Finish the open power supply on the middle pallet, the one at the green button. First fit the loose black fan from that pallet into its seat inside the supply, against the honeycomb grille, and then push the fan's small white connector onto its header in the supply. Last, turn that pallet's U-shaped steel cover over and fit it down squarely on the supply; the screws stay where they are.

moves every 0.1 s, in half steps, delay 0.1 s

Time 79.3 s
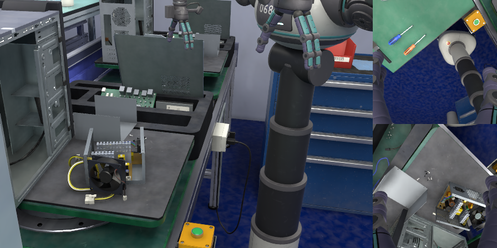C524 R498561521500600500558500418083t500450596i508549597m492549597e521470539 L541535391500600500442500582083t500550596i508451597m492451597e593494409

hold
R500502500 L500502500
R500512500e500512500 L500510500e500512500
R500522500e502524502 L500522500e500524500
R500532500e502534502 L500534500e500534500
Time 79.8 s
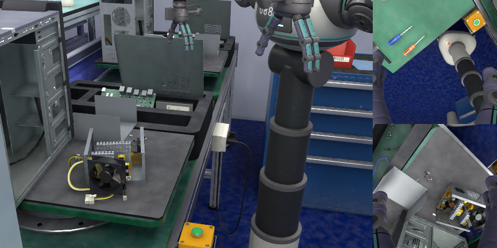C524 R498563521500600500558500418083t500450596i508549597m492549597e520472539 L541537391500600500442500582083t500550596i508451597m492451597e593495409

R500542500e498540498 L502542502e502540500
R500552500e492546492 L502550502e502544498
R500550500e494544494 L500548500e500544498
R502542500e500542500 L500542498e500542500
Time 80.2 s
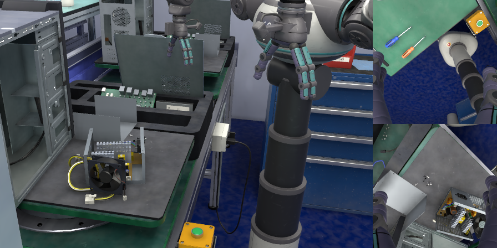C524 R498573521500600500558500418083t500450596i508549597m492549597e519480538 L541547391500600500442500582083t500550596i508451597m492451597e593503409

R502538502e502540502 L500540500e500542500
R500540502e500540500 L500540502e500540500
R500542500e498540498 L500540500e500540500
R500538500e502540502 L500538500e500540500
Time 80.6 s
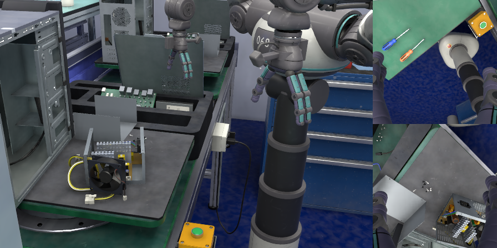C524 R498583521500600500558500418083t500450596i508549597m492549597e519490538 L541556391500600500442500582083t500550596i508451597m492451597e593513409

R500538500e502540502 L500538500e500540500
R500540500e500540500 L500540500e500540500
R500540500e500540500 L500540500e500540500
R500538500e502540502 L500538500e500540500
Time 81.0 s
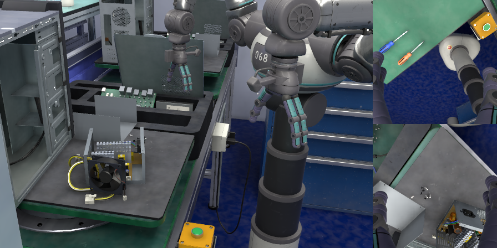C524 R498592521500600500558500418083t500450596i508549597m492549597e519499538 L541565391500600500442500582083t500550596i508451597m492451597e593522409

R502538500e502540502 L502540500e500540500
R502540500e500540500 L502540500e500540500
R500540500e500540500 L500538500e500540500
R500540500e500540500 L500538500e500542500
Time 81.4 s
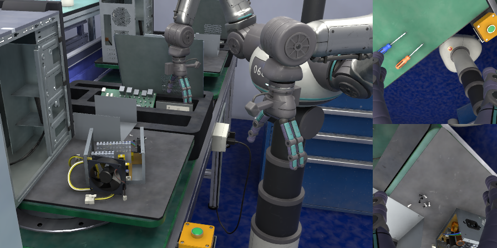C524 R499601521500600500558500418083t500450596i508549597m492549597e519508538 L541574391500600500442500582083t500550596i508451597m492451597e593531409

R500536500e504538504 L500536502e500540500
R500526502e512534510 L500528502e500536502
R500514502e508522508 L500514500e500522502
hold
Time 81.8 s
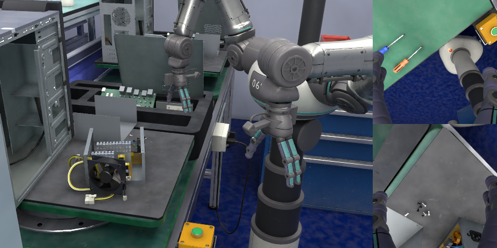C524 R498608521500600500558500418083t500450596i508549597m492549597e520516539 L541581391500600500442500581083t500550596i508451597m492451597e593539409

hold
hold
hold
R500500498 L498502504500504500500t500499500i500501500m500501500
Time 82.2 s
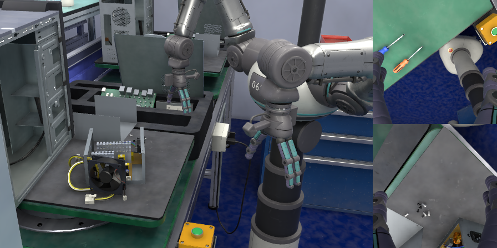C524 R498608521500600500558500418083t500450596i508549597m492549597e521517539 L541581391500600500442500582083t500550596i508451597m492451597e593540409

R498500496500498500500 L496504510498508502500t500495500i500505500m500505500
R494498488498496500500 L490506520496518506500t500492500i500508500m500508500
R490494478498494502500 L484506528494526510500t500490500i500510500m500510500
R484492468498490502500 L480508532494530510500t500489500i500511500m500511500
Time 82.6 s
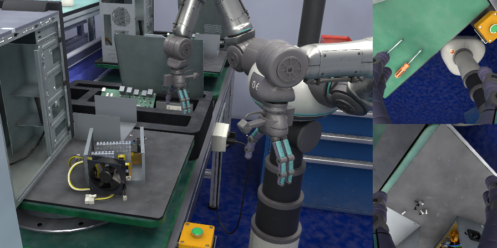C524 R497607519500600499559499419083t500450596i508549597m492549597e520517539 L539582394497600498451500587076t500544596i508457597m492457597e594540409

R480492460496488502500 L480510534494532510500t500491500i500511500m500511500
R478490456496486504500 L480510536494532510500t500493500i500511500m500511500
R478488454496486504500 L480508534494532510500t500495500i500511500m500511500
R478490454494486502500 L480508534494532510500t500495500i500511500m500511500
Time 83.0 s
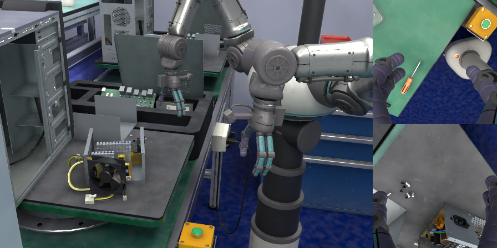C524 R493605510498600497567499426083t500450596i508549597m492549597e518518537 L534584402488599495473502596053t500534596i508469597m492469597e595540409

R476490454494484502500 L478510534494530510500t500494500i500505500m500505500
R476490454496484504500 L478510534494530512500t500493500i500505500m500505500
R478490454496486504500 L480510534492532512500t500492500i500503500m500503500
R478488454496486502500 L482508534492532510500t500499499i500504499m500504499
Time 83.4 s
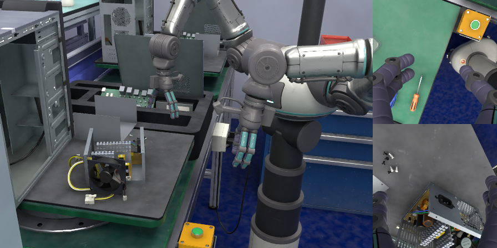C524 R488603500496600493575498434083t500450596i508549597m492549597e514520534 L529586409478597494497506600039t500527596i508477597m492477597e594540409

R476488454496486502500 L480508534494532510500t500484496i500516496m500516496
R476490454496486504500 L480510534494532510500t500498500i500501500m500501500
R478492454496486504500 L480510532494532510500t500491498i500505499m500505499
R478494454494486502500 L480510534494532510500t500503501i500493501m500493501
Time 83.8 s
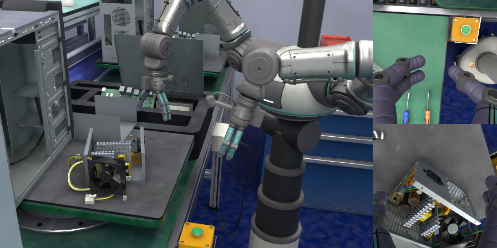C524 R483601489495599490582498442083t500450596i508549597m492549597e511523530 L525588417470595495521512597022t500518595i508485596m492485596e592541409

R476496454494486502500 L480508534494532510500
R476500454496486502500 L480508534494532510500
R476502452496488504500 L480510532494530510500
R476504454496488504500 L480508532494530512500
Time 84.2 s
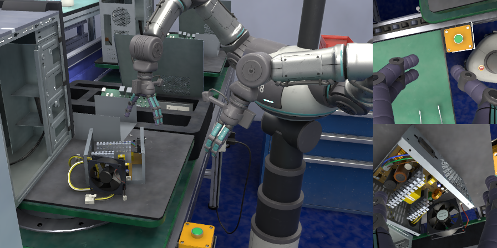C524 R477600479495599486587498452083t500450596i508549597m492549597e506527525 L520590424462592499543519589029t500520596i508480596m492480596e589542409

R476504454496488502500 L480508534494532510500
R478504454496488502500 L478510534492532510500
R478506452496488502500 L478510534492532510500
R476506454496488502500 L480508534494532510500
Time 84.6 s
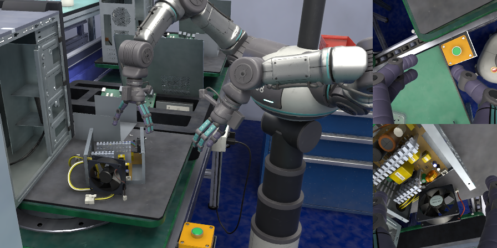C524 R472601468494598482592498460083t500450596i508549597m492549597e503534518 L515592432455589504561527575029t500520596i508480596m492480596e585542410

R476504454498488504500 L480508532494532510500
R476504452498488504500 L480510532494532512500
R476504452496488502500 L480510534494532512500
R476506456496488502500 L480508534494532510500
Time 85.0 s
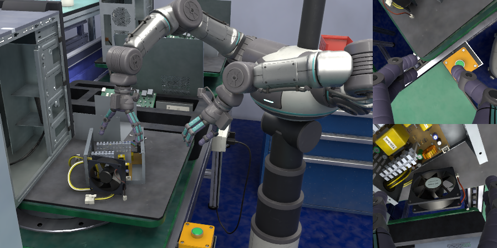C524 R467603458494598480595499469083t500450596i508549597m492549597e500542511 L510594439449585512574536556029t500520596i508480596m492480596e581544410

R478504458496488504500 L480508532494530510500
R482502464496492502500 L480508532494530510500
R488502474498494502500 L482508530494528508500
R494502486498496502500 L486506520496520506500
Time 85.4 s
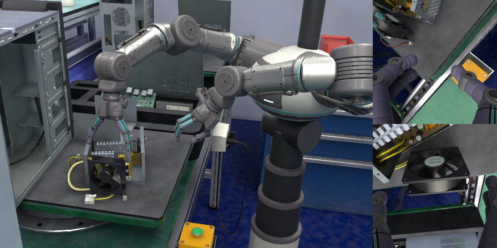C524 R462604449495597477597500476083t500450596i508549597m492549597e499553502 L506596446447582520582544536029t500520596i508480596m492480596e576546411

R496500494 L492502510498510504500
L498500504498504502500
L500500502
hold
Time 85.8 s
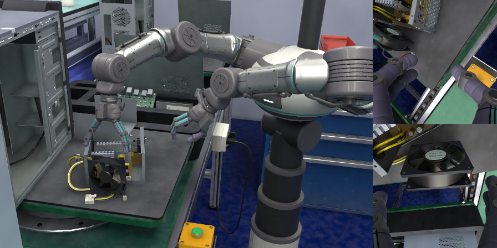C524 R462604448494597476597500477083t500450596i508549597m492549597e500556500 L504597449447581522584547528029t500520596i508480596m492480596e573548412

hold
R502508498
R502516496
R500524494498498500500
R500530492
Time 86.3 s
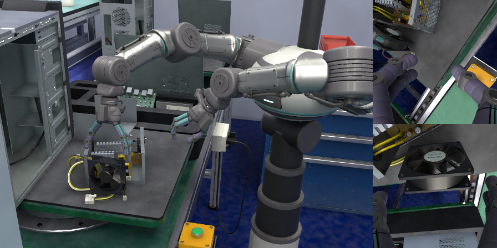C524 R462606447494597476597500477083t500450596i508549597m492549597e500557500 L504597449447582522584547528029t500520596i508480596m492480596e573548412

R500530492
R500524494
R500518496
R500512498
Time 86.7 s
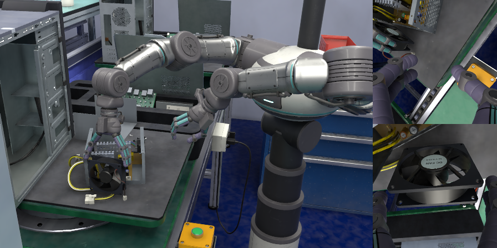C524 R462612445494597475598500478083t500450596i508549597m492549597e500562498 L504597449447582522584547528029t500520596i508480596m492480596e573548412

hold
R500500500
R500500500
hold
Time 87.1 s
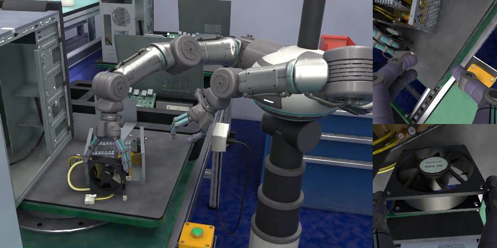C524 R461613445494597475598500478083t500450596i508549597m492549597e500564497 L504597449447581522584547528029t500520596i508480596m492480596e573548412

Rt500502500i500498500m500499500
Rt500505500i500495500m500495500
Ri500495500
Rt500505500i500495500m500496500
Rt500499500i500501500m500496500
Rm500495500
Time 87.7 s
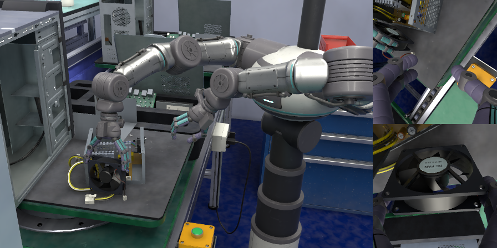C524 R461614445494597475598500478079t500455596i508545597m492545597e500564497 L504597449447582522584547528029t500520596i508480596m492480596e573548412

Rt500510502i500491502m500493502
Rt500523503i500482503m500486503
Rt500532501i500476502m500479503
Rm500477501
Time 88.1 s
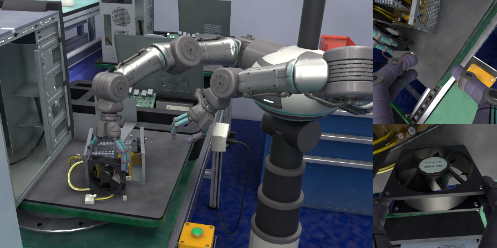C524 R461614445494597475598500478076t500456597i508543597m492543597e500564497 L504597449447582522584547528029t500520596i508480596m492480596e573548412

Rt500529500i500477501m500477501
hold
hold
hold
R500492500
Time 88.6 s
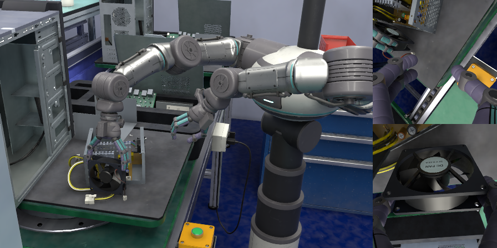C524 R461614445494597475598500478075t500457597i508544597m492543597e500564497 L504597449447582522584547528029t500520596i508480596m492480596e573548412

R502484502
R504468502 L500500502
R506450506 L498500502
R510434510502502498500 L496502502
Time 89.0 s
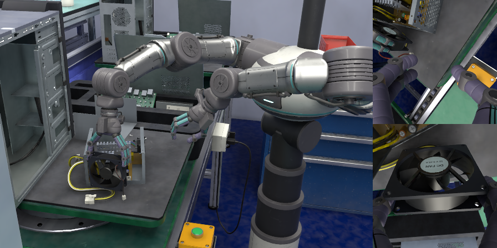C524 R462610445494597475598500478075t500458597i508544597m492544597e500561498 L504597449447581522584547528029t500520596i508480596m492480596e573548412

R516424514 L494504504
R522414518500500500500t500527500i500475502m500475502 L490506506
R524410526 L488508506
R518428544500502500500 L484508508
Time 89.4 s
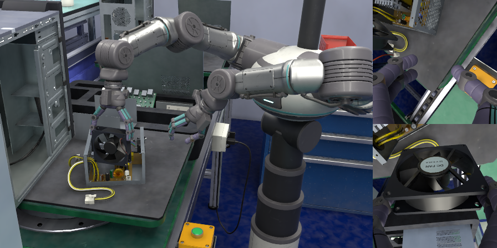C524 R465594448495597476597500477075t500458597i508544597m492544597e502548502 L502598449447582522584547528029t500520596i508480596m492480596e571548413

R510452564500506500500 L482510510
R504474584500508500500 L482510508
R500490596500510500500 L484510508502500500500
R500498602500510500500 L484508508
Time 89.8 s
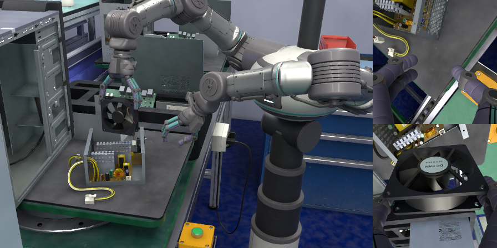C524 R467582462494597476596500473075t500457597i508544597m492543597e503534516 L499600451447582522584547528030t500520596i508480596m492480596e567549415

R500500602500510500500 L486506508
R498500602500510500500 L490506506
R498498602502510500500 L492504504
R498498600502510500500 L494502502
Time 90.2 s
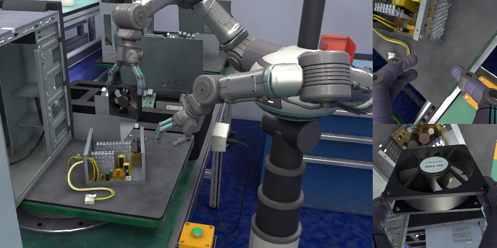C524 R467582484491597476594500466075t500457597i508544597m492543597e505527536 L495602453447581523584547529030t500520596i508480596m492480596e564551416

R498500592500510500500
R500500566500508500500 L500500500
R500498536 L500500500
R500498514
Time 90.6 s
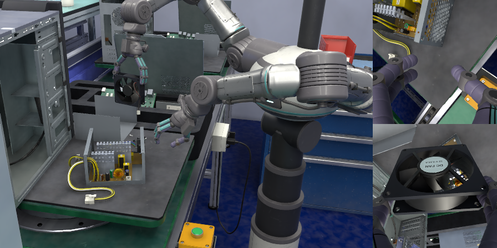C524 R466582503490597477591500459075t500457597i508544597m492543597e509527551 L495602453447581523584547529030t500520596i508480596m492480596e564551416

hold
hold
hold
hold
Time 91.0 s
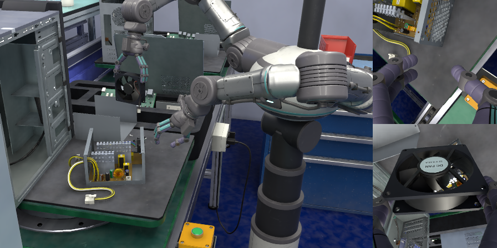C524 R466582505490597477591500459075t500457597i508544597m492543597e510527553 L495603453447581523584547529030t500520596i508480596m492480596e564551417

hold
L490506506
L478512514
L466518520
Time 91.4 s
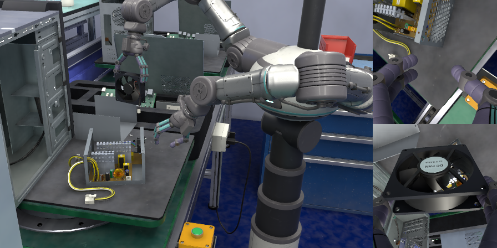C524 R466582505490597477591500459075t500457597i508544597m492543597e510527553 L494603453447581523584547529030t500520596i508480596m492480596e563552417

L460524524498498500500
L460526522
L466524518
L476522512
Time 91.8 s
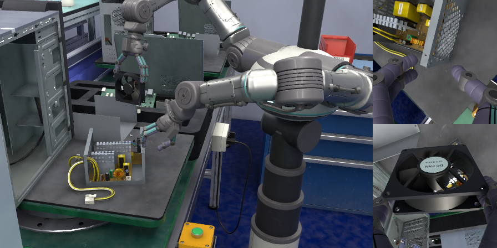C524 R466582505490597477591500459075t500457597i508544597m492543597e509527553 L485608458446582522583547529030t500520596i508480596m492480596e555556423

L482522508
L488518506
L492512504
L496506502
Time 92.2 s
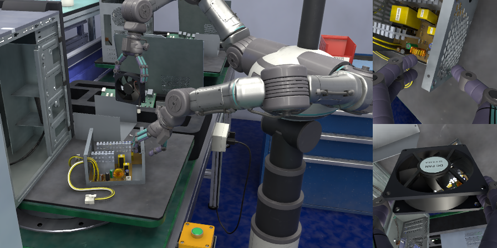C524 R466582505490597477591500459075t500457597i508544597m492543597e509527553 L481613460446582522583547529030t500520596i508480596m492480596e551560427

L500502500
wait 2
Lt500499500i500501500m500501500
Lt500496500i500504500m500504500
hold
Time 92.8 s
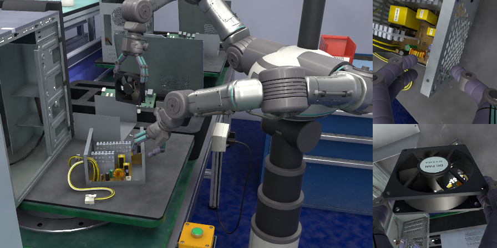C524 R466582505490597477591500459075t500457597i508544597m492543597e509527553 L480614460446582522583547529029t500520596i508480596m492480596e550561427

Lt500495500i500504500m500504500
Lt500496500i500504500m500504500
Lt500496500i500504500m500504500
Lt500496500i500504500m500504500
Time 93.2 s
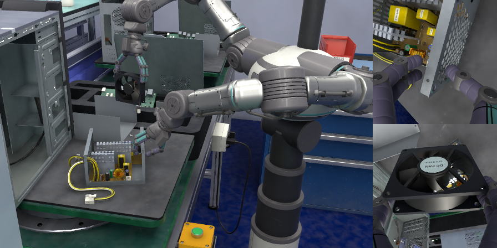C524 R466582505490597477591500459075t500457597i508544597m492543597e509527553 L480614460446582522583547529018t500514596i508485596m492485596e550561427

Lt500496500i500504500m500504500
Lt500496500i500504500m500504500
Rt500526500i500474501 Lt500499500i500504500m500504500
Lt500501500i500504500m500504500
Li500504501m500504501
Li500504500m500504500
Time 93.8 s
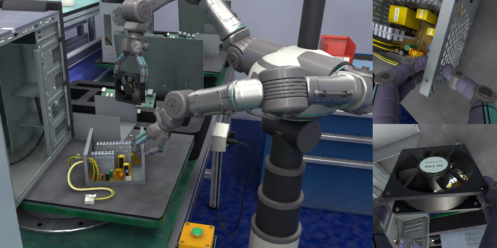C524 R466582505490597477591500459075t500457596i508543597m492543597e509527553 L480614460446582522583547529010t500512596i508490596m492490596e550561427

Li500504500m500504500
Li500505500m500505500
Li500505500m500505500
Lt500495498i500503498m500502498
Lt500488495i500508495m500507496
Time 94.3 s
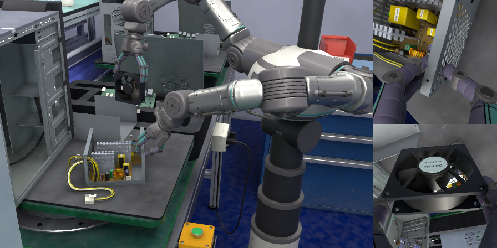C524 R466582505490597477591500459075t500457596i508543597m492543597e509527553 L480614460446582522583547529006t500513596i508495598m492496597e550561427

Lt500482491i500512492m500511493
Li500513492
Lt500484492i500514493m500510495
Li500513493
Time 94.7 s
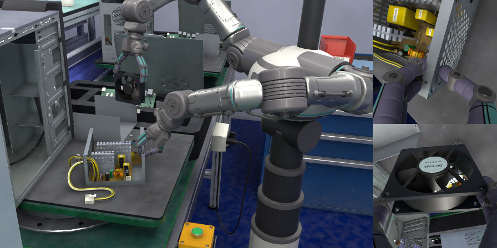C524 R466582505490597477591500459075t500457596i508543597m492543597e509527553 L480614460447582522584547529000t500509594i508496596m492499595e550561427

hold
hold
hold
hold
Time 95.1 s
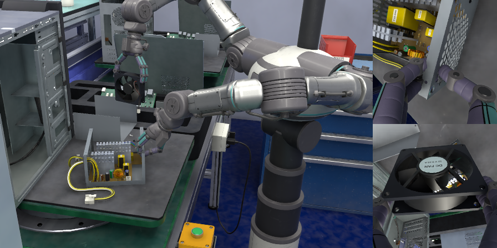C524 R466582505490597477591500459075t500457596i508543597m492543597e509527553 L480614460447582522584547529000t500508594i508497596m492499595e550561427

Rm500477501
hold
hold
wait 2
Lm500508496
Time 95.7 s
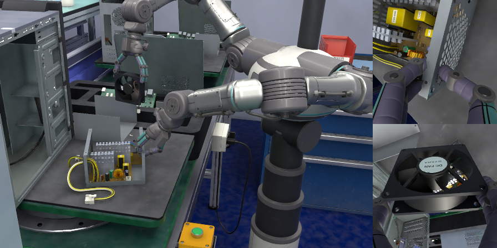C524 R466582505490597477591500459075t500457596i508543597m492543597e509527553 L480614460447582522584547529000t500508594i508497596m492499595e550561427

hold
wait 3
L500496500
L500494500
hold
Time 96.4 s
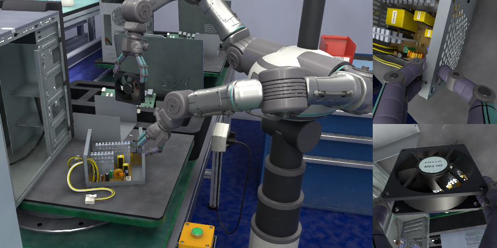C524 R466582505490597477591500459075t500457596i508543597m492543597e509527553 L480614460447582522584547529000t500508594i508497596m492499595e550561427

hold
hold
hold
hold
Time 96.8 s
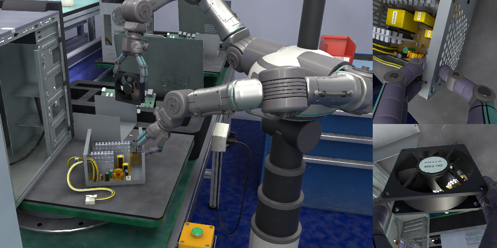C524 R466582505490597477591500459075t500457596i508543597m492543597e509527553 L480614460447582522584547529000t500508594i508497596m492499595e550561427

hold
hold
hold
L502498502500498502500
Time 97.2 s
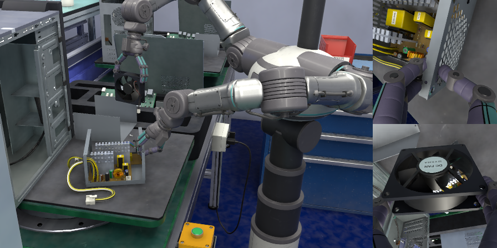C524 R466582505490597477591500459075t500457596i508543597m492543597e509527553 L480614460447582522584547529000t500508594i508497596m492499595e550561427

L502498504500492502500t500485492i500514492m500507497
L502498508500486502500
L504496512500480502500
L504496514500476502500
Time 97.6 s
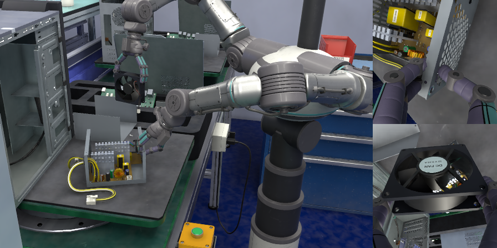C524 R466582505490597477591500459075t500457596i508543597m492543597e509527553 L481614462445581518581547535000t500508594i508497596m492499595e550559428

L504496516500472502500
L504498516500472500500m500509495
L504498514500472500500
L504496516500472502500
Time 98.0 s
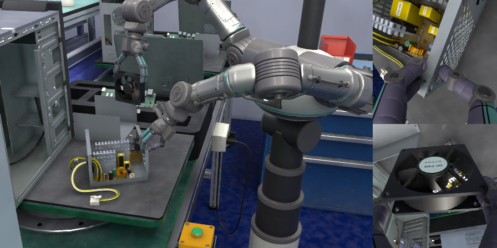C524 R466582505490597477591500459075t500457596i508543597m492543597e509527553 L481614465443582507572547551000t500508594i508497596m492497596e548555433

L504496516500472502500i500512493m500511494
L504496516500472502500
L504496514500470502500
L504496514500470502500m500514493
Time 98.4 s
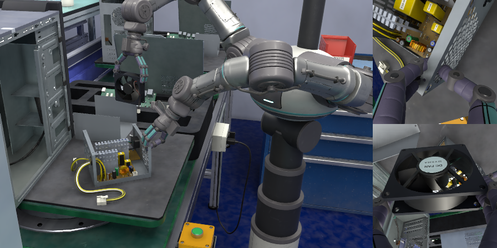C524 R466582505490597477591500459075t500457596i508543597m492543597e509527553 L482614468443582495560547565001t500509594i508497596m492496596e546553439

L504496516500472502500
L504496514500474502500
L504498512498478502500
L504498508498482502500
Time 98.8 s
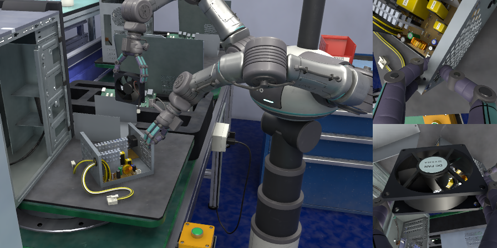C524 R466582505490597477591500459075t500457596i508543597m492543597e509527553 L483614471445582484546547575002t500509595i508497596m492495596e544553445

L502496504500488502500
L500496502
hold
hold
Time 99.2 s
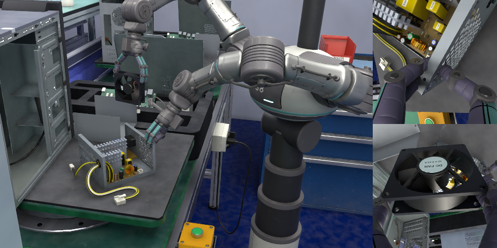C524 R466582505490597477591500459075t500457596i508543597m492543597e509527553 L483614472446582480541546578002t500509595i508497596m492495596e543553448

hold
Li500511494
hold
hold
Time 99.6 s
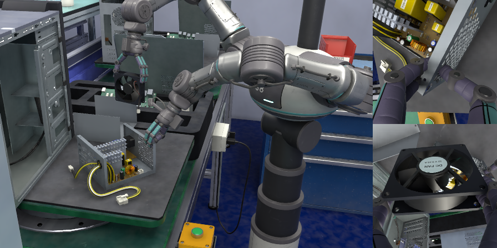C524 R466582505490597477591500459075t500457596i508543597m492543597e509527553 L483614472446582480541547578001t500509594i508497596m492496596e543553448

L502496500498498500500
Lt500490496i500507497m500509496
Ri500474501m500478501 Lt500498500i500501500m500501500
Lt500501500i500499500m500499500
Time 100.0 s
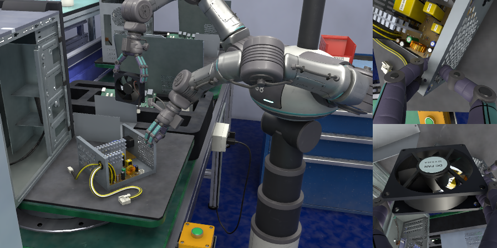C524 R466582505490597477591500459075t500457596i508543597m492543597e509527553 L483614472446582479541547578001t500509595i508497596m492496596e543553448

hold
Lt500500499i500500499m500500499
Li500499499m500499499
Lt500502499i500496499m500496499
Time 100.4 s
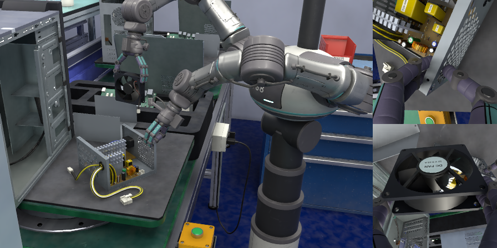C524 R466582505490597477591500459075t500457596i508543597m492543597e509527553 L483613472446582479541547578007t500513595i508495596m492494597e543553448

Lt500508500i500488500m500488500
L500500500t500512501i500484500m500484500
Lt500510501i500489501m500489501
Lt500504501m500495501
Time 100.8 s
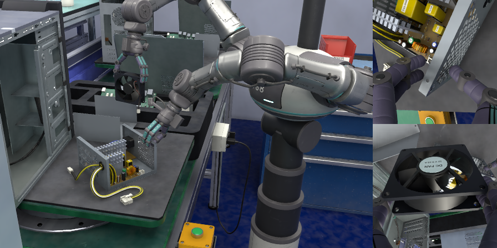C524 R466582505490597477591500459075t500457596i508543597m492543597e509527553 L483613472446581479541547578026t500521595i508484596m492483596e543553448

Lt500499500
Lt500497500m500501500
Lt500497500
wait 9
L502500500
hold
L500500500
hold
Lt500499500i500501500m500501500
Lt500496500i500504500m500505500
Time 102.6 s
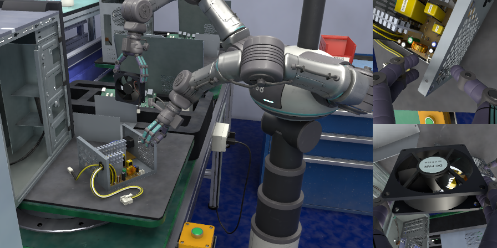C524 R466582505490597477591500459075t500457596i508543597m492543597e509527553 L483614472446581479541547578027t500520596i508481597m492481597e543553448

Lt500495500i500505500
Li500505500m500505500
Lt500495500i500505500m500505500
Lt500495500i500505500m500505500
Li500505500m500505500
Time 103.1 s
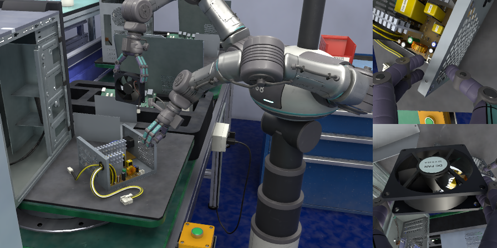C524 R466582505490597477591500459075t500457596i508543597m492543597e509527553 L483614472446581479541547578017t500515596i508486597m492486597e543553448

Lt500501500i500505500m500505500
Lt500501500i500505500m500505500
Li500505500m500505500
Li500505500m500505500
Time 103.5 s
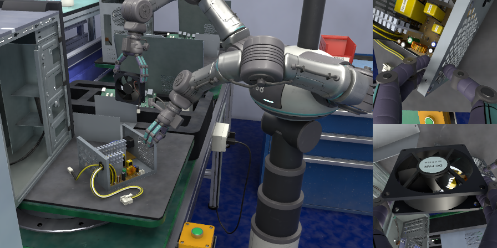C524 R466582505490597477591500459075t500457596i508543597m492543597e509527553 L483614472446581479541547578011t500514596i508491597m492492597e543553448

Li500505500m500506500
Lt500496499i500502499m500503499
Lt500484493i500510494m500511494
Lt500475485i500516489m500517488
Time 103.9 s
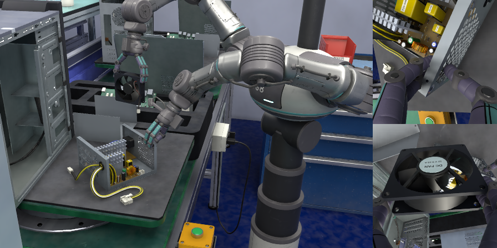C524 R466582505490597477591500459075t500457596i508543597m492543597e509527553 L483614472446581479541547578006t500513596i508496597m492496597e543553448

Lt500474482i500519487m500520486
hold
Lt500477485i500517489m500517490
hold
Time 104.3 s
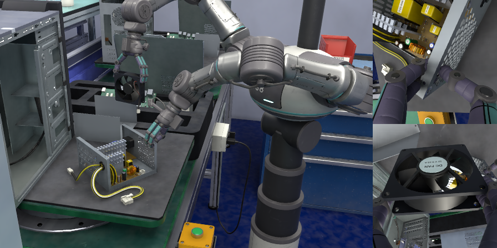C524 R466582505490597477591500459075t500457596i508543597m492543597e509527553 L483614472446582480541547578000t500509594i508499595m492498595e543554448

Lm500517490
hold
hold
hold
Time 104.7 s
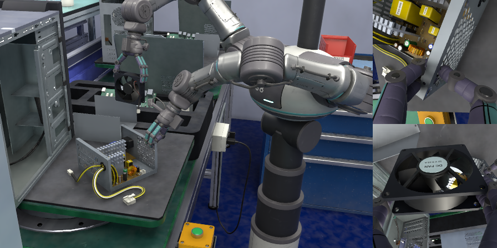C524 R466582505490597477591500459075t500457596i508543597m492543597e509527553 L483614472447582480541546578000t500509594i508499595m492498595e543554448

hold
hold
Ri500473501m500479501
hold
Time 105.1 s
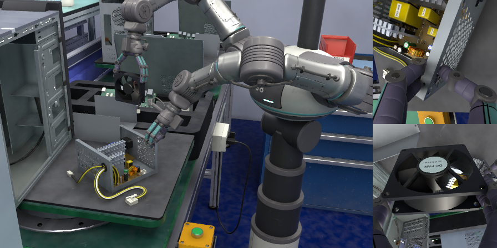C524 R466582505490597477591500459075t500457596i508543597m492543597e509527553 L483614472446582480541546578000t500508594i508499595m492499594e543554448

hold
hold
hold
hold
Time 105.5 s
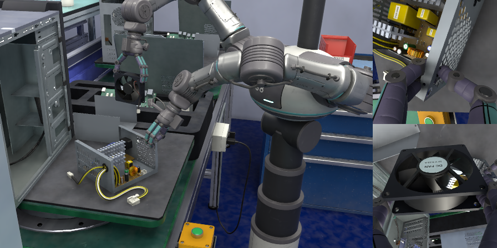C524 R466582505490597477591500459075t500457596i508543597m492543597e509527553 L483614472446582480541546578000t500508593i508499595m492499594e543554448

L502496500t500480488i500517489
hold
L500496500
hold
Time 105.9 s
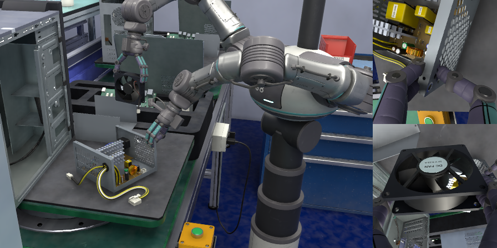C524 R466582505490597477591500459075t500457596i508543597m492543597e509527553 L484614472446582480541546578000t500506592i508499595m492499595e543553448

Li500518488m500517489
hold
hold
hold
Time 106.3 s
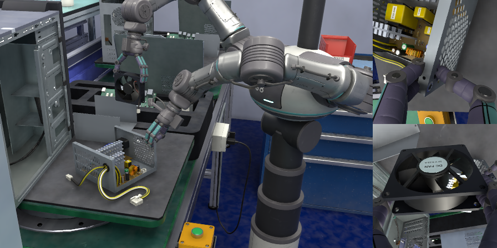C524 R466582505490597477591500459075t500457596i508543597m492543597e509527553 L483614472446582480541546578000t500506592i508499595m492499595e543553448

L502496500
L504496500498496502500t500482489i500518487
L512496502498492502500
L518496502498488504500e500498500
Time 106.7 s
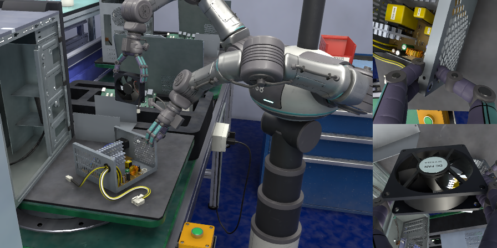C524 R466582505490597477591500459075t500457596i508543597m492543597e509527553 L484614472447582479540546579000t500506592i508499595m492499595e543553448

L522496504498484504500
L520496504498484502500
L514496504
L508496502498496502500
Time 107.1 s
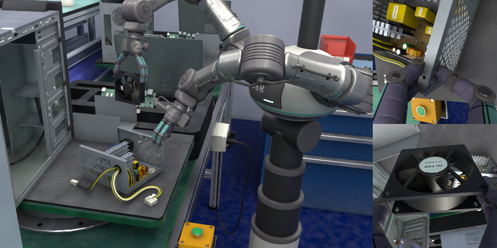C524 R466582505490597477591500459075t500457596i508543597m492543597e509527553 L488614473449581473531547583000t500506592i508499595m492499595e544553448

hold
hold
Lt500482490i500519486
hold
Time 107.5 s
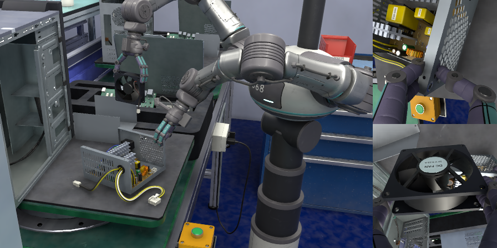C524 R466582505490597477591500459075t500457596i508543597m492543597e509527553 L489614473449581473531547583000t500506592i508499595m492499595e544552449

hold
hold
hold
hold
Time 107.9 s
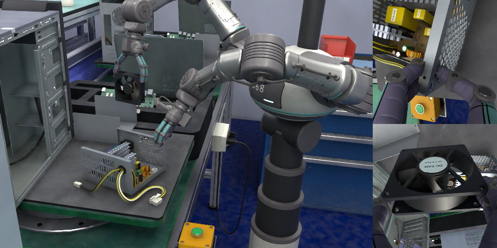C524 R466582505490597477591500459075t500457596i508543597m492543597e509527553 L489614473449581473530547583000t500506593i508499595m492499594e544552449

hold
Lt500491496i500511494m500509496
Lt500500499i500501500m500501500
Lt500501500i500499500m500499500
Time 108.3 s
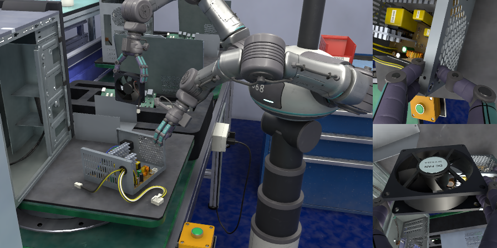C524 R466582505490597477591500459075t500457596i508543597m492543597e509527553 L489614473449581473530547583000t500507593i508498595m492499595e544552449

hold
Lt500499500i500501499m500499500
Lt500498499i500501499m500499500
Lt500502500i500498499m500495500
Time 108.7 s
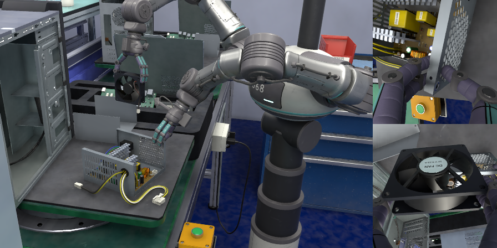C524 R466582505490597477591500459075t500457596i508543597m492543597e509527553 L489613473448581472530548583004t500511594i508495597m492498595e544552449

Lt500509501i500488499m500484501
Lt500513501i500484499m500482501
Lt500512501m500487501
Lt500505501i500493501m500494501
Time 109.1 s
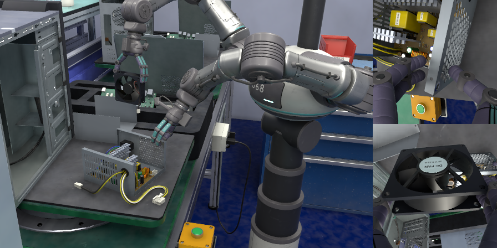C524 R466582505490597477591500459075t500457596i508543597m492543597e509527553 L488613473448581472530548583025t500520595i508484596m492484596e544552449

Lt500500501i500499501
Lt500497501
hold
Lt500497500
hold
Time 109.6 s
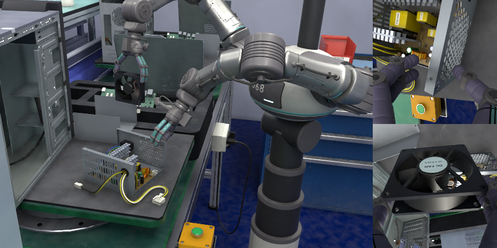C524 R466582505490597477591500459075t500457596i508543597m492543597e509527553 L489613473448581472530548583029t500521596i508481597m492481597e544552449

Lt500499500
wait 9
L500502500
hold
hold
hold
R502498498500506500500 L502496500
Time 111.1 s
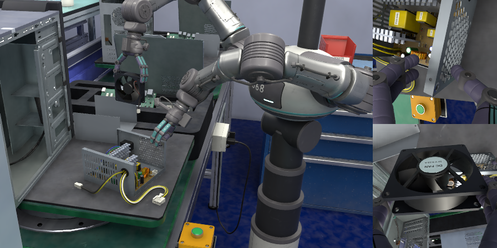C524 R466582505490597477591500459075t500457596i508543597m492543597e509527553 L488614473448581472530548583028t500520596i508481597m492481597e544552449

R504498496500512500500 L504494500
R508500490500520500500 L508486502
R512500482500530500500 L512476506
R514498478500536500500 L514472506
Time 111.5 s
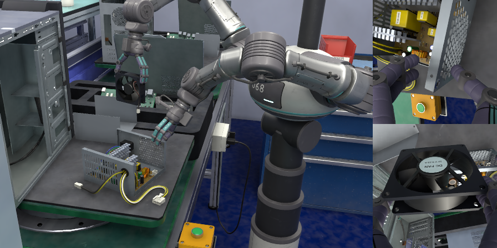C524 R467582504488597478587500451075t500457596i508543597m492543597e511525551 L489612473448581472530548583028t500520596i508481597m492481597e544551449

R516498478500538500500 L514472504500500502500
R516498480500538500500 L514478492502504508500
R514498480500538500500 L516486478504508514500
R514498478500536500500 L516492466504512518500
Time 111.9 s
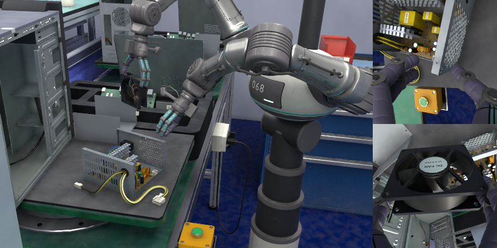C524 R470582499482597483570500428075t500457596i508543597m492543597e515520543 L492606473446579473530548582028t500520596i508481597m492481597e546546447

R514500478498536500500 L516498458506514522500
R514500480498538500500 L516502454508516524500
R514498480500538500500 L516502452506516524500
R514498478500538500500 L516502452506516524500
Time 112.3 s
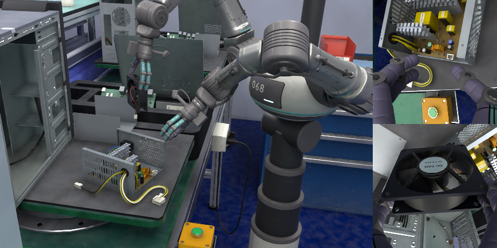C524 R473582495478597488546499411075t500457596i508543597m492543597e520517535 L495606465431570483530549582028t500520596i508481597m492481597e552544435

R514498478500538500500 L516502454508516526500
R514498478500536500500 L516502454508516526500
R514500480500536500500i500472501 L514500454506516524500
R514500480500538502500 L514500454506514524500
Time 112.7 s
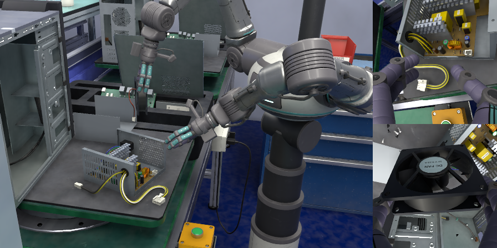C524 R476581490475597495519500402075t500457596i508543597m492543597e524516526 L499606455418557496531551581028t500520596i508481597m492481597e561549420

R514498478500538502500 L514500454506516526500
R518498476500538500500 L514502454506516526500
R520498472500538500500 L514502456508516526500
R526500464500536500500 L510500464506516524500
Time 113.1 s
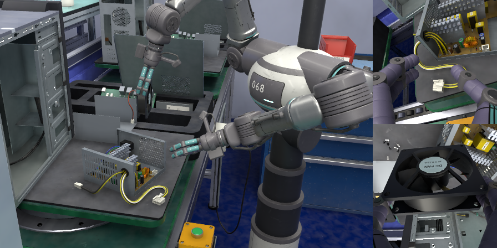C524 R479581485474597503490500401075t500457596i508543597m492543597e530517516 L502606445409540509530552580028t500520596i508481597m492481597e574559407

R534500456500536500500e514512466 L504500472506514524500
R536498454500538500500e506512474 L492500492506514522500
R536498454498538500500e502514474 L482498514504514522500
R536500452498538500500e500514474 L474498526504512522500
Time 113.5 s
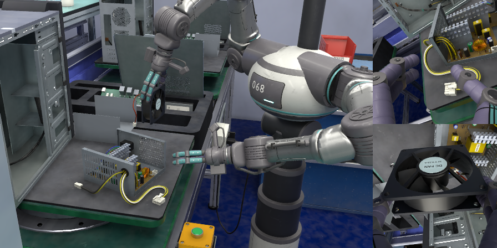C524 R486581476476596510462500408075t500457596i508543597m492543597e533519509 L502606439405523521530553579028t500520596i508481597m492481597e584571402

R536500452500538500500e496518472 L472498530506512520500
R536500452500538500500e496520472 L470496530506514520500
R536498452500538500500e494522472 L472496530506514520500e482554516
R534498454500536500500e494522470 L476498528504510518500e484550518
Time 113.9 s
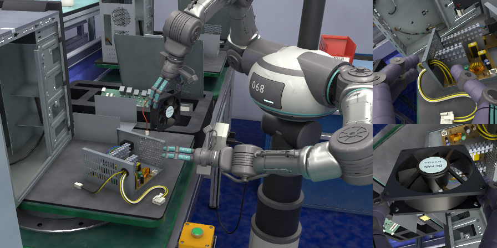C524 R494582465479596516437500422075t500457596i508543597m492543597e533523502 L496606445405506531529555578028t500520596i508481597m492481597e581582404

R532500458498534500500e494524472 L478500524504508514500
R524500470498524500500e494518480 L486498516502506510500
R512500484500512500500e496510490 L494498508502504506500
R506498494500506500500 L498498504
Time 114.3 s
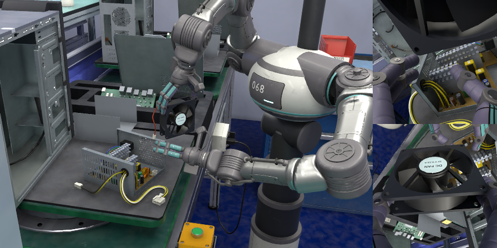C524 R501582457484597520420500440075t500457596i508543597m492543597e531528497 L492605450407495537528556578028t500520596i508481597m492481597e577590408

hold
hold
hold
hold
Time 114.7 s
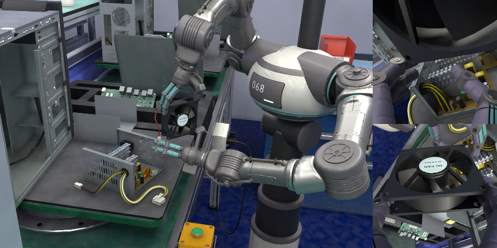C524 R502581456485597521419500442075t500457596i508543597m492543597e531528496 L491605451408494538528556578028t500520596i508481597m492481597e577591408

hold
hold
Lt500502500i500493500m500506500
Li500486500m500513498
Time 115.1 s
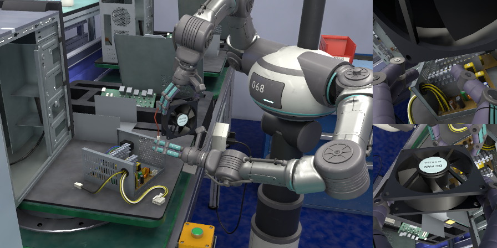C524 R502581456485597521419500442075t500457596i508543597m492543597e531528496 L491605451408494538528556578028t500520596i508481597m492481597e577591408

Lt500502500m500515496
Lm500515495
Lm500512495
Lm500508497
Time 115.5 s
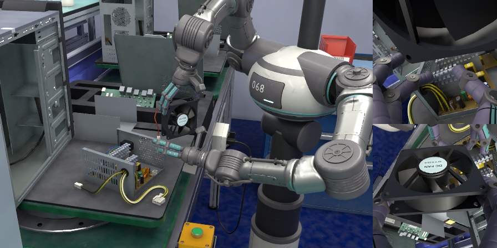C524 R502581456485597521419500442075t500457596i508543597m492543597e531528496 L491605451408494538528556578028t500522596i508468597m492496593e577591408

hold
hold
hold
L498496504502498500500
L496494508504496498500
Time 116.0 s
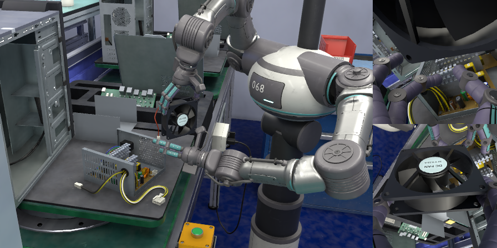C524 R502581456485597521419500442075t500457596i508543597m492543597e531528496 L491605451408494538528556578026t500522596i508467597m492502591e577591408

L496490512506494498500
L496488512506492498500
L496490510504494498500
L496490506504496498500
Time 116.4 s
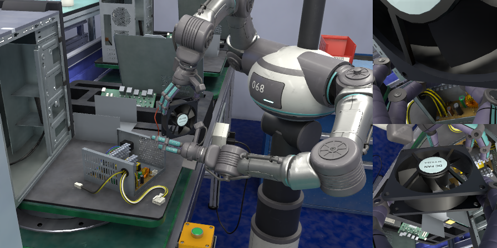C524 R502581456485597521419500442075t500457596i508543597m492543597e531528496 L490603453406494533525552581026t500522596i508467597m492502591e575590409

L500488504
L502488502
L500490500
L500492500
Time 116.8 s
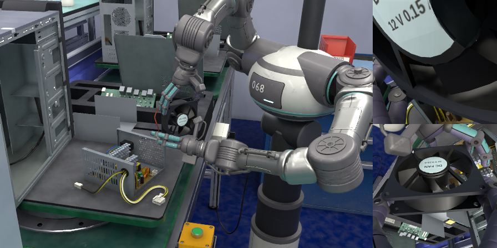C524 R502581456485597521419500442075t500457596i508543597m492543597e531528496 L490601454405494532524550583026t500522596i508467597m492502591e574588408

hold
hold
hold
Lt500489500m500501499
hold
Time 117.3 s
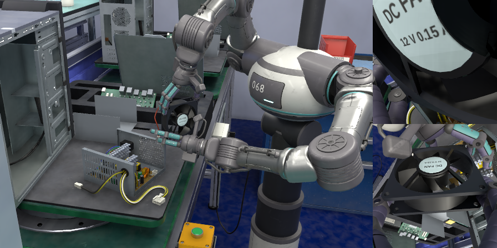C524 R502581456485597521419500442075t500457596i508543597m492543597e531528496 L490600453405494532524550583026t500522596i508467597m492502591e574587408

Lt500491500
Lt500493499m500502499
Lt500492498m500504497
Lt500490497m500506496
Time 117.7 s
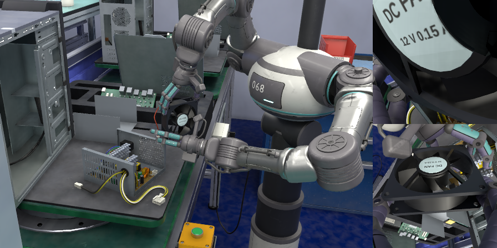C524 R502581456485597521419500442075t500457596i508543597m492543597e531528496 L490600453405494532524550583018t500514597i508467597m492501591e574587408

Lt500489496m500508494
Lt500489495m500509493
Lt500489495m500511493
hold
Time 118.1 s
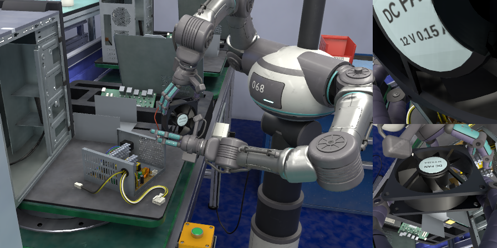C524 R502581456485597521419500442075t500457596i508543597m492543597e531528496 L490600453405494532524550583016t500511596i508467597m492502590e574587408

hold
R500500504500496500500
R500500506500490500500e492494512
R502498512500478500500e486486522 L500498502500502500500
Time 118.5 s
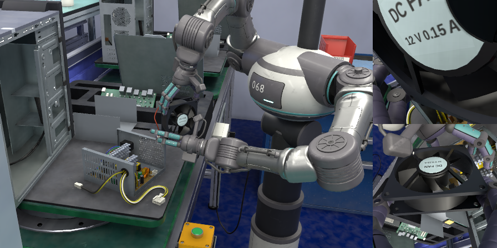C524 R502582456484597521420500440075t500457596i508543597m492543597e531528497 L490600453405494532524550583015t500511596i508467597m492502590e574587408

R502498518500468500500e486480530
R502498520500464500500e484480534 L500500500500504500500
R502498520500462500500 L502502500500506500500
R498500520500462500500 L502500500500506500500
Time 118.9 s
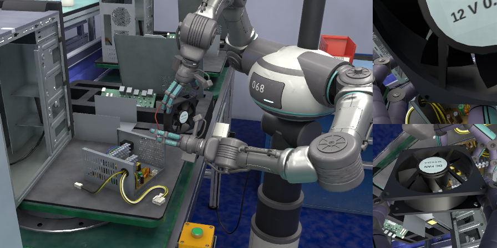C524 R502581460480597516437500423075t500457596i508543597m492543597e528524503 L490600454406494534527550582015t500511596i508467597m492502590e574587408

R496500522500462498500 L502498502500508500500
R494500522500462498500 L502500502500510500500
R492500520500462500500 L502500502500512500500
R492502518500462500500 L502500502500512500500
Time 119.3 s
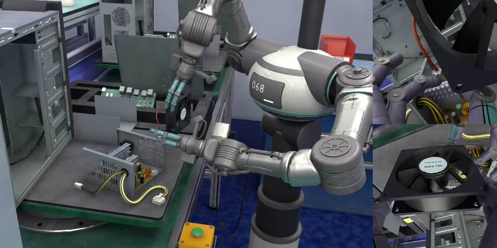C524 R501582464477597509462500407075t500457596i508543597m492543597e526521509 L490600454409494540532550580015t500511596i508467597m492502590e575589408

R490502516500462500500 L502500500500512500500
R488500516500462500500 L504500500500512502500
R486500516500462500500 L504502500500510500500e504510502
R486502514500464500500 L502502502500510500500e496492498
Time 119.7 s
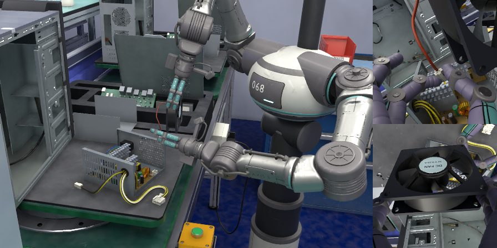C524 R498582468475597502491500400075t500457596i508543597m492543597e523520516 L491600454413494548539551577015t500511596i508467597m492502590e577592409

R486502514500464500500 L502500502500512500500e492474494
R484502512500462500500 L502500502500512500500
R484502510500462500500 L502500502500512500500
R484502508500462500500 L502500500500512500500
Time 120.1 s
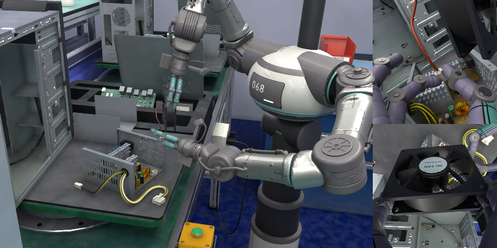C524 R495583470475597495520500402075t500457596i508543597m492543597e518520522 L491601455417494555545551573015t500511596i508467597m492502590e576588408

R482502508500462500500 L502500500500512500500
R482502506500462500500 L502500502500512500500
R482504504500462498500 L502500502500512500500
R482504502500462498500 L504500502500512500500
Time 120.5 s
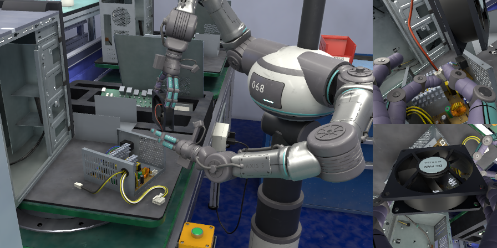C524 R491584472478597488548500412075t500457596i508543597m492543597e513522527 L492601455423494563552551569015t500511596i508467597m492502590e573582408

R482502500500462500500 L504500502500512500500
R484502498500462500500 L502500502500510500500
R484502498500462500500 L502500500500510500500
R482502496500462500500 L502502500500510500500
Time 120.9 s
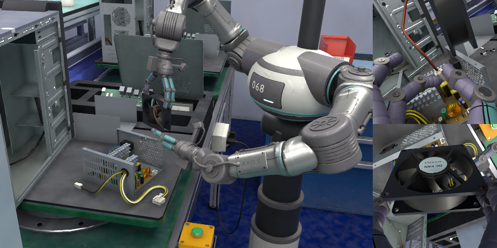C524 R487585471483597482571499430075t500457596i508543597m492543597e507526531 L493601455428494569558550564015t500511596i508467597m492502590e570578408

R484502494500462500500 L502502502498510500500
R484502492500462500500 L502500502500508500500
R484500492500462500500
R486502492500464500500 L500500500500502500500
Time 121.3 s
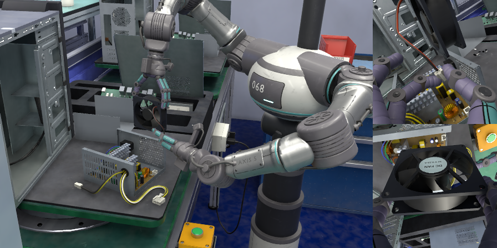C524 R483585470490597478589499454075t500457596i508543597m492543597e502531532 L493601455433494574562550560015t500511596i508467597m492502590e568576409

R488502490500468500500
R492500492500478500500 L500500500500502500500
R496500496500488500500
R500500500500494500500
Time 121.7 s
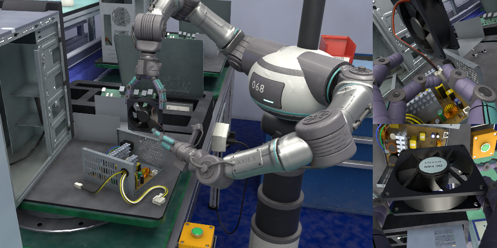C524 R481586468494597476596499473075t500457596i508543597m492543597e499534531 L493601455434494575563550559015t500511596i508467597m492502590e568576410

hold
hold
hold
Lt500513500m500501501
Lt500514499m500502501
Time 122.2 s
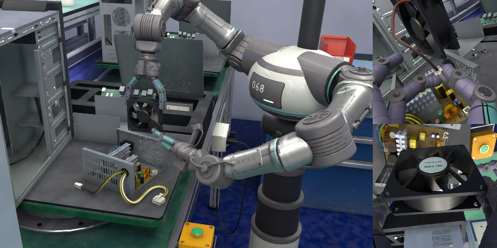C524 R481586468495597476597499474075t500457596i508543597m492543597e498535531 L493601455434494575563550559015t500511596i508467597m492502590e568576410

Lt500513499m500502502
Lt500513498m500501501
Lt500503500m500499500
Lt500499501m500499499
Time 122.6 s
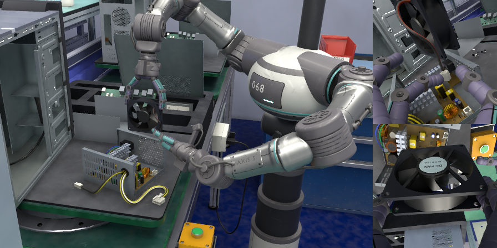C524 R481586468495597476597499474075t500457596i508543597m492543597e499535531 L493601455434494575563550559029t500526595i508467597m492504592e568576410

R500498500 Lt500495501
hold
hold
hold
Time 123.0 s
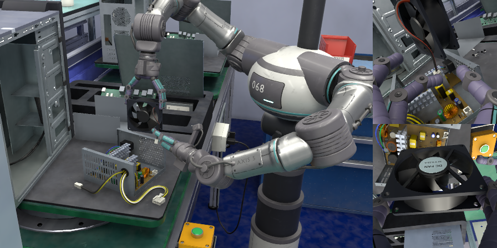C524 R481586468495597476597499474075t500457596i508543597m492543597e499535531 L493601455434494575563550559028t500525596i508467597m492503591e568576410

hold
hold
hold
R502498500500502500500 L502498500500496500500
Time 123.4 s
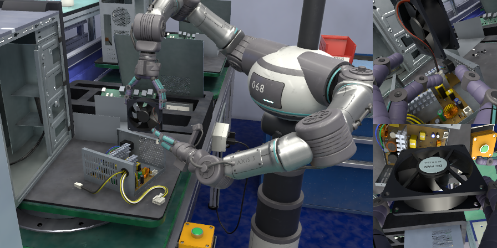C524 R481586468495597476597499474075t500457596i508543597m492543597e499535531 L493601455434494575563550559028t500524596i508467597m492503591e568576410

R502498498 L504500498500492500500
R504498496502508498500 L508502496500482500500
R504496492504514496500 L510502494500470500500
R506494490506518494500 L512504494500466500500e552560486
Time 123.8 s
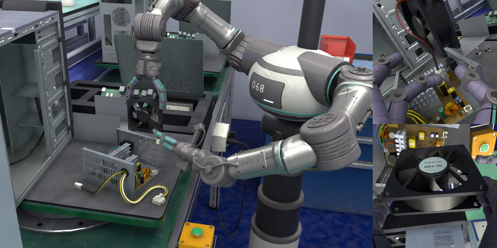C524 R481585468495597477596498471075t500457596i508543597m492543597e499534530 L494602455428494570558550564028t500524596i508467597m492503591e570578408

R508496490508520494500 L512504494500466500500e554578496
R506496490508520494500 L510504492500468500500e548580508
R506496490506518494500 L512502494500474502500e538562512
R504496492506516494500 L512500496498476502500e522530506
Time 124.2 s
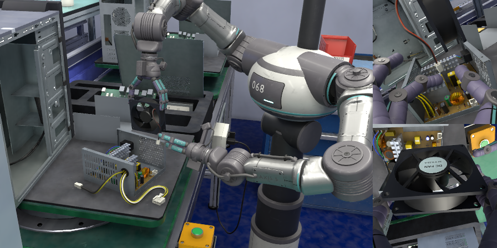C524 R482585465496598483590496457075t500457596i508543597m492543597e500534525 L496603453413494549540550577028t500524596i508467597m492503591e581593407

R506496492506518494500 L510502494498470502500e502494496
R506496490506522494500 L510506492498466500500e492482494
R506494488508522494500 L510506492498464498500e492490498
R508494488508522494500 L510504492500464498500
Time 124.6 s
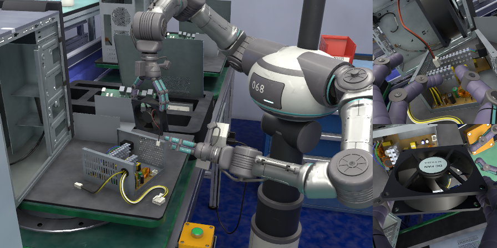C524 R484584463499599488583494445075t500457596i508543597m492543597e502534521 L498603451405493529522551583028t500524596i508467597m492503591e583595407

R508496490508522494500 L510504492500466498500
R506496490508522492500 L508502494500468494500
R506494488506522492500 L502498494500470486500
R508494488506522494500 L498494494500476480500
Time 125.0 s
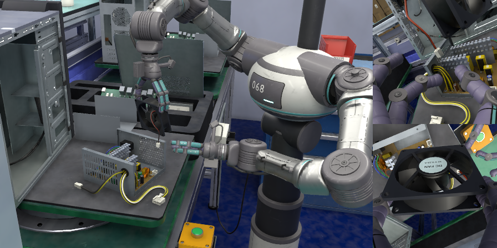C524 R485583461502600494572494431075t500457596i508543597m492543597e504534515 L500604449400496504501550586028t500524596i508467597m492503591e581595408

R508496488508522494500 L496492496502478474500
R506496488508522494500 L494490496502478472500
R506494490508522494500 L494490496502480472500
R506494490506520494500 L494492496502480472500
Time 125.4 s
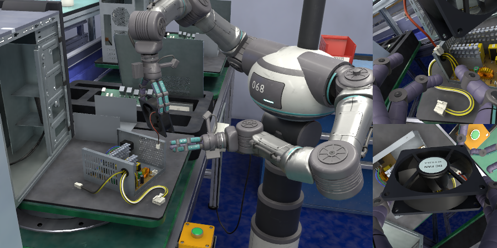C524 R487582458507600499559495419075t500457596i508543597m492543597e505536510 L499603448402515486495550586028t500524596i508467597m492503591e574591410

R506496492506518494500 L494492496502480472500
R504498494504514494500 L494492496502484476500
R502498496 L498494498502490484500
R502498498500502500500 L500498500500494490500
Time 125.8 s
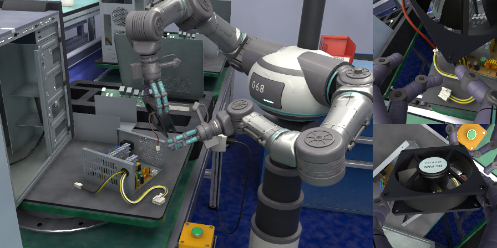C524 R488581456511599502547497412075t500457596i508543597m492543597e506538506 L498602447410534473493550586028t500524596i508467597m492503591e567586412

L500498500
hold
hold
L496500498504500504500
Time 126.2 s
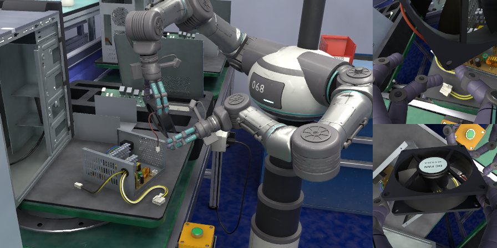C524 R488581456511599502546497411075t500457596i508543597m492543597e506538506 L498601446413538470493550586028t500524596i508467597m492503591e566585413

L490498494506500510500
L486498492508502512500
L484498490510502514500e512514496
L484498490508502512500e510516498
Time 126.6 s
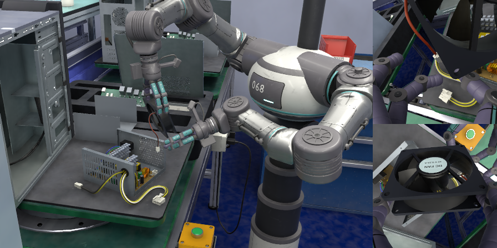C524 R488581456511599502546497411075t500457596i508543597m492543597e506538506 L496601445410534473491546588028t500524596i508467597m492503591e567586412

L486498492506502508500
L488496494504500504500
L490496494
L494498496502500500500
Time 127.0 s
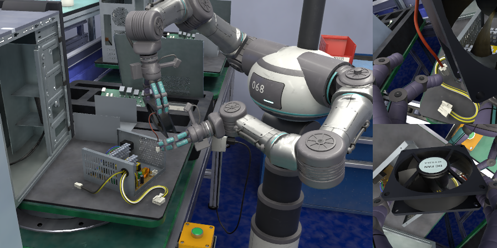C524 R488581456511599502546497411075t500457596i508543597m492543597e506538506 L493601443408530475489541590028t500524596i508467597m492503591e568588412

L496498496
hold
hold
hold
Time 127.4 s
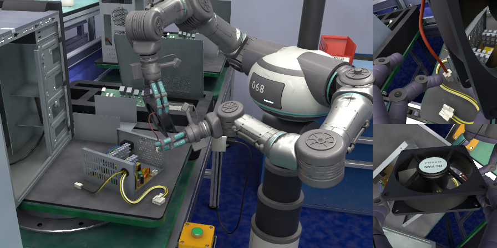C524 R488581456511599502546497411075t500457596i508543597m492543597e506538506 L491600443408530475489540591028t500524596i508467597m492503591e568588412

Lt500487500m500501499
hold
Lt500488500
Lt500491499m500501499
Lt500488497m500504497
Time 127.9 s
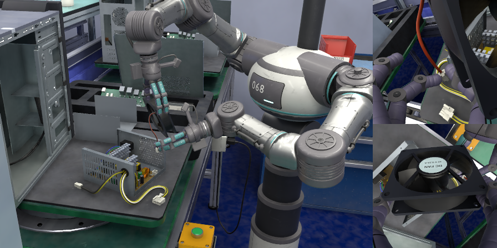C524 R488581456511599502546497411075t500457596i508543597m492543597e506538506 L491600443408530475489540591019t500514597i508467597m492501591e568588412

Lt500486496m500506495
Lt500491497
Lt500500499m500503498
Lt500504501m500501500
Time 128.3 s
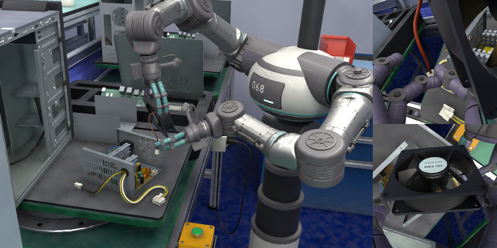C524 R488581456511599502546497411075t500457596i508543597m492543597e506538506 L491600443408530475489540591008t500505595i508467597m492503589e568588412

Lt500505501
hold
hold
hold
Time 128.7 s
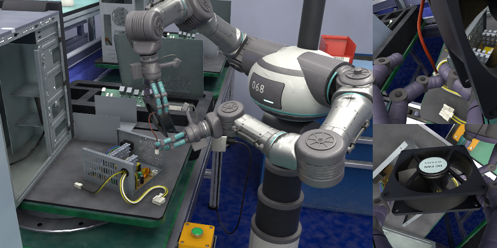C524 R488581456511599502546497411075t500457596i508543597m492543597e506538506 L491600443408530475489540591012t500509596i508467597m492504589e568588412

hold
hold
hold
Lt500505500m500497502
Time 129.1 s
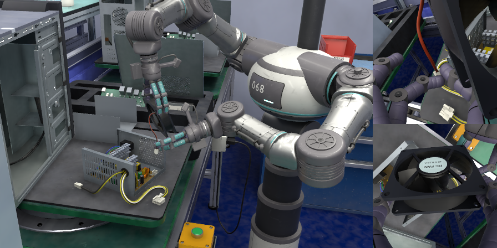C524 R488581456511599502546497411075t500457596i508543597m492543597e506538506 L491600443408530475489540591013t500510596i508467597m492504589e568588412

Lt500514500
Lt500513500m500498502
hold
hold
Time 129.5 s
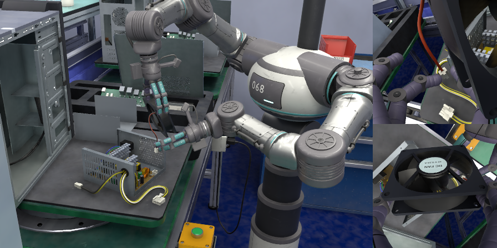C524 R488581456511599502546497411075t500457596i508543597m492543597e506538506 L491600443408530475489540591026t500521596i508467597m492502591e568588412

hold
hold
hold
hold
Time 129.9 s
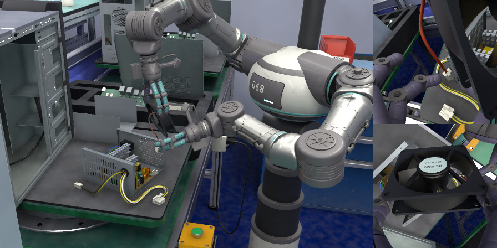C524 R488581456511599502546497411075t500457596i508543597m492543597e506538506 L491600443408530475489540591028t500524596i508467597m492502592e568588412

L500500500
L500502502
hold
L498500502
hold
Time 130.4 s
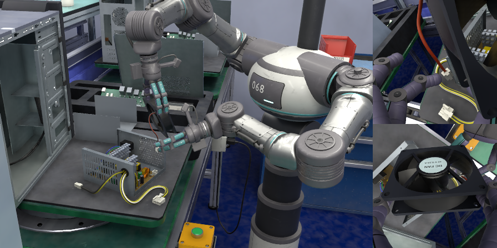C524 R488581456511599502546497411075t500457596i508543597m492543597e506538506 L491601443408530475489540591028t500524596i508467597m492502592e568588412

hold
hold
L500500500
hold
L500502500
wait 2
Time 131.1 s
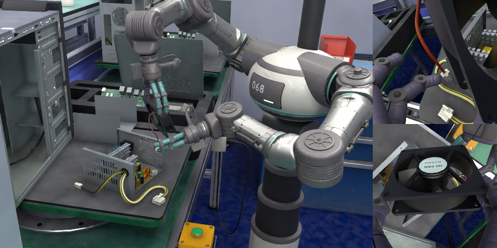C524 R488581456511599502546497411075t500457596i508543597m492543597e506538506 L491601443408530475489540591028t500524596i508467597m492502592e567588412

hold
Lt500487500
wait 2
Lt500492499
Lt500490498
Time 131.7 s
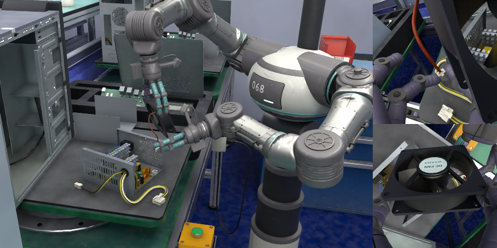C524 R488581456511599502546497411075t500457596i508543597m492543597e506538506 L491601443408530475489540591019t500514597i508467597m492501592e568588412

Lt500488497m500503498
Lt500487496m500506496
Lm500509495
Lt500491495m500513492
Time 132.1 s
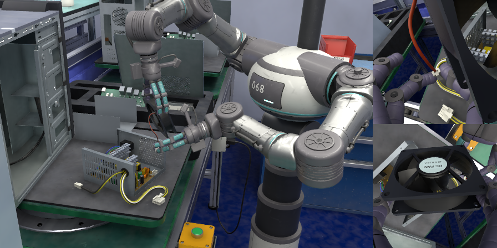C524 R488581456511599502546497411075t500457596i508543597m492543597e506538506 L491601443408530475489540591015t500509596i508467597m492497593e568588412

hold
hold
Lt500513500m500506498
Lt500525497m500508497
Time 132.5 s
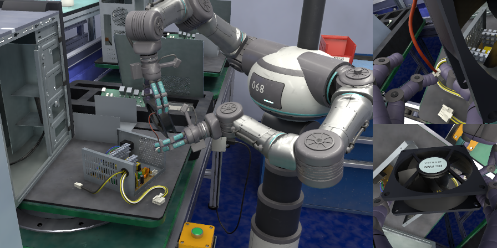C524 R488581456511599502546497411075t500457596i508543597m492543597e506538506 L491601443408530475489540591015t500510596i508467597m492499592e568588412

Lt500524496m500509497
Lt500521495m500504499
Lt500501500m500498501
Lt500492503m500495502
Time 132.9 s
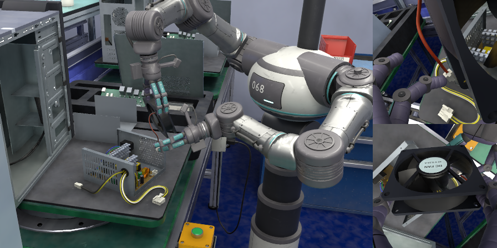C524 R488581456511599502546497411075t500457596i508543597m492543597e506538506 L491601443408530475489540591035t500534593i508467597m492507590e568588412

Lt500488503
Lt500491502
hold
Lt500497500
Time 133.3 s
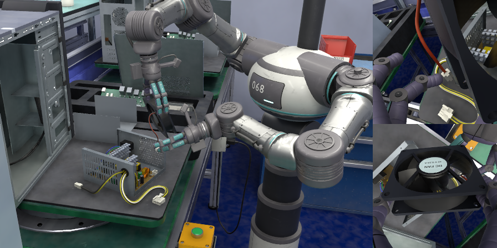C524 R488581456511599502546497411075t500457596i508543597m492543597e506538506 L491601443408530475489540591029t500525596i508467597m492502592e568588412

hold
hold
L500496500
L502496500
hold
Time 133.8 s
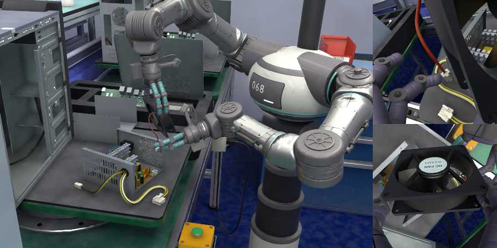C524 R488581456511599502546497411075t500457596i508543597m492543597e506538506 L491601443408530475489540591027t500523596i508467597m492502592e567588412

L500498500
L500498500
hold
Lt500494500
Lt500488500
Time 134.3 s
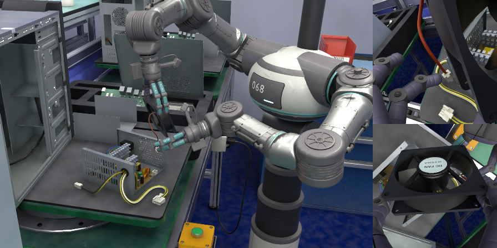C524 R488581456511599502546497411075t500457596i508543597m492543597e506538506 L491600443408530475489540591027t500523596i508467597m492502592e568588412

hold
hold
Lt500490499
Lt500488498m500502498
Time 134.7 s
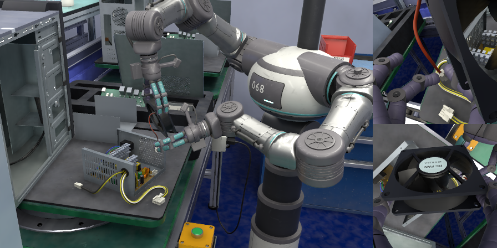C524 R488581456511599502546497411075t500457596i508543597m492543597e506538506 L491600443408530475489540591019t500514597i508467597m492500593e568588412

Lt500486497m500504497
Lt500487496m500507496
Lt500489495m500512494
Lt500493495m500516491
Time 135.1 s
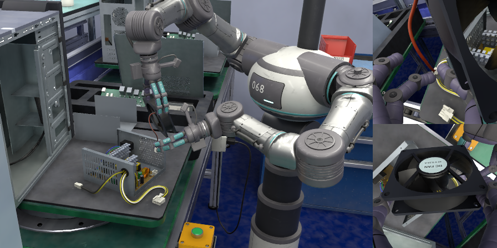C524 R488581456511599502546497411075t500457596i508543597m492543597e506538506 L491600443408530475489540591014t500507597i508467597m492496594e568588412

hold
hold
hold
Lt500506500m500503498
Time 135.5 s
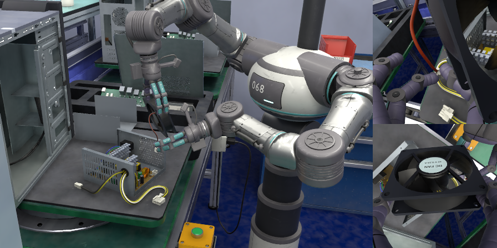C524 R488581456511599502546497411075t500457596i508543597m492543597e506538506 L491600443408530475489540591015t500510596i508467597m492499593e568588412

Lt500519499m500505497
Lt500525496m500506495
Lt500524495m500505496
Lt500505499m500500499
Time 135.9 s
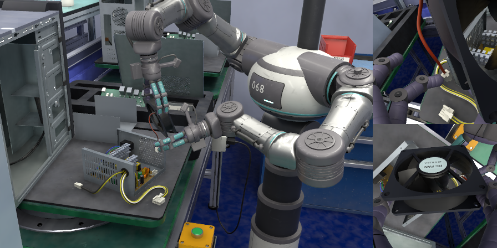C524 R488581456511599502546497411075t500457596i508543597m492543597e506538506 L491600443408530475489540591031t500529595i508467597m492504590e568588412

Lt500493502m500497502
Lt500488503m500497503
Lt500491502
Lm500499501
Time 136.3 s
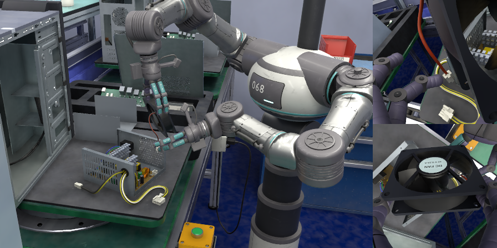C524 R488581456511599502546497411075t500457596i508543597m492543597e506538506 L491600443408530475489540591030t500526596i508467597m492503591e568588412

hold
Lt500499500
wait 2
L500500500
L498500500
hold
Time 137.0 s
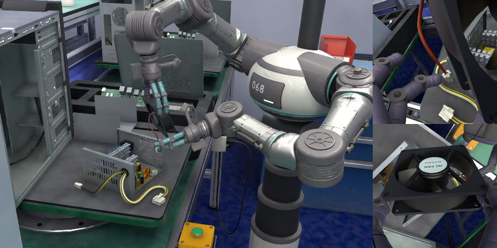C524 R488581456511599502546497411075t500457596i508543597m492543597e506538506 L491601443408530475489540591027t500523596i508467597m492502591e568588412

L500498500
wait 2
Lt500493500
Lt500487500
hold
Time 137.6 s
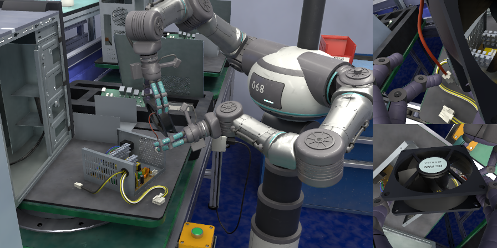C524 R488581456511599502546497411075t500457596i508543597m492543597e506538506 L491600443408530475489540591024t500520596i508467597m492502591e567588412

hold
Lt500491499m500501500
Lt500489497m500503499
Lt500488496m500505498
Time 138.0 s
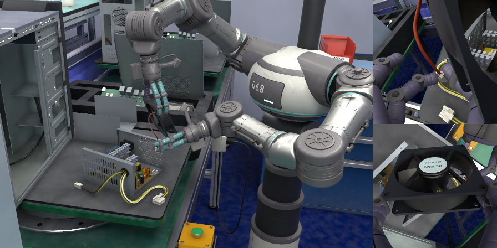C524 R488581456511599502546497411075t500457596i508543597m492543597e506538506 L491600443408530475489540591017t500512597i508467597m492499593e567588412

Lt500489495m500508496
Lm500511494
Lt500492494m500514491
hold
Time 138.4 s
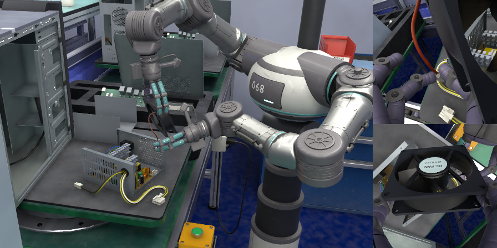C524 R488581456511599502546497411075t500457596i508543597m492543597e506538506 L491600443408530475489540591015t500509596i508467597m492498594e567588412

hold
hold
L500500502500504500500
R500500502500498500500 L500498502498508500500
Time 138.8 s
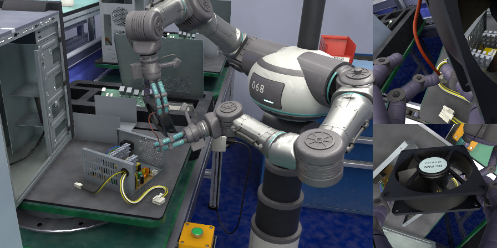C524 R488581456511599502546497411075t500457596i508543597m492543597e506538506 L491600443408530475489540591016t500511595i508467597m492501592e567588412

R498500504500496502500 L502498504496516504500
R498500506498492502500 L502498508494522508500
R498500510496488504500 L504498508492524510500
R496502512496486506500 L504498508492526512500
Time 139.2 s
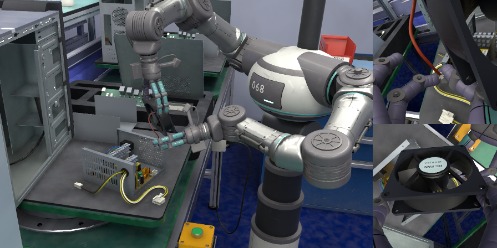C524 R487582457510599502550496414075t500457596i508543597m492543597e506537507 L491600444404526487499543590016t500511595i508467597m492501592e570587410

R494502512496484506500 L502498508492526512500
R494502512494484504500 L502500506492524514500
R494504512494484504500 L504500508494524514500
R494504512496484506500 L504500510494524514500
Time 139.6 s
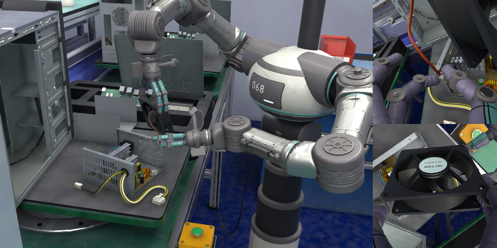C524 R486582460506600499560495421075t500457596i508543597m492543597e505535511 L491600446401516504512549586016t500511595i508467597m492501592e575588408

R494504514496484506500 L504500508494524514500
R494506514494484504500 L504502510496526514500
R494506512494484504500 L504502510496528512500
R496506512496484506500 L502502510496528508500
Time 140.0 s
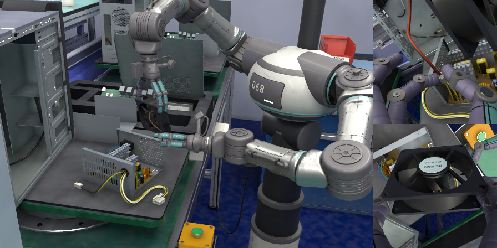C524 R485584462503600495570495429075t500457596i508543597m492543597e504534515 L492600448403506523523554581016t500511595i508467597m492501592e579591407

R494508512496484506500 L502504512496528504500
R494508514494486504500 L502504514496528500500
R494510514494486504500 L500504514496526494500
R494510514496484506500 L498504514496526490500
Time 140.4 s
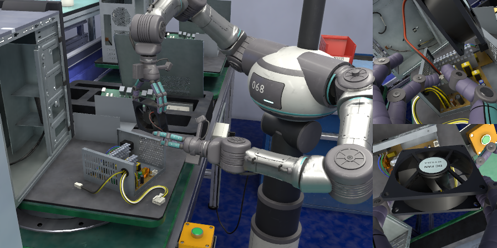C524 R483586465500600491578495438075t500457596i508543597m492543597e502533520 L493601451410505543538557572016t500511595i508467597m492501592e581593407

R494510514496484506500 L498504512494526488500
R494512512496484504500 L498504512492524486500
R494512512496484504500e486508522 L496504514490520484500
R494512512494486506500 L496504514490520482500
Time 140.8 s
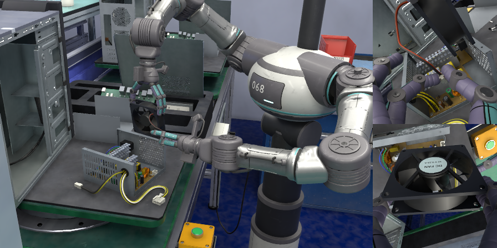C524 R482588468497599488585496448075t500457596i508543597m492543597e501534524 L492602454421517559556556561016t500511595i508467597m492501592e577587407

R496510512496488504500 L498504512488520482500
R498508510498490502500 L498504510488516482500
R498504504498494502500 L498502508492510486500
R498500502 L498502504496506492500
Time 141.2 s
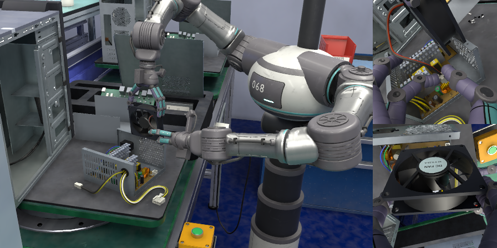C524 R481591470495599485590497456075t500457596i508543597m492543597e499535528 L492604457432532566571552548016t500511595i508467597m492501592e571577408

hold
hold
hold
R502508502 L502502502
R502518502 L502506502
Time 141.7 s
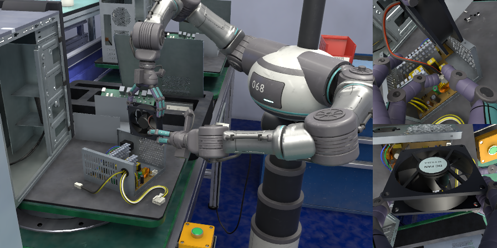C524 R480591470495599484590498456075t500457596i508543597m492543597e499535528 L492604457434534567573551546016t500511595i508467597m492501592e570575408

R502528502498502502500 L502514500
R502536502 L504522500
R502540504 L506526500
R502540504 L504526500
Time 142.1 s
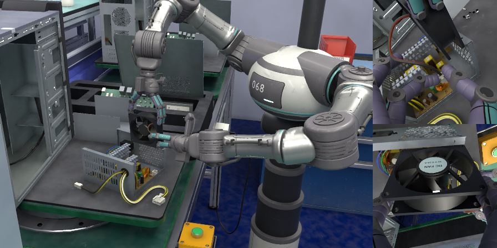C524 R481597470494598484589498455075t500457596i508543597m492543597e498536528 L492607457434534567573551546016t500511595i508467597m492501592e570577408

R502538504 L504526502
R502532502502500500500 L504526502500500502500
R500528502 L504526500
R498524502502500500500 L504522500
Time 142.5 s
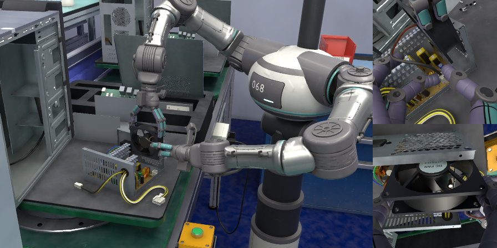C524 R481605471494599484589498455075t500457596i508543597m492543597e496539526 L493613458434533567573551546016t500511595i508467597m492501592e571582409

R500518502 L504514500
R500510502 L502508500
hold
hold
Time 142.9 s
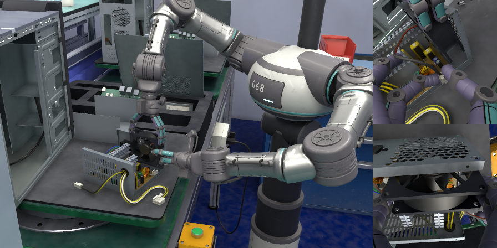C524 R481610471494599485589499455075t500457596i508543597m492543597e496540525 L494617457434533567572551546016t500511595i508467597m492501592e571585409

hold
R500502500502502498500
R500508500
R500512500504500498500
R500514500506500498500
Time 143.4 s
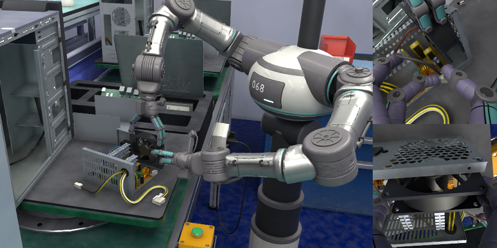C524 R481610471495599486589498455075t500457596i508543597m492543597e495541524 L494617457434533567572551546016t500511595i508467597m492501592e571585409

R500514500
R500514502504502498500
R500512502
R502508500502500500500
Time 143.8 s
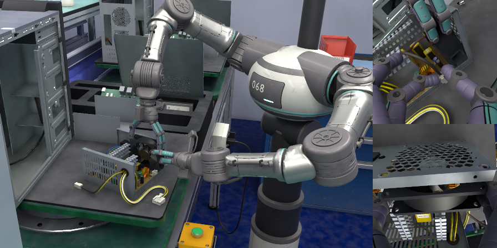C524 R481614472496599490589499454075t500457596i508543597m492543597e495543522 L494617457434533567572551546016t500511595i508467597m492501592e571585409

R502504500
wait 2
Rt500513502i500486502m500490502
R500500500t500499500i500500501m500500501
Ri500501500m500501500
hold
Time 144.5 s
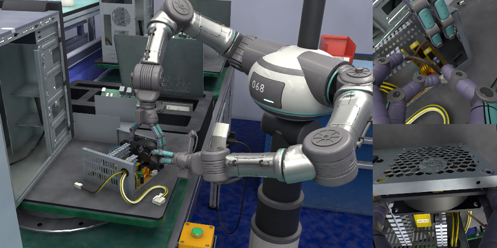C524 R481615472496599491589499454078t500455596i508544597m492544597e495543522 L494617457434533567572551546016t500511595i508467597m492501592e571585409

Rt500500501i500500501m500501500
hold
Rt500496500i500504500m500504500
Rt500495500
Ri500503500
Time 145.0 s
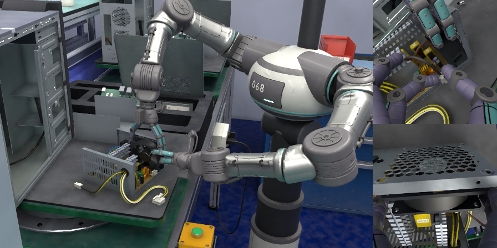C524 R481615472496600491589499454083t500452596i508547597m492546597e495543522 L494617457434533567572551546016t500511595i508467597m492501592e571585409

Rt500499500i500501500m500501500
hold
Rt500502500i500498500
Rt500501500
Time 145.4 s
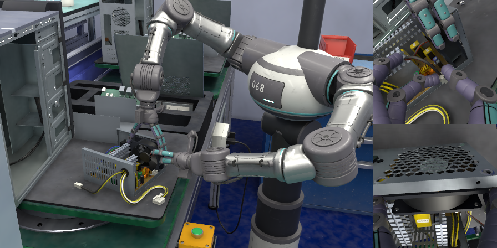C524 R481615472496600491589499454083t500449596i508550596m492549597e495543522 L494617457434533567572551546016t500511595i508467597m492501592e571585409

Ri500499500
hold
hold
hold
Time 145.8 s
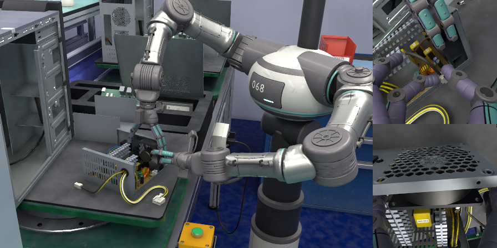C524 R481615472496600491589499454083t500450596i508549597m492549597e495543522 L494617457434533567572551546016t500511595i508467597m492501592e571585409

hold
hold
R500494500
R500486500 L500500502
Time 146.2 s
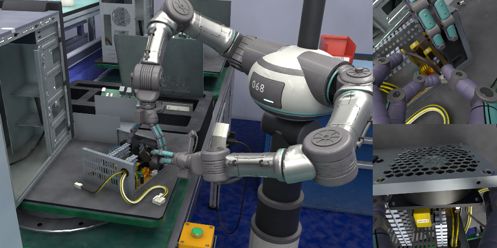C524 R481615472496600491589499454083t500450596i508549597m492549597e495543522 L494617457434533567572551546016t500511595i508467597m492501592e571585409

R500472502 L498502504
R500460506 L498506504
R494456524 L496508506
R484458548 L494512508
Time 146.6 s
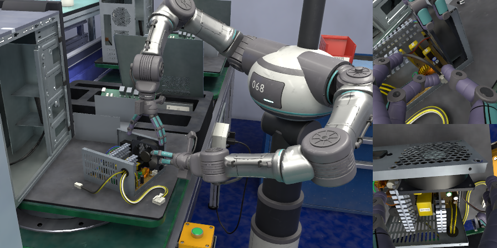C524 R480608473496599491589499454083t500450596i508549597m492549597e496541523 L493618458434533567572551546016t500511595i508467597m492501592e571586410

R476464572e500492576 L492516512
R472466588 L490516512
R470466594 L492514510
R470468596 L494512510
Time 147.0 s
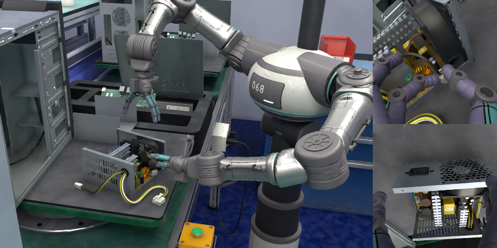C524 R475600489496599490589499454083t500450596i508549597m492549597e496538539 L491621460434533567572551546016t500511595i508467597m492501592e569588412

R472468594 L494510508
R474470586 L496506504500500498500
R482480560
R490488534
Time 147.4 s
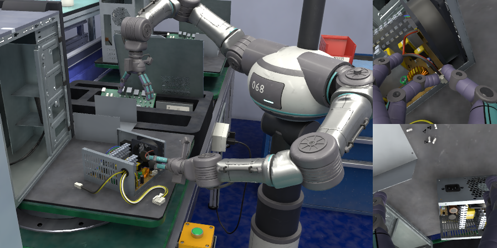C524 R469594509496599490589499454083t500450596i508549597m492549597e500540557 L490623462434534567573551546016t500511595i508467597m492501592e567590413

R494494514 L500500500
R498498504
hold
hold
L498502502
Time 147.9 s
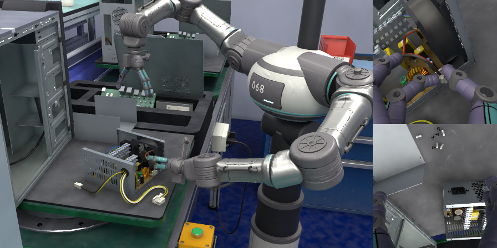C524 R468593512496599491589499454083t500450596i508549597m492549597e501541561 L490623462434534567573551546016t500511595i508467597m492501592e567590413

L496502504
L492502506
L490504506
L490504506498500500500
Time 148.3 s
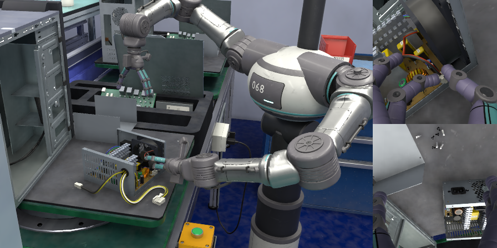C524 R468593512496599491589499454083t500450596i508549597m492549597e501541561 L489624463434534567573551546016t500511595i508467597m492501592e566590414

L490504506
L492504504
L492504504t500498501m500501500
Lt500497502
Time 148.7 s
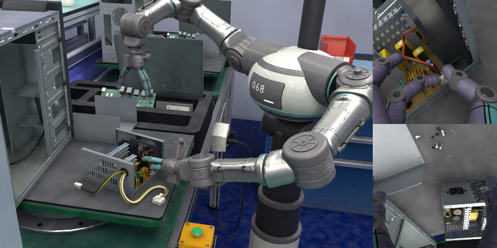C524 R468593512496599491589499454083t500450596i508549597m492549597e501541561 L487625463434534567573551546016t500512595i508467597m492501592e564591416

Lt500495502m500502500
Lt500492501m500504499
Lt500491498m500506498
Lt500490496m500508496
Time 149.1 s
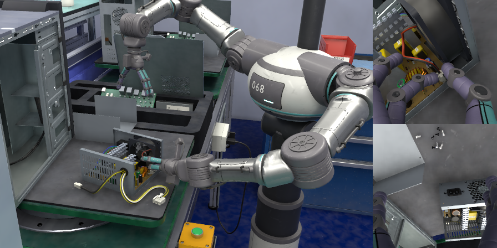C524 R468593512496599491589499454083t500450596i508549597m492549597e501541561 L487625464434534567573551546017t500511599i508467597m492499593e564591416

Lt500491492m500510494
Lt500492490m500512492
L500500500t500493488m500513489
Lt500493489m500514488
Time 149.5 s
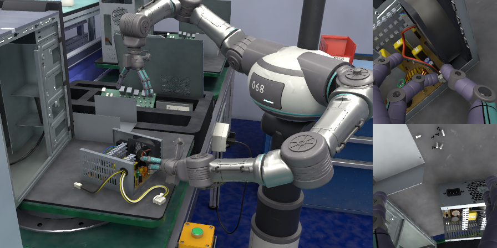C524 R468593512496599491589499454083t500450596i508549597m492549597e501541561 L486625464434534567573551546016t500511595i508467597m492500593e564591416

Lt500491492m500514488
Lt500488497m500513490
hold
hold
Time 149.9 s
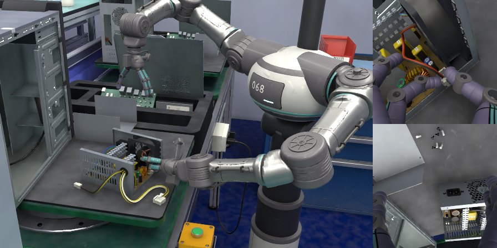C524 R468593512496599491589499454083t500450596i508549597m492549597e501541561 L486625464434534567573551546017t500513593i508467597m492503589e564591416

hold
hold
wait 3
L500498498
hold
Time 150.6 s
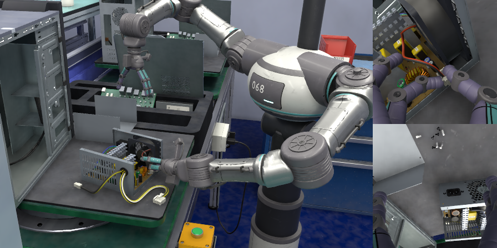C524 R468593512496599491589499454083t500450596i508549597m492549597e501541561 L486625464434534567573551546016t500513594i508467597m492504588e564591416

L498498498
L498496498
hold
hold
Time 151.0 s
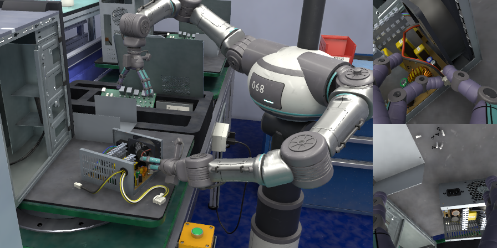C524 R468593512496599491589499454083t500450596i508549597m492549597e501541561 L486625463434534567573551546016t500513594i508467597m492504588e563591416

hold
Lt500496502m500497503
Lm500495505
Lt500496502m500493506
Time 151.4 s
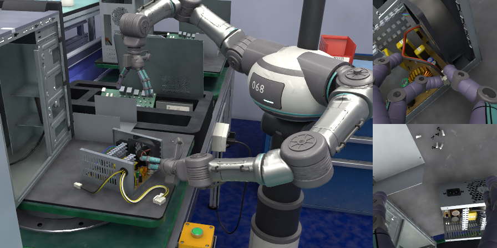C524 R468593512496599491589499454083t500450596i508549597m492549597e501541561 L486624463434534567573551546017t500513596i508467597m492502590e563591416

Lm500497504
Lm500502500
Lm500508495
hold
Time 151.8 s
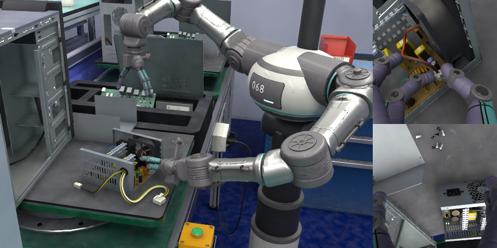C524 R468593512496599491589499454083t500450596i508549597m492549597e501541561 L486624463434534567573551546018t500511598i508467597m492497595e563591416

hold
Lm500504497
Lm500503498
Lm500502499
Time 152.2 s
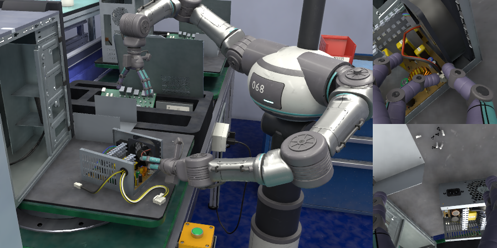C524 R468593512496599491589499454083t500450596i508549597m492549597e501541561 L486624463434534567573551546017t500512598i508467597m492500592e563591416

hold
Lt500493497m500505498
Lt500489495
Lt500485492
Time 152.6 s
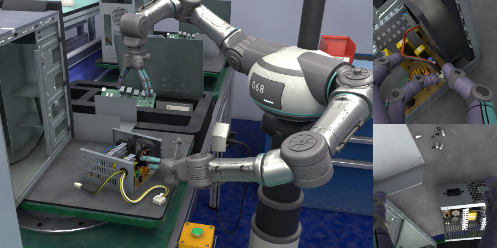C524 R468593512496599491589499454083t500450596i508549597m492549597e501541561 L486624463434534567573551546016t500511597i508467597m492500592e563591416

Lt500483491m500505497
Lt500482490
Lt500482490
hold
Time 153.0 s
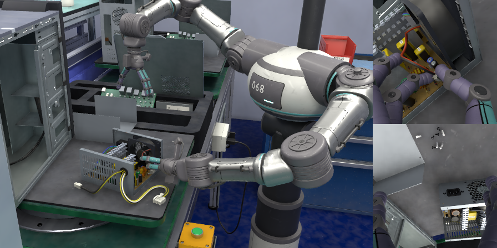C524 R468593512496599491589499454083t500450596i508549597m492549597e501541561 L486624463434534567573551546013t500505595i508467597m492494594e563591416

hold
hold
hold
hold
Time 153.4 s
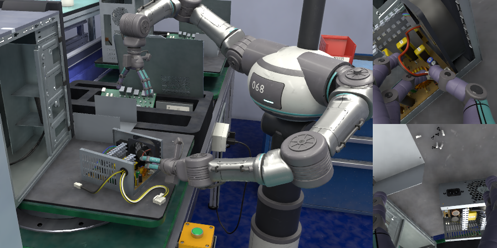C524 R468593512496599491589499454083t500450596i508549597m492549597e501541561 L486624463434534567573551546010t500500593i508467597m492490596e563591416

Lt500512503m500501500
Lt500520504
Lt500526503m500501500
Lt500515501
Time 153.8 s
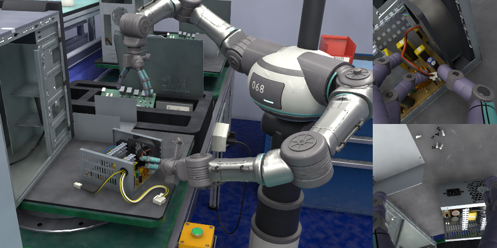C524 R468593512496599491589499454083t500450596i508549597m492549597e501541561 L486624463434534567573551546022t500512595i508467597m492490596e563591416

Lt500499500
Lt500490500
Lt500489500
Lt500493500
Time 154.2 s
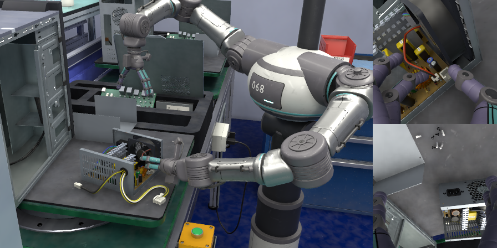C524 R468593512496599491589499454083t500450596i508549597m492549597e501541561 L486624463434534567573551546026t500516596i508467597m492490596e563591416

hold
hold
hold
R502500496500494500500t500502500i500498500m500498500
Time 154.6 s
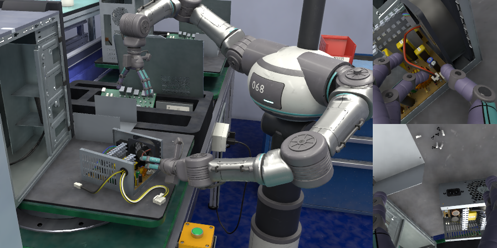C524 R468593512496599491589499454083t500450596i508549597m492549597e501541561 L486624463434534567573551546021t500511596i508467597m492490596e563591416

R502502492500486500500t500506500i500494500m500495500 L500500500500498502500
R502506482502472504500t500509500i500491500m500492500
R504508472502460506500t500511500i500489500m500490500
R506508468502452506500t500511500i500489500m500489500 L502500498500496502500
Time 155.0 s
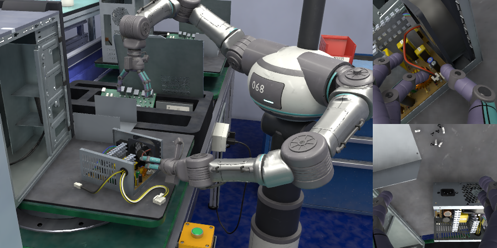C524 R468594509496600491595501469075t500457596i508542597m492543597e500541559 L486624463433534566572552546021t500511596i508467597m492490596e564591416

R508508466500448506500t500509500i500489500m500489500 L502500498500494502500
R508510466500448506500t500506500i500495500m500490500e486508480 L500500500502494502500
R506510466502450506500t500505500i500495500m500496500e486508478 L500500502502492504500
R506510466502450506500t500505500i500497500m500496500 L500500502502490506500
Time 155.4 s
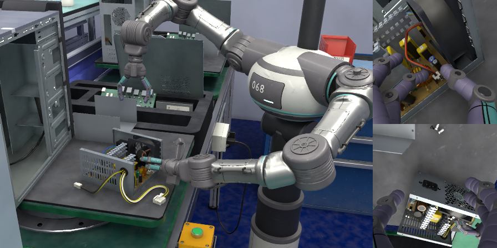C524 R470596501495599490600505507053t500467596i508532597m492531597e498541554 L486625463430532564569552550021t500511596i508467597m492490596e565592416

R506510466502448506500t500501501i500493500m500495500 L500500500502490506500
R506510468502448506500t500496500i500499500m500499500 L502500500502488506500
R506510468500450506500t500499500i500499500 L500500500502488506500
R506510466500450506500t500501500m500500499 L500500500502488506500
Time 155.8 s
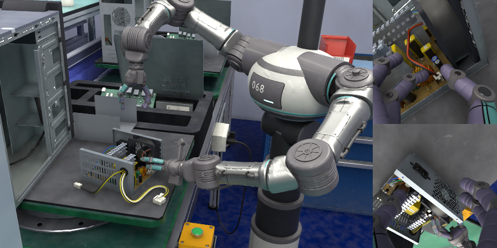C524 R471598494495599490589509545049t500467597i508527597m492528597e495542548 L486625463423528558562555556021t500511596i508467597m492490596e566595416

R506510466502448508500t500511499i500492499m500492499 L500500500502486508500
R506510466502448508500t500501500i500501500m500500499 L500500502502486508500
R506510466502450506500t500501499m500502500 L502500500502488506500
R506512470502454504500t500498500 L500500500502490506500
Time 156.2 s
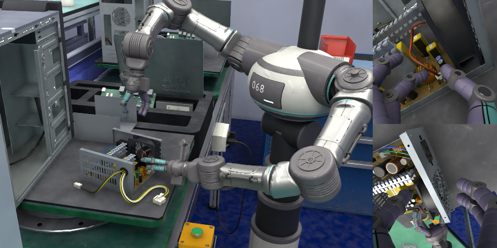C524 R472601486494599489564513576042t500472596i508525597m492525596e493543542 L486625463416523550553557563021t500511596i508467597m492490596e569599417

R506514472500460504500i500502500 L500502500502488506500
R504520480500474504500 L500500502502490504500
R502528488500488502500 L502500502500492504500
R500532494 L500500500500494504500
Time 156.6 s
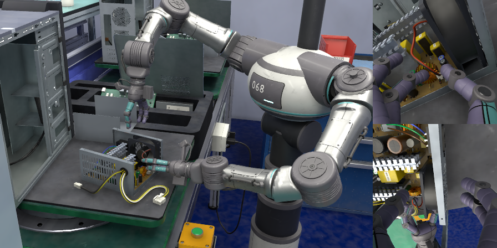C524 R473605481494599488542514590046t500471596i508528597m492528596e492545537 L486625463412519543546558567021t500511596i508467597m492490596e570603418

R500534494 L500500500502496502500
R500534494 L500500500502496502500
R500530496e492518492
R500520498
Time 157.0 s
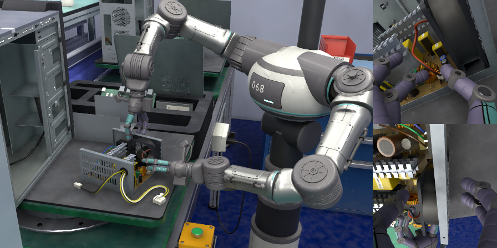C524 R473612479494599488542514590046t500471596i508528597m492528596e491548534 L486625463410517540542558570021t500511596i508467597m492490596e571605419

R500510498
R500504498
hold
hold
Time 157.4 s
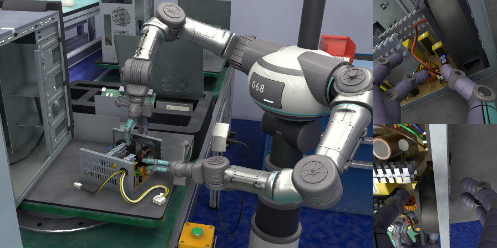C524 R473615479494599488542514590046t500471596i508528597m492528596e490550533 L485625463410517540542558570021t500511596i508467597m492490596e571605419

Rt500502500i500498500m500498500
Rt500505500i500495500m500495500
hold
Rt500505500i500495500m500495500
Rt500505500i500495500m500495500
Rt500505500i500495500m500495500
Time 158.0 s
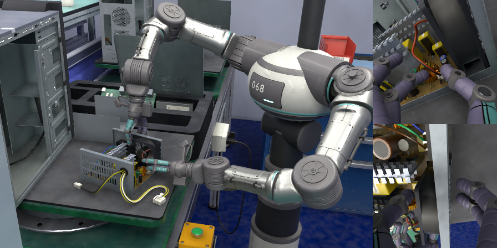C524 R473615479494599488542514590036t500476596i508523597m492523597e490550533 L485625463410517540542558570021t500511596i508467597m492490596e571605419

Rt500505500i500495500m500495500
Rt500505500i500495500m500495500
Rt500506500i500495500m500495500
Rt500501500i500495500m500495500
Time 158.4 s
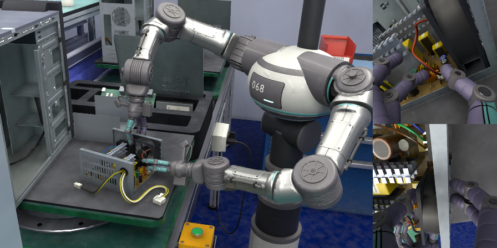C524 R473615479494599488542514590026t500481596i508518597m492518597e490550533 L485625463410517540542558570021t500511596i508467597m492490596e571605419

Ri500499500m500498500
Rt500506498i500496499m500497499
Rt500513496i500493498m500494498
Rt500517494i500489497m500490497
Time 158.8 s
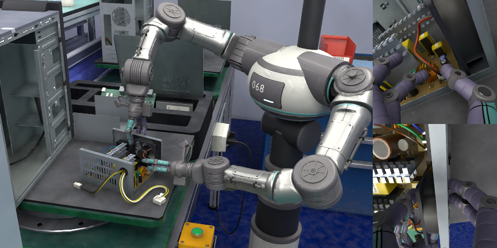C524 R473615479494599488542514590024t500482596i508516597m492516597e490550533 L485625463410517540542558570021t500511596i508467597m492490596e571605419

Ri500489496
Ri500488496m500489497
hold
hold
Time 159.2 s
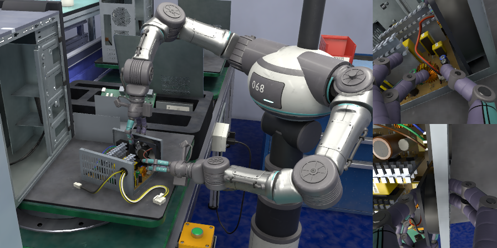C524 R473615479494599488542514590022t500483596i508516597m492516596e490550533 L485625463410517540542558570021t500511596i508467597m492490596e571605419

hold
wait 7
L502500502496500502500
L502500502494502502500
L500500502494502502500
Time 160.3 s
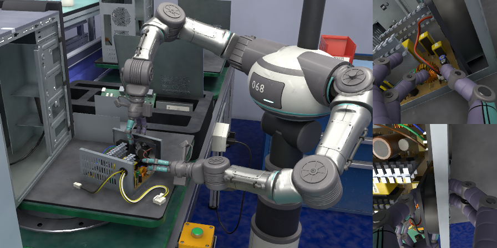C524 R473615479494599488542514590022t500483596i508516597m492516597e490550533 L486625463410517540542560568021t500511596i508467597m492490596e571605419

L500502500496502502500
hold
L500500500498500502500
hold
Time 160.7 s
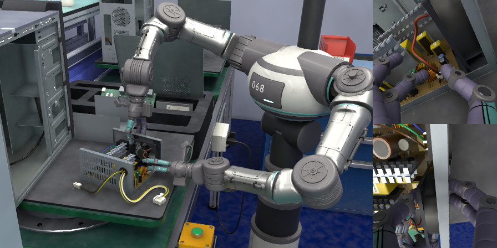C524 R473615479494599488542514590022t500483596i508516597m492516597e490550533 L486626463410517541542562566021t500511596i508467597m492490596e571605419

L500498502500500500500
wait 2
Lm500502500
hold
Lm500503499
Lm500503499
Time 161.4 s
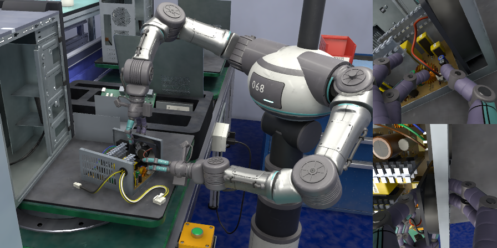C524 R473615479494599488542514590022t500483596i508516597m492516597e490550533 L485625463410517541542562566020t500511596i508467597m492491596e571605419

Lm500503499
hold
Lm500502499
Lm500502499
Lm500502500
Lm500502500
Lm500502500
Lm500502499
Lt500498500m500503498
Lm500502499
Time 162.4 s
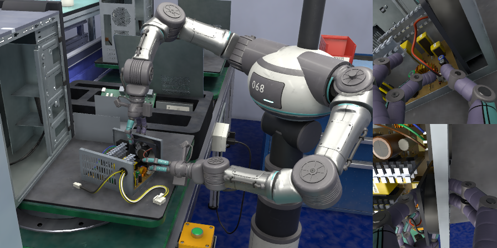C524 R473615479494599488542514590022t500483596i508516597m492516597e490550533 L485625463410517541542562566017t500511596i508467597m492497595e571605419

hold
Lt500498500
Lt500498500
hold
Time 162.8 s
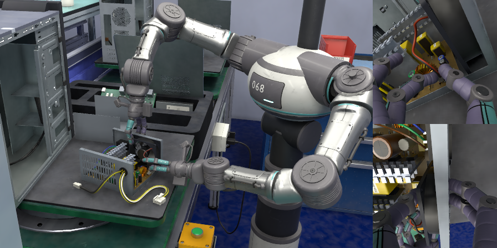C524 R473615479494599488542514590022t500483596i508516597m492516597e490550533 L485625463410517541542562566015t500509596i508467597m492499594e571605419

hold
hold
hold
hold
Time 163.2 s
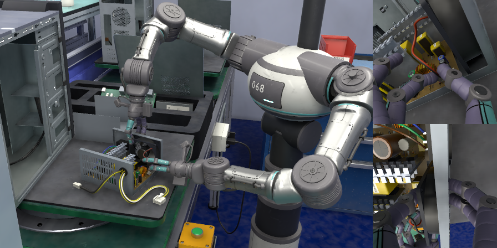C524 R473615479494599488542514590022t500483596i508516597m492516597e490550533 L485625463410517541542562566014t500508596i508467597m492499594e571605419

Lt500498500
hold
hold
hold
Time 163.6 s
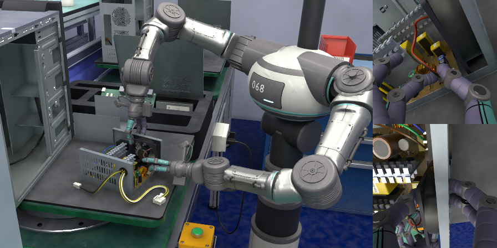C524 R473615479494599488542514590022t500483596i508516597m492516597e490550533 L485625463410517541542562566013t500507596i508467597m492499594e571605419

hold
hold
hold
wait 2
L500498500500502496500
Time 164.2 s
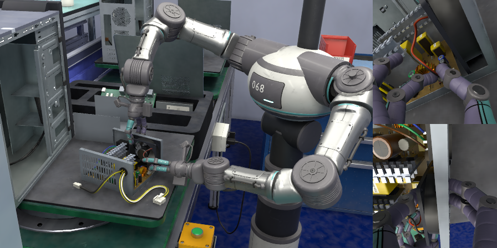C524 R473615479494599488542514590022t500483596i508516597m492516597e490550533 L485625463410517541542562566013t500507597i508467597m492498594e571605419

L500496500500502492500
L500492500500504488500
L500490500500506484500
L502490500500506482500
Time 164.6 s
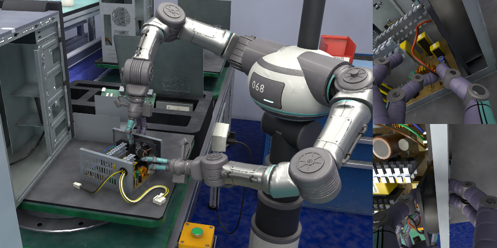C524 R473615479494599488542514590022t500483596i508516597m492516597e490550533 L485624463413523543548559565013t500507597i508467597m492498594e569600417

L502490500500506482500
L500492502498506482500
L498496504498506482500
L498498506498506482500
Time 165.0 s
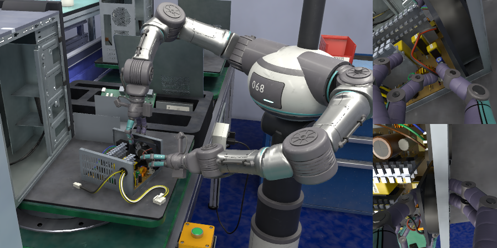C524 R473615479494599488542514590022t500483596i508516597m492516597e490550533 L486623463419535547558552562013t500507597i508467597m492498594e564588415

L498498506498506480500
L498496506498506482500
L500496506498504482500
L500498504498504486500
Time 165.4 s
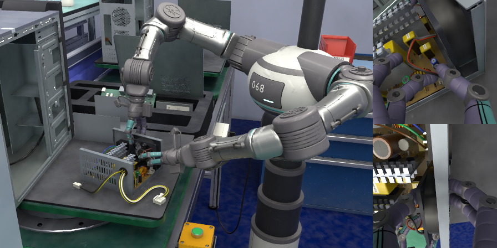C524 R473615479494599488542514590022t500483596i508516597m492516597e490550533 L485623465427547550568544559013t500507597i508467597m492498594e559578417

L498498502498502492500
hold
L500500500500500498500
hold
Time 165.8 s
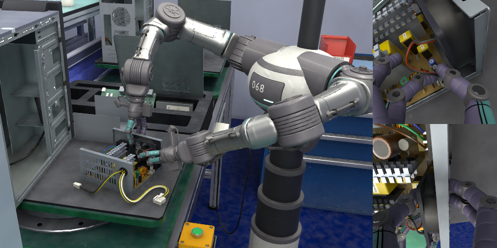C524 R473615479494599488542514590022t500483596i508516597m492516597e490550533 L485623465430551550571541558013t500507597i508467597m492498594e556572419

hold
hold
hold
L502498500500506500500
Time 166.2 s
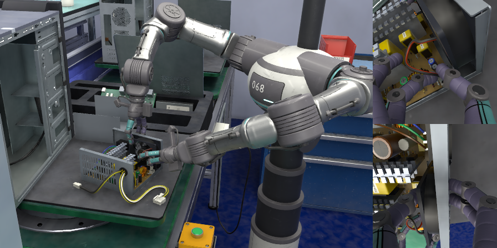C524 R473615479494599488542514590022t500483596i508516597m492516597e490550533 L485623465430552550571540558013t500507597i508467597m492498594e556572419

L502498502498512500500
L500500502496518500500
L500500500494524498500
L500498500494526498500
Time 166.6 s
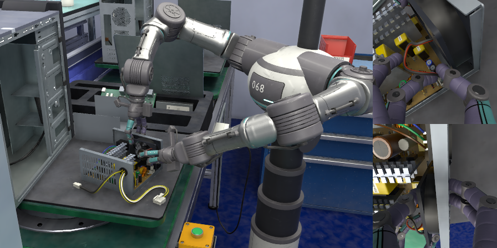C524 R473615479494599488542514590022t500483596i508516597m492516597e490550533 L485623465436553556577541549013t500507597i508467597m492498594e556572419

L500498502494526498500
L500500502494526498500
L500500502494526498500
L500498500494526498500
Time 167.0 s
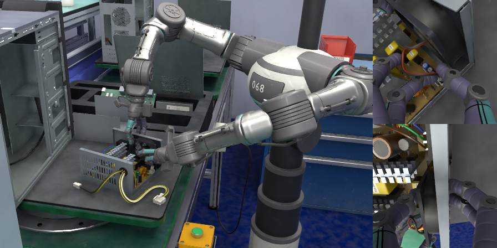C524 R473615479494599488542514590022t500483596i508516597m492516597e490550533 L485623465450557565586542530013t500507597i508467597m492498594e553571422

L498498500494526500500
L500500500496520500500
L500500502496512498500
hold
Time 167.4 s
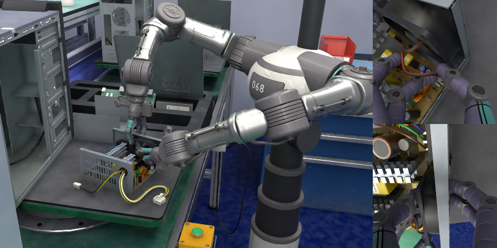C524 R473615479494599488542514590022t500483596i508516597m492516597e490550533 L485623466461560570590542514013t500507597i508467597m492498594e551572425

L500498500500502500500
hold
hold
hold
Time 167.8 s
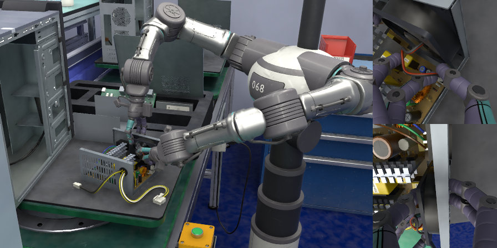C524 R473615479494599488542514590022t500483596i508516597m492516597e490550533 L485623466463560571590541512013t500507597i508467597m492498594e550572426

Li500504500
hold
hold
Li500504500
hold
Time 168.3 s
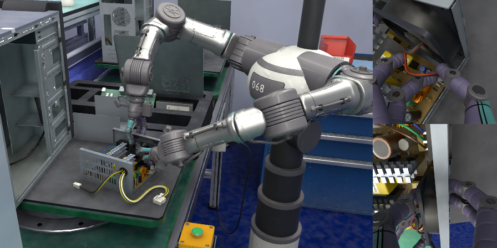C524 R473615479494599488542514590022t500483596i508516597m492516597e490550533 L485623466463560571590541512011t500507597i508470597m492498594e550572426

Li500503500
hold
Li500502500
hold
hold
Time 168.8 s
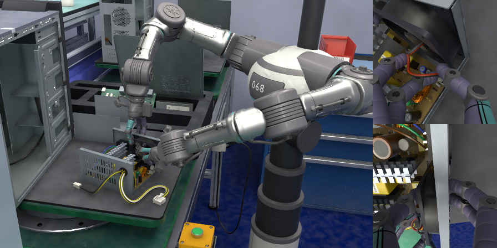C524 R473615479494599488542514590022t500483596i508516597m492516597e490550533 L485623466463560571590541512010t500507597i508473597m492498594e550572426

Lt500498499
hold
hold
hold
hold
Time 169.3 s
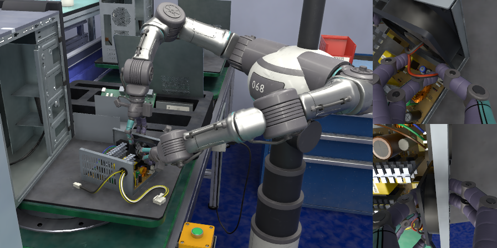C524 R473615479494599488542514590022t500483596i508516597m492516597e490550533 L485623466463560571590541512009t500506596i508473597m492498594e550572426

hold
hold
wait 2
L502500500500506504500
L502500500500512506500
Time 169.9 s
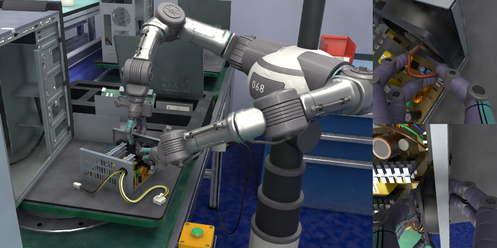C524 R473615479494599488542514590022t500483596i508516597m492516597e490550533 L485623466463560571590542512009t500506596i508473597m492498594e550572426

L502500500500518508500
L502500500500522512500
L502500500500524514500
L502500500498524512500
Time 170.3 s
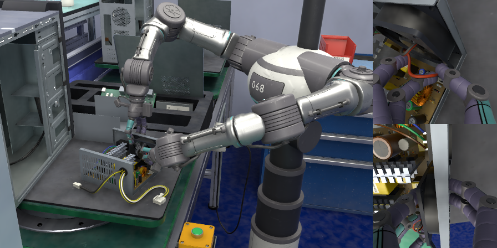C524 R473615479494599488542514590022t500483596i508516597m492516597e490550533 L486623466469557576587549499009t500506596i508473597m492498594e550575427

L502500500498518510500
L502500500500512506500
L502500500
L500500500500502502500
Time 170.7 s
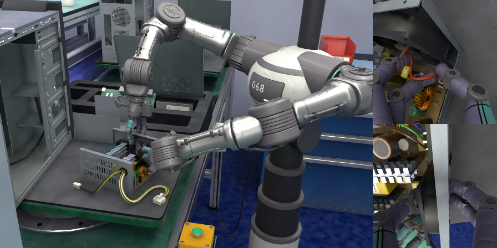C524 R473615479494599488542514590022t500483596i508516597m492516597e490550533 L486623465475556579583554488009t500506596i508473597m492498594e548578429

Rm500489496
hold
hold
hold
L500500498
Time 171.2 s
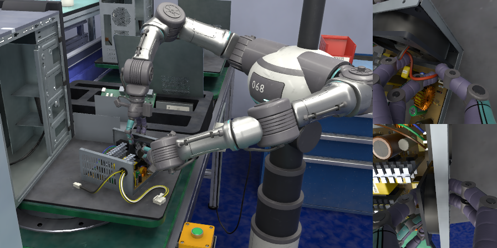C524 R473615479494599488542514590021t500483596i508516597m492516596e490550533 L486623465475556579583554487009t500506596i508473597m492498594e548578429

hold
hold
hold
L502500500
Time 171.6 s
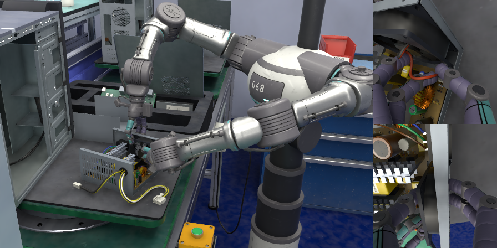C524 R473615479494599488542514590021t500483596i508516597m492516596e490550533 L486623465475556579583554487009t500506596i508473597m492498594e548578429

L502502500
L500502500
L500502502
L500502502
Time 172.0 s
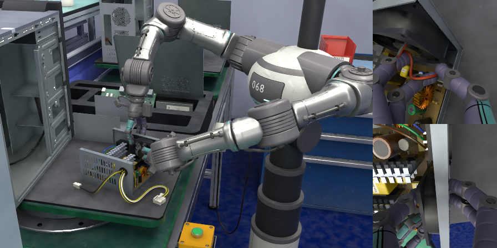C524 R473615479494599488542514590021t500483596i508516597m492516596e490550533 L486623465475556579583554487009t500506596i508473597m492498594e548579429

L500504500
L500502500
hold
hold
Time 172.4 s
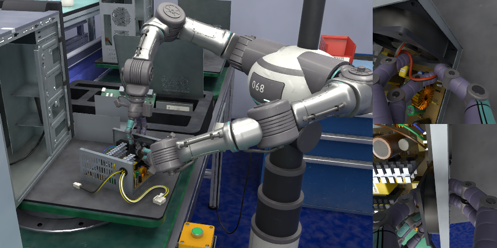C524 R473615479494599488542514590021t500483596i508516597m492516596e490550533 L486624465475556579583554487008t500505596i508473597m492498594e548579430

L502498502
hold
hold
hold
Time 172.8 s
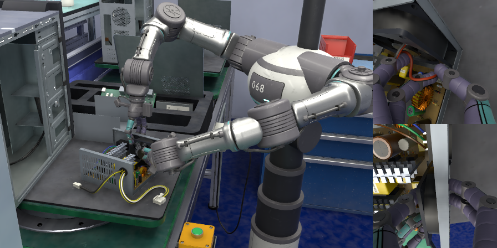C524 R473615479494599488542514590021t500483596i508516597m492516596e490550533 L486624465475556579583554487008t500505596i508473597m492498594e548579429

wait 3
L502500500
L502502500
hold
hold
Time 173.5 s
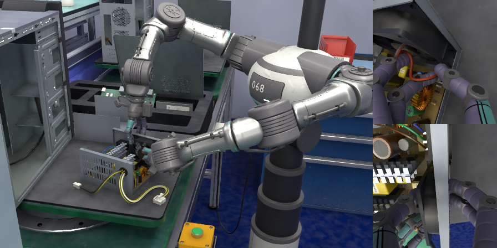C524 R473615479494599488542514590021t500483596i508516597m492516596e490550533 L486624465475556579583554487008t500505596i508473597m492498594e548579429

hold
L498500500
hold
L498500502
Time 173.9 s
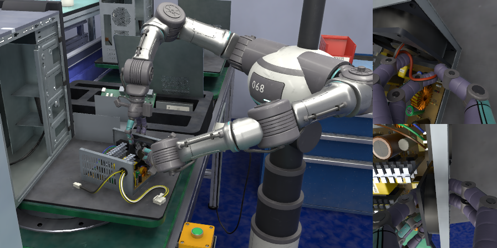C524 R473615479494599488542514590021t500483596i508516597m492516596e490550533 L486624465475556579583554487008t500505596i508473597m492498594e548579430

L498500502
L498498500
L500496500
hold
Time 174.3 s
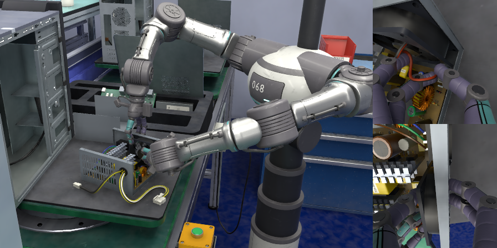C524 R473615479494599488542514590021t500483596i508516597m492516596e490550533 L486624465475556579583554487008t500505596i508473597m492498594e548579430

hold
hold
hold
L502500500
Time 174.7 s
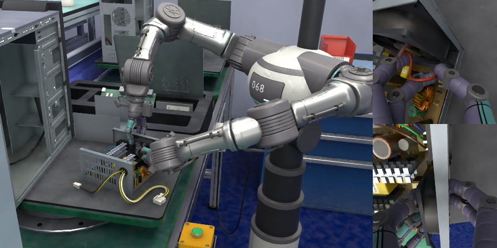C524 R473615479494599488542514590021t500483596i508516597m492516596e490550533 L486623466475556579583554487008t500505596i508473597m492498594e548579430

hold
hold
hold
hold
L502500498
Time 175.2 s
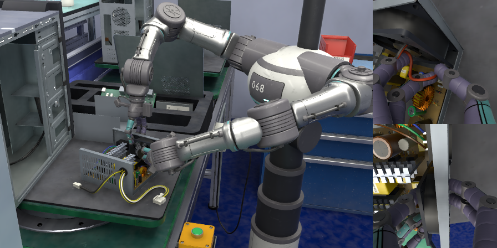C524 R473615479494599488542514590021t500483596i508516597m492516596e490550533 L486624465475556579583554487008t500505596i508473597m492498594e548579430

hold
hold
hold
hold
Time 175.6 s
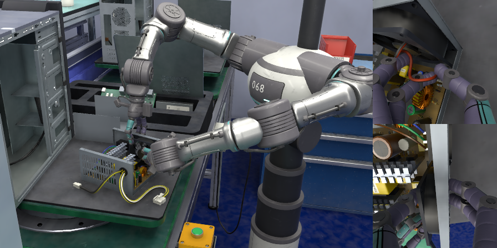C524 R473615479494599488542514590021t500483596i508516597m492516596e490550533 L486624465475556579583554487008t500505596i508473597m492498594e548579429

hold
L498500502
hold
L498500502
L498500502
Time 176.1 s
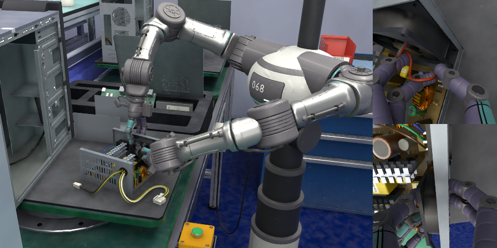C524 R473615479494599488542514590021t500483596i508516597m492516596e490550533 L486624465475556579583554487008t500505596i508473597m492498594e548579430

L498502502
hold
L502504500
hold
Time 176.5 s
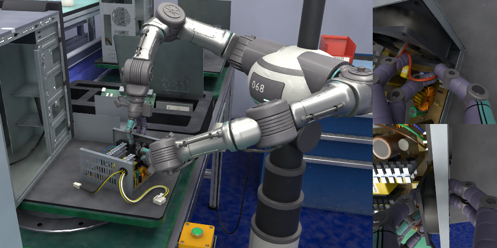C524 R473615479494599488542514590021t500483596i508516597m492516596e490550533 L485624466475556579583554487008t500505596i508473597m492498594e548579431

hold
hold
hold
hold
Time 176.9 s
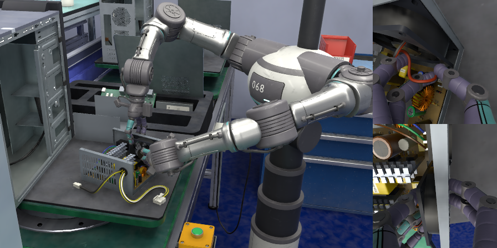C524 R473615479494599488542514590021t500483596i508516597m492516596e490550533 L485624466475556579583554487008t500505596i508473597m492498594e548580431

Lt500501500
hold
L500502502
L500504502t500501501
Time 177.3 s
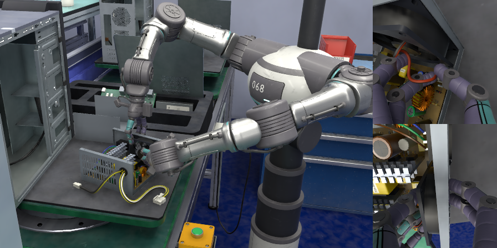C524 R473615479494599488542514590021t500483596i508516597m492516596e490550533 L485624466475556579583554487008t500505595i508473597m492498594e548580431

L500504500
L500504500t500501501m500503499
hold
Lt500501500
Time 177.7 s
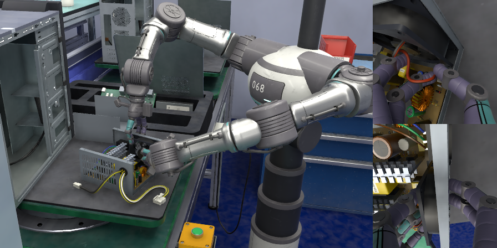C524 R473615479494599488542514590021t500483596i508516597m492516596e490550533 L486625466475556579583554488007t500504595i508473597m492498594e548580431

hold
hold
Lm500503498
L500504500
hold
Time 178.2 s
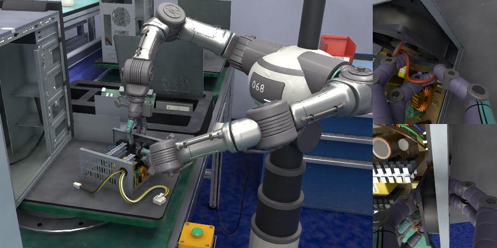C524 R473615479494599488542514590021t500483596i508516597m492516596e490550533 L485625466475556579583554487007t500504595i508473597m492498594e548580431

hold
L500500500
L500498500
L500494500m500502500
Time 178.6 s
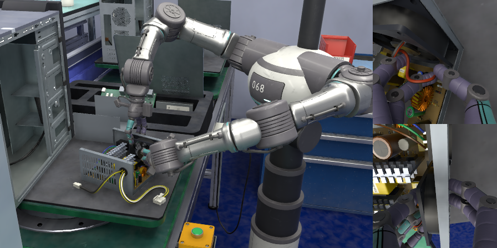C524 R473615479494599488542514590021t500483596i508516597m492516596e490550533 L486625466475556579583554487008t500505595i508473597m492498594e548580431

L500492500
L502492500
L504494498
L504496498
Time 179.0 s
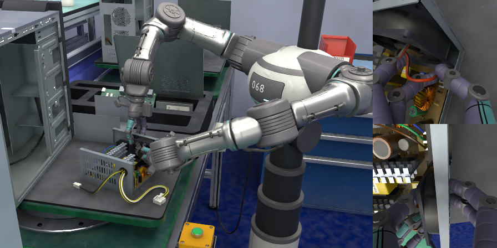C524 R473615479494599488542514590021t500483596i508516597m492516596e490550533 L486623466475556579583554487008t500506595i508474597m492499594e548579430

hold
hold
hold
hold
L500500502498496496500
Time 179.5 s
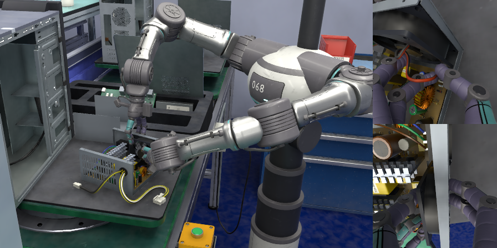C524 R473615479494599488542514590021t500483596i508516597m492516596e490550533 L486623465475556579583554487008t500506596i508474597m492499594e548578429

L500500502494492494500
L500500502490490492500
L498498502490490492500
L498500502490488492500
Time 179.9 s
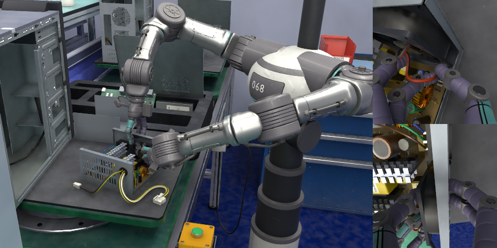C524 R473615479494599488542514590021t500483596i508516597m492516596e490550533 L486623466474562574586549490008t500506596i508474597m492499594e548576429

L498500502488488490500
L498498502490490492500
L500500502492490494500
hold
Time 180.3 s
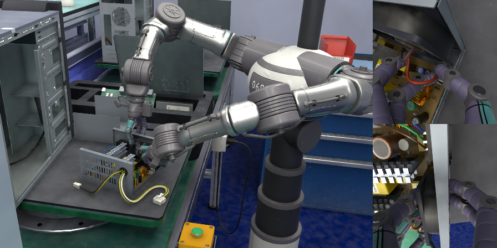C524 R473615479494599488542514590021t500483596i508516597m492516596e490550533 L485623466471569567590543494008t500506596i508474597m492499594e548571430

hold
hold
hold
L500500500498500500500
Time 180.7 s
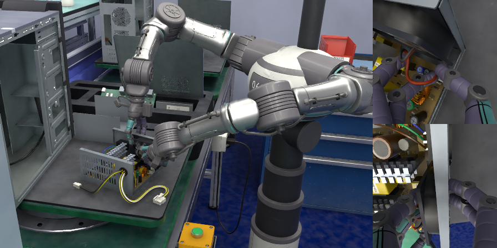C524 R473615479494599488542514590021t500483596i508516597m492516596e490550533 L485623466471570566590543495008t500506596i508474597m492499594e548570430

L498502500496498502500
hold
L502500500500500500500
hold
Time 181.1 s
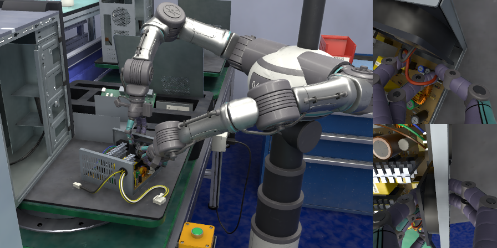C524 R473615479494599488542514590021t500483596i508516597m492516596e490550533 L485624466470571564590543495008t500506596i508474597m492499594e547570430

hold
hold
hold
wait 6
L502502500
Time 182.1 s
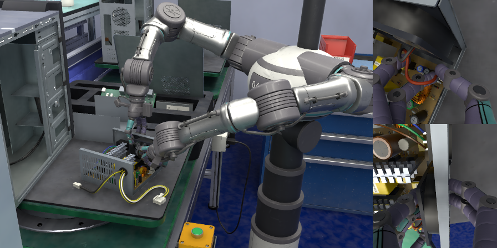C524 R473615479494599488542514590021t500483596i508516597m492516596e490550533 L485624466470570564590543495008t500506596i508474597m492499594e548570430

hold
hold
L500502500m500501499
hold
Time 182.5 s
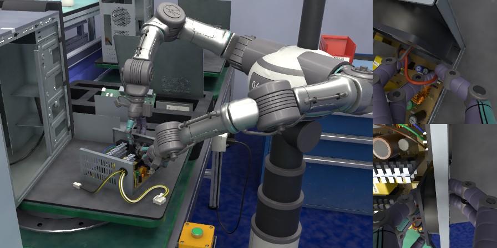C524 R473615479494599488542514590021t500483596i508516597m492516596e490550533 L485624466470570564590543495008t500506595i508474597m492499594e548570430

hold
hold
hold
L500502500500498500500m500501500
L500502500500494500500
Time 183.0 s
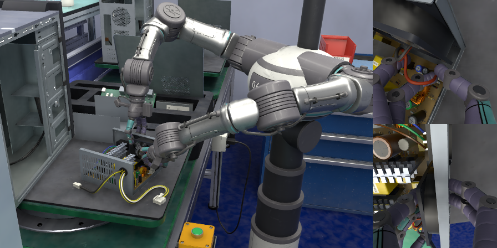C524 R473615479494599488542514590021t500483596i508516597m492516596e490550533 L485624466470570564590543495008t500505595i508474597m492499594e548570430

L500502500500492500500
L500502500500494500500m500502499
L500502500500494500500
L500504500500494500500m500503499
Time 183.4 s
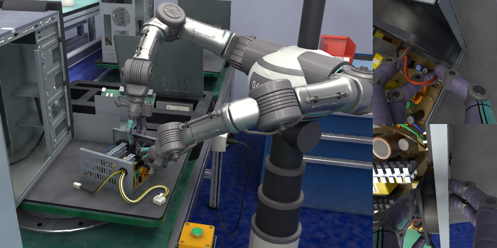C524 R473615479494599488542514590021t500483596i508516597m492516596e490550533 L485624466467570563590543499008t500505595i508474597m492498594e548569429

L502504500500496500500
hold
L500502498
hold
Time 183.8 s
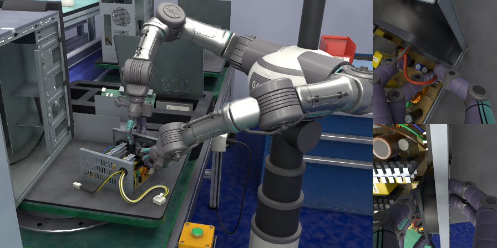C524 R473615479494599488542514590021t500483596i508516597m492516596e490550533 L485625466465570562590543501007t500505595i508474597m492498594e548569429

L500502500
hold
hold
hold
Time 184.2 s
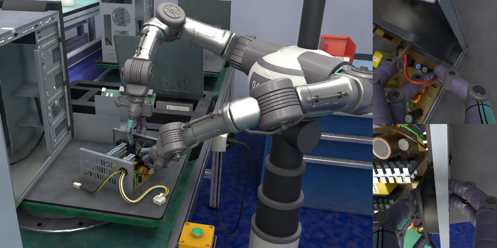C524 R473615479494599488542514590021t500483596i508516597m492516596e490550533 L485625466465570562590543501007t500505595i508474597m492499594e548569429

L500504500
L500506500
L500506500
L500506500m500502499
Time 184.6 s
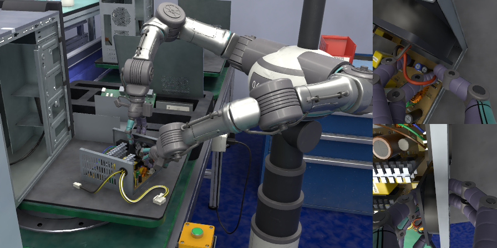C524 R473615479494599488542514590021t500483596i508516597m492516596e490550533 L485625466465570562590543501007t500504595i508474597m492498594e548569429

L500508500m500503499
hold
Lm500502500
hold
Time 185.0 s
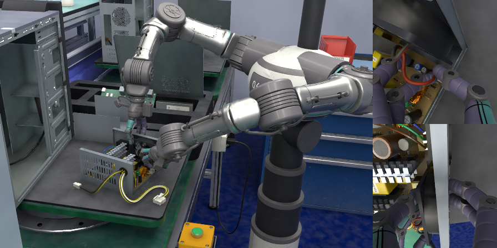C524 R473615479494599488542514590021t500483596i508516597m492516596e490550533 L485625466465570562590543501007t500504594i508474597m492498594e548569429

hold
hold
L500506500
L502508500
hold
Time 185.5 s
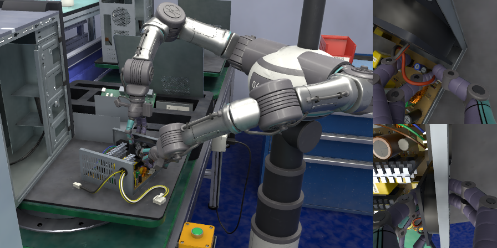C524 R473615479494599488542514590021t500483596i508516597m492516596e490550533 L485625466465570562590543501006t500504594i508474597m492498594e548569429

hold
hold
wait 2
L502510500
Lt500501501
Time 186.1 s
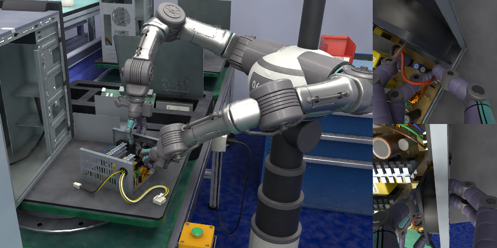C524 R473615479494599488542514590021t500483596i508516597m492516596e490550533 L485625466465570562590543502006t500503594i508474597m492497594e548569429

L502510502t500502501
L502512502
hold
hold
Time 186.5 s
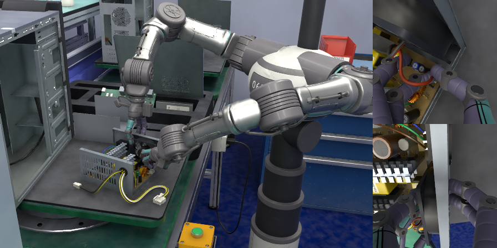C524 R473615479494599488542514590021t500483596i508516597m492516596e490550533 L486626466465570562590544502005t500502594i508474597m492496594e548569429

hold
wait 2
L502512504
L504512504
hold
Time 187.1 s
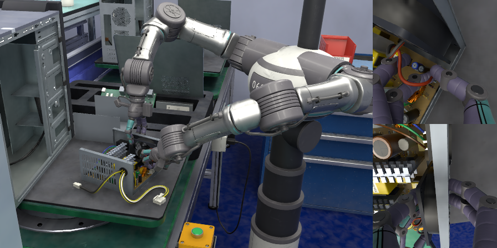C524 R473615479494599488542514590021t500483596i508516597m492516596e490550533 L486626466465570562590544502005t500501593i508474597m492496594e548569429

Lm500505499
Lm500506498
hold
hold
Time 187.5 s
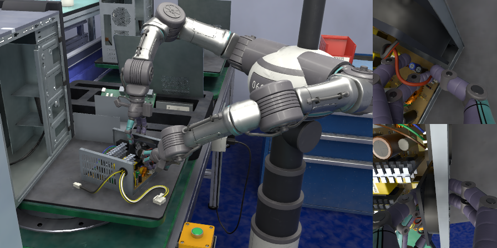C524 R473615479494599488542514590021t500483596i508516597m492516596e490550533 L486627466465570562590543502006t500502593i508474597m492495595e548570429

L502504502m500504499
L500500502
L498498500
L498496500t500501500m500503499
L498494500
L498494500t500501501
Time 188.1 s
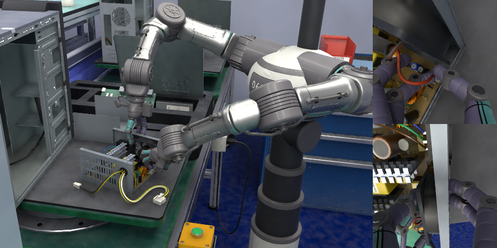C524 R473615479494599488542514590021t500483596i508516597m492516596e490550533 L486626466465570562590543501008t500504595i508474597m492497595e548569429

Lm500502499
L500494500
hold
hold
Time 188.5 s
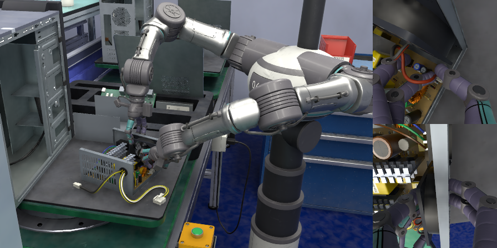C524 R473615479494599488542514590021t500483596i508516597m492516596e490550533 L485625466465570562590543501009t500506596i508474597m492497594e548569429

hold
Lt500510500i500512500m500486502
Lt500513500i500508500m500480502
Lt500515500i500503500m500477502
Lt500514500i500495500
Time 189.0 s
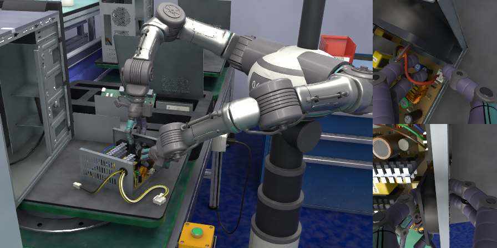C524 R473615479494599488542514590021t500483596i508516597m492516596e490550533 L485625466465570562590543501020t500514596i508481597m492485596e548569429

Lt500511500i500492500
hold
Lt500504500
hold
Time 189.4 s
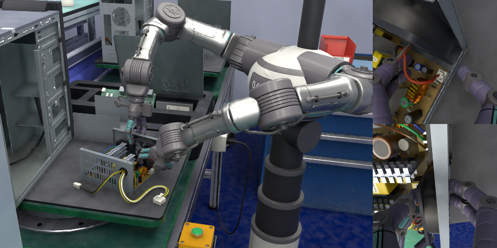C524 R473615479494599488542514590021t500483596i508516597m492516596e490550533 L485625466465570562590543501042t500527596i508474597m492473597e548569429

hold
L502498498
L502496496
L504494496
L504492494
L506488492
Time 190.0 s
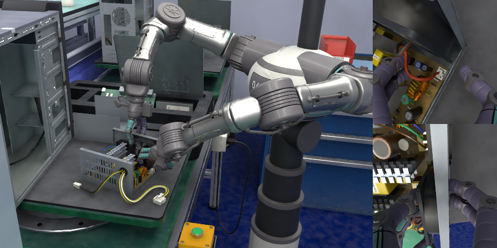C524 R473615479494599488542514590021t500483596i508516597m492516596e490550533 L486624465465570562590543501043t500528596i508473597m492473597e549568428

L508484488
L510482484
L512478480
L514472476
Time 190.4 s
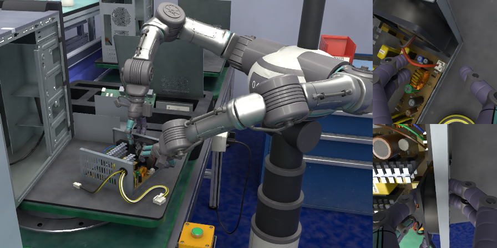C524 R473615479494599488542514590021t500483596i508516597m492516596e490550533 L487621462465570562590543501043t500528596i508473597m492473597e550565426

L514470476
L514474478
L512478480
L508482484
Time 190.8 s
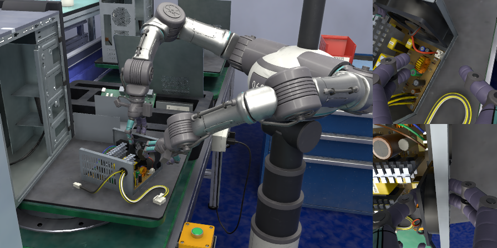C524 R473615479494599488542514590021t500483596i508516597m492516596e490550533 L490615457465570562590543501043t500528596i508473597m492473597e554561422

L506488490
hold
hold
hold
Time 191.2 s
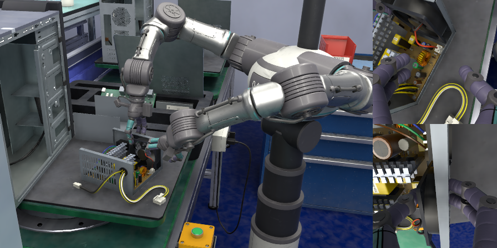C524 R473615479494599488542514590021t500483596i508516597m492516596e490550533 L491613455466570562590543501043t500528596i508473597m492473597e556559421

R502500500500504500500t500521491i500483493m500484494 L504498494502494500500
R504500500500512500500t500526486i500479490m500480491 L512498486504488498500
R508498500500518500500 L518496478504484498500
R510498500500520500500m500480491 L520494474506482498500
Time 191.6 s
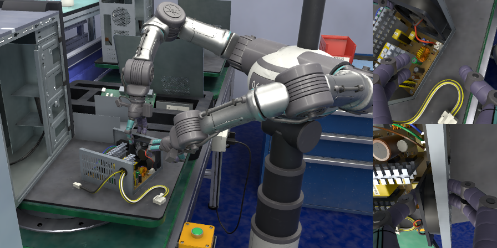C524 R473615479494599488547514587021t500483596i508515596m492515596e490550533 L493612453462569561590542508043t500528596i508473597m492473597e558558419

R510498498500520500500i500480491 L520492474506480498500
R508498498500522500500 L520494472506478498500
R508498498500522500500 L522494472506480498500
R508498498500522500500 L522494474508480498500
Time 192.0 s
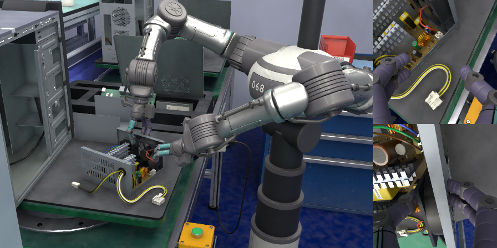C524 R475615478492599489560513579021t500483596i508514596m492516596e491548532 L497611447454567558588540524043t500528596i508473597m492473597e564555414

R508498498500524500500 L516496476508480498500
R506498498500524500500 L512500478506480496500
R506498496500524500500i500482492m500478491 L510504480506480496500
R506498496500522502500 L508504482506480498500
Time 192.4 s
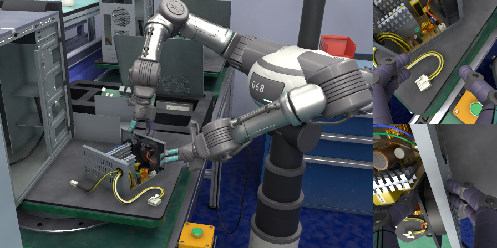C524 R476615478490599491572513568021t500483596i508514596m492517596e492546530 L500611441447565554584536539043t500528596i508473597m492473597e570554411

R506500496500522502500 L508504482506478498500
R506500496498524500500e502500494 L508504484506480498500
R504498496498524500500 L508506484506480498500
R504498496500522500500 L506506484506480498500
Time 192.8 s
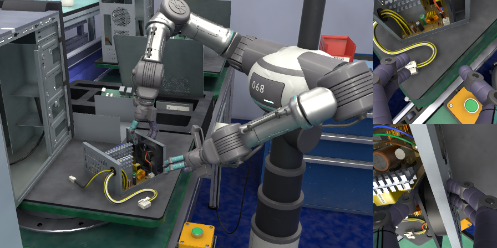C524 R478615477488599492582514555021t500483596i508514596m492517596e493545528 L502612437440564548578533554043t500528596i508473597m492473597e574554409

R504500496500520500500 L506502486506484498500
R502500498500516500500m500476489 L506502490504488498500
R502498500500510500500 L502502494502492500500
R500500500 L500500498
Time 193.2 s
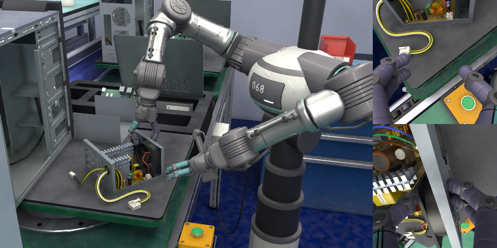C524 R478615476488599494588514545021t500483596i508514596m492517596e493544526 L503613434435563543571530563043t500528596i508473597m492473597e576554408

hold
hold
hold
hold
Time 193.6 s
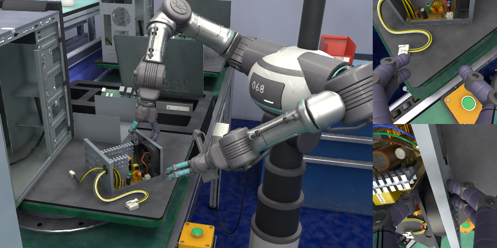C524 R478615476488599494589514544021t500483596i508514596m492517596e493544526 L503613434435563543571530564043t500528596i508473597m492473597e576555408

hold
hold
hold
hold
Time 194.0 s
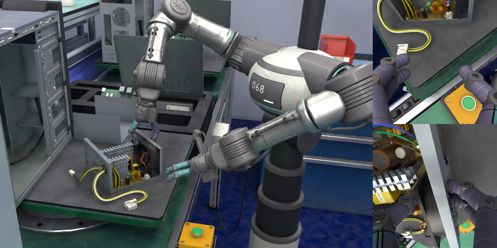C524 R478615476488599494589514544021t500483596i508514596m492516596e493544526 L503613434435563543571530564043t500528596i508473597m492473597e576555408

hold
hold
hold
hold
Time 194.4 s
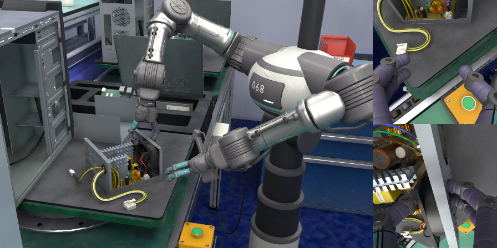C524 R478615476488599494589514544021t500483596i508514596m492516596e493544526 L503613434435563543571530564043t500528596i508473597m492473597e576555408

hold
hold
Ri500482493m500478491
R502498500500502500500
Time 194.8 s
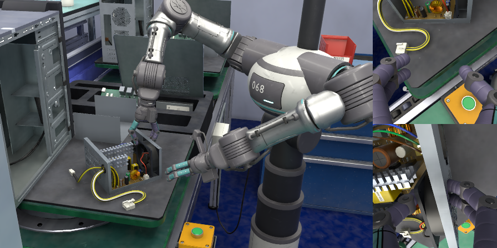C524 R478615476488599494589514544021t500483596i508514596m492516596e493544526 L503613434435563543571530564043t500528596i508473597m492473597e576555408

R502498500500508500500
R502500500500514500500
R502500500500516500500
R500498500500518500500
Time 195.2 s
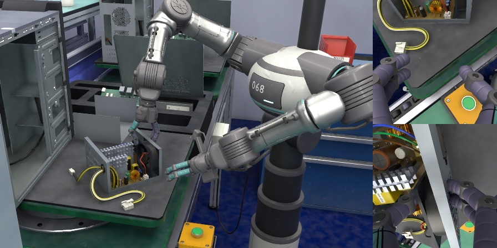C524 R479615476487599495592513538021t500483596i508514596m492517596e494544525 L503613434435563543571530564043t500528596i508473597m492473597e576555408

R500498500500516500500
R500500500498512502500
Rt500527485m500477489
R500500500500502500500
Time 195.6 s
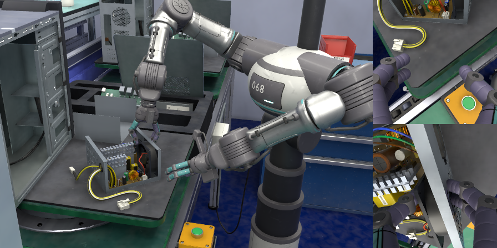C524 R479615476487599496595514529021t500483596i508514596m492517596e494543524 L503613434435563543571530564043t500528596i508473597m492473597e576555408

hold
hold
R500498502
hold
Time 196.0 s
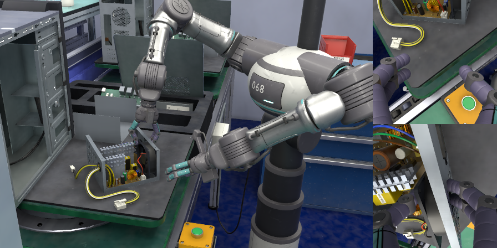C524 R479615476487599496595514530021t500483596i508514596m492517596e494543524 L503613434435563543571530564043t500528596i508473597m492473597e576555408

hold
hold
Rt500517493i500489496m500486495
Rt500503499i500498499m500497499
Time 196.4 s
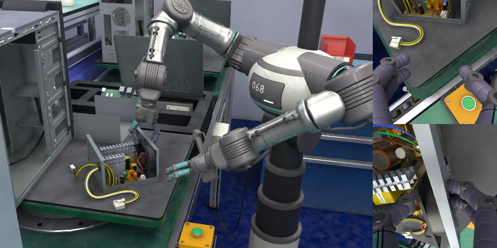C524 R479615476487599496595514529021t500484596i508514596m492517596e494543524 L503613434435563543571530564043t500528596i508473597m492473597e576555408

Rt500499500i500501500m500501500
hold
Rt500499500
R500500500i500501500m500501500
Rt500496500i500504500m500504500
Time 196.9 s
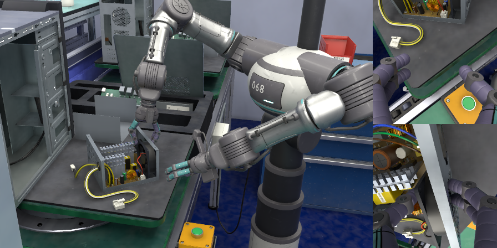C524 R479615476487599496595514529025t500481596i508516597m492519596e494543524 L503613434435563543571530564043t500528596i508473597m492473597e576555408

Rt500492499i500510500m500508500
Rt500491499i500510500m500509500
Rt500494500m500506500
hold
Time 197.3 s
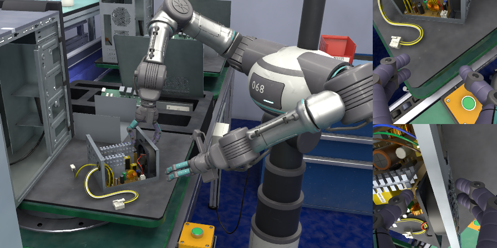C524 R478615476487599496595514529041t500474596i508525597m492526596e494543524 L503613434435563543571530564043t500528596i508473597m492473597e576555408

hold
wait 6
R500496500 L500496500
R500486500e498488502 L500486500e498484500
R500468500e496472502 L500468502e498468500
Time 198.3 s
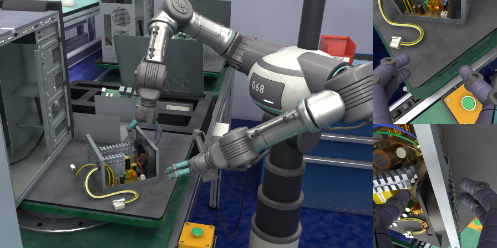C524 R478614476487599496595514529044t500472596i508527597m492527596e494543524 L503612434435563543571530564043t500528596i508473597m492473597e576554408

R500456502e498458502 L500456502e500456500
R502450502e502454502 L502450500e502452502
R502452500e502456502 L502450500e502454502
R500456500e500460500 L500456500e500458500
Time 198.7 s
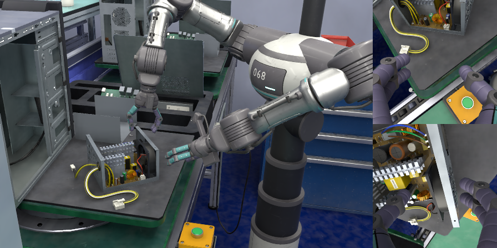C524 R479604476487599496595514529044t500472596i508527597m492527596e494535525 L503602434435563543571530564043t500528596i508473597m492473597e576545408

R500468500e498462498 L500468500e498466498
R500484500e498476496 L500484500e496482498
hold
hold
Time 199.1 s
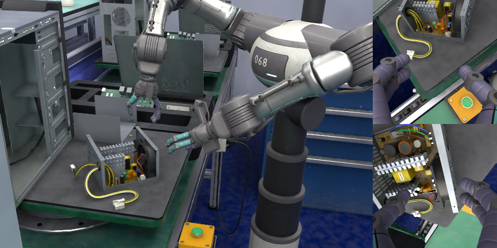C524 R479598476487599496595514529044t500472596i508527597m492527596e494527524 L503596434435563543571530564043t500528596i508473597m492473597e576538408

hold
hold
R500494508500508502500t500501500i500499500m500499500 Lt500499500i500501500m500501500
R500486518502520506500t500504500i500495500m500495500 Lt500495500i500505500m500505500
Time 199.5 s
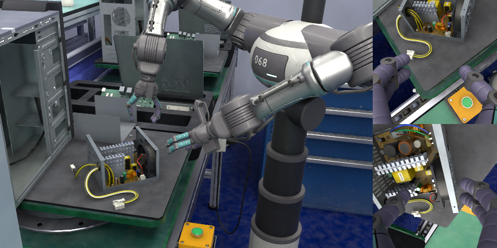C524 R478598476487599496595514528044t500472596i508527597m492527596e494527524 L503596434435563543571530564043t500528596i508473597m492473597e576538408

R498476534504536510500t500505500
R498470548504550514500t500505500i500495500m500495500 L500498500t500495500i500505500m500505500
R500470552502558516500t500505500i500495500m500495500 L500496500502498500500t500495500i500505500m500505500
R502474552498560514500t500505500i500496500m500495500 L498496500502496498500t500495500i500505500m500505500
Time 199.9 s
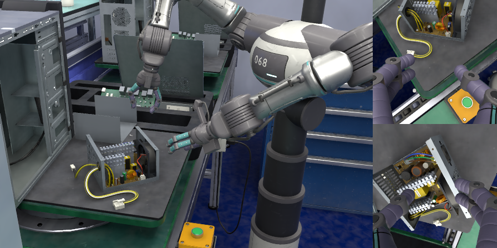C524 R478593484478597504598522499035t500477596i508522597m492523596e497521527 L503596434435563543571530564034t500523596i508478597m492478597e576538408

R506480548494560512500t500506499i500496500e518474526 L496494498502494498500t500495500i500505500m500505500
R508484546492560510500t500519493i500486496m500486496 L496492498502492500500t500495500i500506500m500505500
R510490542490560506500t500501500i500499500m500499500 L496492500502492500500t500495500i500506500m500505500
R514494538488560504500m500501501 L496492498502490500500t500495500i500506500m500505500
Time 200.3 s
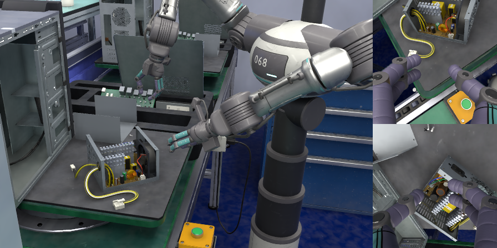C524 R479589495473596511584529455014t500489594i508514595m492514595e502515532 L502595434433562541568528568022t500517596i508483597m492483597e576537408

R514498534486560504500t500491503 L494490498504490498500t500495500i500506500m500505500
R516502530484560502500 L494488498504488498500t500495500i500506500m500505500
R518506526482560500500 L494488498504488498500t500495500i500505500m500505500
R520508522482558498500 L494488498504488498500t500498499i500502499m500501499
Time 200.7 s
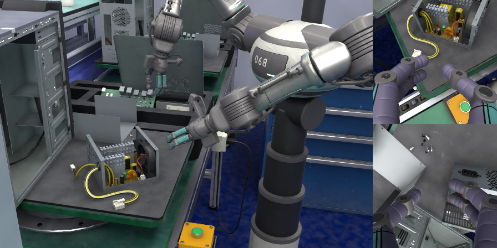C524 R482589502477597512554523419025t500482596i508518597m492518597e505511536 L501593433431562537562525574010t500511596i508490597m492489597e576535409

R520510518482558496500e504498518 L492488498504486500500t500489495i500509496m500509497
R520512514480558496500e502500516 L492490498504488500500t500499500i500501500m500501500
R520514508480558494500 L492488498504488498500t500496498i500504499m500503499
R520516504480558492500 L494488498504488498500t500489494i500509496m500509496
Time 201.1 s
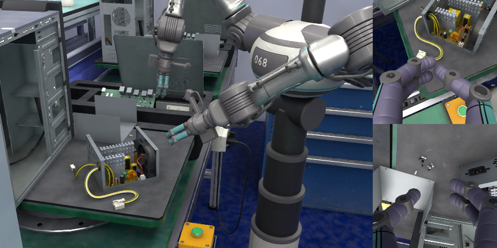C524 R487592506484598506514508401026t500481596i508518597m492518597e507510540 L499591433428562532555522581000t500505594i508495596m492494596e575533410

R520516502478558490500 L494488498504488500500t500502502i500498501m500499501
R520516500478556490500 L494488496504488500500m500498502
R516516498478556490500 L494488498504486498500
R514516496480556490500 L492488498504486498500
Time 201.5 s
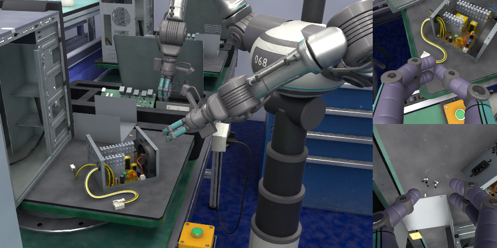C524 R491596506492600495470493405026t500481596i508518597m492518597e507509540 L497588432426561527547519586000t500506596i508494596m492494596e575531412

R514516492480556488500 L492488498504488498500
R512516490478556488500 L494488498504488498500t500501500
R508514490478556488500 L494490498504488498500
R504514490480556488500 L494488498504488500500
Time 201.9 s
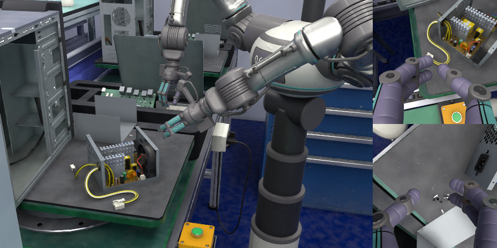C524 R494599504495598482432484429026t500481596i508518597m492518597e507509538 L496586431424562521539516591003t500508596i508493597m492493597e573527414

R500516490480556488500 L492488498504488500500
R498516490480556488500 L492488498504488498500
R496516490480556488500 L494488496504488498500
R492516490478558490500 L494488498504486500500
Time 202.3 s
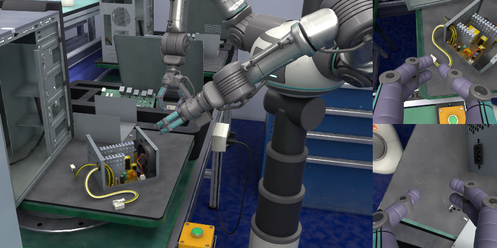C524 R494603501494595469407483467026t500481596i508518597m492518597e506510534 L494583431423562516530512595004t500508596i508493597m492493597e572525416

R488516494478558490500 L492488498504486500500
R486516496480556492500e486516482 L492488498504488498500
R482518500480556494500e486518480 L492488498504488498500
R480518502480558494500e482522488 L494488496504488498500
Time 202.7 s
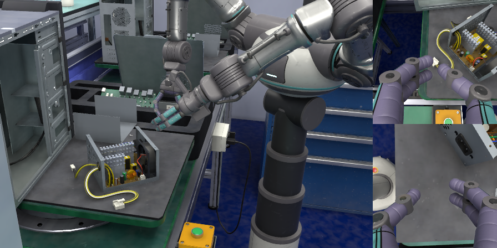C524 R491606500484590459402488513026t500481596i508518597m492518597e503513530 L492581430422562510520509597004t500508596i508493597m492493597e571522419

R476518506480558496500 L494488498504488498500
R474520512482558498500 L492490500504488500500
R472520518482558502500 L492488498504488500500
R470520522482558504500 L494488496504488498500
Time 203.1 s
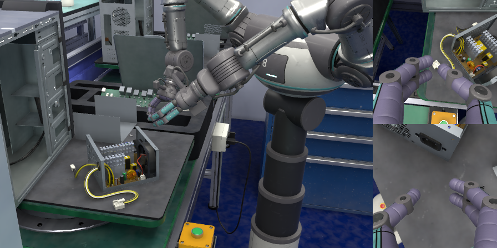C524 R485611502467584457417496556026t500481596i508518597m492518597e499519528 L491578430422563505511506599004t500508596i508493597m492493597e569519423

R470522530482558508500 L494488498504488498500
R470522536484558510500 L494488498504488498500
R470520544486556514500 L494490498504488498500
R472518552486556520500e476548514 L494490498504490500500
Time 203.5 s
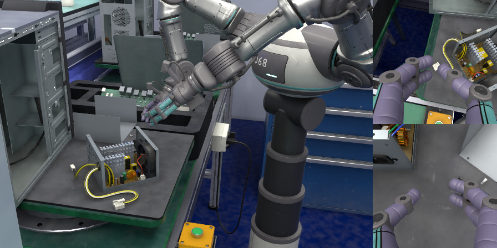C524 R478615509444576467450501586026t500481596i508518597m492518597e493527531 L489576429423564500502503600004t500508596i508493597m492493597e568516427

R476516560488554524500 L494492498504492500500
R478512566492552530500 L496494498502492500500
R486506574494550536500 L498494500502494500500
R494500578498544540500 L498496500502496498500
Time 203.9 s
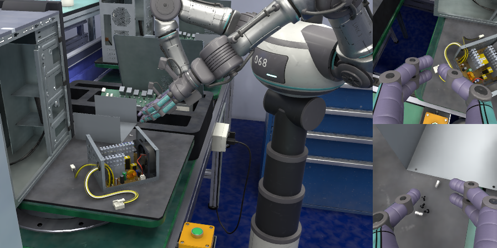C524 R472619523421560489488502599026t500481596i508518597m492518597e488539535 L488574428423564496495500600004t500508596i508493597m492493597e566515431

R502492578504538546500
R508486574506532548500 L500498500500498500500
R510488554506520536500
R508492530506510522500
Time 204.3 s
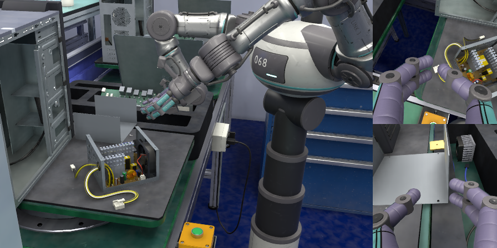C524 R473616540406531514515501599026t500481596i508518597m492518597e486554541 L488574428424564495494500600004t500508596i508493597m492493597e566514432

R504494514
hold
hold
hold
R492510500t500504500i500497500m500496500
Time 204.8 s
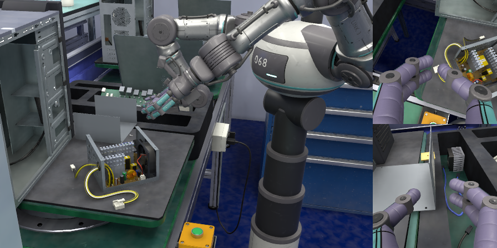C524 R473615543404524517517500599026t500481596i508518597m492518597e486557542 L488574428424564495494500600004t500508596i508493597m492493597e566514432

R484520500500500502500t500505500i500495500m500495500
R474532502t500505500m500495500
R466540504t500504500i500495500m500496500
R460536504t500506498i500496499m500496499
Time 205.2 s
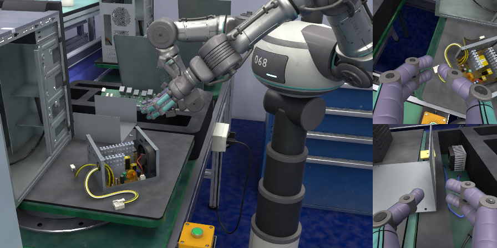C524 R470620543404523517517500598018t500485596i508515597m492514597e486560542 L488574428424564495494500600004t500508596i508493597m492493597e566514432

R458528506t500516493i500489496m500488495
R458522508t500502500i500499500m500498500
R460518508t500497502m500502501
R466512506t500492503
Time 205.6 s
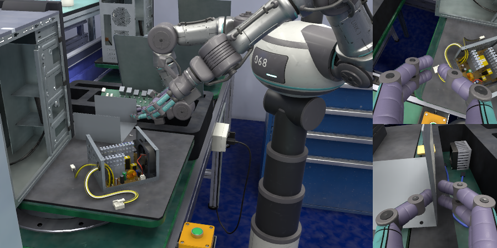C524 R461627544404523517517500599000t500495593i508507595m492506594e487563542 L488574428424564495494500600004t500508596i508493597m492493597e566514432

R472506504m500503501
R482502504t500498500
R490500502
hold
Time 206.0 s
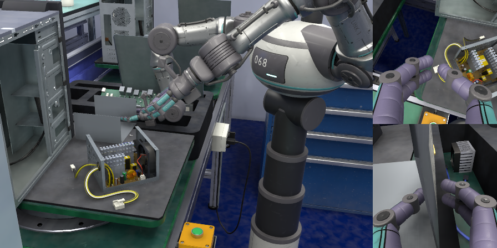C524 R454629546404523517517500599012t500488596i508511596m492511597e487564542 L488574428424564495494500600004t500508596i508493597m492493597e566514432

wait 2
Rt500503500i500497500m500497500
Rt500504500i500496500m500495500
Rt500504500i500496500
Rt500504500i500496500m500495500
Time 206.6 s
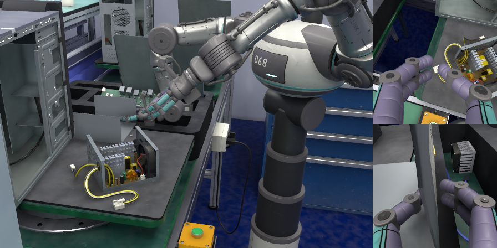C524 R454629546404523517517500599008t500490596i508509597m492509597e487564542 L488574428424564495494500600004t500508596i508493597m492493597e566514432

Rt500504500i500496500m500495500
Rt500504500i500496500m500495500
Rt500504500i500495500m500497500
Rt500507496i500494497m500493496
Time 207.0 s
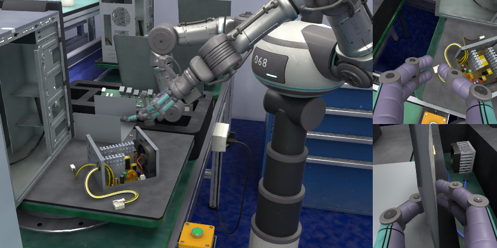C524 R454629546404523517517500599000t500494596i508505597m492505597e487564542 L488574428424564495494500600004t500508596i508493597m492493597e566514432

Rt500521485i500483490m500482488
Rt500529470i500475479m500473478
Rt500530467i500473478m500472477
Rm500472477
Rt500529469
hold
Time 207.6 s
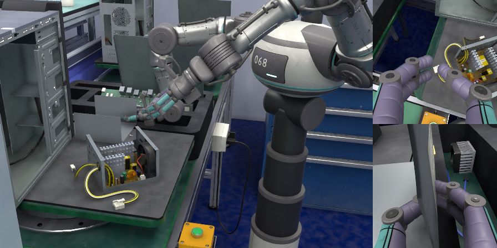C524 R454629546404524517517500598000t500497594i508503596m492503596e487564542 L488574428424564495494500600004t500508596i508493597m492493597e566514432

hold
R500494500
R500488500
R504472500
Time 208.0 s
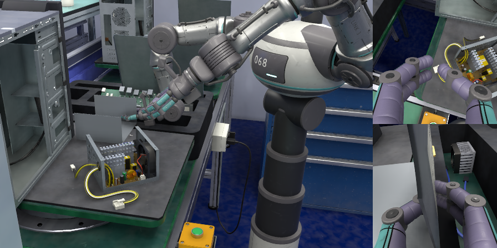C524 R454628546404524517517500598000t500497594i508503595m492503596e487563542 L488574428424564495494500600004t500508596i508493597m492493597e566514432

R506454500502500500500e496456502
R506436500508500500500
R508422500514500498500i500475480m500471475
R510416498518500498500
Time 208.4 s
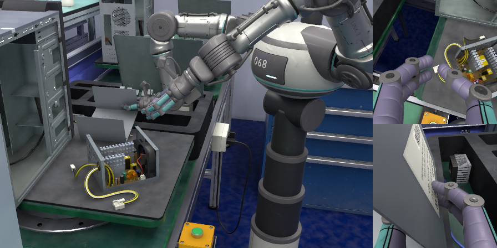C524 R455617546404523518517496598000t500497594i508501595m492505597e486554543 L488574428424564495494500600004t500508596i508493597m492493597e566514433

R512414496520500498500i500477481m500468473
R510420496524500496500
R508432496526500496500t500528470i500478482m500467472
R506448494530500496500
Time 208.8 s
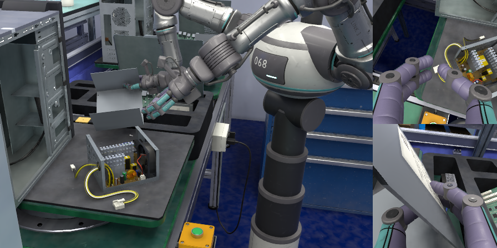C524 R457599545405523522517478596000t500498594i508500595m492506597e490536542 L488574428424564495494500600004t500508596i508493597m492493597e566514433

R504460492534500496500
R504468492534498494500
R504470492534498494500
R504468492536500494500
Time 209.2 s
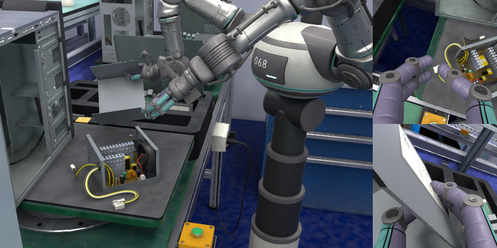C524 R458591543406521527514453587000t500498594i508500595m492506597e493527535 L488574428424564495494500600004t500508596i508493597m492493597e566514433

R504468492536500494500
R504472492534498494500
R504476490534498496500t500528472m500467471
R502482488534498496500
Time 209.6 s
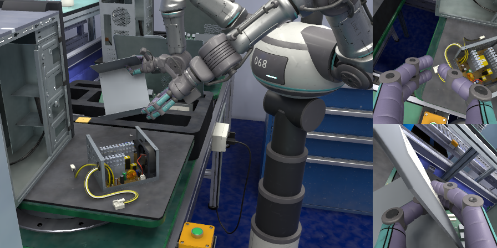C524 R459584542406517531511430571000t500498594i508501595m492506597e497522527 L488574428424564495494500600004t500508596i508493597m492493597e566514433

R502486486534498494500
R502488486536498494500
R504488488536498496500
R504488486536498496500
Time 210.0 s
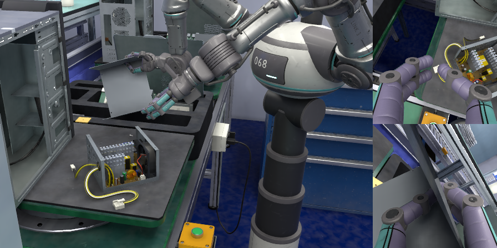C524 R459581539407511534507413549000t500498594i508501596m492505597e500521518 L488574428424564495494500600004t500508596i508493597m492493597e566514433

R502488486536498496500
R502488486534498494500i500476480
R504488486534500494500
R504488484536498496500
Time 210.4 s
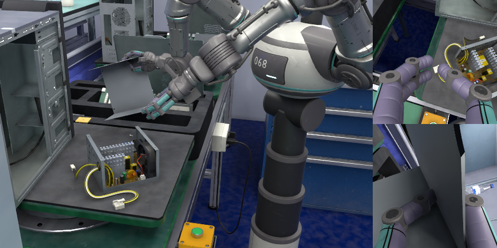C524 R460579536406506535503403524000t500498594i508502596m492504597e503522511 L488574428424564495494500600004t500508596i508493597m492493597e566514433

R506490480536496498500
R508490474536494498500
R508490468536494500500i500475478m500470472
R510492466536492500500e514514466
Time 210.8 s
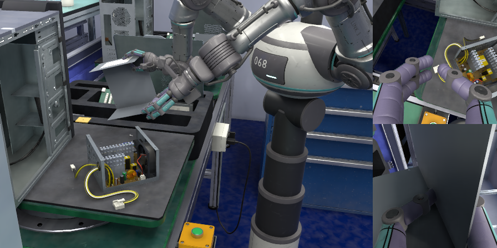C524 R461577531405498532501400496000t500498594i508502596m492503596e507524503 L488574428424564495494500600004t500508596i508493597m492493597e566514433

R510494464534492500500e506508482
R508494464534492500500e504506492
R508492466536492500500t500527473i500473477m500471474e506504494
R510490466536492502500e506502492
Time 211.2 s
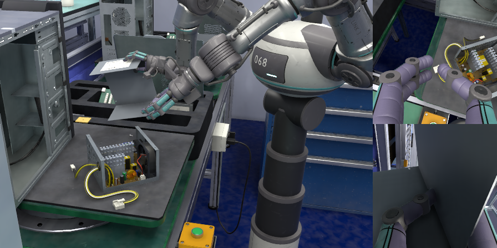C524 R463575523404490525502405469000t500498594i508503596m492502596e509526498 L488574428424564495494500600004t500508596i508493597m492493597e566514432

R510492466536492502500e504502494
R510492466536492500500e510502490
R510492464536492500500e512500490
R510492464536492500500i500472475m500472475e510498492
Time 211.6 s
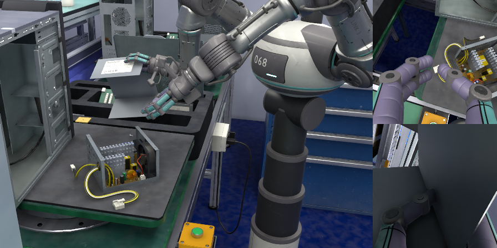C524 R465574515402484515505417445000t500498594i508504596m492502596e511527496 L488574428424564495494500600004t500508596i508493597m492493597e566514432

R508492466536492500500e508496496
R508492466536494502500e506496498
R510492466536492502500e506496498
R510494462536490502500e506498496
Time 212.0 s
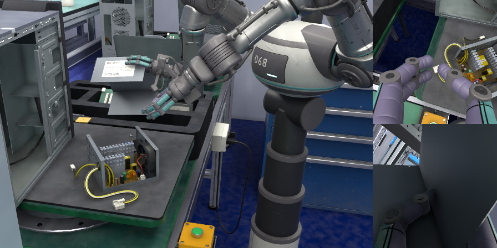C524 R467572507402480505509435425000t500498594i508504597m492501595e513526495 L488574428424564495494500600004t500508596i508493597m492493597e566514432

R512500456534490504500t500527474i500470474m500474477e506504494
R514506448532486508500e506514488
R514510440532484510500e504520484
R516512438532484510500e506520482
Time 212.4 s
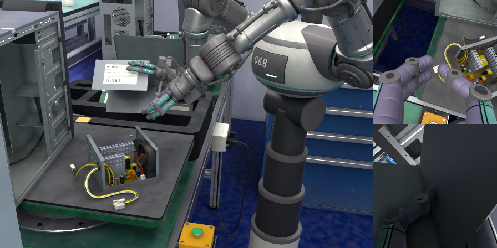C524 R469573496403477490520457412000t500498594i508505597m492501595e514527493 L488574428424564495494500600004t500508596i508493597m492493597e566514433

R516512438532482512500i500470472e506520484
R516512440532482512500e504518488
R516512440530482512500e500516492
R514512438530482512500e498512494
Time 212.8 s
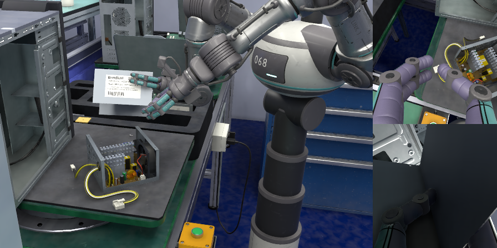C524 R473576482408473471534480408000t500498594i508505597m492501595e515531490 L488574428424564495494500600004t500508596i508493597m492493597e566514432

R514512438532482510500e500510496
R516512438532482512500i500469471m500475478e500508496
R516512440530484512500e498508498
R514510444530484510500e498504500
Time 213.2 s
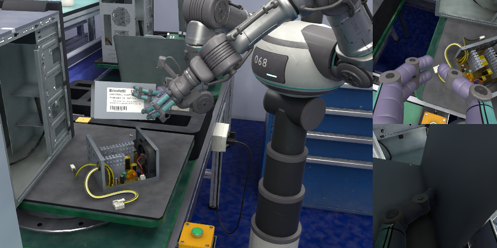C524 R476579467415474453547505412000t500498594i508505597m492500595e515534489 L488574428424564495494500600004t500508596i508493597m492493597e566514432

R512508450526486510500e494504502
R508506466518490508500t500527475i500468470m500475479e492504504
R504502484510494504500e494502504
hold
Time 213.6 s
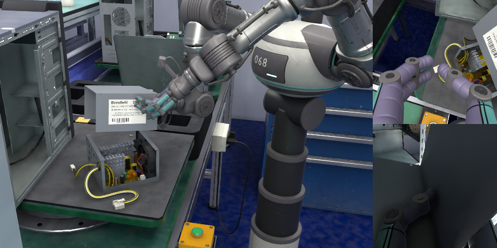C524 R479581458422478442554521419000t500498594i508505597m492500595e513535489 L488574428424564495494500600004t500508596i508493597m492493597e566514432

hold
hold
Ri500468469
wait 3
R502504500504500500500
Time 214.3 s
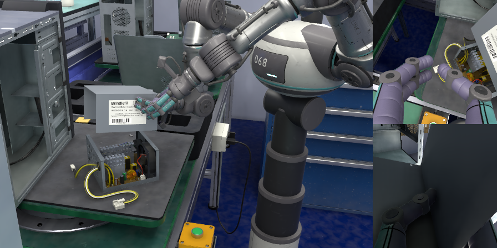C524 R479581458422478442555522419000t500498594i508505597m492500595e513535490 L488574428424564495494500600004t500508596i508493597m492493597e566514432

R502512500508498500500i500468468m500476480e488508506
R504520502512496498500e482510510
R502524502514496498500e482510510
R504526500514496498500e482510510
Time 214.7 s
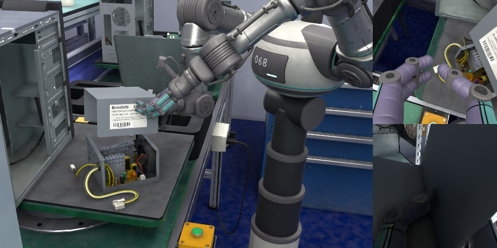C524 R479584458422482439556525421000t500498594i508505597m492500595e511536491 L488574428424564495494500600004t500508596i508493597m492493597e566514432

R504524500514496498500e488512506
R502520500512496498500t500527476i500468467m500476481
R502514500508496498500
R502506500
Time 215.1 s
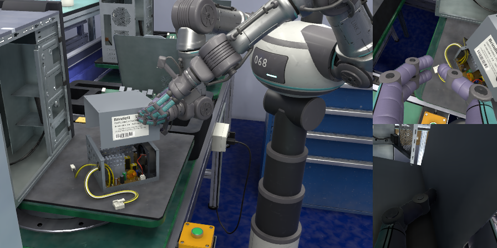C524 R480589458424490436559531425000t500498594i508505597m492500595e508539492 L488574428424564495494500600004t500508596i508493597m492493597e566514433

hold
hold
R500506500502502502500
R500514498
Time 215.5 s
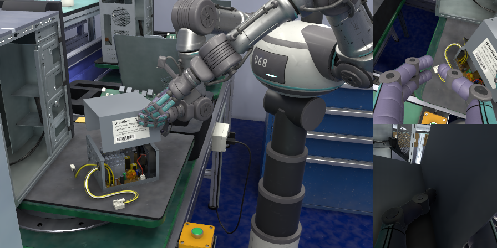C524 R480590458425491435560531426000t500497594i508505597m492500595e508539492 L488574428424564495494500600004t500508596i508493597m492493597e566514433

R500518496t500527475i500468466m500477482
R500518494502502504500e490522502
R502514494e488520504
R502508494504500502500e492512504
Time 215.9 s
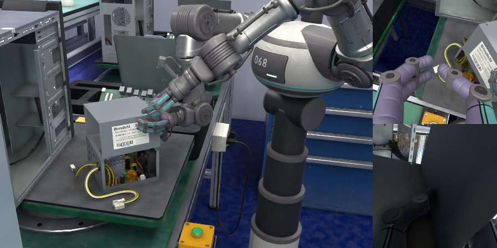C524 R480594457424491436558533426000t500497594i508505597m492500595e507543491 L488574428424564495494500600004t500508596i508493597m492493597e566514433

R504508494508500504500
R504512496508500504500
R502512498506500504500
R500512500506500502500
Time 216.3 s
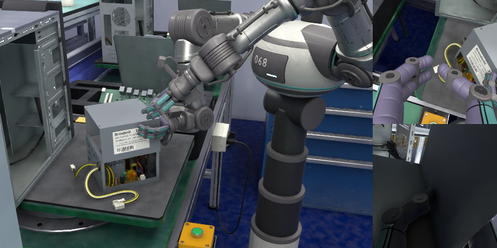C524 R480597455424492436558537427000t500497594i508505597m492500596e507546491 L488574428424564495494500600004t500508596i508493597m492493597e566514432

R500512500i500468465
R500510500
hold
hold
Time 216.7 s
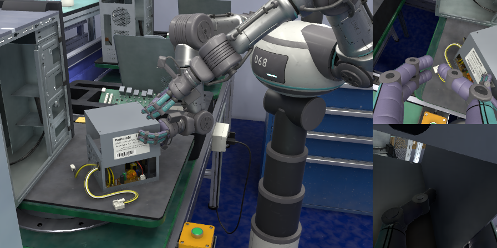C524 R480600455424493435558539428000t500497594i508505596m492500596e507548490 L488574428424564495494500600004t500508596i508493597m492493597e566514432

hold
R500500500502500500500 L490506512
R500504500 L478514524
R500508500502500500500 L468520534
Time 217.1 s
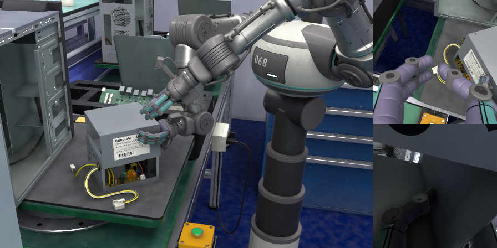C524 R480600455424493435558539428000t500497594i508505596m492500596e507548490 L486575430424564495494500600004t500508596i508493597m492493597e565514433

R500512500504500498500t500527476m500478483 L460526540
R500514500504500498500 L458528542
R498514500504500498500 L458528544
R500512500 L458528544
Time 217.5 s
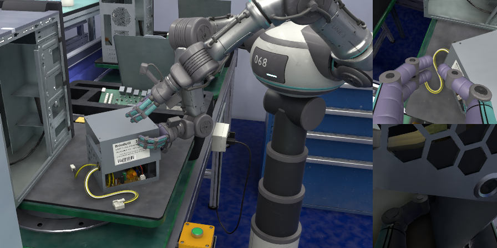C524 R480603455424496435558539429000t500497594i508505596m492500596e507550490 L477581438424564495494500600004t500508596i508493597m492493597e556519439

R500512500502500498500 L460526542
R500510500502500498500 L466522534
R500508500504500498500 L474516526
R502506500 L478514522
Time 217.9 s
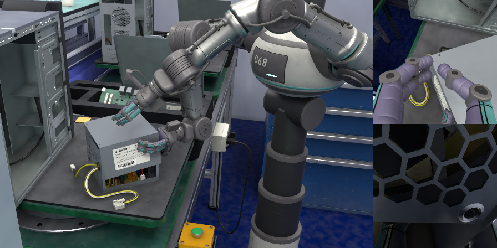C524 R480606455424498435559538429000t500497594i508505596m492500596e507552490 L469586447424564495494500600004t500508596i508493597m492493597e548526449

R502506500502500498500 L478514524498502502500e486526518
R500506500502500498500 L480514522e488528496
R500506500502500498500 L482516518500500500500e490532482
R502506500502500498500 L480516518
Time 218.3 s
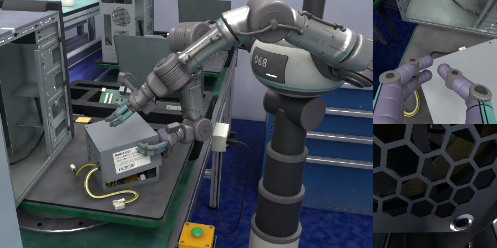C524 R480608455424501435560538430000t500497594i508505596m492500596e507553490 L464590452423564495494500600004t500508596i508493597m492493597e545532453

R502508502504500496500 L480522512
R502510502504500496500 L482532504e490548484
R500510500502500496500m500479484 L484536502e488556482
R500510500502500498500 L482536498e492560488
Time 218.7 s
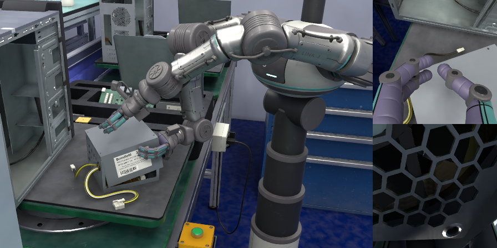C524 R480610455424504435561537430000t500497594i508505596m492500596e506553490 L460596454423564496494500600004t500508596i508493597m492493597e542541449

R500506502 L484534498e496556496
R502504500502500500500 L488532500
R500502500 L492526500
R500502500 L498520500
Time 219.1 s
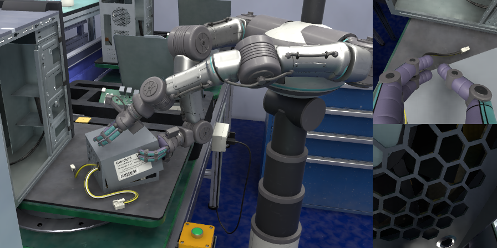C524 R480612455424506436562537430000t500497594i508505596m492500596e506554490 L457603453423564495494500600004t500508596i508493597m492493597e541553448

R500502500 L500514500
L500510500
R502500500 L500506500
Le502510494
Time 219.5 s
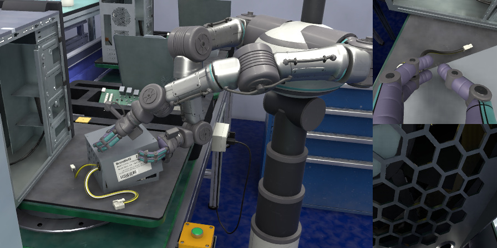C524 R480612455424506436562537430000t500497594i508505596m492500596e506555490 L456606453423564496494500600004t500508596i508493597m492493597e540558449

hold
L502500500
hold
hold
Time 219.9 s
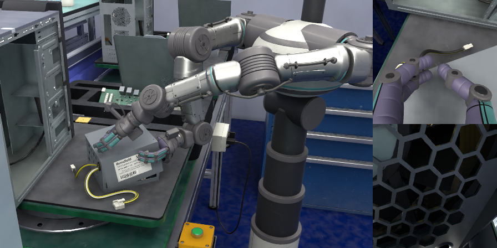C524 R480613455424506436562537430000t500497594i508505596m492500596e506555490 L456607453423564496494500600004t500508596i508493597m492493597e541559448

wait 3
L500500500
L500502500
L500506502
Rt500527477m500479485 L502508502
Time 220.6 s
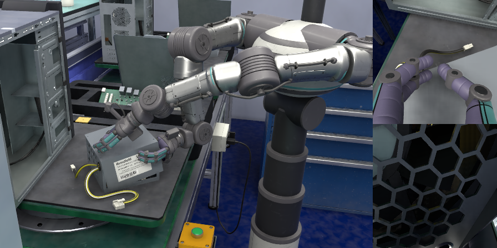C524 R480613455424506435562537430000t500497594i508505596m492500596e506555490 L456607453423564495494500600004t500508596i508493597m492493597e541559448

L502508500500500498500
L500508500
L500498500500500500500
L502498502m500498501
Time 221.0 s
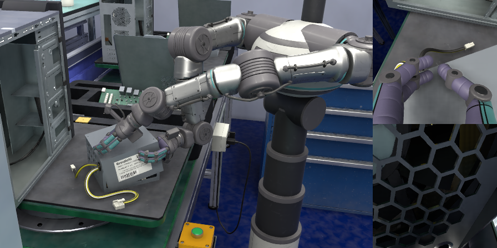C524 R480613455424506435562537430000t500497594i508505596m492500596e506555490 L456608453423564495494500600003t500508596i508493597m492494596e541561449

hold
hold
hold
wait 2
L500502500
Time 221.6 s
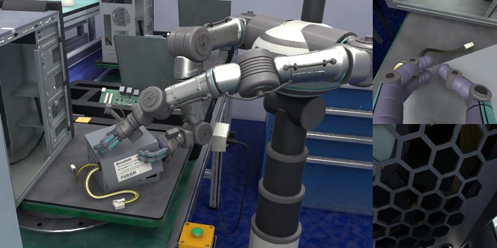C524 R480613455424506435562537430000t500497594i508505596m492500596e506555490 L456608453423564495494500600004t500508596i508493597m492493597e541560449

hold
hold
R500500500500500500500t500522484i500472477m500484490 L502502502
Rt500508496i500488494m500494497
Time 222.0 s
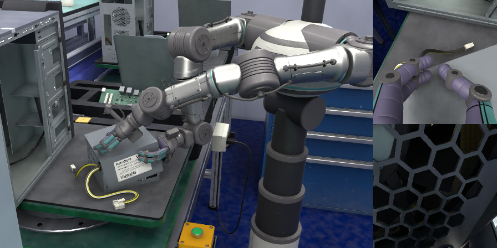C524 R480613455424506435562537430000t500497594i508505596m492500596e506555490 L456608453423564495494500600004t500508596i508493597m492493596e541560449

Rt500499500i500500501m500501500
Ri500501500
hold
Rt500500499i500500499m500500499
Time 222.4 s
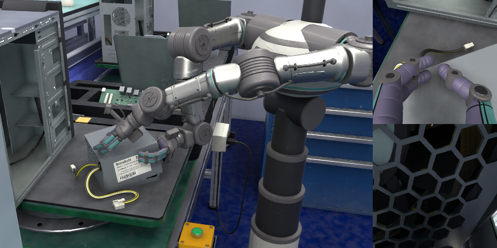C524 R480613455424506435562537430000t500495595i508508597m492502596e506555490 L456608453423564495494500600004t500508596i508493597m492492597e541560449

Rt500498500i500501499m500502500
Rm500502499
Rt500498500i500501499
Lm500500501
Ri500499500
hold
Rm500500501
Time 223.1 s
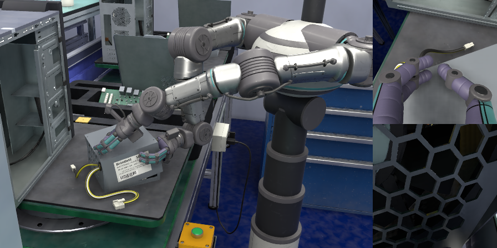C524 R480613455424506435562537430003t500493595i508509596m492504595e506555490 L456608453423564495494500600004t500508596i508493597m492493597e541560449

hold
hold
R506498504m500499500
R510498506e494502504
R514500508e492504508 Lm500498501
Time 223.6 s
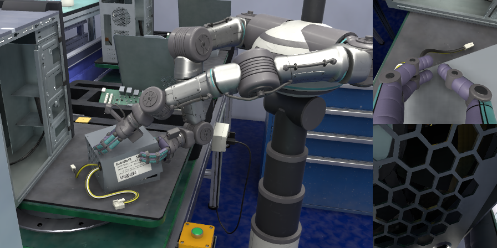C524 R481613455424506435562537430002t500493595i508508596m492504596e506555490 L456608453423564495494500600003t500508596i508493597m492494597e541560449

R518500510e490502508
R520498510
R518496510
R518496508
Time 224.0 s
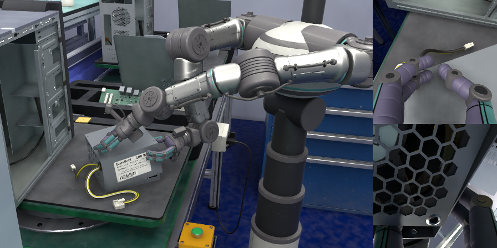C524 R484612457424506435562537430002t500493595i508508597m492504596e505556492 L456608453423564495494500600003t500508596i508493597m492494597e541560448

R518496508 Lm500497501
R518496510
R518496510t500501499
R516496508
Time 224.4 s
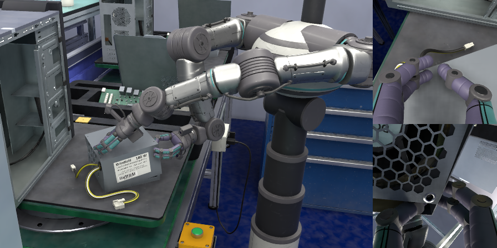C524 R488612460424506436562537430002t500493595i508508597m492504596e506556491 L456608453423564495494500600003t500508596i508493597m492494597e541560448

R512498504 Lm500497501
hold
Rt500501500 Lm500497501
hold
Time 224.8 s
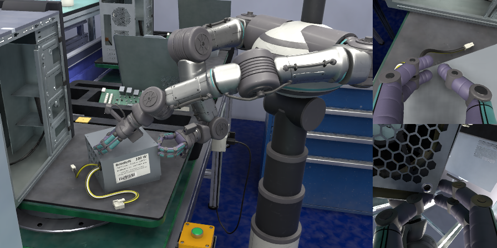C524 R490611460424506435562537430002t500493594i508508597m492504596e506556490 L456608453423564495494500600004t500508596i508493597m492493597e541560448

hold
Lm500497501
hold
Rt500502499 Lm500497501
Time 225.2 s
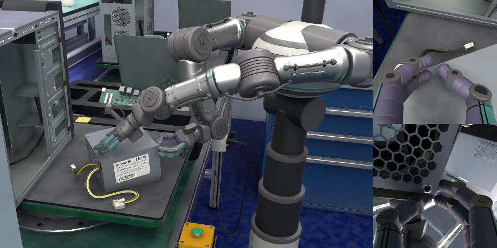C524 R490611460424506435562537430002t500493594i508508597m492504596e506556490 L456608453423564495494500600004t500508596i508493597m492493597e541560448

hold
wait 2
R502500500 L502502500
R504500502 L504502502
R506500502 L506502502
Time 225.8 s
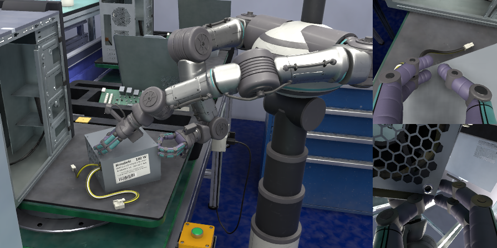C524 R490611460424506435562537430001t500494594i508508597m492504596e506556490 L456608453423564495494500600004t500508596i508493597m492492597e541560448

R506500502 L506502502e502498492
R506500502t500502500 L506502502e502502490
L506502502m500499500e500502492
R502498502
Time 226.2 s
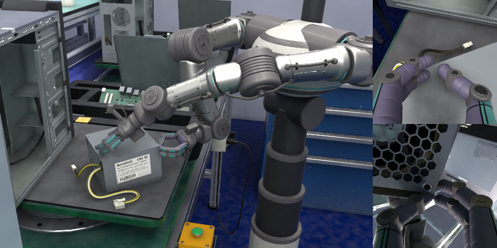C524 R491612461424506435562537430001t500494594i508508597m492504596e507556490 L457608454423564495494500600005t500508596i508493597m492491597e541559447

R502498500t500502499 Lm500501500
hold
Lm500502500
hold
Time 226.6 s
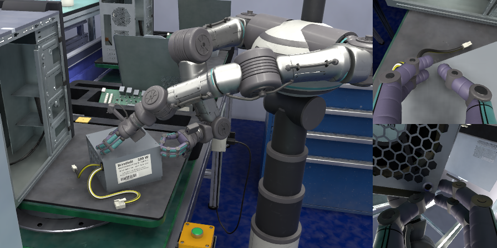C524 R492612461424506435562537430000t500494594i508508597m492504596e507556490 L458608454423564495494500600005t500508596i508493597m492490597e541559446

Lm500503499
hold
Lm500503499
Lm500503499
Lm500504499
hold
Rt500500499 Lm500504499
Lm500504499
R502500502i500499500 Lm500504499
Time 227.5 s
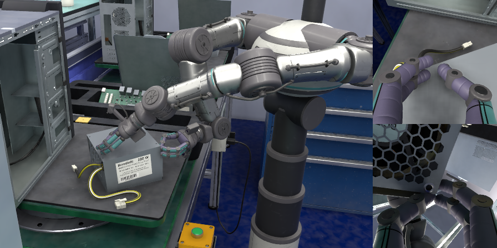C524 R492611461424506435562537430000t500495593i508509597m492504596e507556490 L458608454423564495494500600004t500508596i508493597m492492597e541559446

R504500504t500500501 Lm500504499
R504498504
R504498502
R506498502
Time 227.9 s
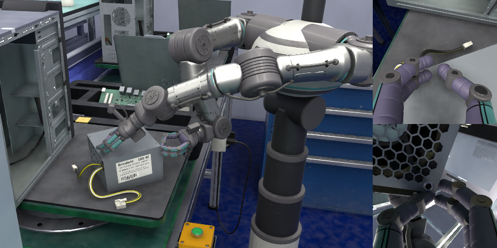C524 R492611461424506436562537430000t500494594i508508597m492504596e507556490 L458608454423564495494500600004t500508596i508493597m492493597e541559446

R508498504
R508498506
R508498508t500499500m500501500
R506498514t500498501i500501500m500504500
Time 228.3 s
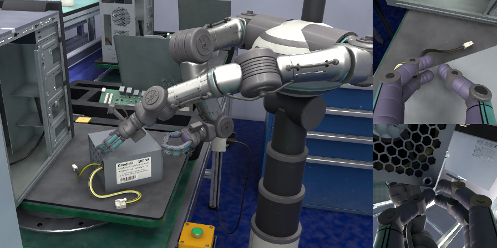C524 R494611462424506436562537430000t500495594i508508597m492504596e507556490 L458608454423564495494500600003t500508596i508493597m492495596e541559446

R498498522t500497501m500505500 Lm500501500
R490498528t500497502 Lm500499500
R486498530
R486500530m500501501
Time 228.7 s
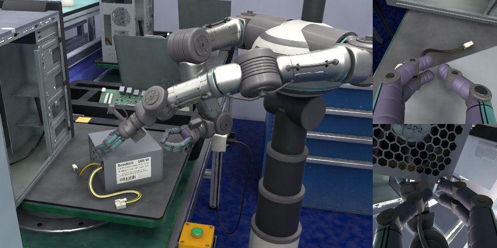C524 R493611467424506435562537431005t500492596i508509597m492508596e506556491 L458608454423564495494500600003t500508596i508493597m492495596e541559446

R484500530t500499500e484504516 Lm500498501
R484498528e484500516
R488498522e490498510
R492500514e494500506 Lm500497501
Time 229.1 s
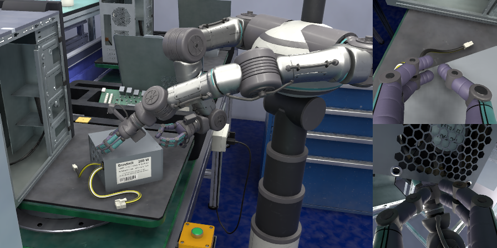C524 R490611474424506435562537431007t500491596i508509597m492509597e503557494 L458608454423564495494500600003t500508596i508493597m492495596e541559446

hold
R498500502
Lm500496502
hold
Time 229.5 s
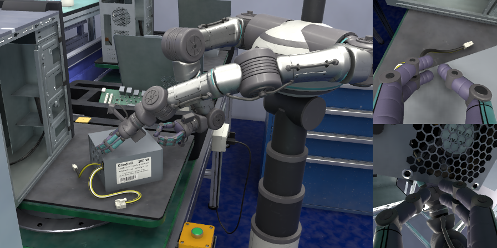C524 R489611475424506435562537430007t500490596i508509597m492509597e502557495 L458608454423564495494500600003t500508596i508493597m492494596e541559446

hold
R498500498 L500502500m500496502
R494502496
R494500496 L500504500m500495502
R494500498
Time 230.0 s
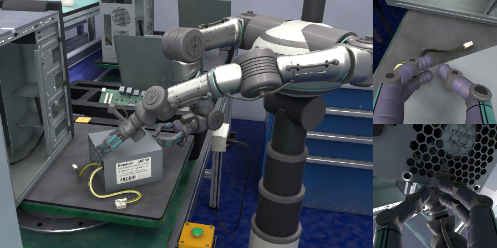C524 R488611474424506435562537430007t500490596i508509597m492509597e502557495 L458608454423564495494500600003t500508596i508493597m492494596e541559446

R494500498
R494500498 Lm500495502
R494500496 Lm500495502
R494500496 Lm500495502
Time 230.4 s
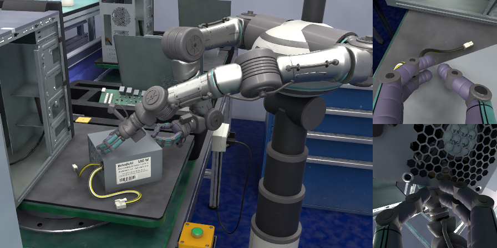C524 R487611474424506435562537431007t500490596i508509596m492509597e502556495 L458608454423564495494500600004t500508596i508493597m492493597e541559446

hold
Ri500500501
hold
hold
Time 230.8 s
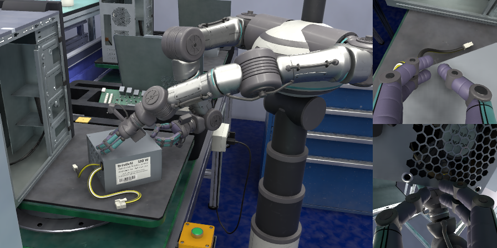C524 R487611474424506435562537431007t500490596i508509596m492509597e502556495 L458608454423564495494500600004t500508596i508493597m492492597e541559447

Ri500500501
Lm500497501
Ri500500501
R496500498 Lm500498501
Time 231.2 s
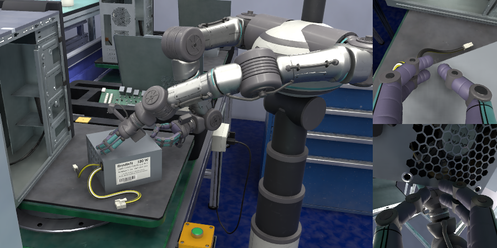C524 R487611474424506435562537431007t500490596i508509596m492509597e502556495 L458608454423564495494500600005t500508596i508493597m492491597e541559447

R494500496
Lm500499501
R492498496
Lm500501500
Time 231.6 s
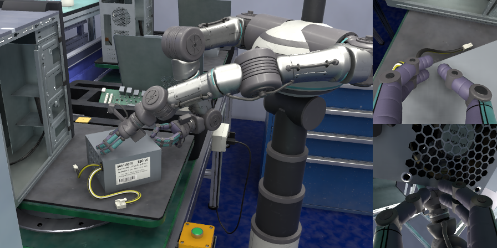C524 R487611474424506435562537431007t500490596i508508596m492509597e502556495 L458608454423564495494501600005t500508596i508493597m492490598e541559447

Ri500501502
hold
R496500498 Lm500503499
hold
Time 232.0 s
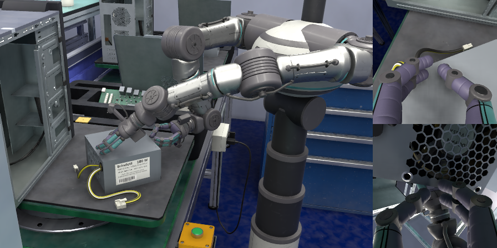C524 R486611474424506435562537431007t500490596i508508597m492509597e502556495 L458608454423563495494501600005t500508596i508493597m492490598e541559447

Lm500504499
Ri500502501
R494500496 Lm500505499
R492498496 Lm500506498
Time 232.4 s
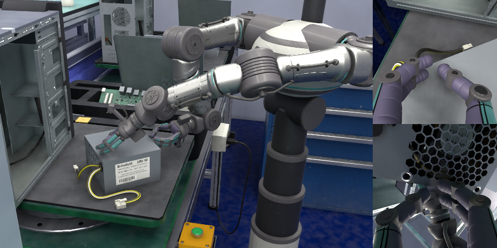C524 R486611474424506435562537431007t500490596i508508597m492509597e502556495 L458608454423563495494501600005t500508596i508493597m492490598e541559447

R492498496i500503501
R492500494 Lm500507498
Lm500508497
hold
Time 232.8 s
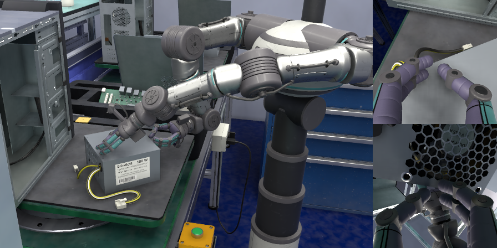C524 R486611473424506435562537431007t500490596i508508596m492509597e502556495 L458608454423563495494501600005t500508596i508493597m492490598e541559447

Ri500503502 Lm500509497
hold
Lm500510496
hold
Ri500504503 Lm500510496
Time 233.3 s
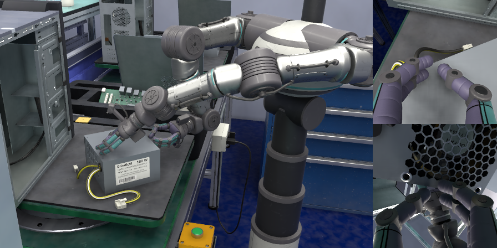C524 R486611473424506435562537431007t500490596i508508596m492509597e502556495 L458608454423563495494501600005t500508596i508493597m492490598e541559446

R494500498
R494500496 Lm500502499
Lm500500501
Lm500498501
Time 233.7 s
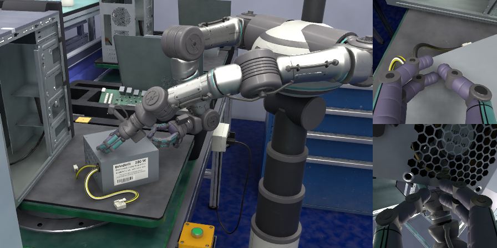C524 R485611473424506435562537431007t500490596i508509597m492509597e502555495 L458609454423564495494500600001t500508596i508493597m492500594e541559447

Lm500496502
Ri500502501 Lm500495502
Ri500502500 Lm500494503
L500496500m500493503
Ri500501500 L500492498m500492503
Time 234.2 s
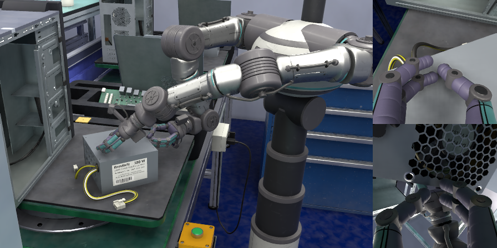C524 R485611473424506435562537431008t500490596i508510598m492509597e502555495 L458608454423564495494500600001t500508596i508493597m492498594e541559447

Ri500501500 L498490496500500502500m500494502
L494492494500500506500m500499501
Ri500500499 L490496490500500512500m500501500
Ri500499499 L488500488498500516500
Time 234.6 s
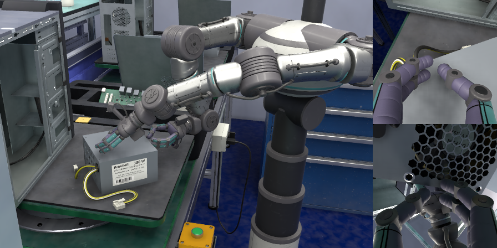C524 R485611473424506435562537431008t500490596i508511598m492509597e502555495 L457607453422562495494500600005t500508596i508493597m492491597e541559446

Ri500498499 L488500488498500518500
L490502488500500516500
L492504490500500514500
L492506492500500510500
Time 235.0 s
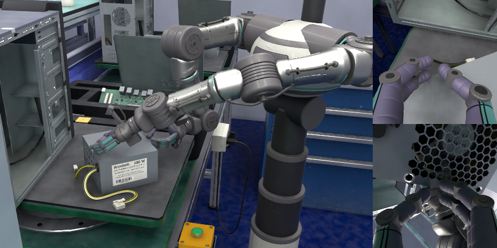C524 R485611473424506435562537430007t500490596i508509597m492509597e502555495 L455607451415552495494500600004t500508596i508493597m492493597e541562446

L496508496
L498508500
L500508500
L500506500
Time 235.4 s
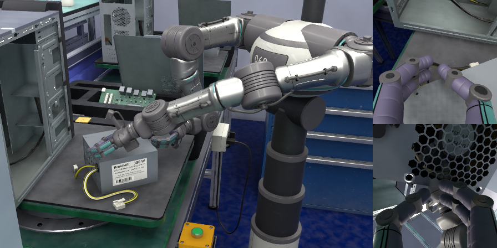C524 R485611473424506435562537430007t500490596i508509597m492509597e502555495 L453609450413549495494500600004t500508596i508493597m492493597e542566447

hold
hold
L502500500
L504500502
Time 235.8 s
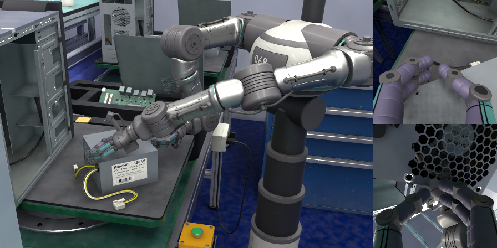C524 R485611473424506435562537430007t500490596i508509597m492509597e502555495 L453610449413549495494500600004t500508596i508493597m492493597e542567448

L506500502
L504498502
L504498502
R500498500 L506500504m500501499
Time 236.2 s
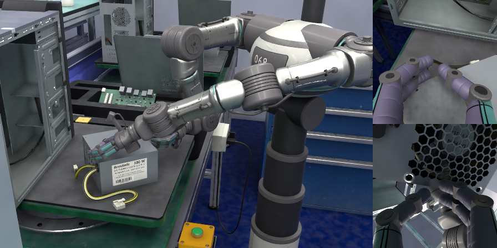C524 R485611473424506435562537430007t500490596i508509597m492509597e502555495 L454609450413549495494500600004t500508596i508493597m492492597e542566446

hold
hold
R498500500 Lm500503499
L502500500m500503499
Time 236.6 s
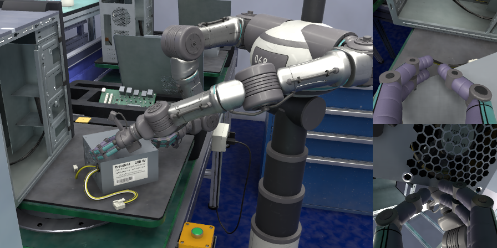C524 R485611473424506435562537431007t500490596i508508596m492509597e502555495 L455609450413549495494500600005t500508596i508493597m492491597e542566445

Ri500501501 Lm500504499
Lm500504498
Lm500504498
Ri500502502 Lm500504498
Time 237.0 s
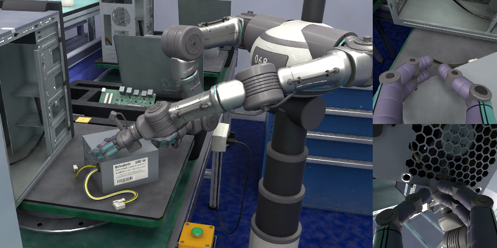C524 R485611473424506435562537431007t500490596i508508596m492509597e502555495 L455609450413549495494500600004t500508596i508493597m492491597e542566445

hold
hold
Ri500503502
Lm500504499
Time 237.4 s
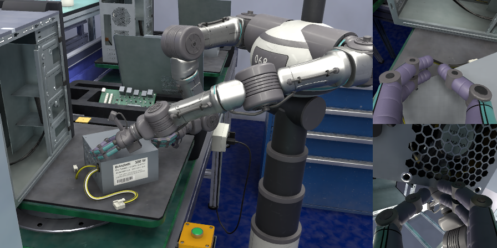C524 R485611473424506435562537431006t500490596i508507596m492509597e502555495 L455609450413549495494500600004t500508596i508493597m492492597e542566445

hold
Ri500504502
Lm500505498
hold
Ri500505502
hold
Ri500505503
Ri500505503
Ri500506503
L502502502500500500500
hold
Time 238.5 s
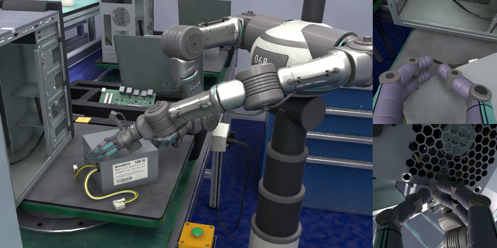C524 R485611473424506435562537431006t500490596i508508597m492509597e502555495 L455609450413548495494500600004t500508596i508493597m492492597e542566445

L504500502
Ri500507502 L504500504
Lm500506497
hold
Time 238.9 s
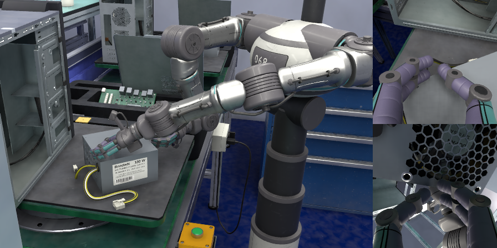C524 R485611473424506435562537431007t500490596i508508597m492509597e502555495 L455609450413548495494500600005t500508596i508493597m492491598e543566444

Ri500507502
hold
Lm500507496
Ri500508503
Lm500508496
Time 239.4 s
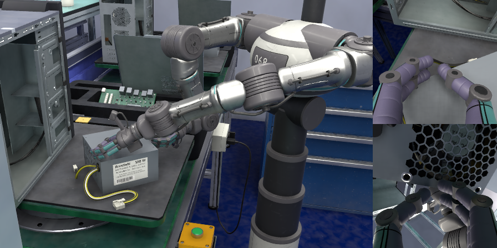C524 R485611473424506435562537431007t500490596i508508596m492509597e502555495 L455609450413548495494500600004t500508596i508493597m492491597e543566444

hold
hold
L502502502
Ri500508503 Lm500509496
hold
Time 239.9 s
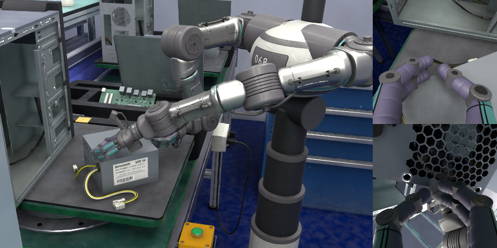C524 R485611473424506435562537431007t500490596i508508596m492509597e502555495 L455609450413548495494500600004t500508596i508493597m492491597e543566444

hold
Lm500509496
Ri500509503
Lm500510496
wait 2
Ri500508503
L502502502
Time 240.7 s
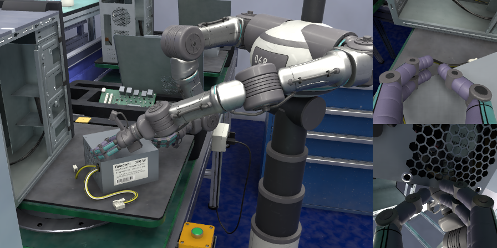C524 R485611473424506435562537431007t500490596i508509597m492509597e502555495 L455609450413548495494500600004t500508596i508493597m492492597e543566444

hold
hold
Ri500507503
hold
hold
hold
Ri500506503
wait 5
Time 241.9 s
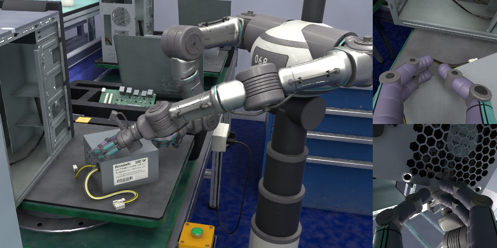C524 R485611473424506435562537431007t500490596i508509597m492509597e502555495 L455609450413548495494500600004t500508596i508493597m492493597e543566444

Ri500506502 Lm500509495
hold
hold
Ri500505502
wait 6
R498498498500500500500t500498500i500507502m500502500 L500500502t500498500i500502500m500506498
R502496500502500498500t500495500i500511502m500505500 L498498500t500494500i500505500m500506500
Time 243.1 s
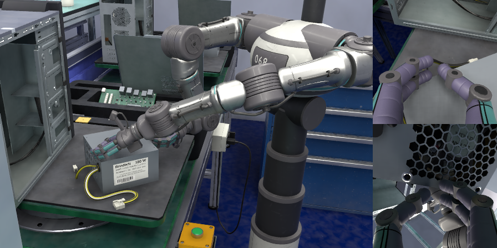C524 R485611473424506435562537431007t500490596i508509597m492509597e502555495 L455609450413548495494500600004t500508596i508493597m492493597e543566444

R506496502502500496500t500492500i500515501m500509500 L496494498m500504501
R508494506502502496500t500489500i500512499m500511500 L496488500i500505500m500503501
R508486516502506494500t500488500i500508498m500512500 L500480504t500489494i500509496m500507496
R506478522502510492500t500488500i500506498m500512499 L508478508500500496500t500479485i500517490m500517490
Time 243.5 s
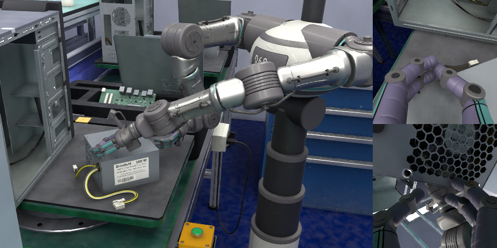C524 R486610474424509436563536431024t500483596i508522598m492516597e502554495 L454608450413549495494500600000t500504597i508497597m492497597e542565445

R504474524504514492500t500489500i500506499m500511500 L514484520500504488500t500478484i500518489m500517489
R500476528504514492500 L518492530500506480500t500482487i500515491m500514491e494466504
R488480538502518494500m500505500 L520496534500506478500t500498499i500502499m500502499
R476482546500522496500e478480532 L522498536500506478500t500507505i500494504m500494504
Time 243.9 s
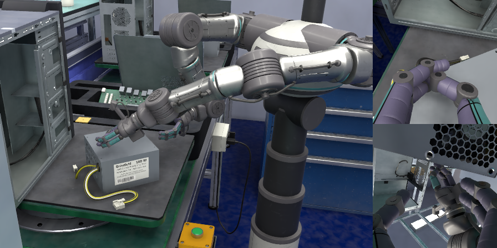C524 R487605479419516443558534426047t500471596i508528597m492528597e500548497 L457605454417556497497500600000t500492590i508507592m492507592e542558444

R468484550500522496500i500501500e478480536 L520498536500506476500t500509505i500493504m500493505
R466486554502524496500e480478538 L520498536500504476500t500509505i500493503m500494504
R466486554502524496500 L520498536500506476500
R466484554500524496500 L520498534500506478500t500508504i500495502
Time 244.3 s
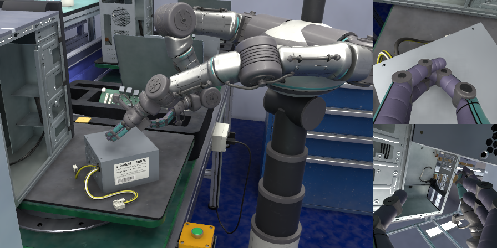C524 R480602490411519458546533417050t500469596i508530597m492530597e496543505 L461605462428570500501501600000t500494592i508504594m492503595e541553446

R466484554500524496500 L516504528500504484500
R468486552500524496500 L512510518500504488500
R472488544500520498500 L506510508
R478490532502514498500 L500508502m500495502
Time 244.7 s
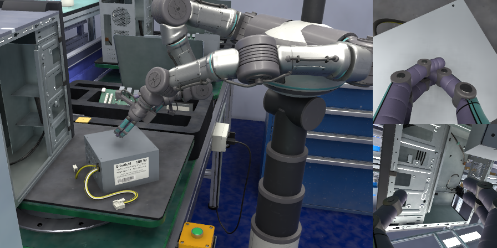C524 R472599503406522475531532410050t500469596i508530597m492530597e493537513 L465606468438579503505500600000t500494592i508503595m492503595e540553449

R490494516500508498500 L500506500
R498498506 Lt500508504i500495502
Re496502506
hold
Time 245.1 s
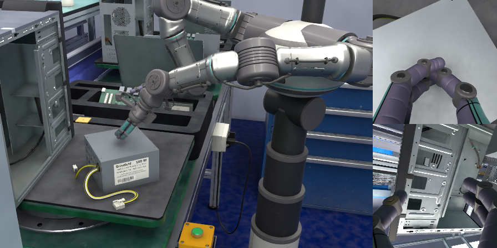C524 R469598507404523482525532409050t500469596i508530597m492530597e493535516 L465607468439579503505500600000t500494592i508503595m492503595e540554449

hold
hold
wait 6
L500502500
L500504500
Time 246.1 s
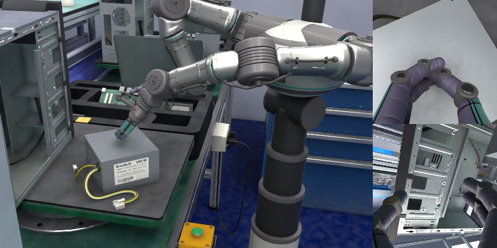C524 R469598507404523482525532409050t500469596i508530597m492530597e492535517 L465607468439579503505500600000t500495592i508503595m492503595e540554449

L500506500t500508503
L502508500
L502510500
L502512500t500508504i500494503
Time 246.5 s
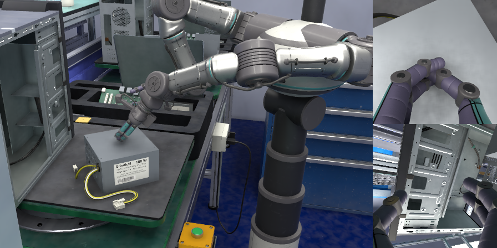C524 R469598507404523482525532409050t500469596i508530597m492530597e492535517 L465608468438579503505500600000t500495592i508503595m492503595e540555449

L502516502t500508504
L502520502i500495503
L502522504
L502498504500500498500t500507503
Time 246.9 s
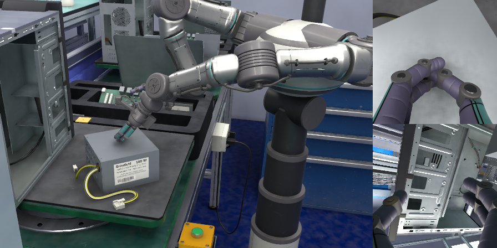C524 R470598507404523482525532409050t500469596i508530597m492530597e492535517 L465609468438578503505500600000t500496592i508503595m492506592e540556449

hold
hold
Lt500508504i500494503
hold
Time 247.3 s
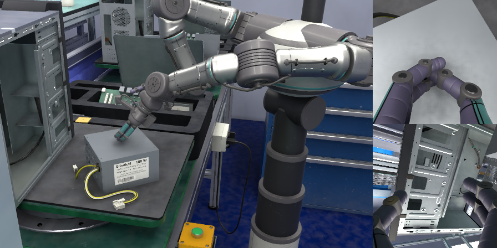C524 R469598507404523482525532409050t500469596i508530597m492530597e492535517 L465609468438579503505500600000t500496591i508504595m492504594e540555449

hold
Lm500493504
Lt500508503
Li500493503
hold
Lt500507503i500493503
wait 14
Li500492504
Lt500507503m500492505
hold
Lt500508503
hold
hold
hold
Lt500507503
hold
hold
hold
Lt500507502
hold
hold
hold
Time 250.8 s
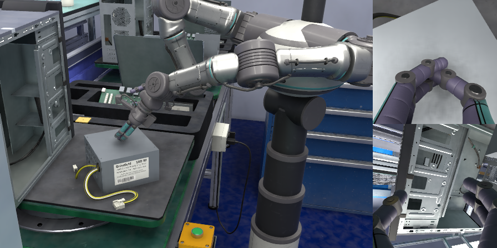C524 R469598507404523482525532409050t500469596i508530597m492530597e492535517 L465608468438579503505500600000t500498590i508505595m492506595e540555449

Lt500507503
hold
Lt500503501i500494503m500494503
hold
Lt500507502i500491504m500491504
hold
Lt500507503
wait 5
Lt500507502
hold
hold
Lm500490505
hold
Lt500505501i500492504m500492504
Lt500504501
hold
Lt500507503i500490505m500490506
Lt500503501i500493503m500493504
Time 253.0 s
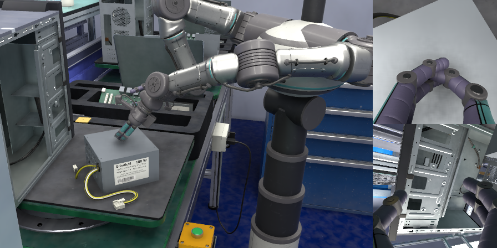C524 R469598507404523482525532409050t500469596i508530597m492530597e492535517 L465608468438579503505500600000t500500590i508506595m492507594e540555449

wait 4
Lt500507502i500490505m500489505
hold
hold
Lt500507502i500489505
hold
hold
hold
Lt500505501i500491504m500491504
Lt500504501
hold
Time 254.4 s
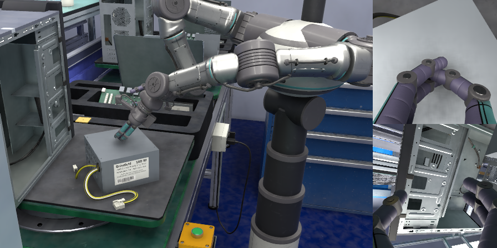C524 R469598507404523482525532409050t500469596i508530597m492530597e492535517 L465609468438579503505500600000t500501589i508504596m492507594e540555449

Lt500503501i500496501m500492504
hold
hold
hold
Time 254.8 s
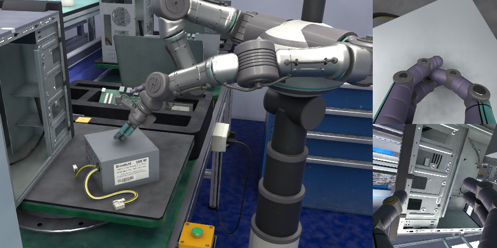C524 R469598507404523482525532409050t500469596i508530597m492530597e492535517 L465609468438579503505500600000t500500589i508501597m492507594e540555449

L502496502
L502490502
Lt500503501i500499500m500492504
hold
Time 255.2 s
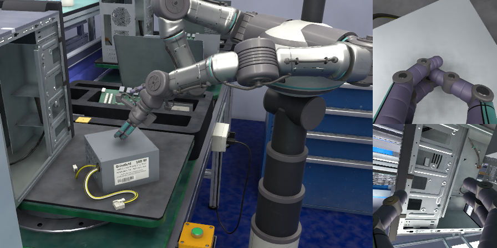C524 R469598507404523482525532409050t500469596i508530597m492530597e492535517 L465608468438579503505500600000t500501588i508501597m492507594e540554449

Lt500503501
hold
Rt500498500i500502500m500502500 L500498500t500504501m500492504
Rt500495500i500506500m500505500 L500492502t500512504i500490503m500484506
Rt500492500i500509500m500508500 L502482500t500527505i500474504m500470506
Rt500489500i500511500m500511500 L514474488t500535504i500465501m500465502
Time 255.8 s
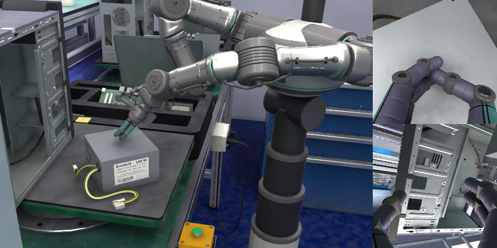C524 R469598507404523482525532409053t500467596i508532597m492532597e492535517 L465607468438579503505500600000t500503588i508500597m492500598e540554449

Rt500488500i500512500m500512500 L526470476t500529501i500470498m500471498
Rt500488500i500511500m500512500 L540468464t500517500
L550466456t500506501
L556466452i500497499
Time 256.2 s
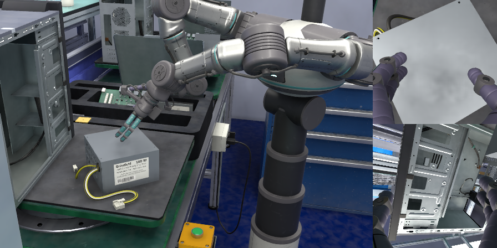C524 R469598507404523482525532409081t500454596i508546597m492546597e492535517 L470601464438579503505500600058t500537593i508467598m492467600e543544441

Ri500501500 L556466452t500499502m500499499
L556466452m500500499
L554468454t500499501
L546474460t500499501
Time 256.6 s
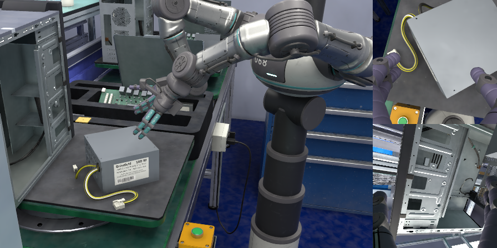C524 R469598507404523482525532409083t500450596i508549597m492550597e492535517 L483593453438579503505500600062t500538595i508464597m492464598e553533430

L534480470
L518490486
Lt500499500m500501499
L500500500t500499500
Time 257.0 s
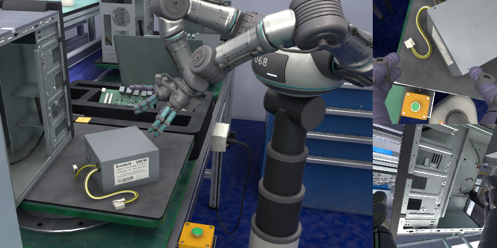C524 R469598507404523482525532409083t500450596i508549597m492550597e492535517 L490589446438579503505500600061t500537595i508464597m492464598e560528424

hold
Lt500500501
R498496504500504500500
R494490510500508500500
R486478522500516500500
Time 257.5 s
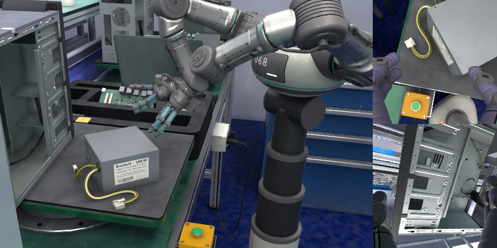C524 R469597508404523484523532408083t500450596i508549597m492550597e492535517 L490589446438579503505500600060t500536596i508464597m492465597e560528424

R476466532500526500500
R474462536500530500500
R476466532500528500500
R484476522500520500500
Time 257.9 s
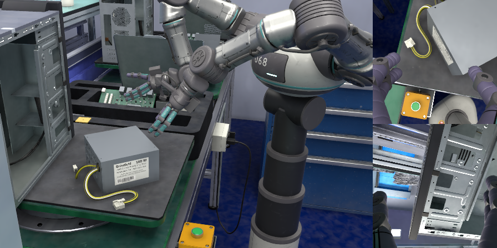C524 R464590515403523502506532405083t500450596i508549597m492550597e494527522 L490589446438579503505500600060t500536596i508464597m492465597e560528424

R492486512500510500500
hold
hold
R500500500
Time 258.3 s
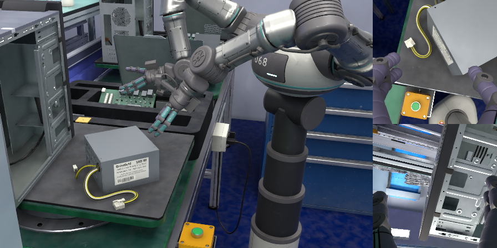C524 R462588517403523509499532405083t500450596i508549597m492550597e496524525 L490589446438579503505500600060t500536596i508464597m492465597e560528424

hold
hold
hold
hold
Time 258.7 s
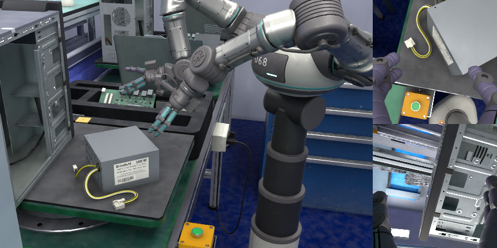C524 R462588517403523509499532405083t500450596i508549597m492550597e496524525 L490589446438579503505500600060t500536596i508464597m492465597e560528424

hold
hold
hold
hold
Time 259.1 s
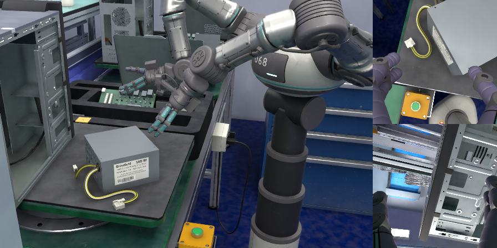C524 R462588517403523509499532405083t500450596i508549597m492550597e496524525 L490589446438579503505500600060t500536596i508464597m492465597e560528424

done
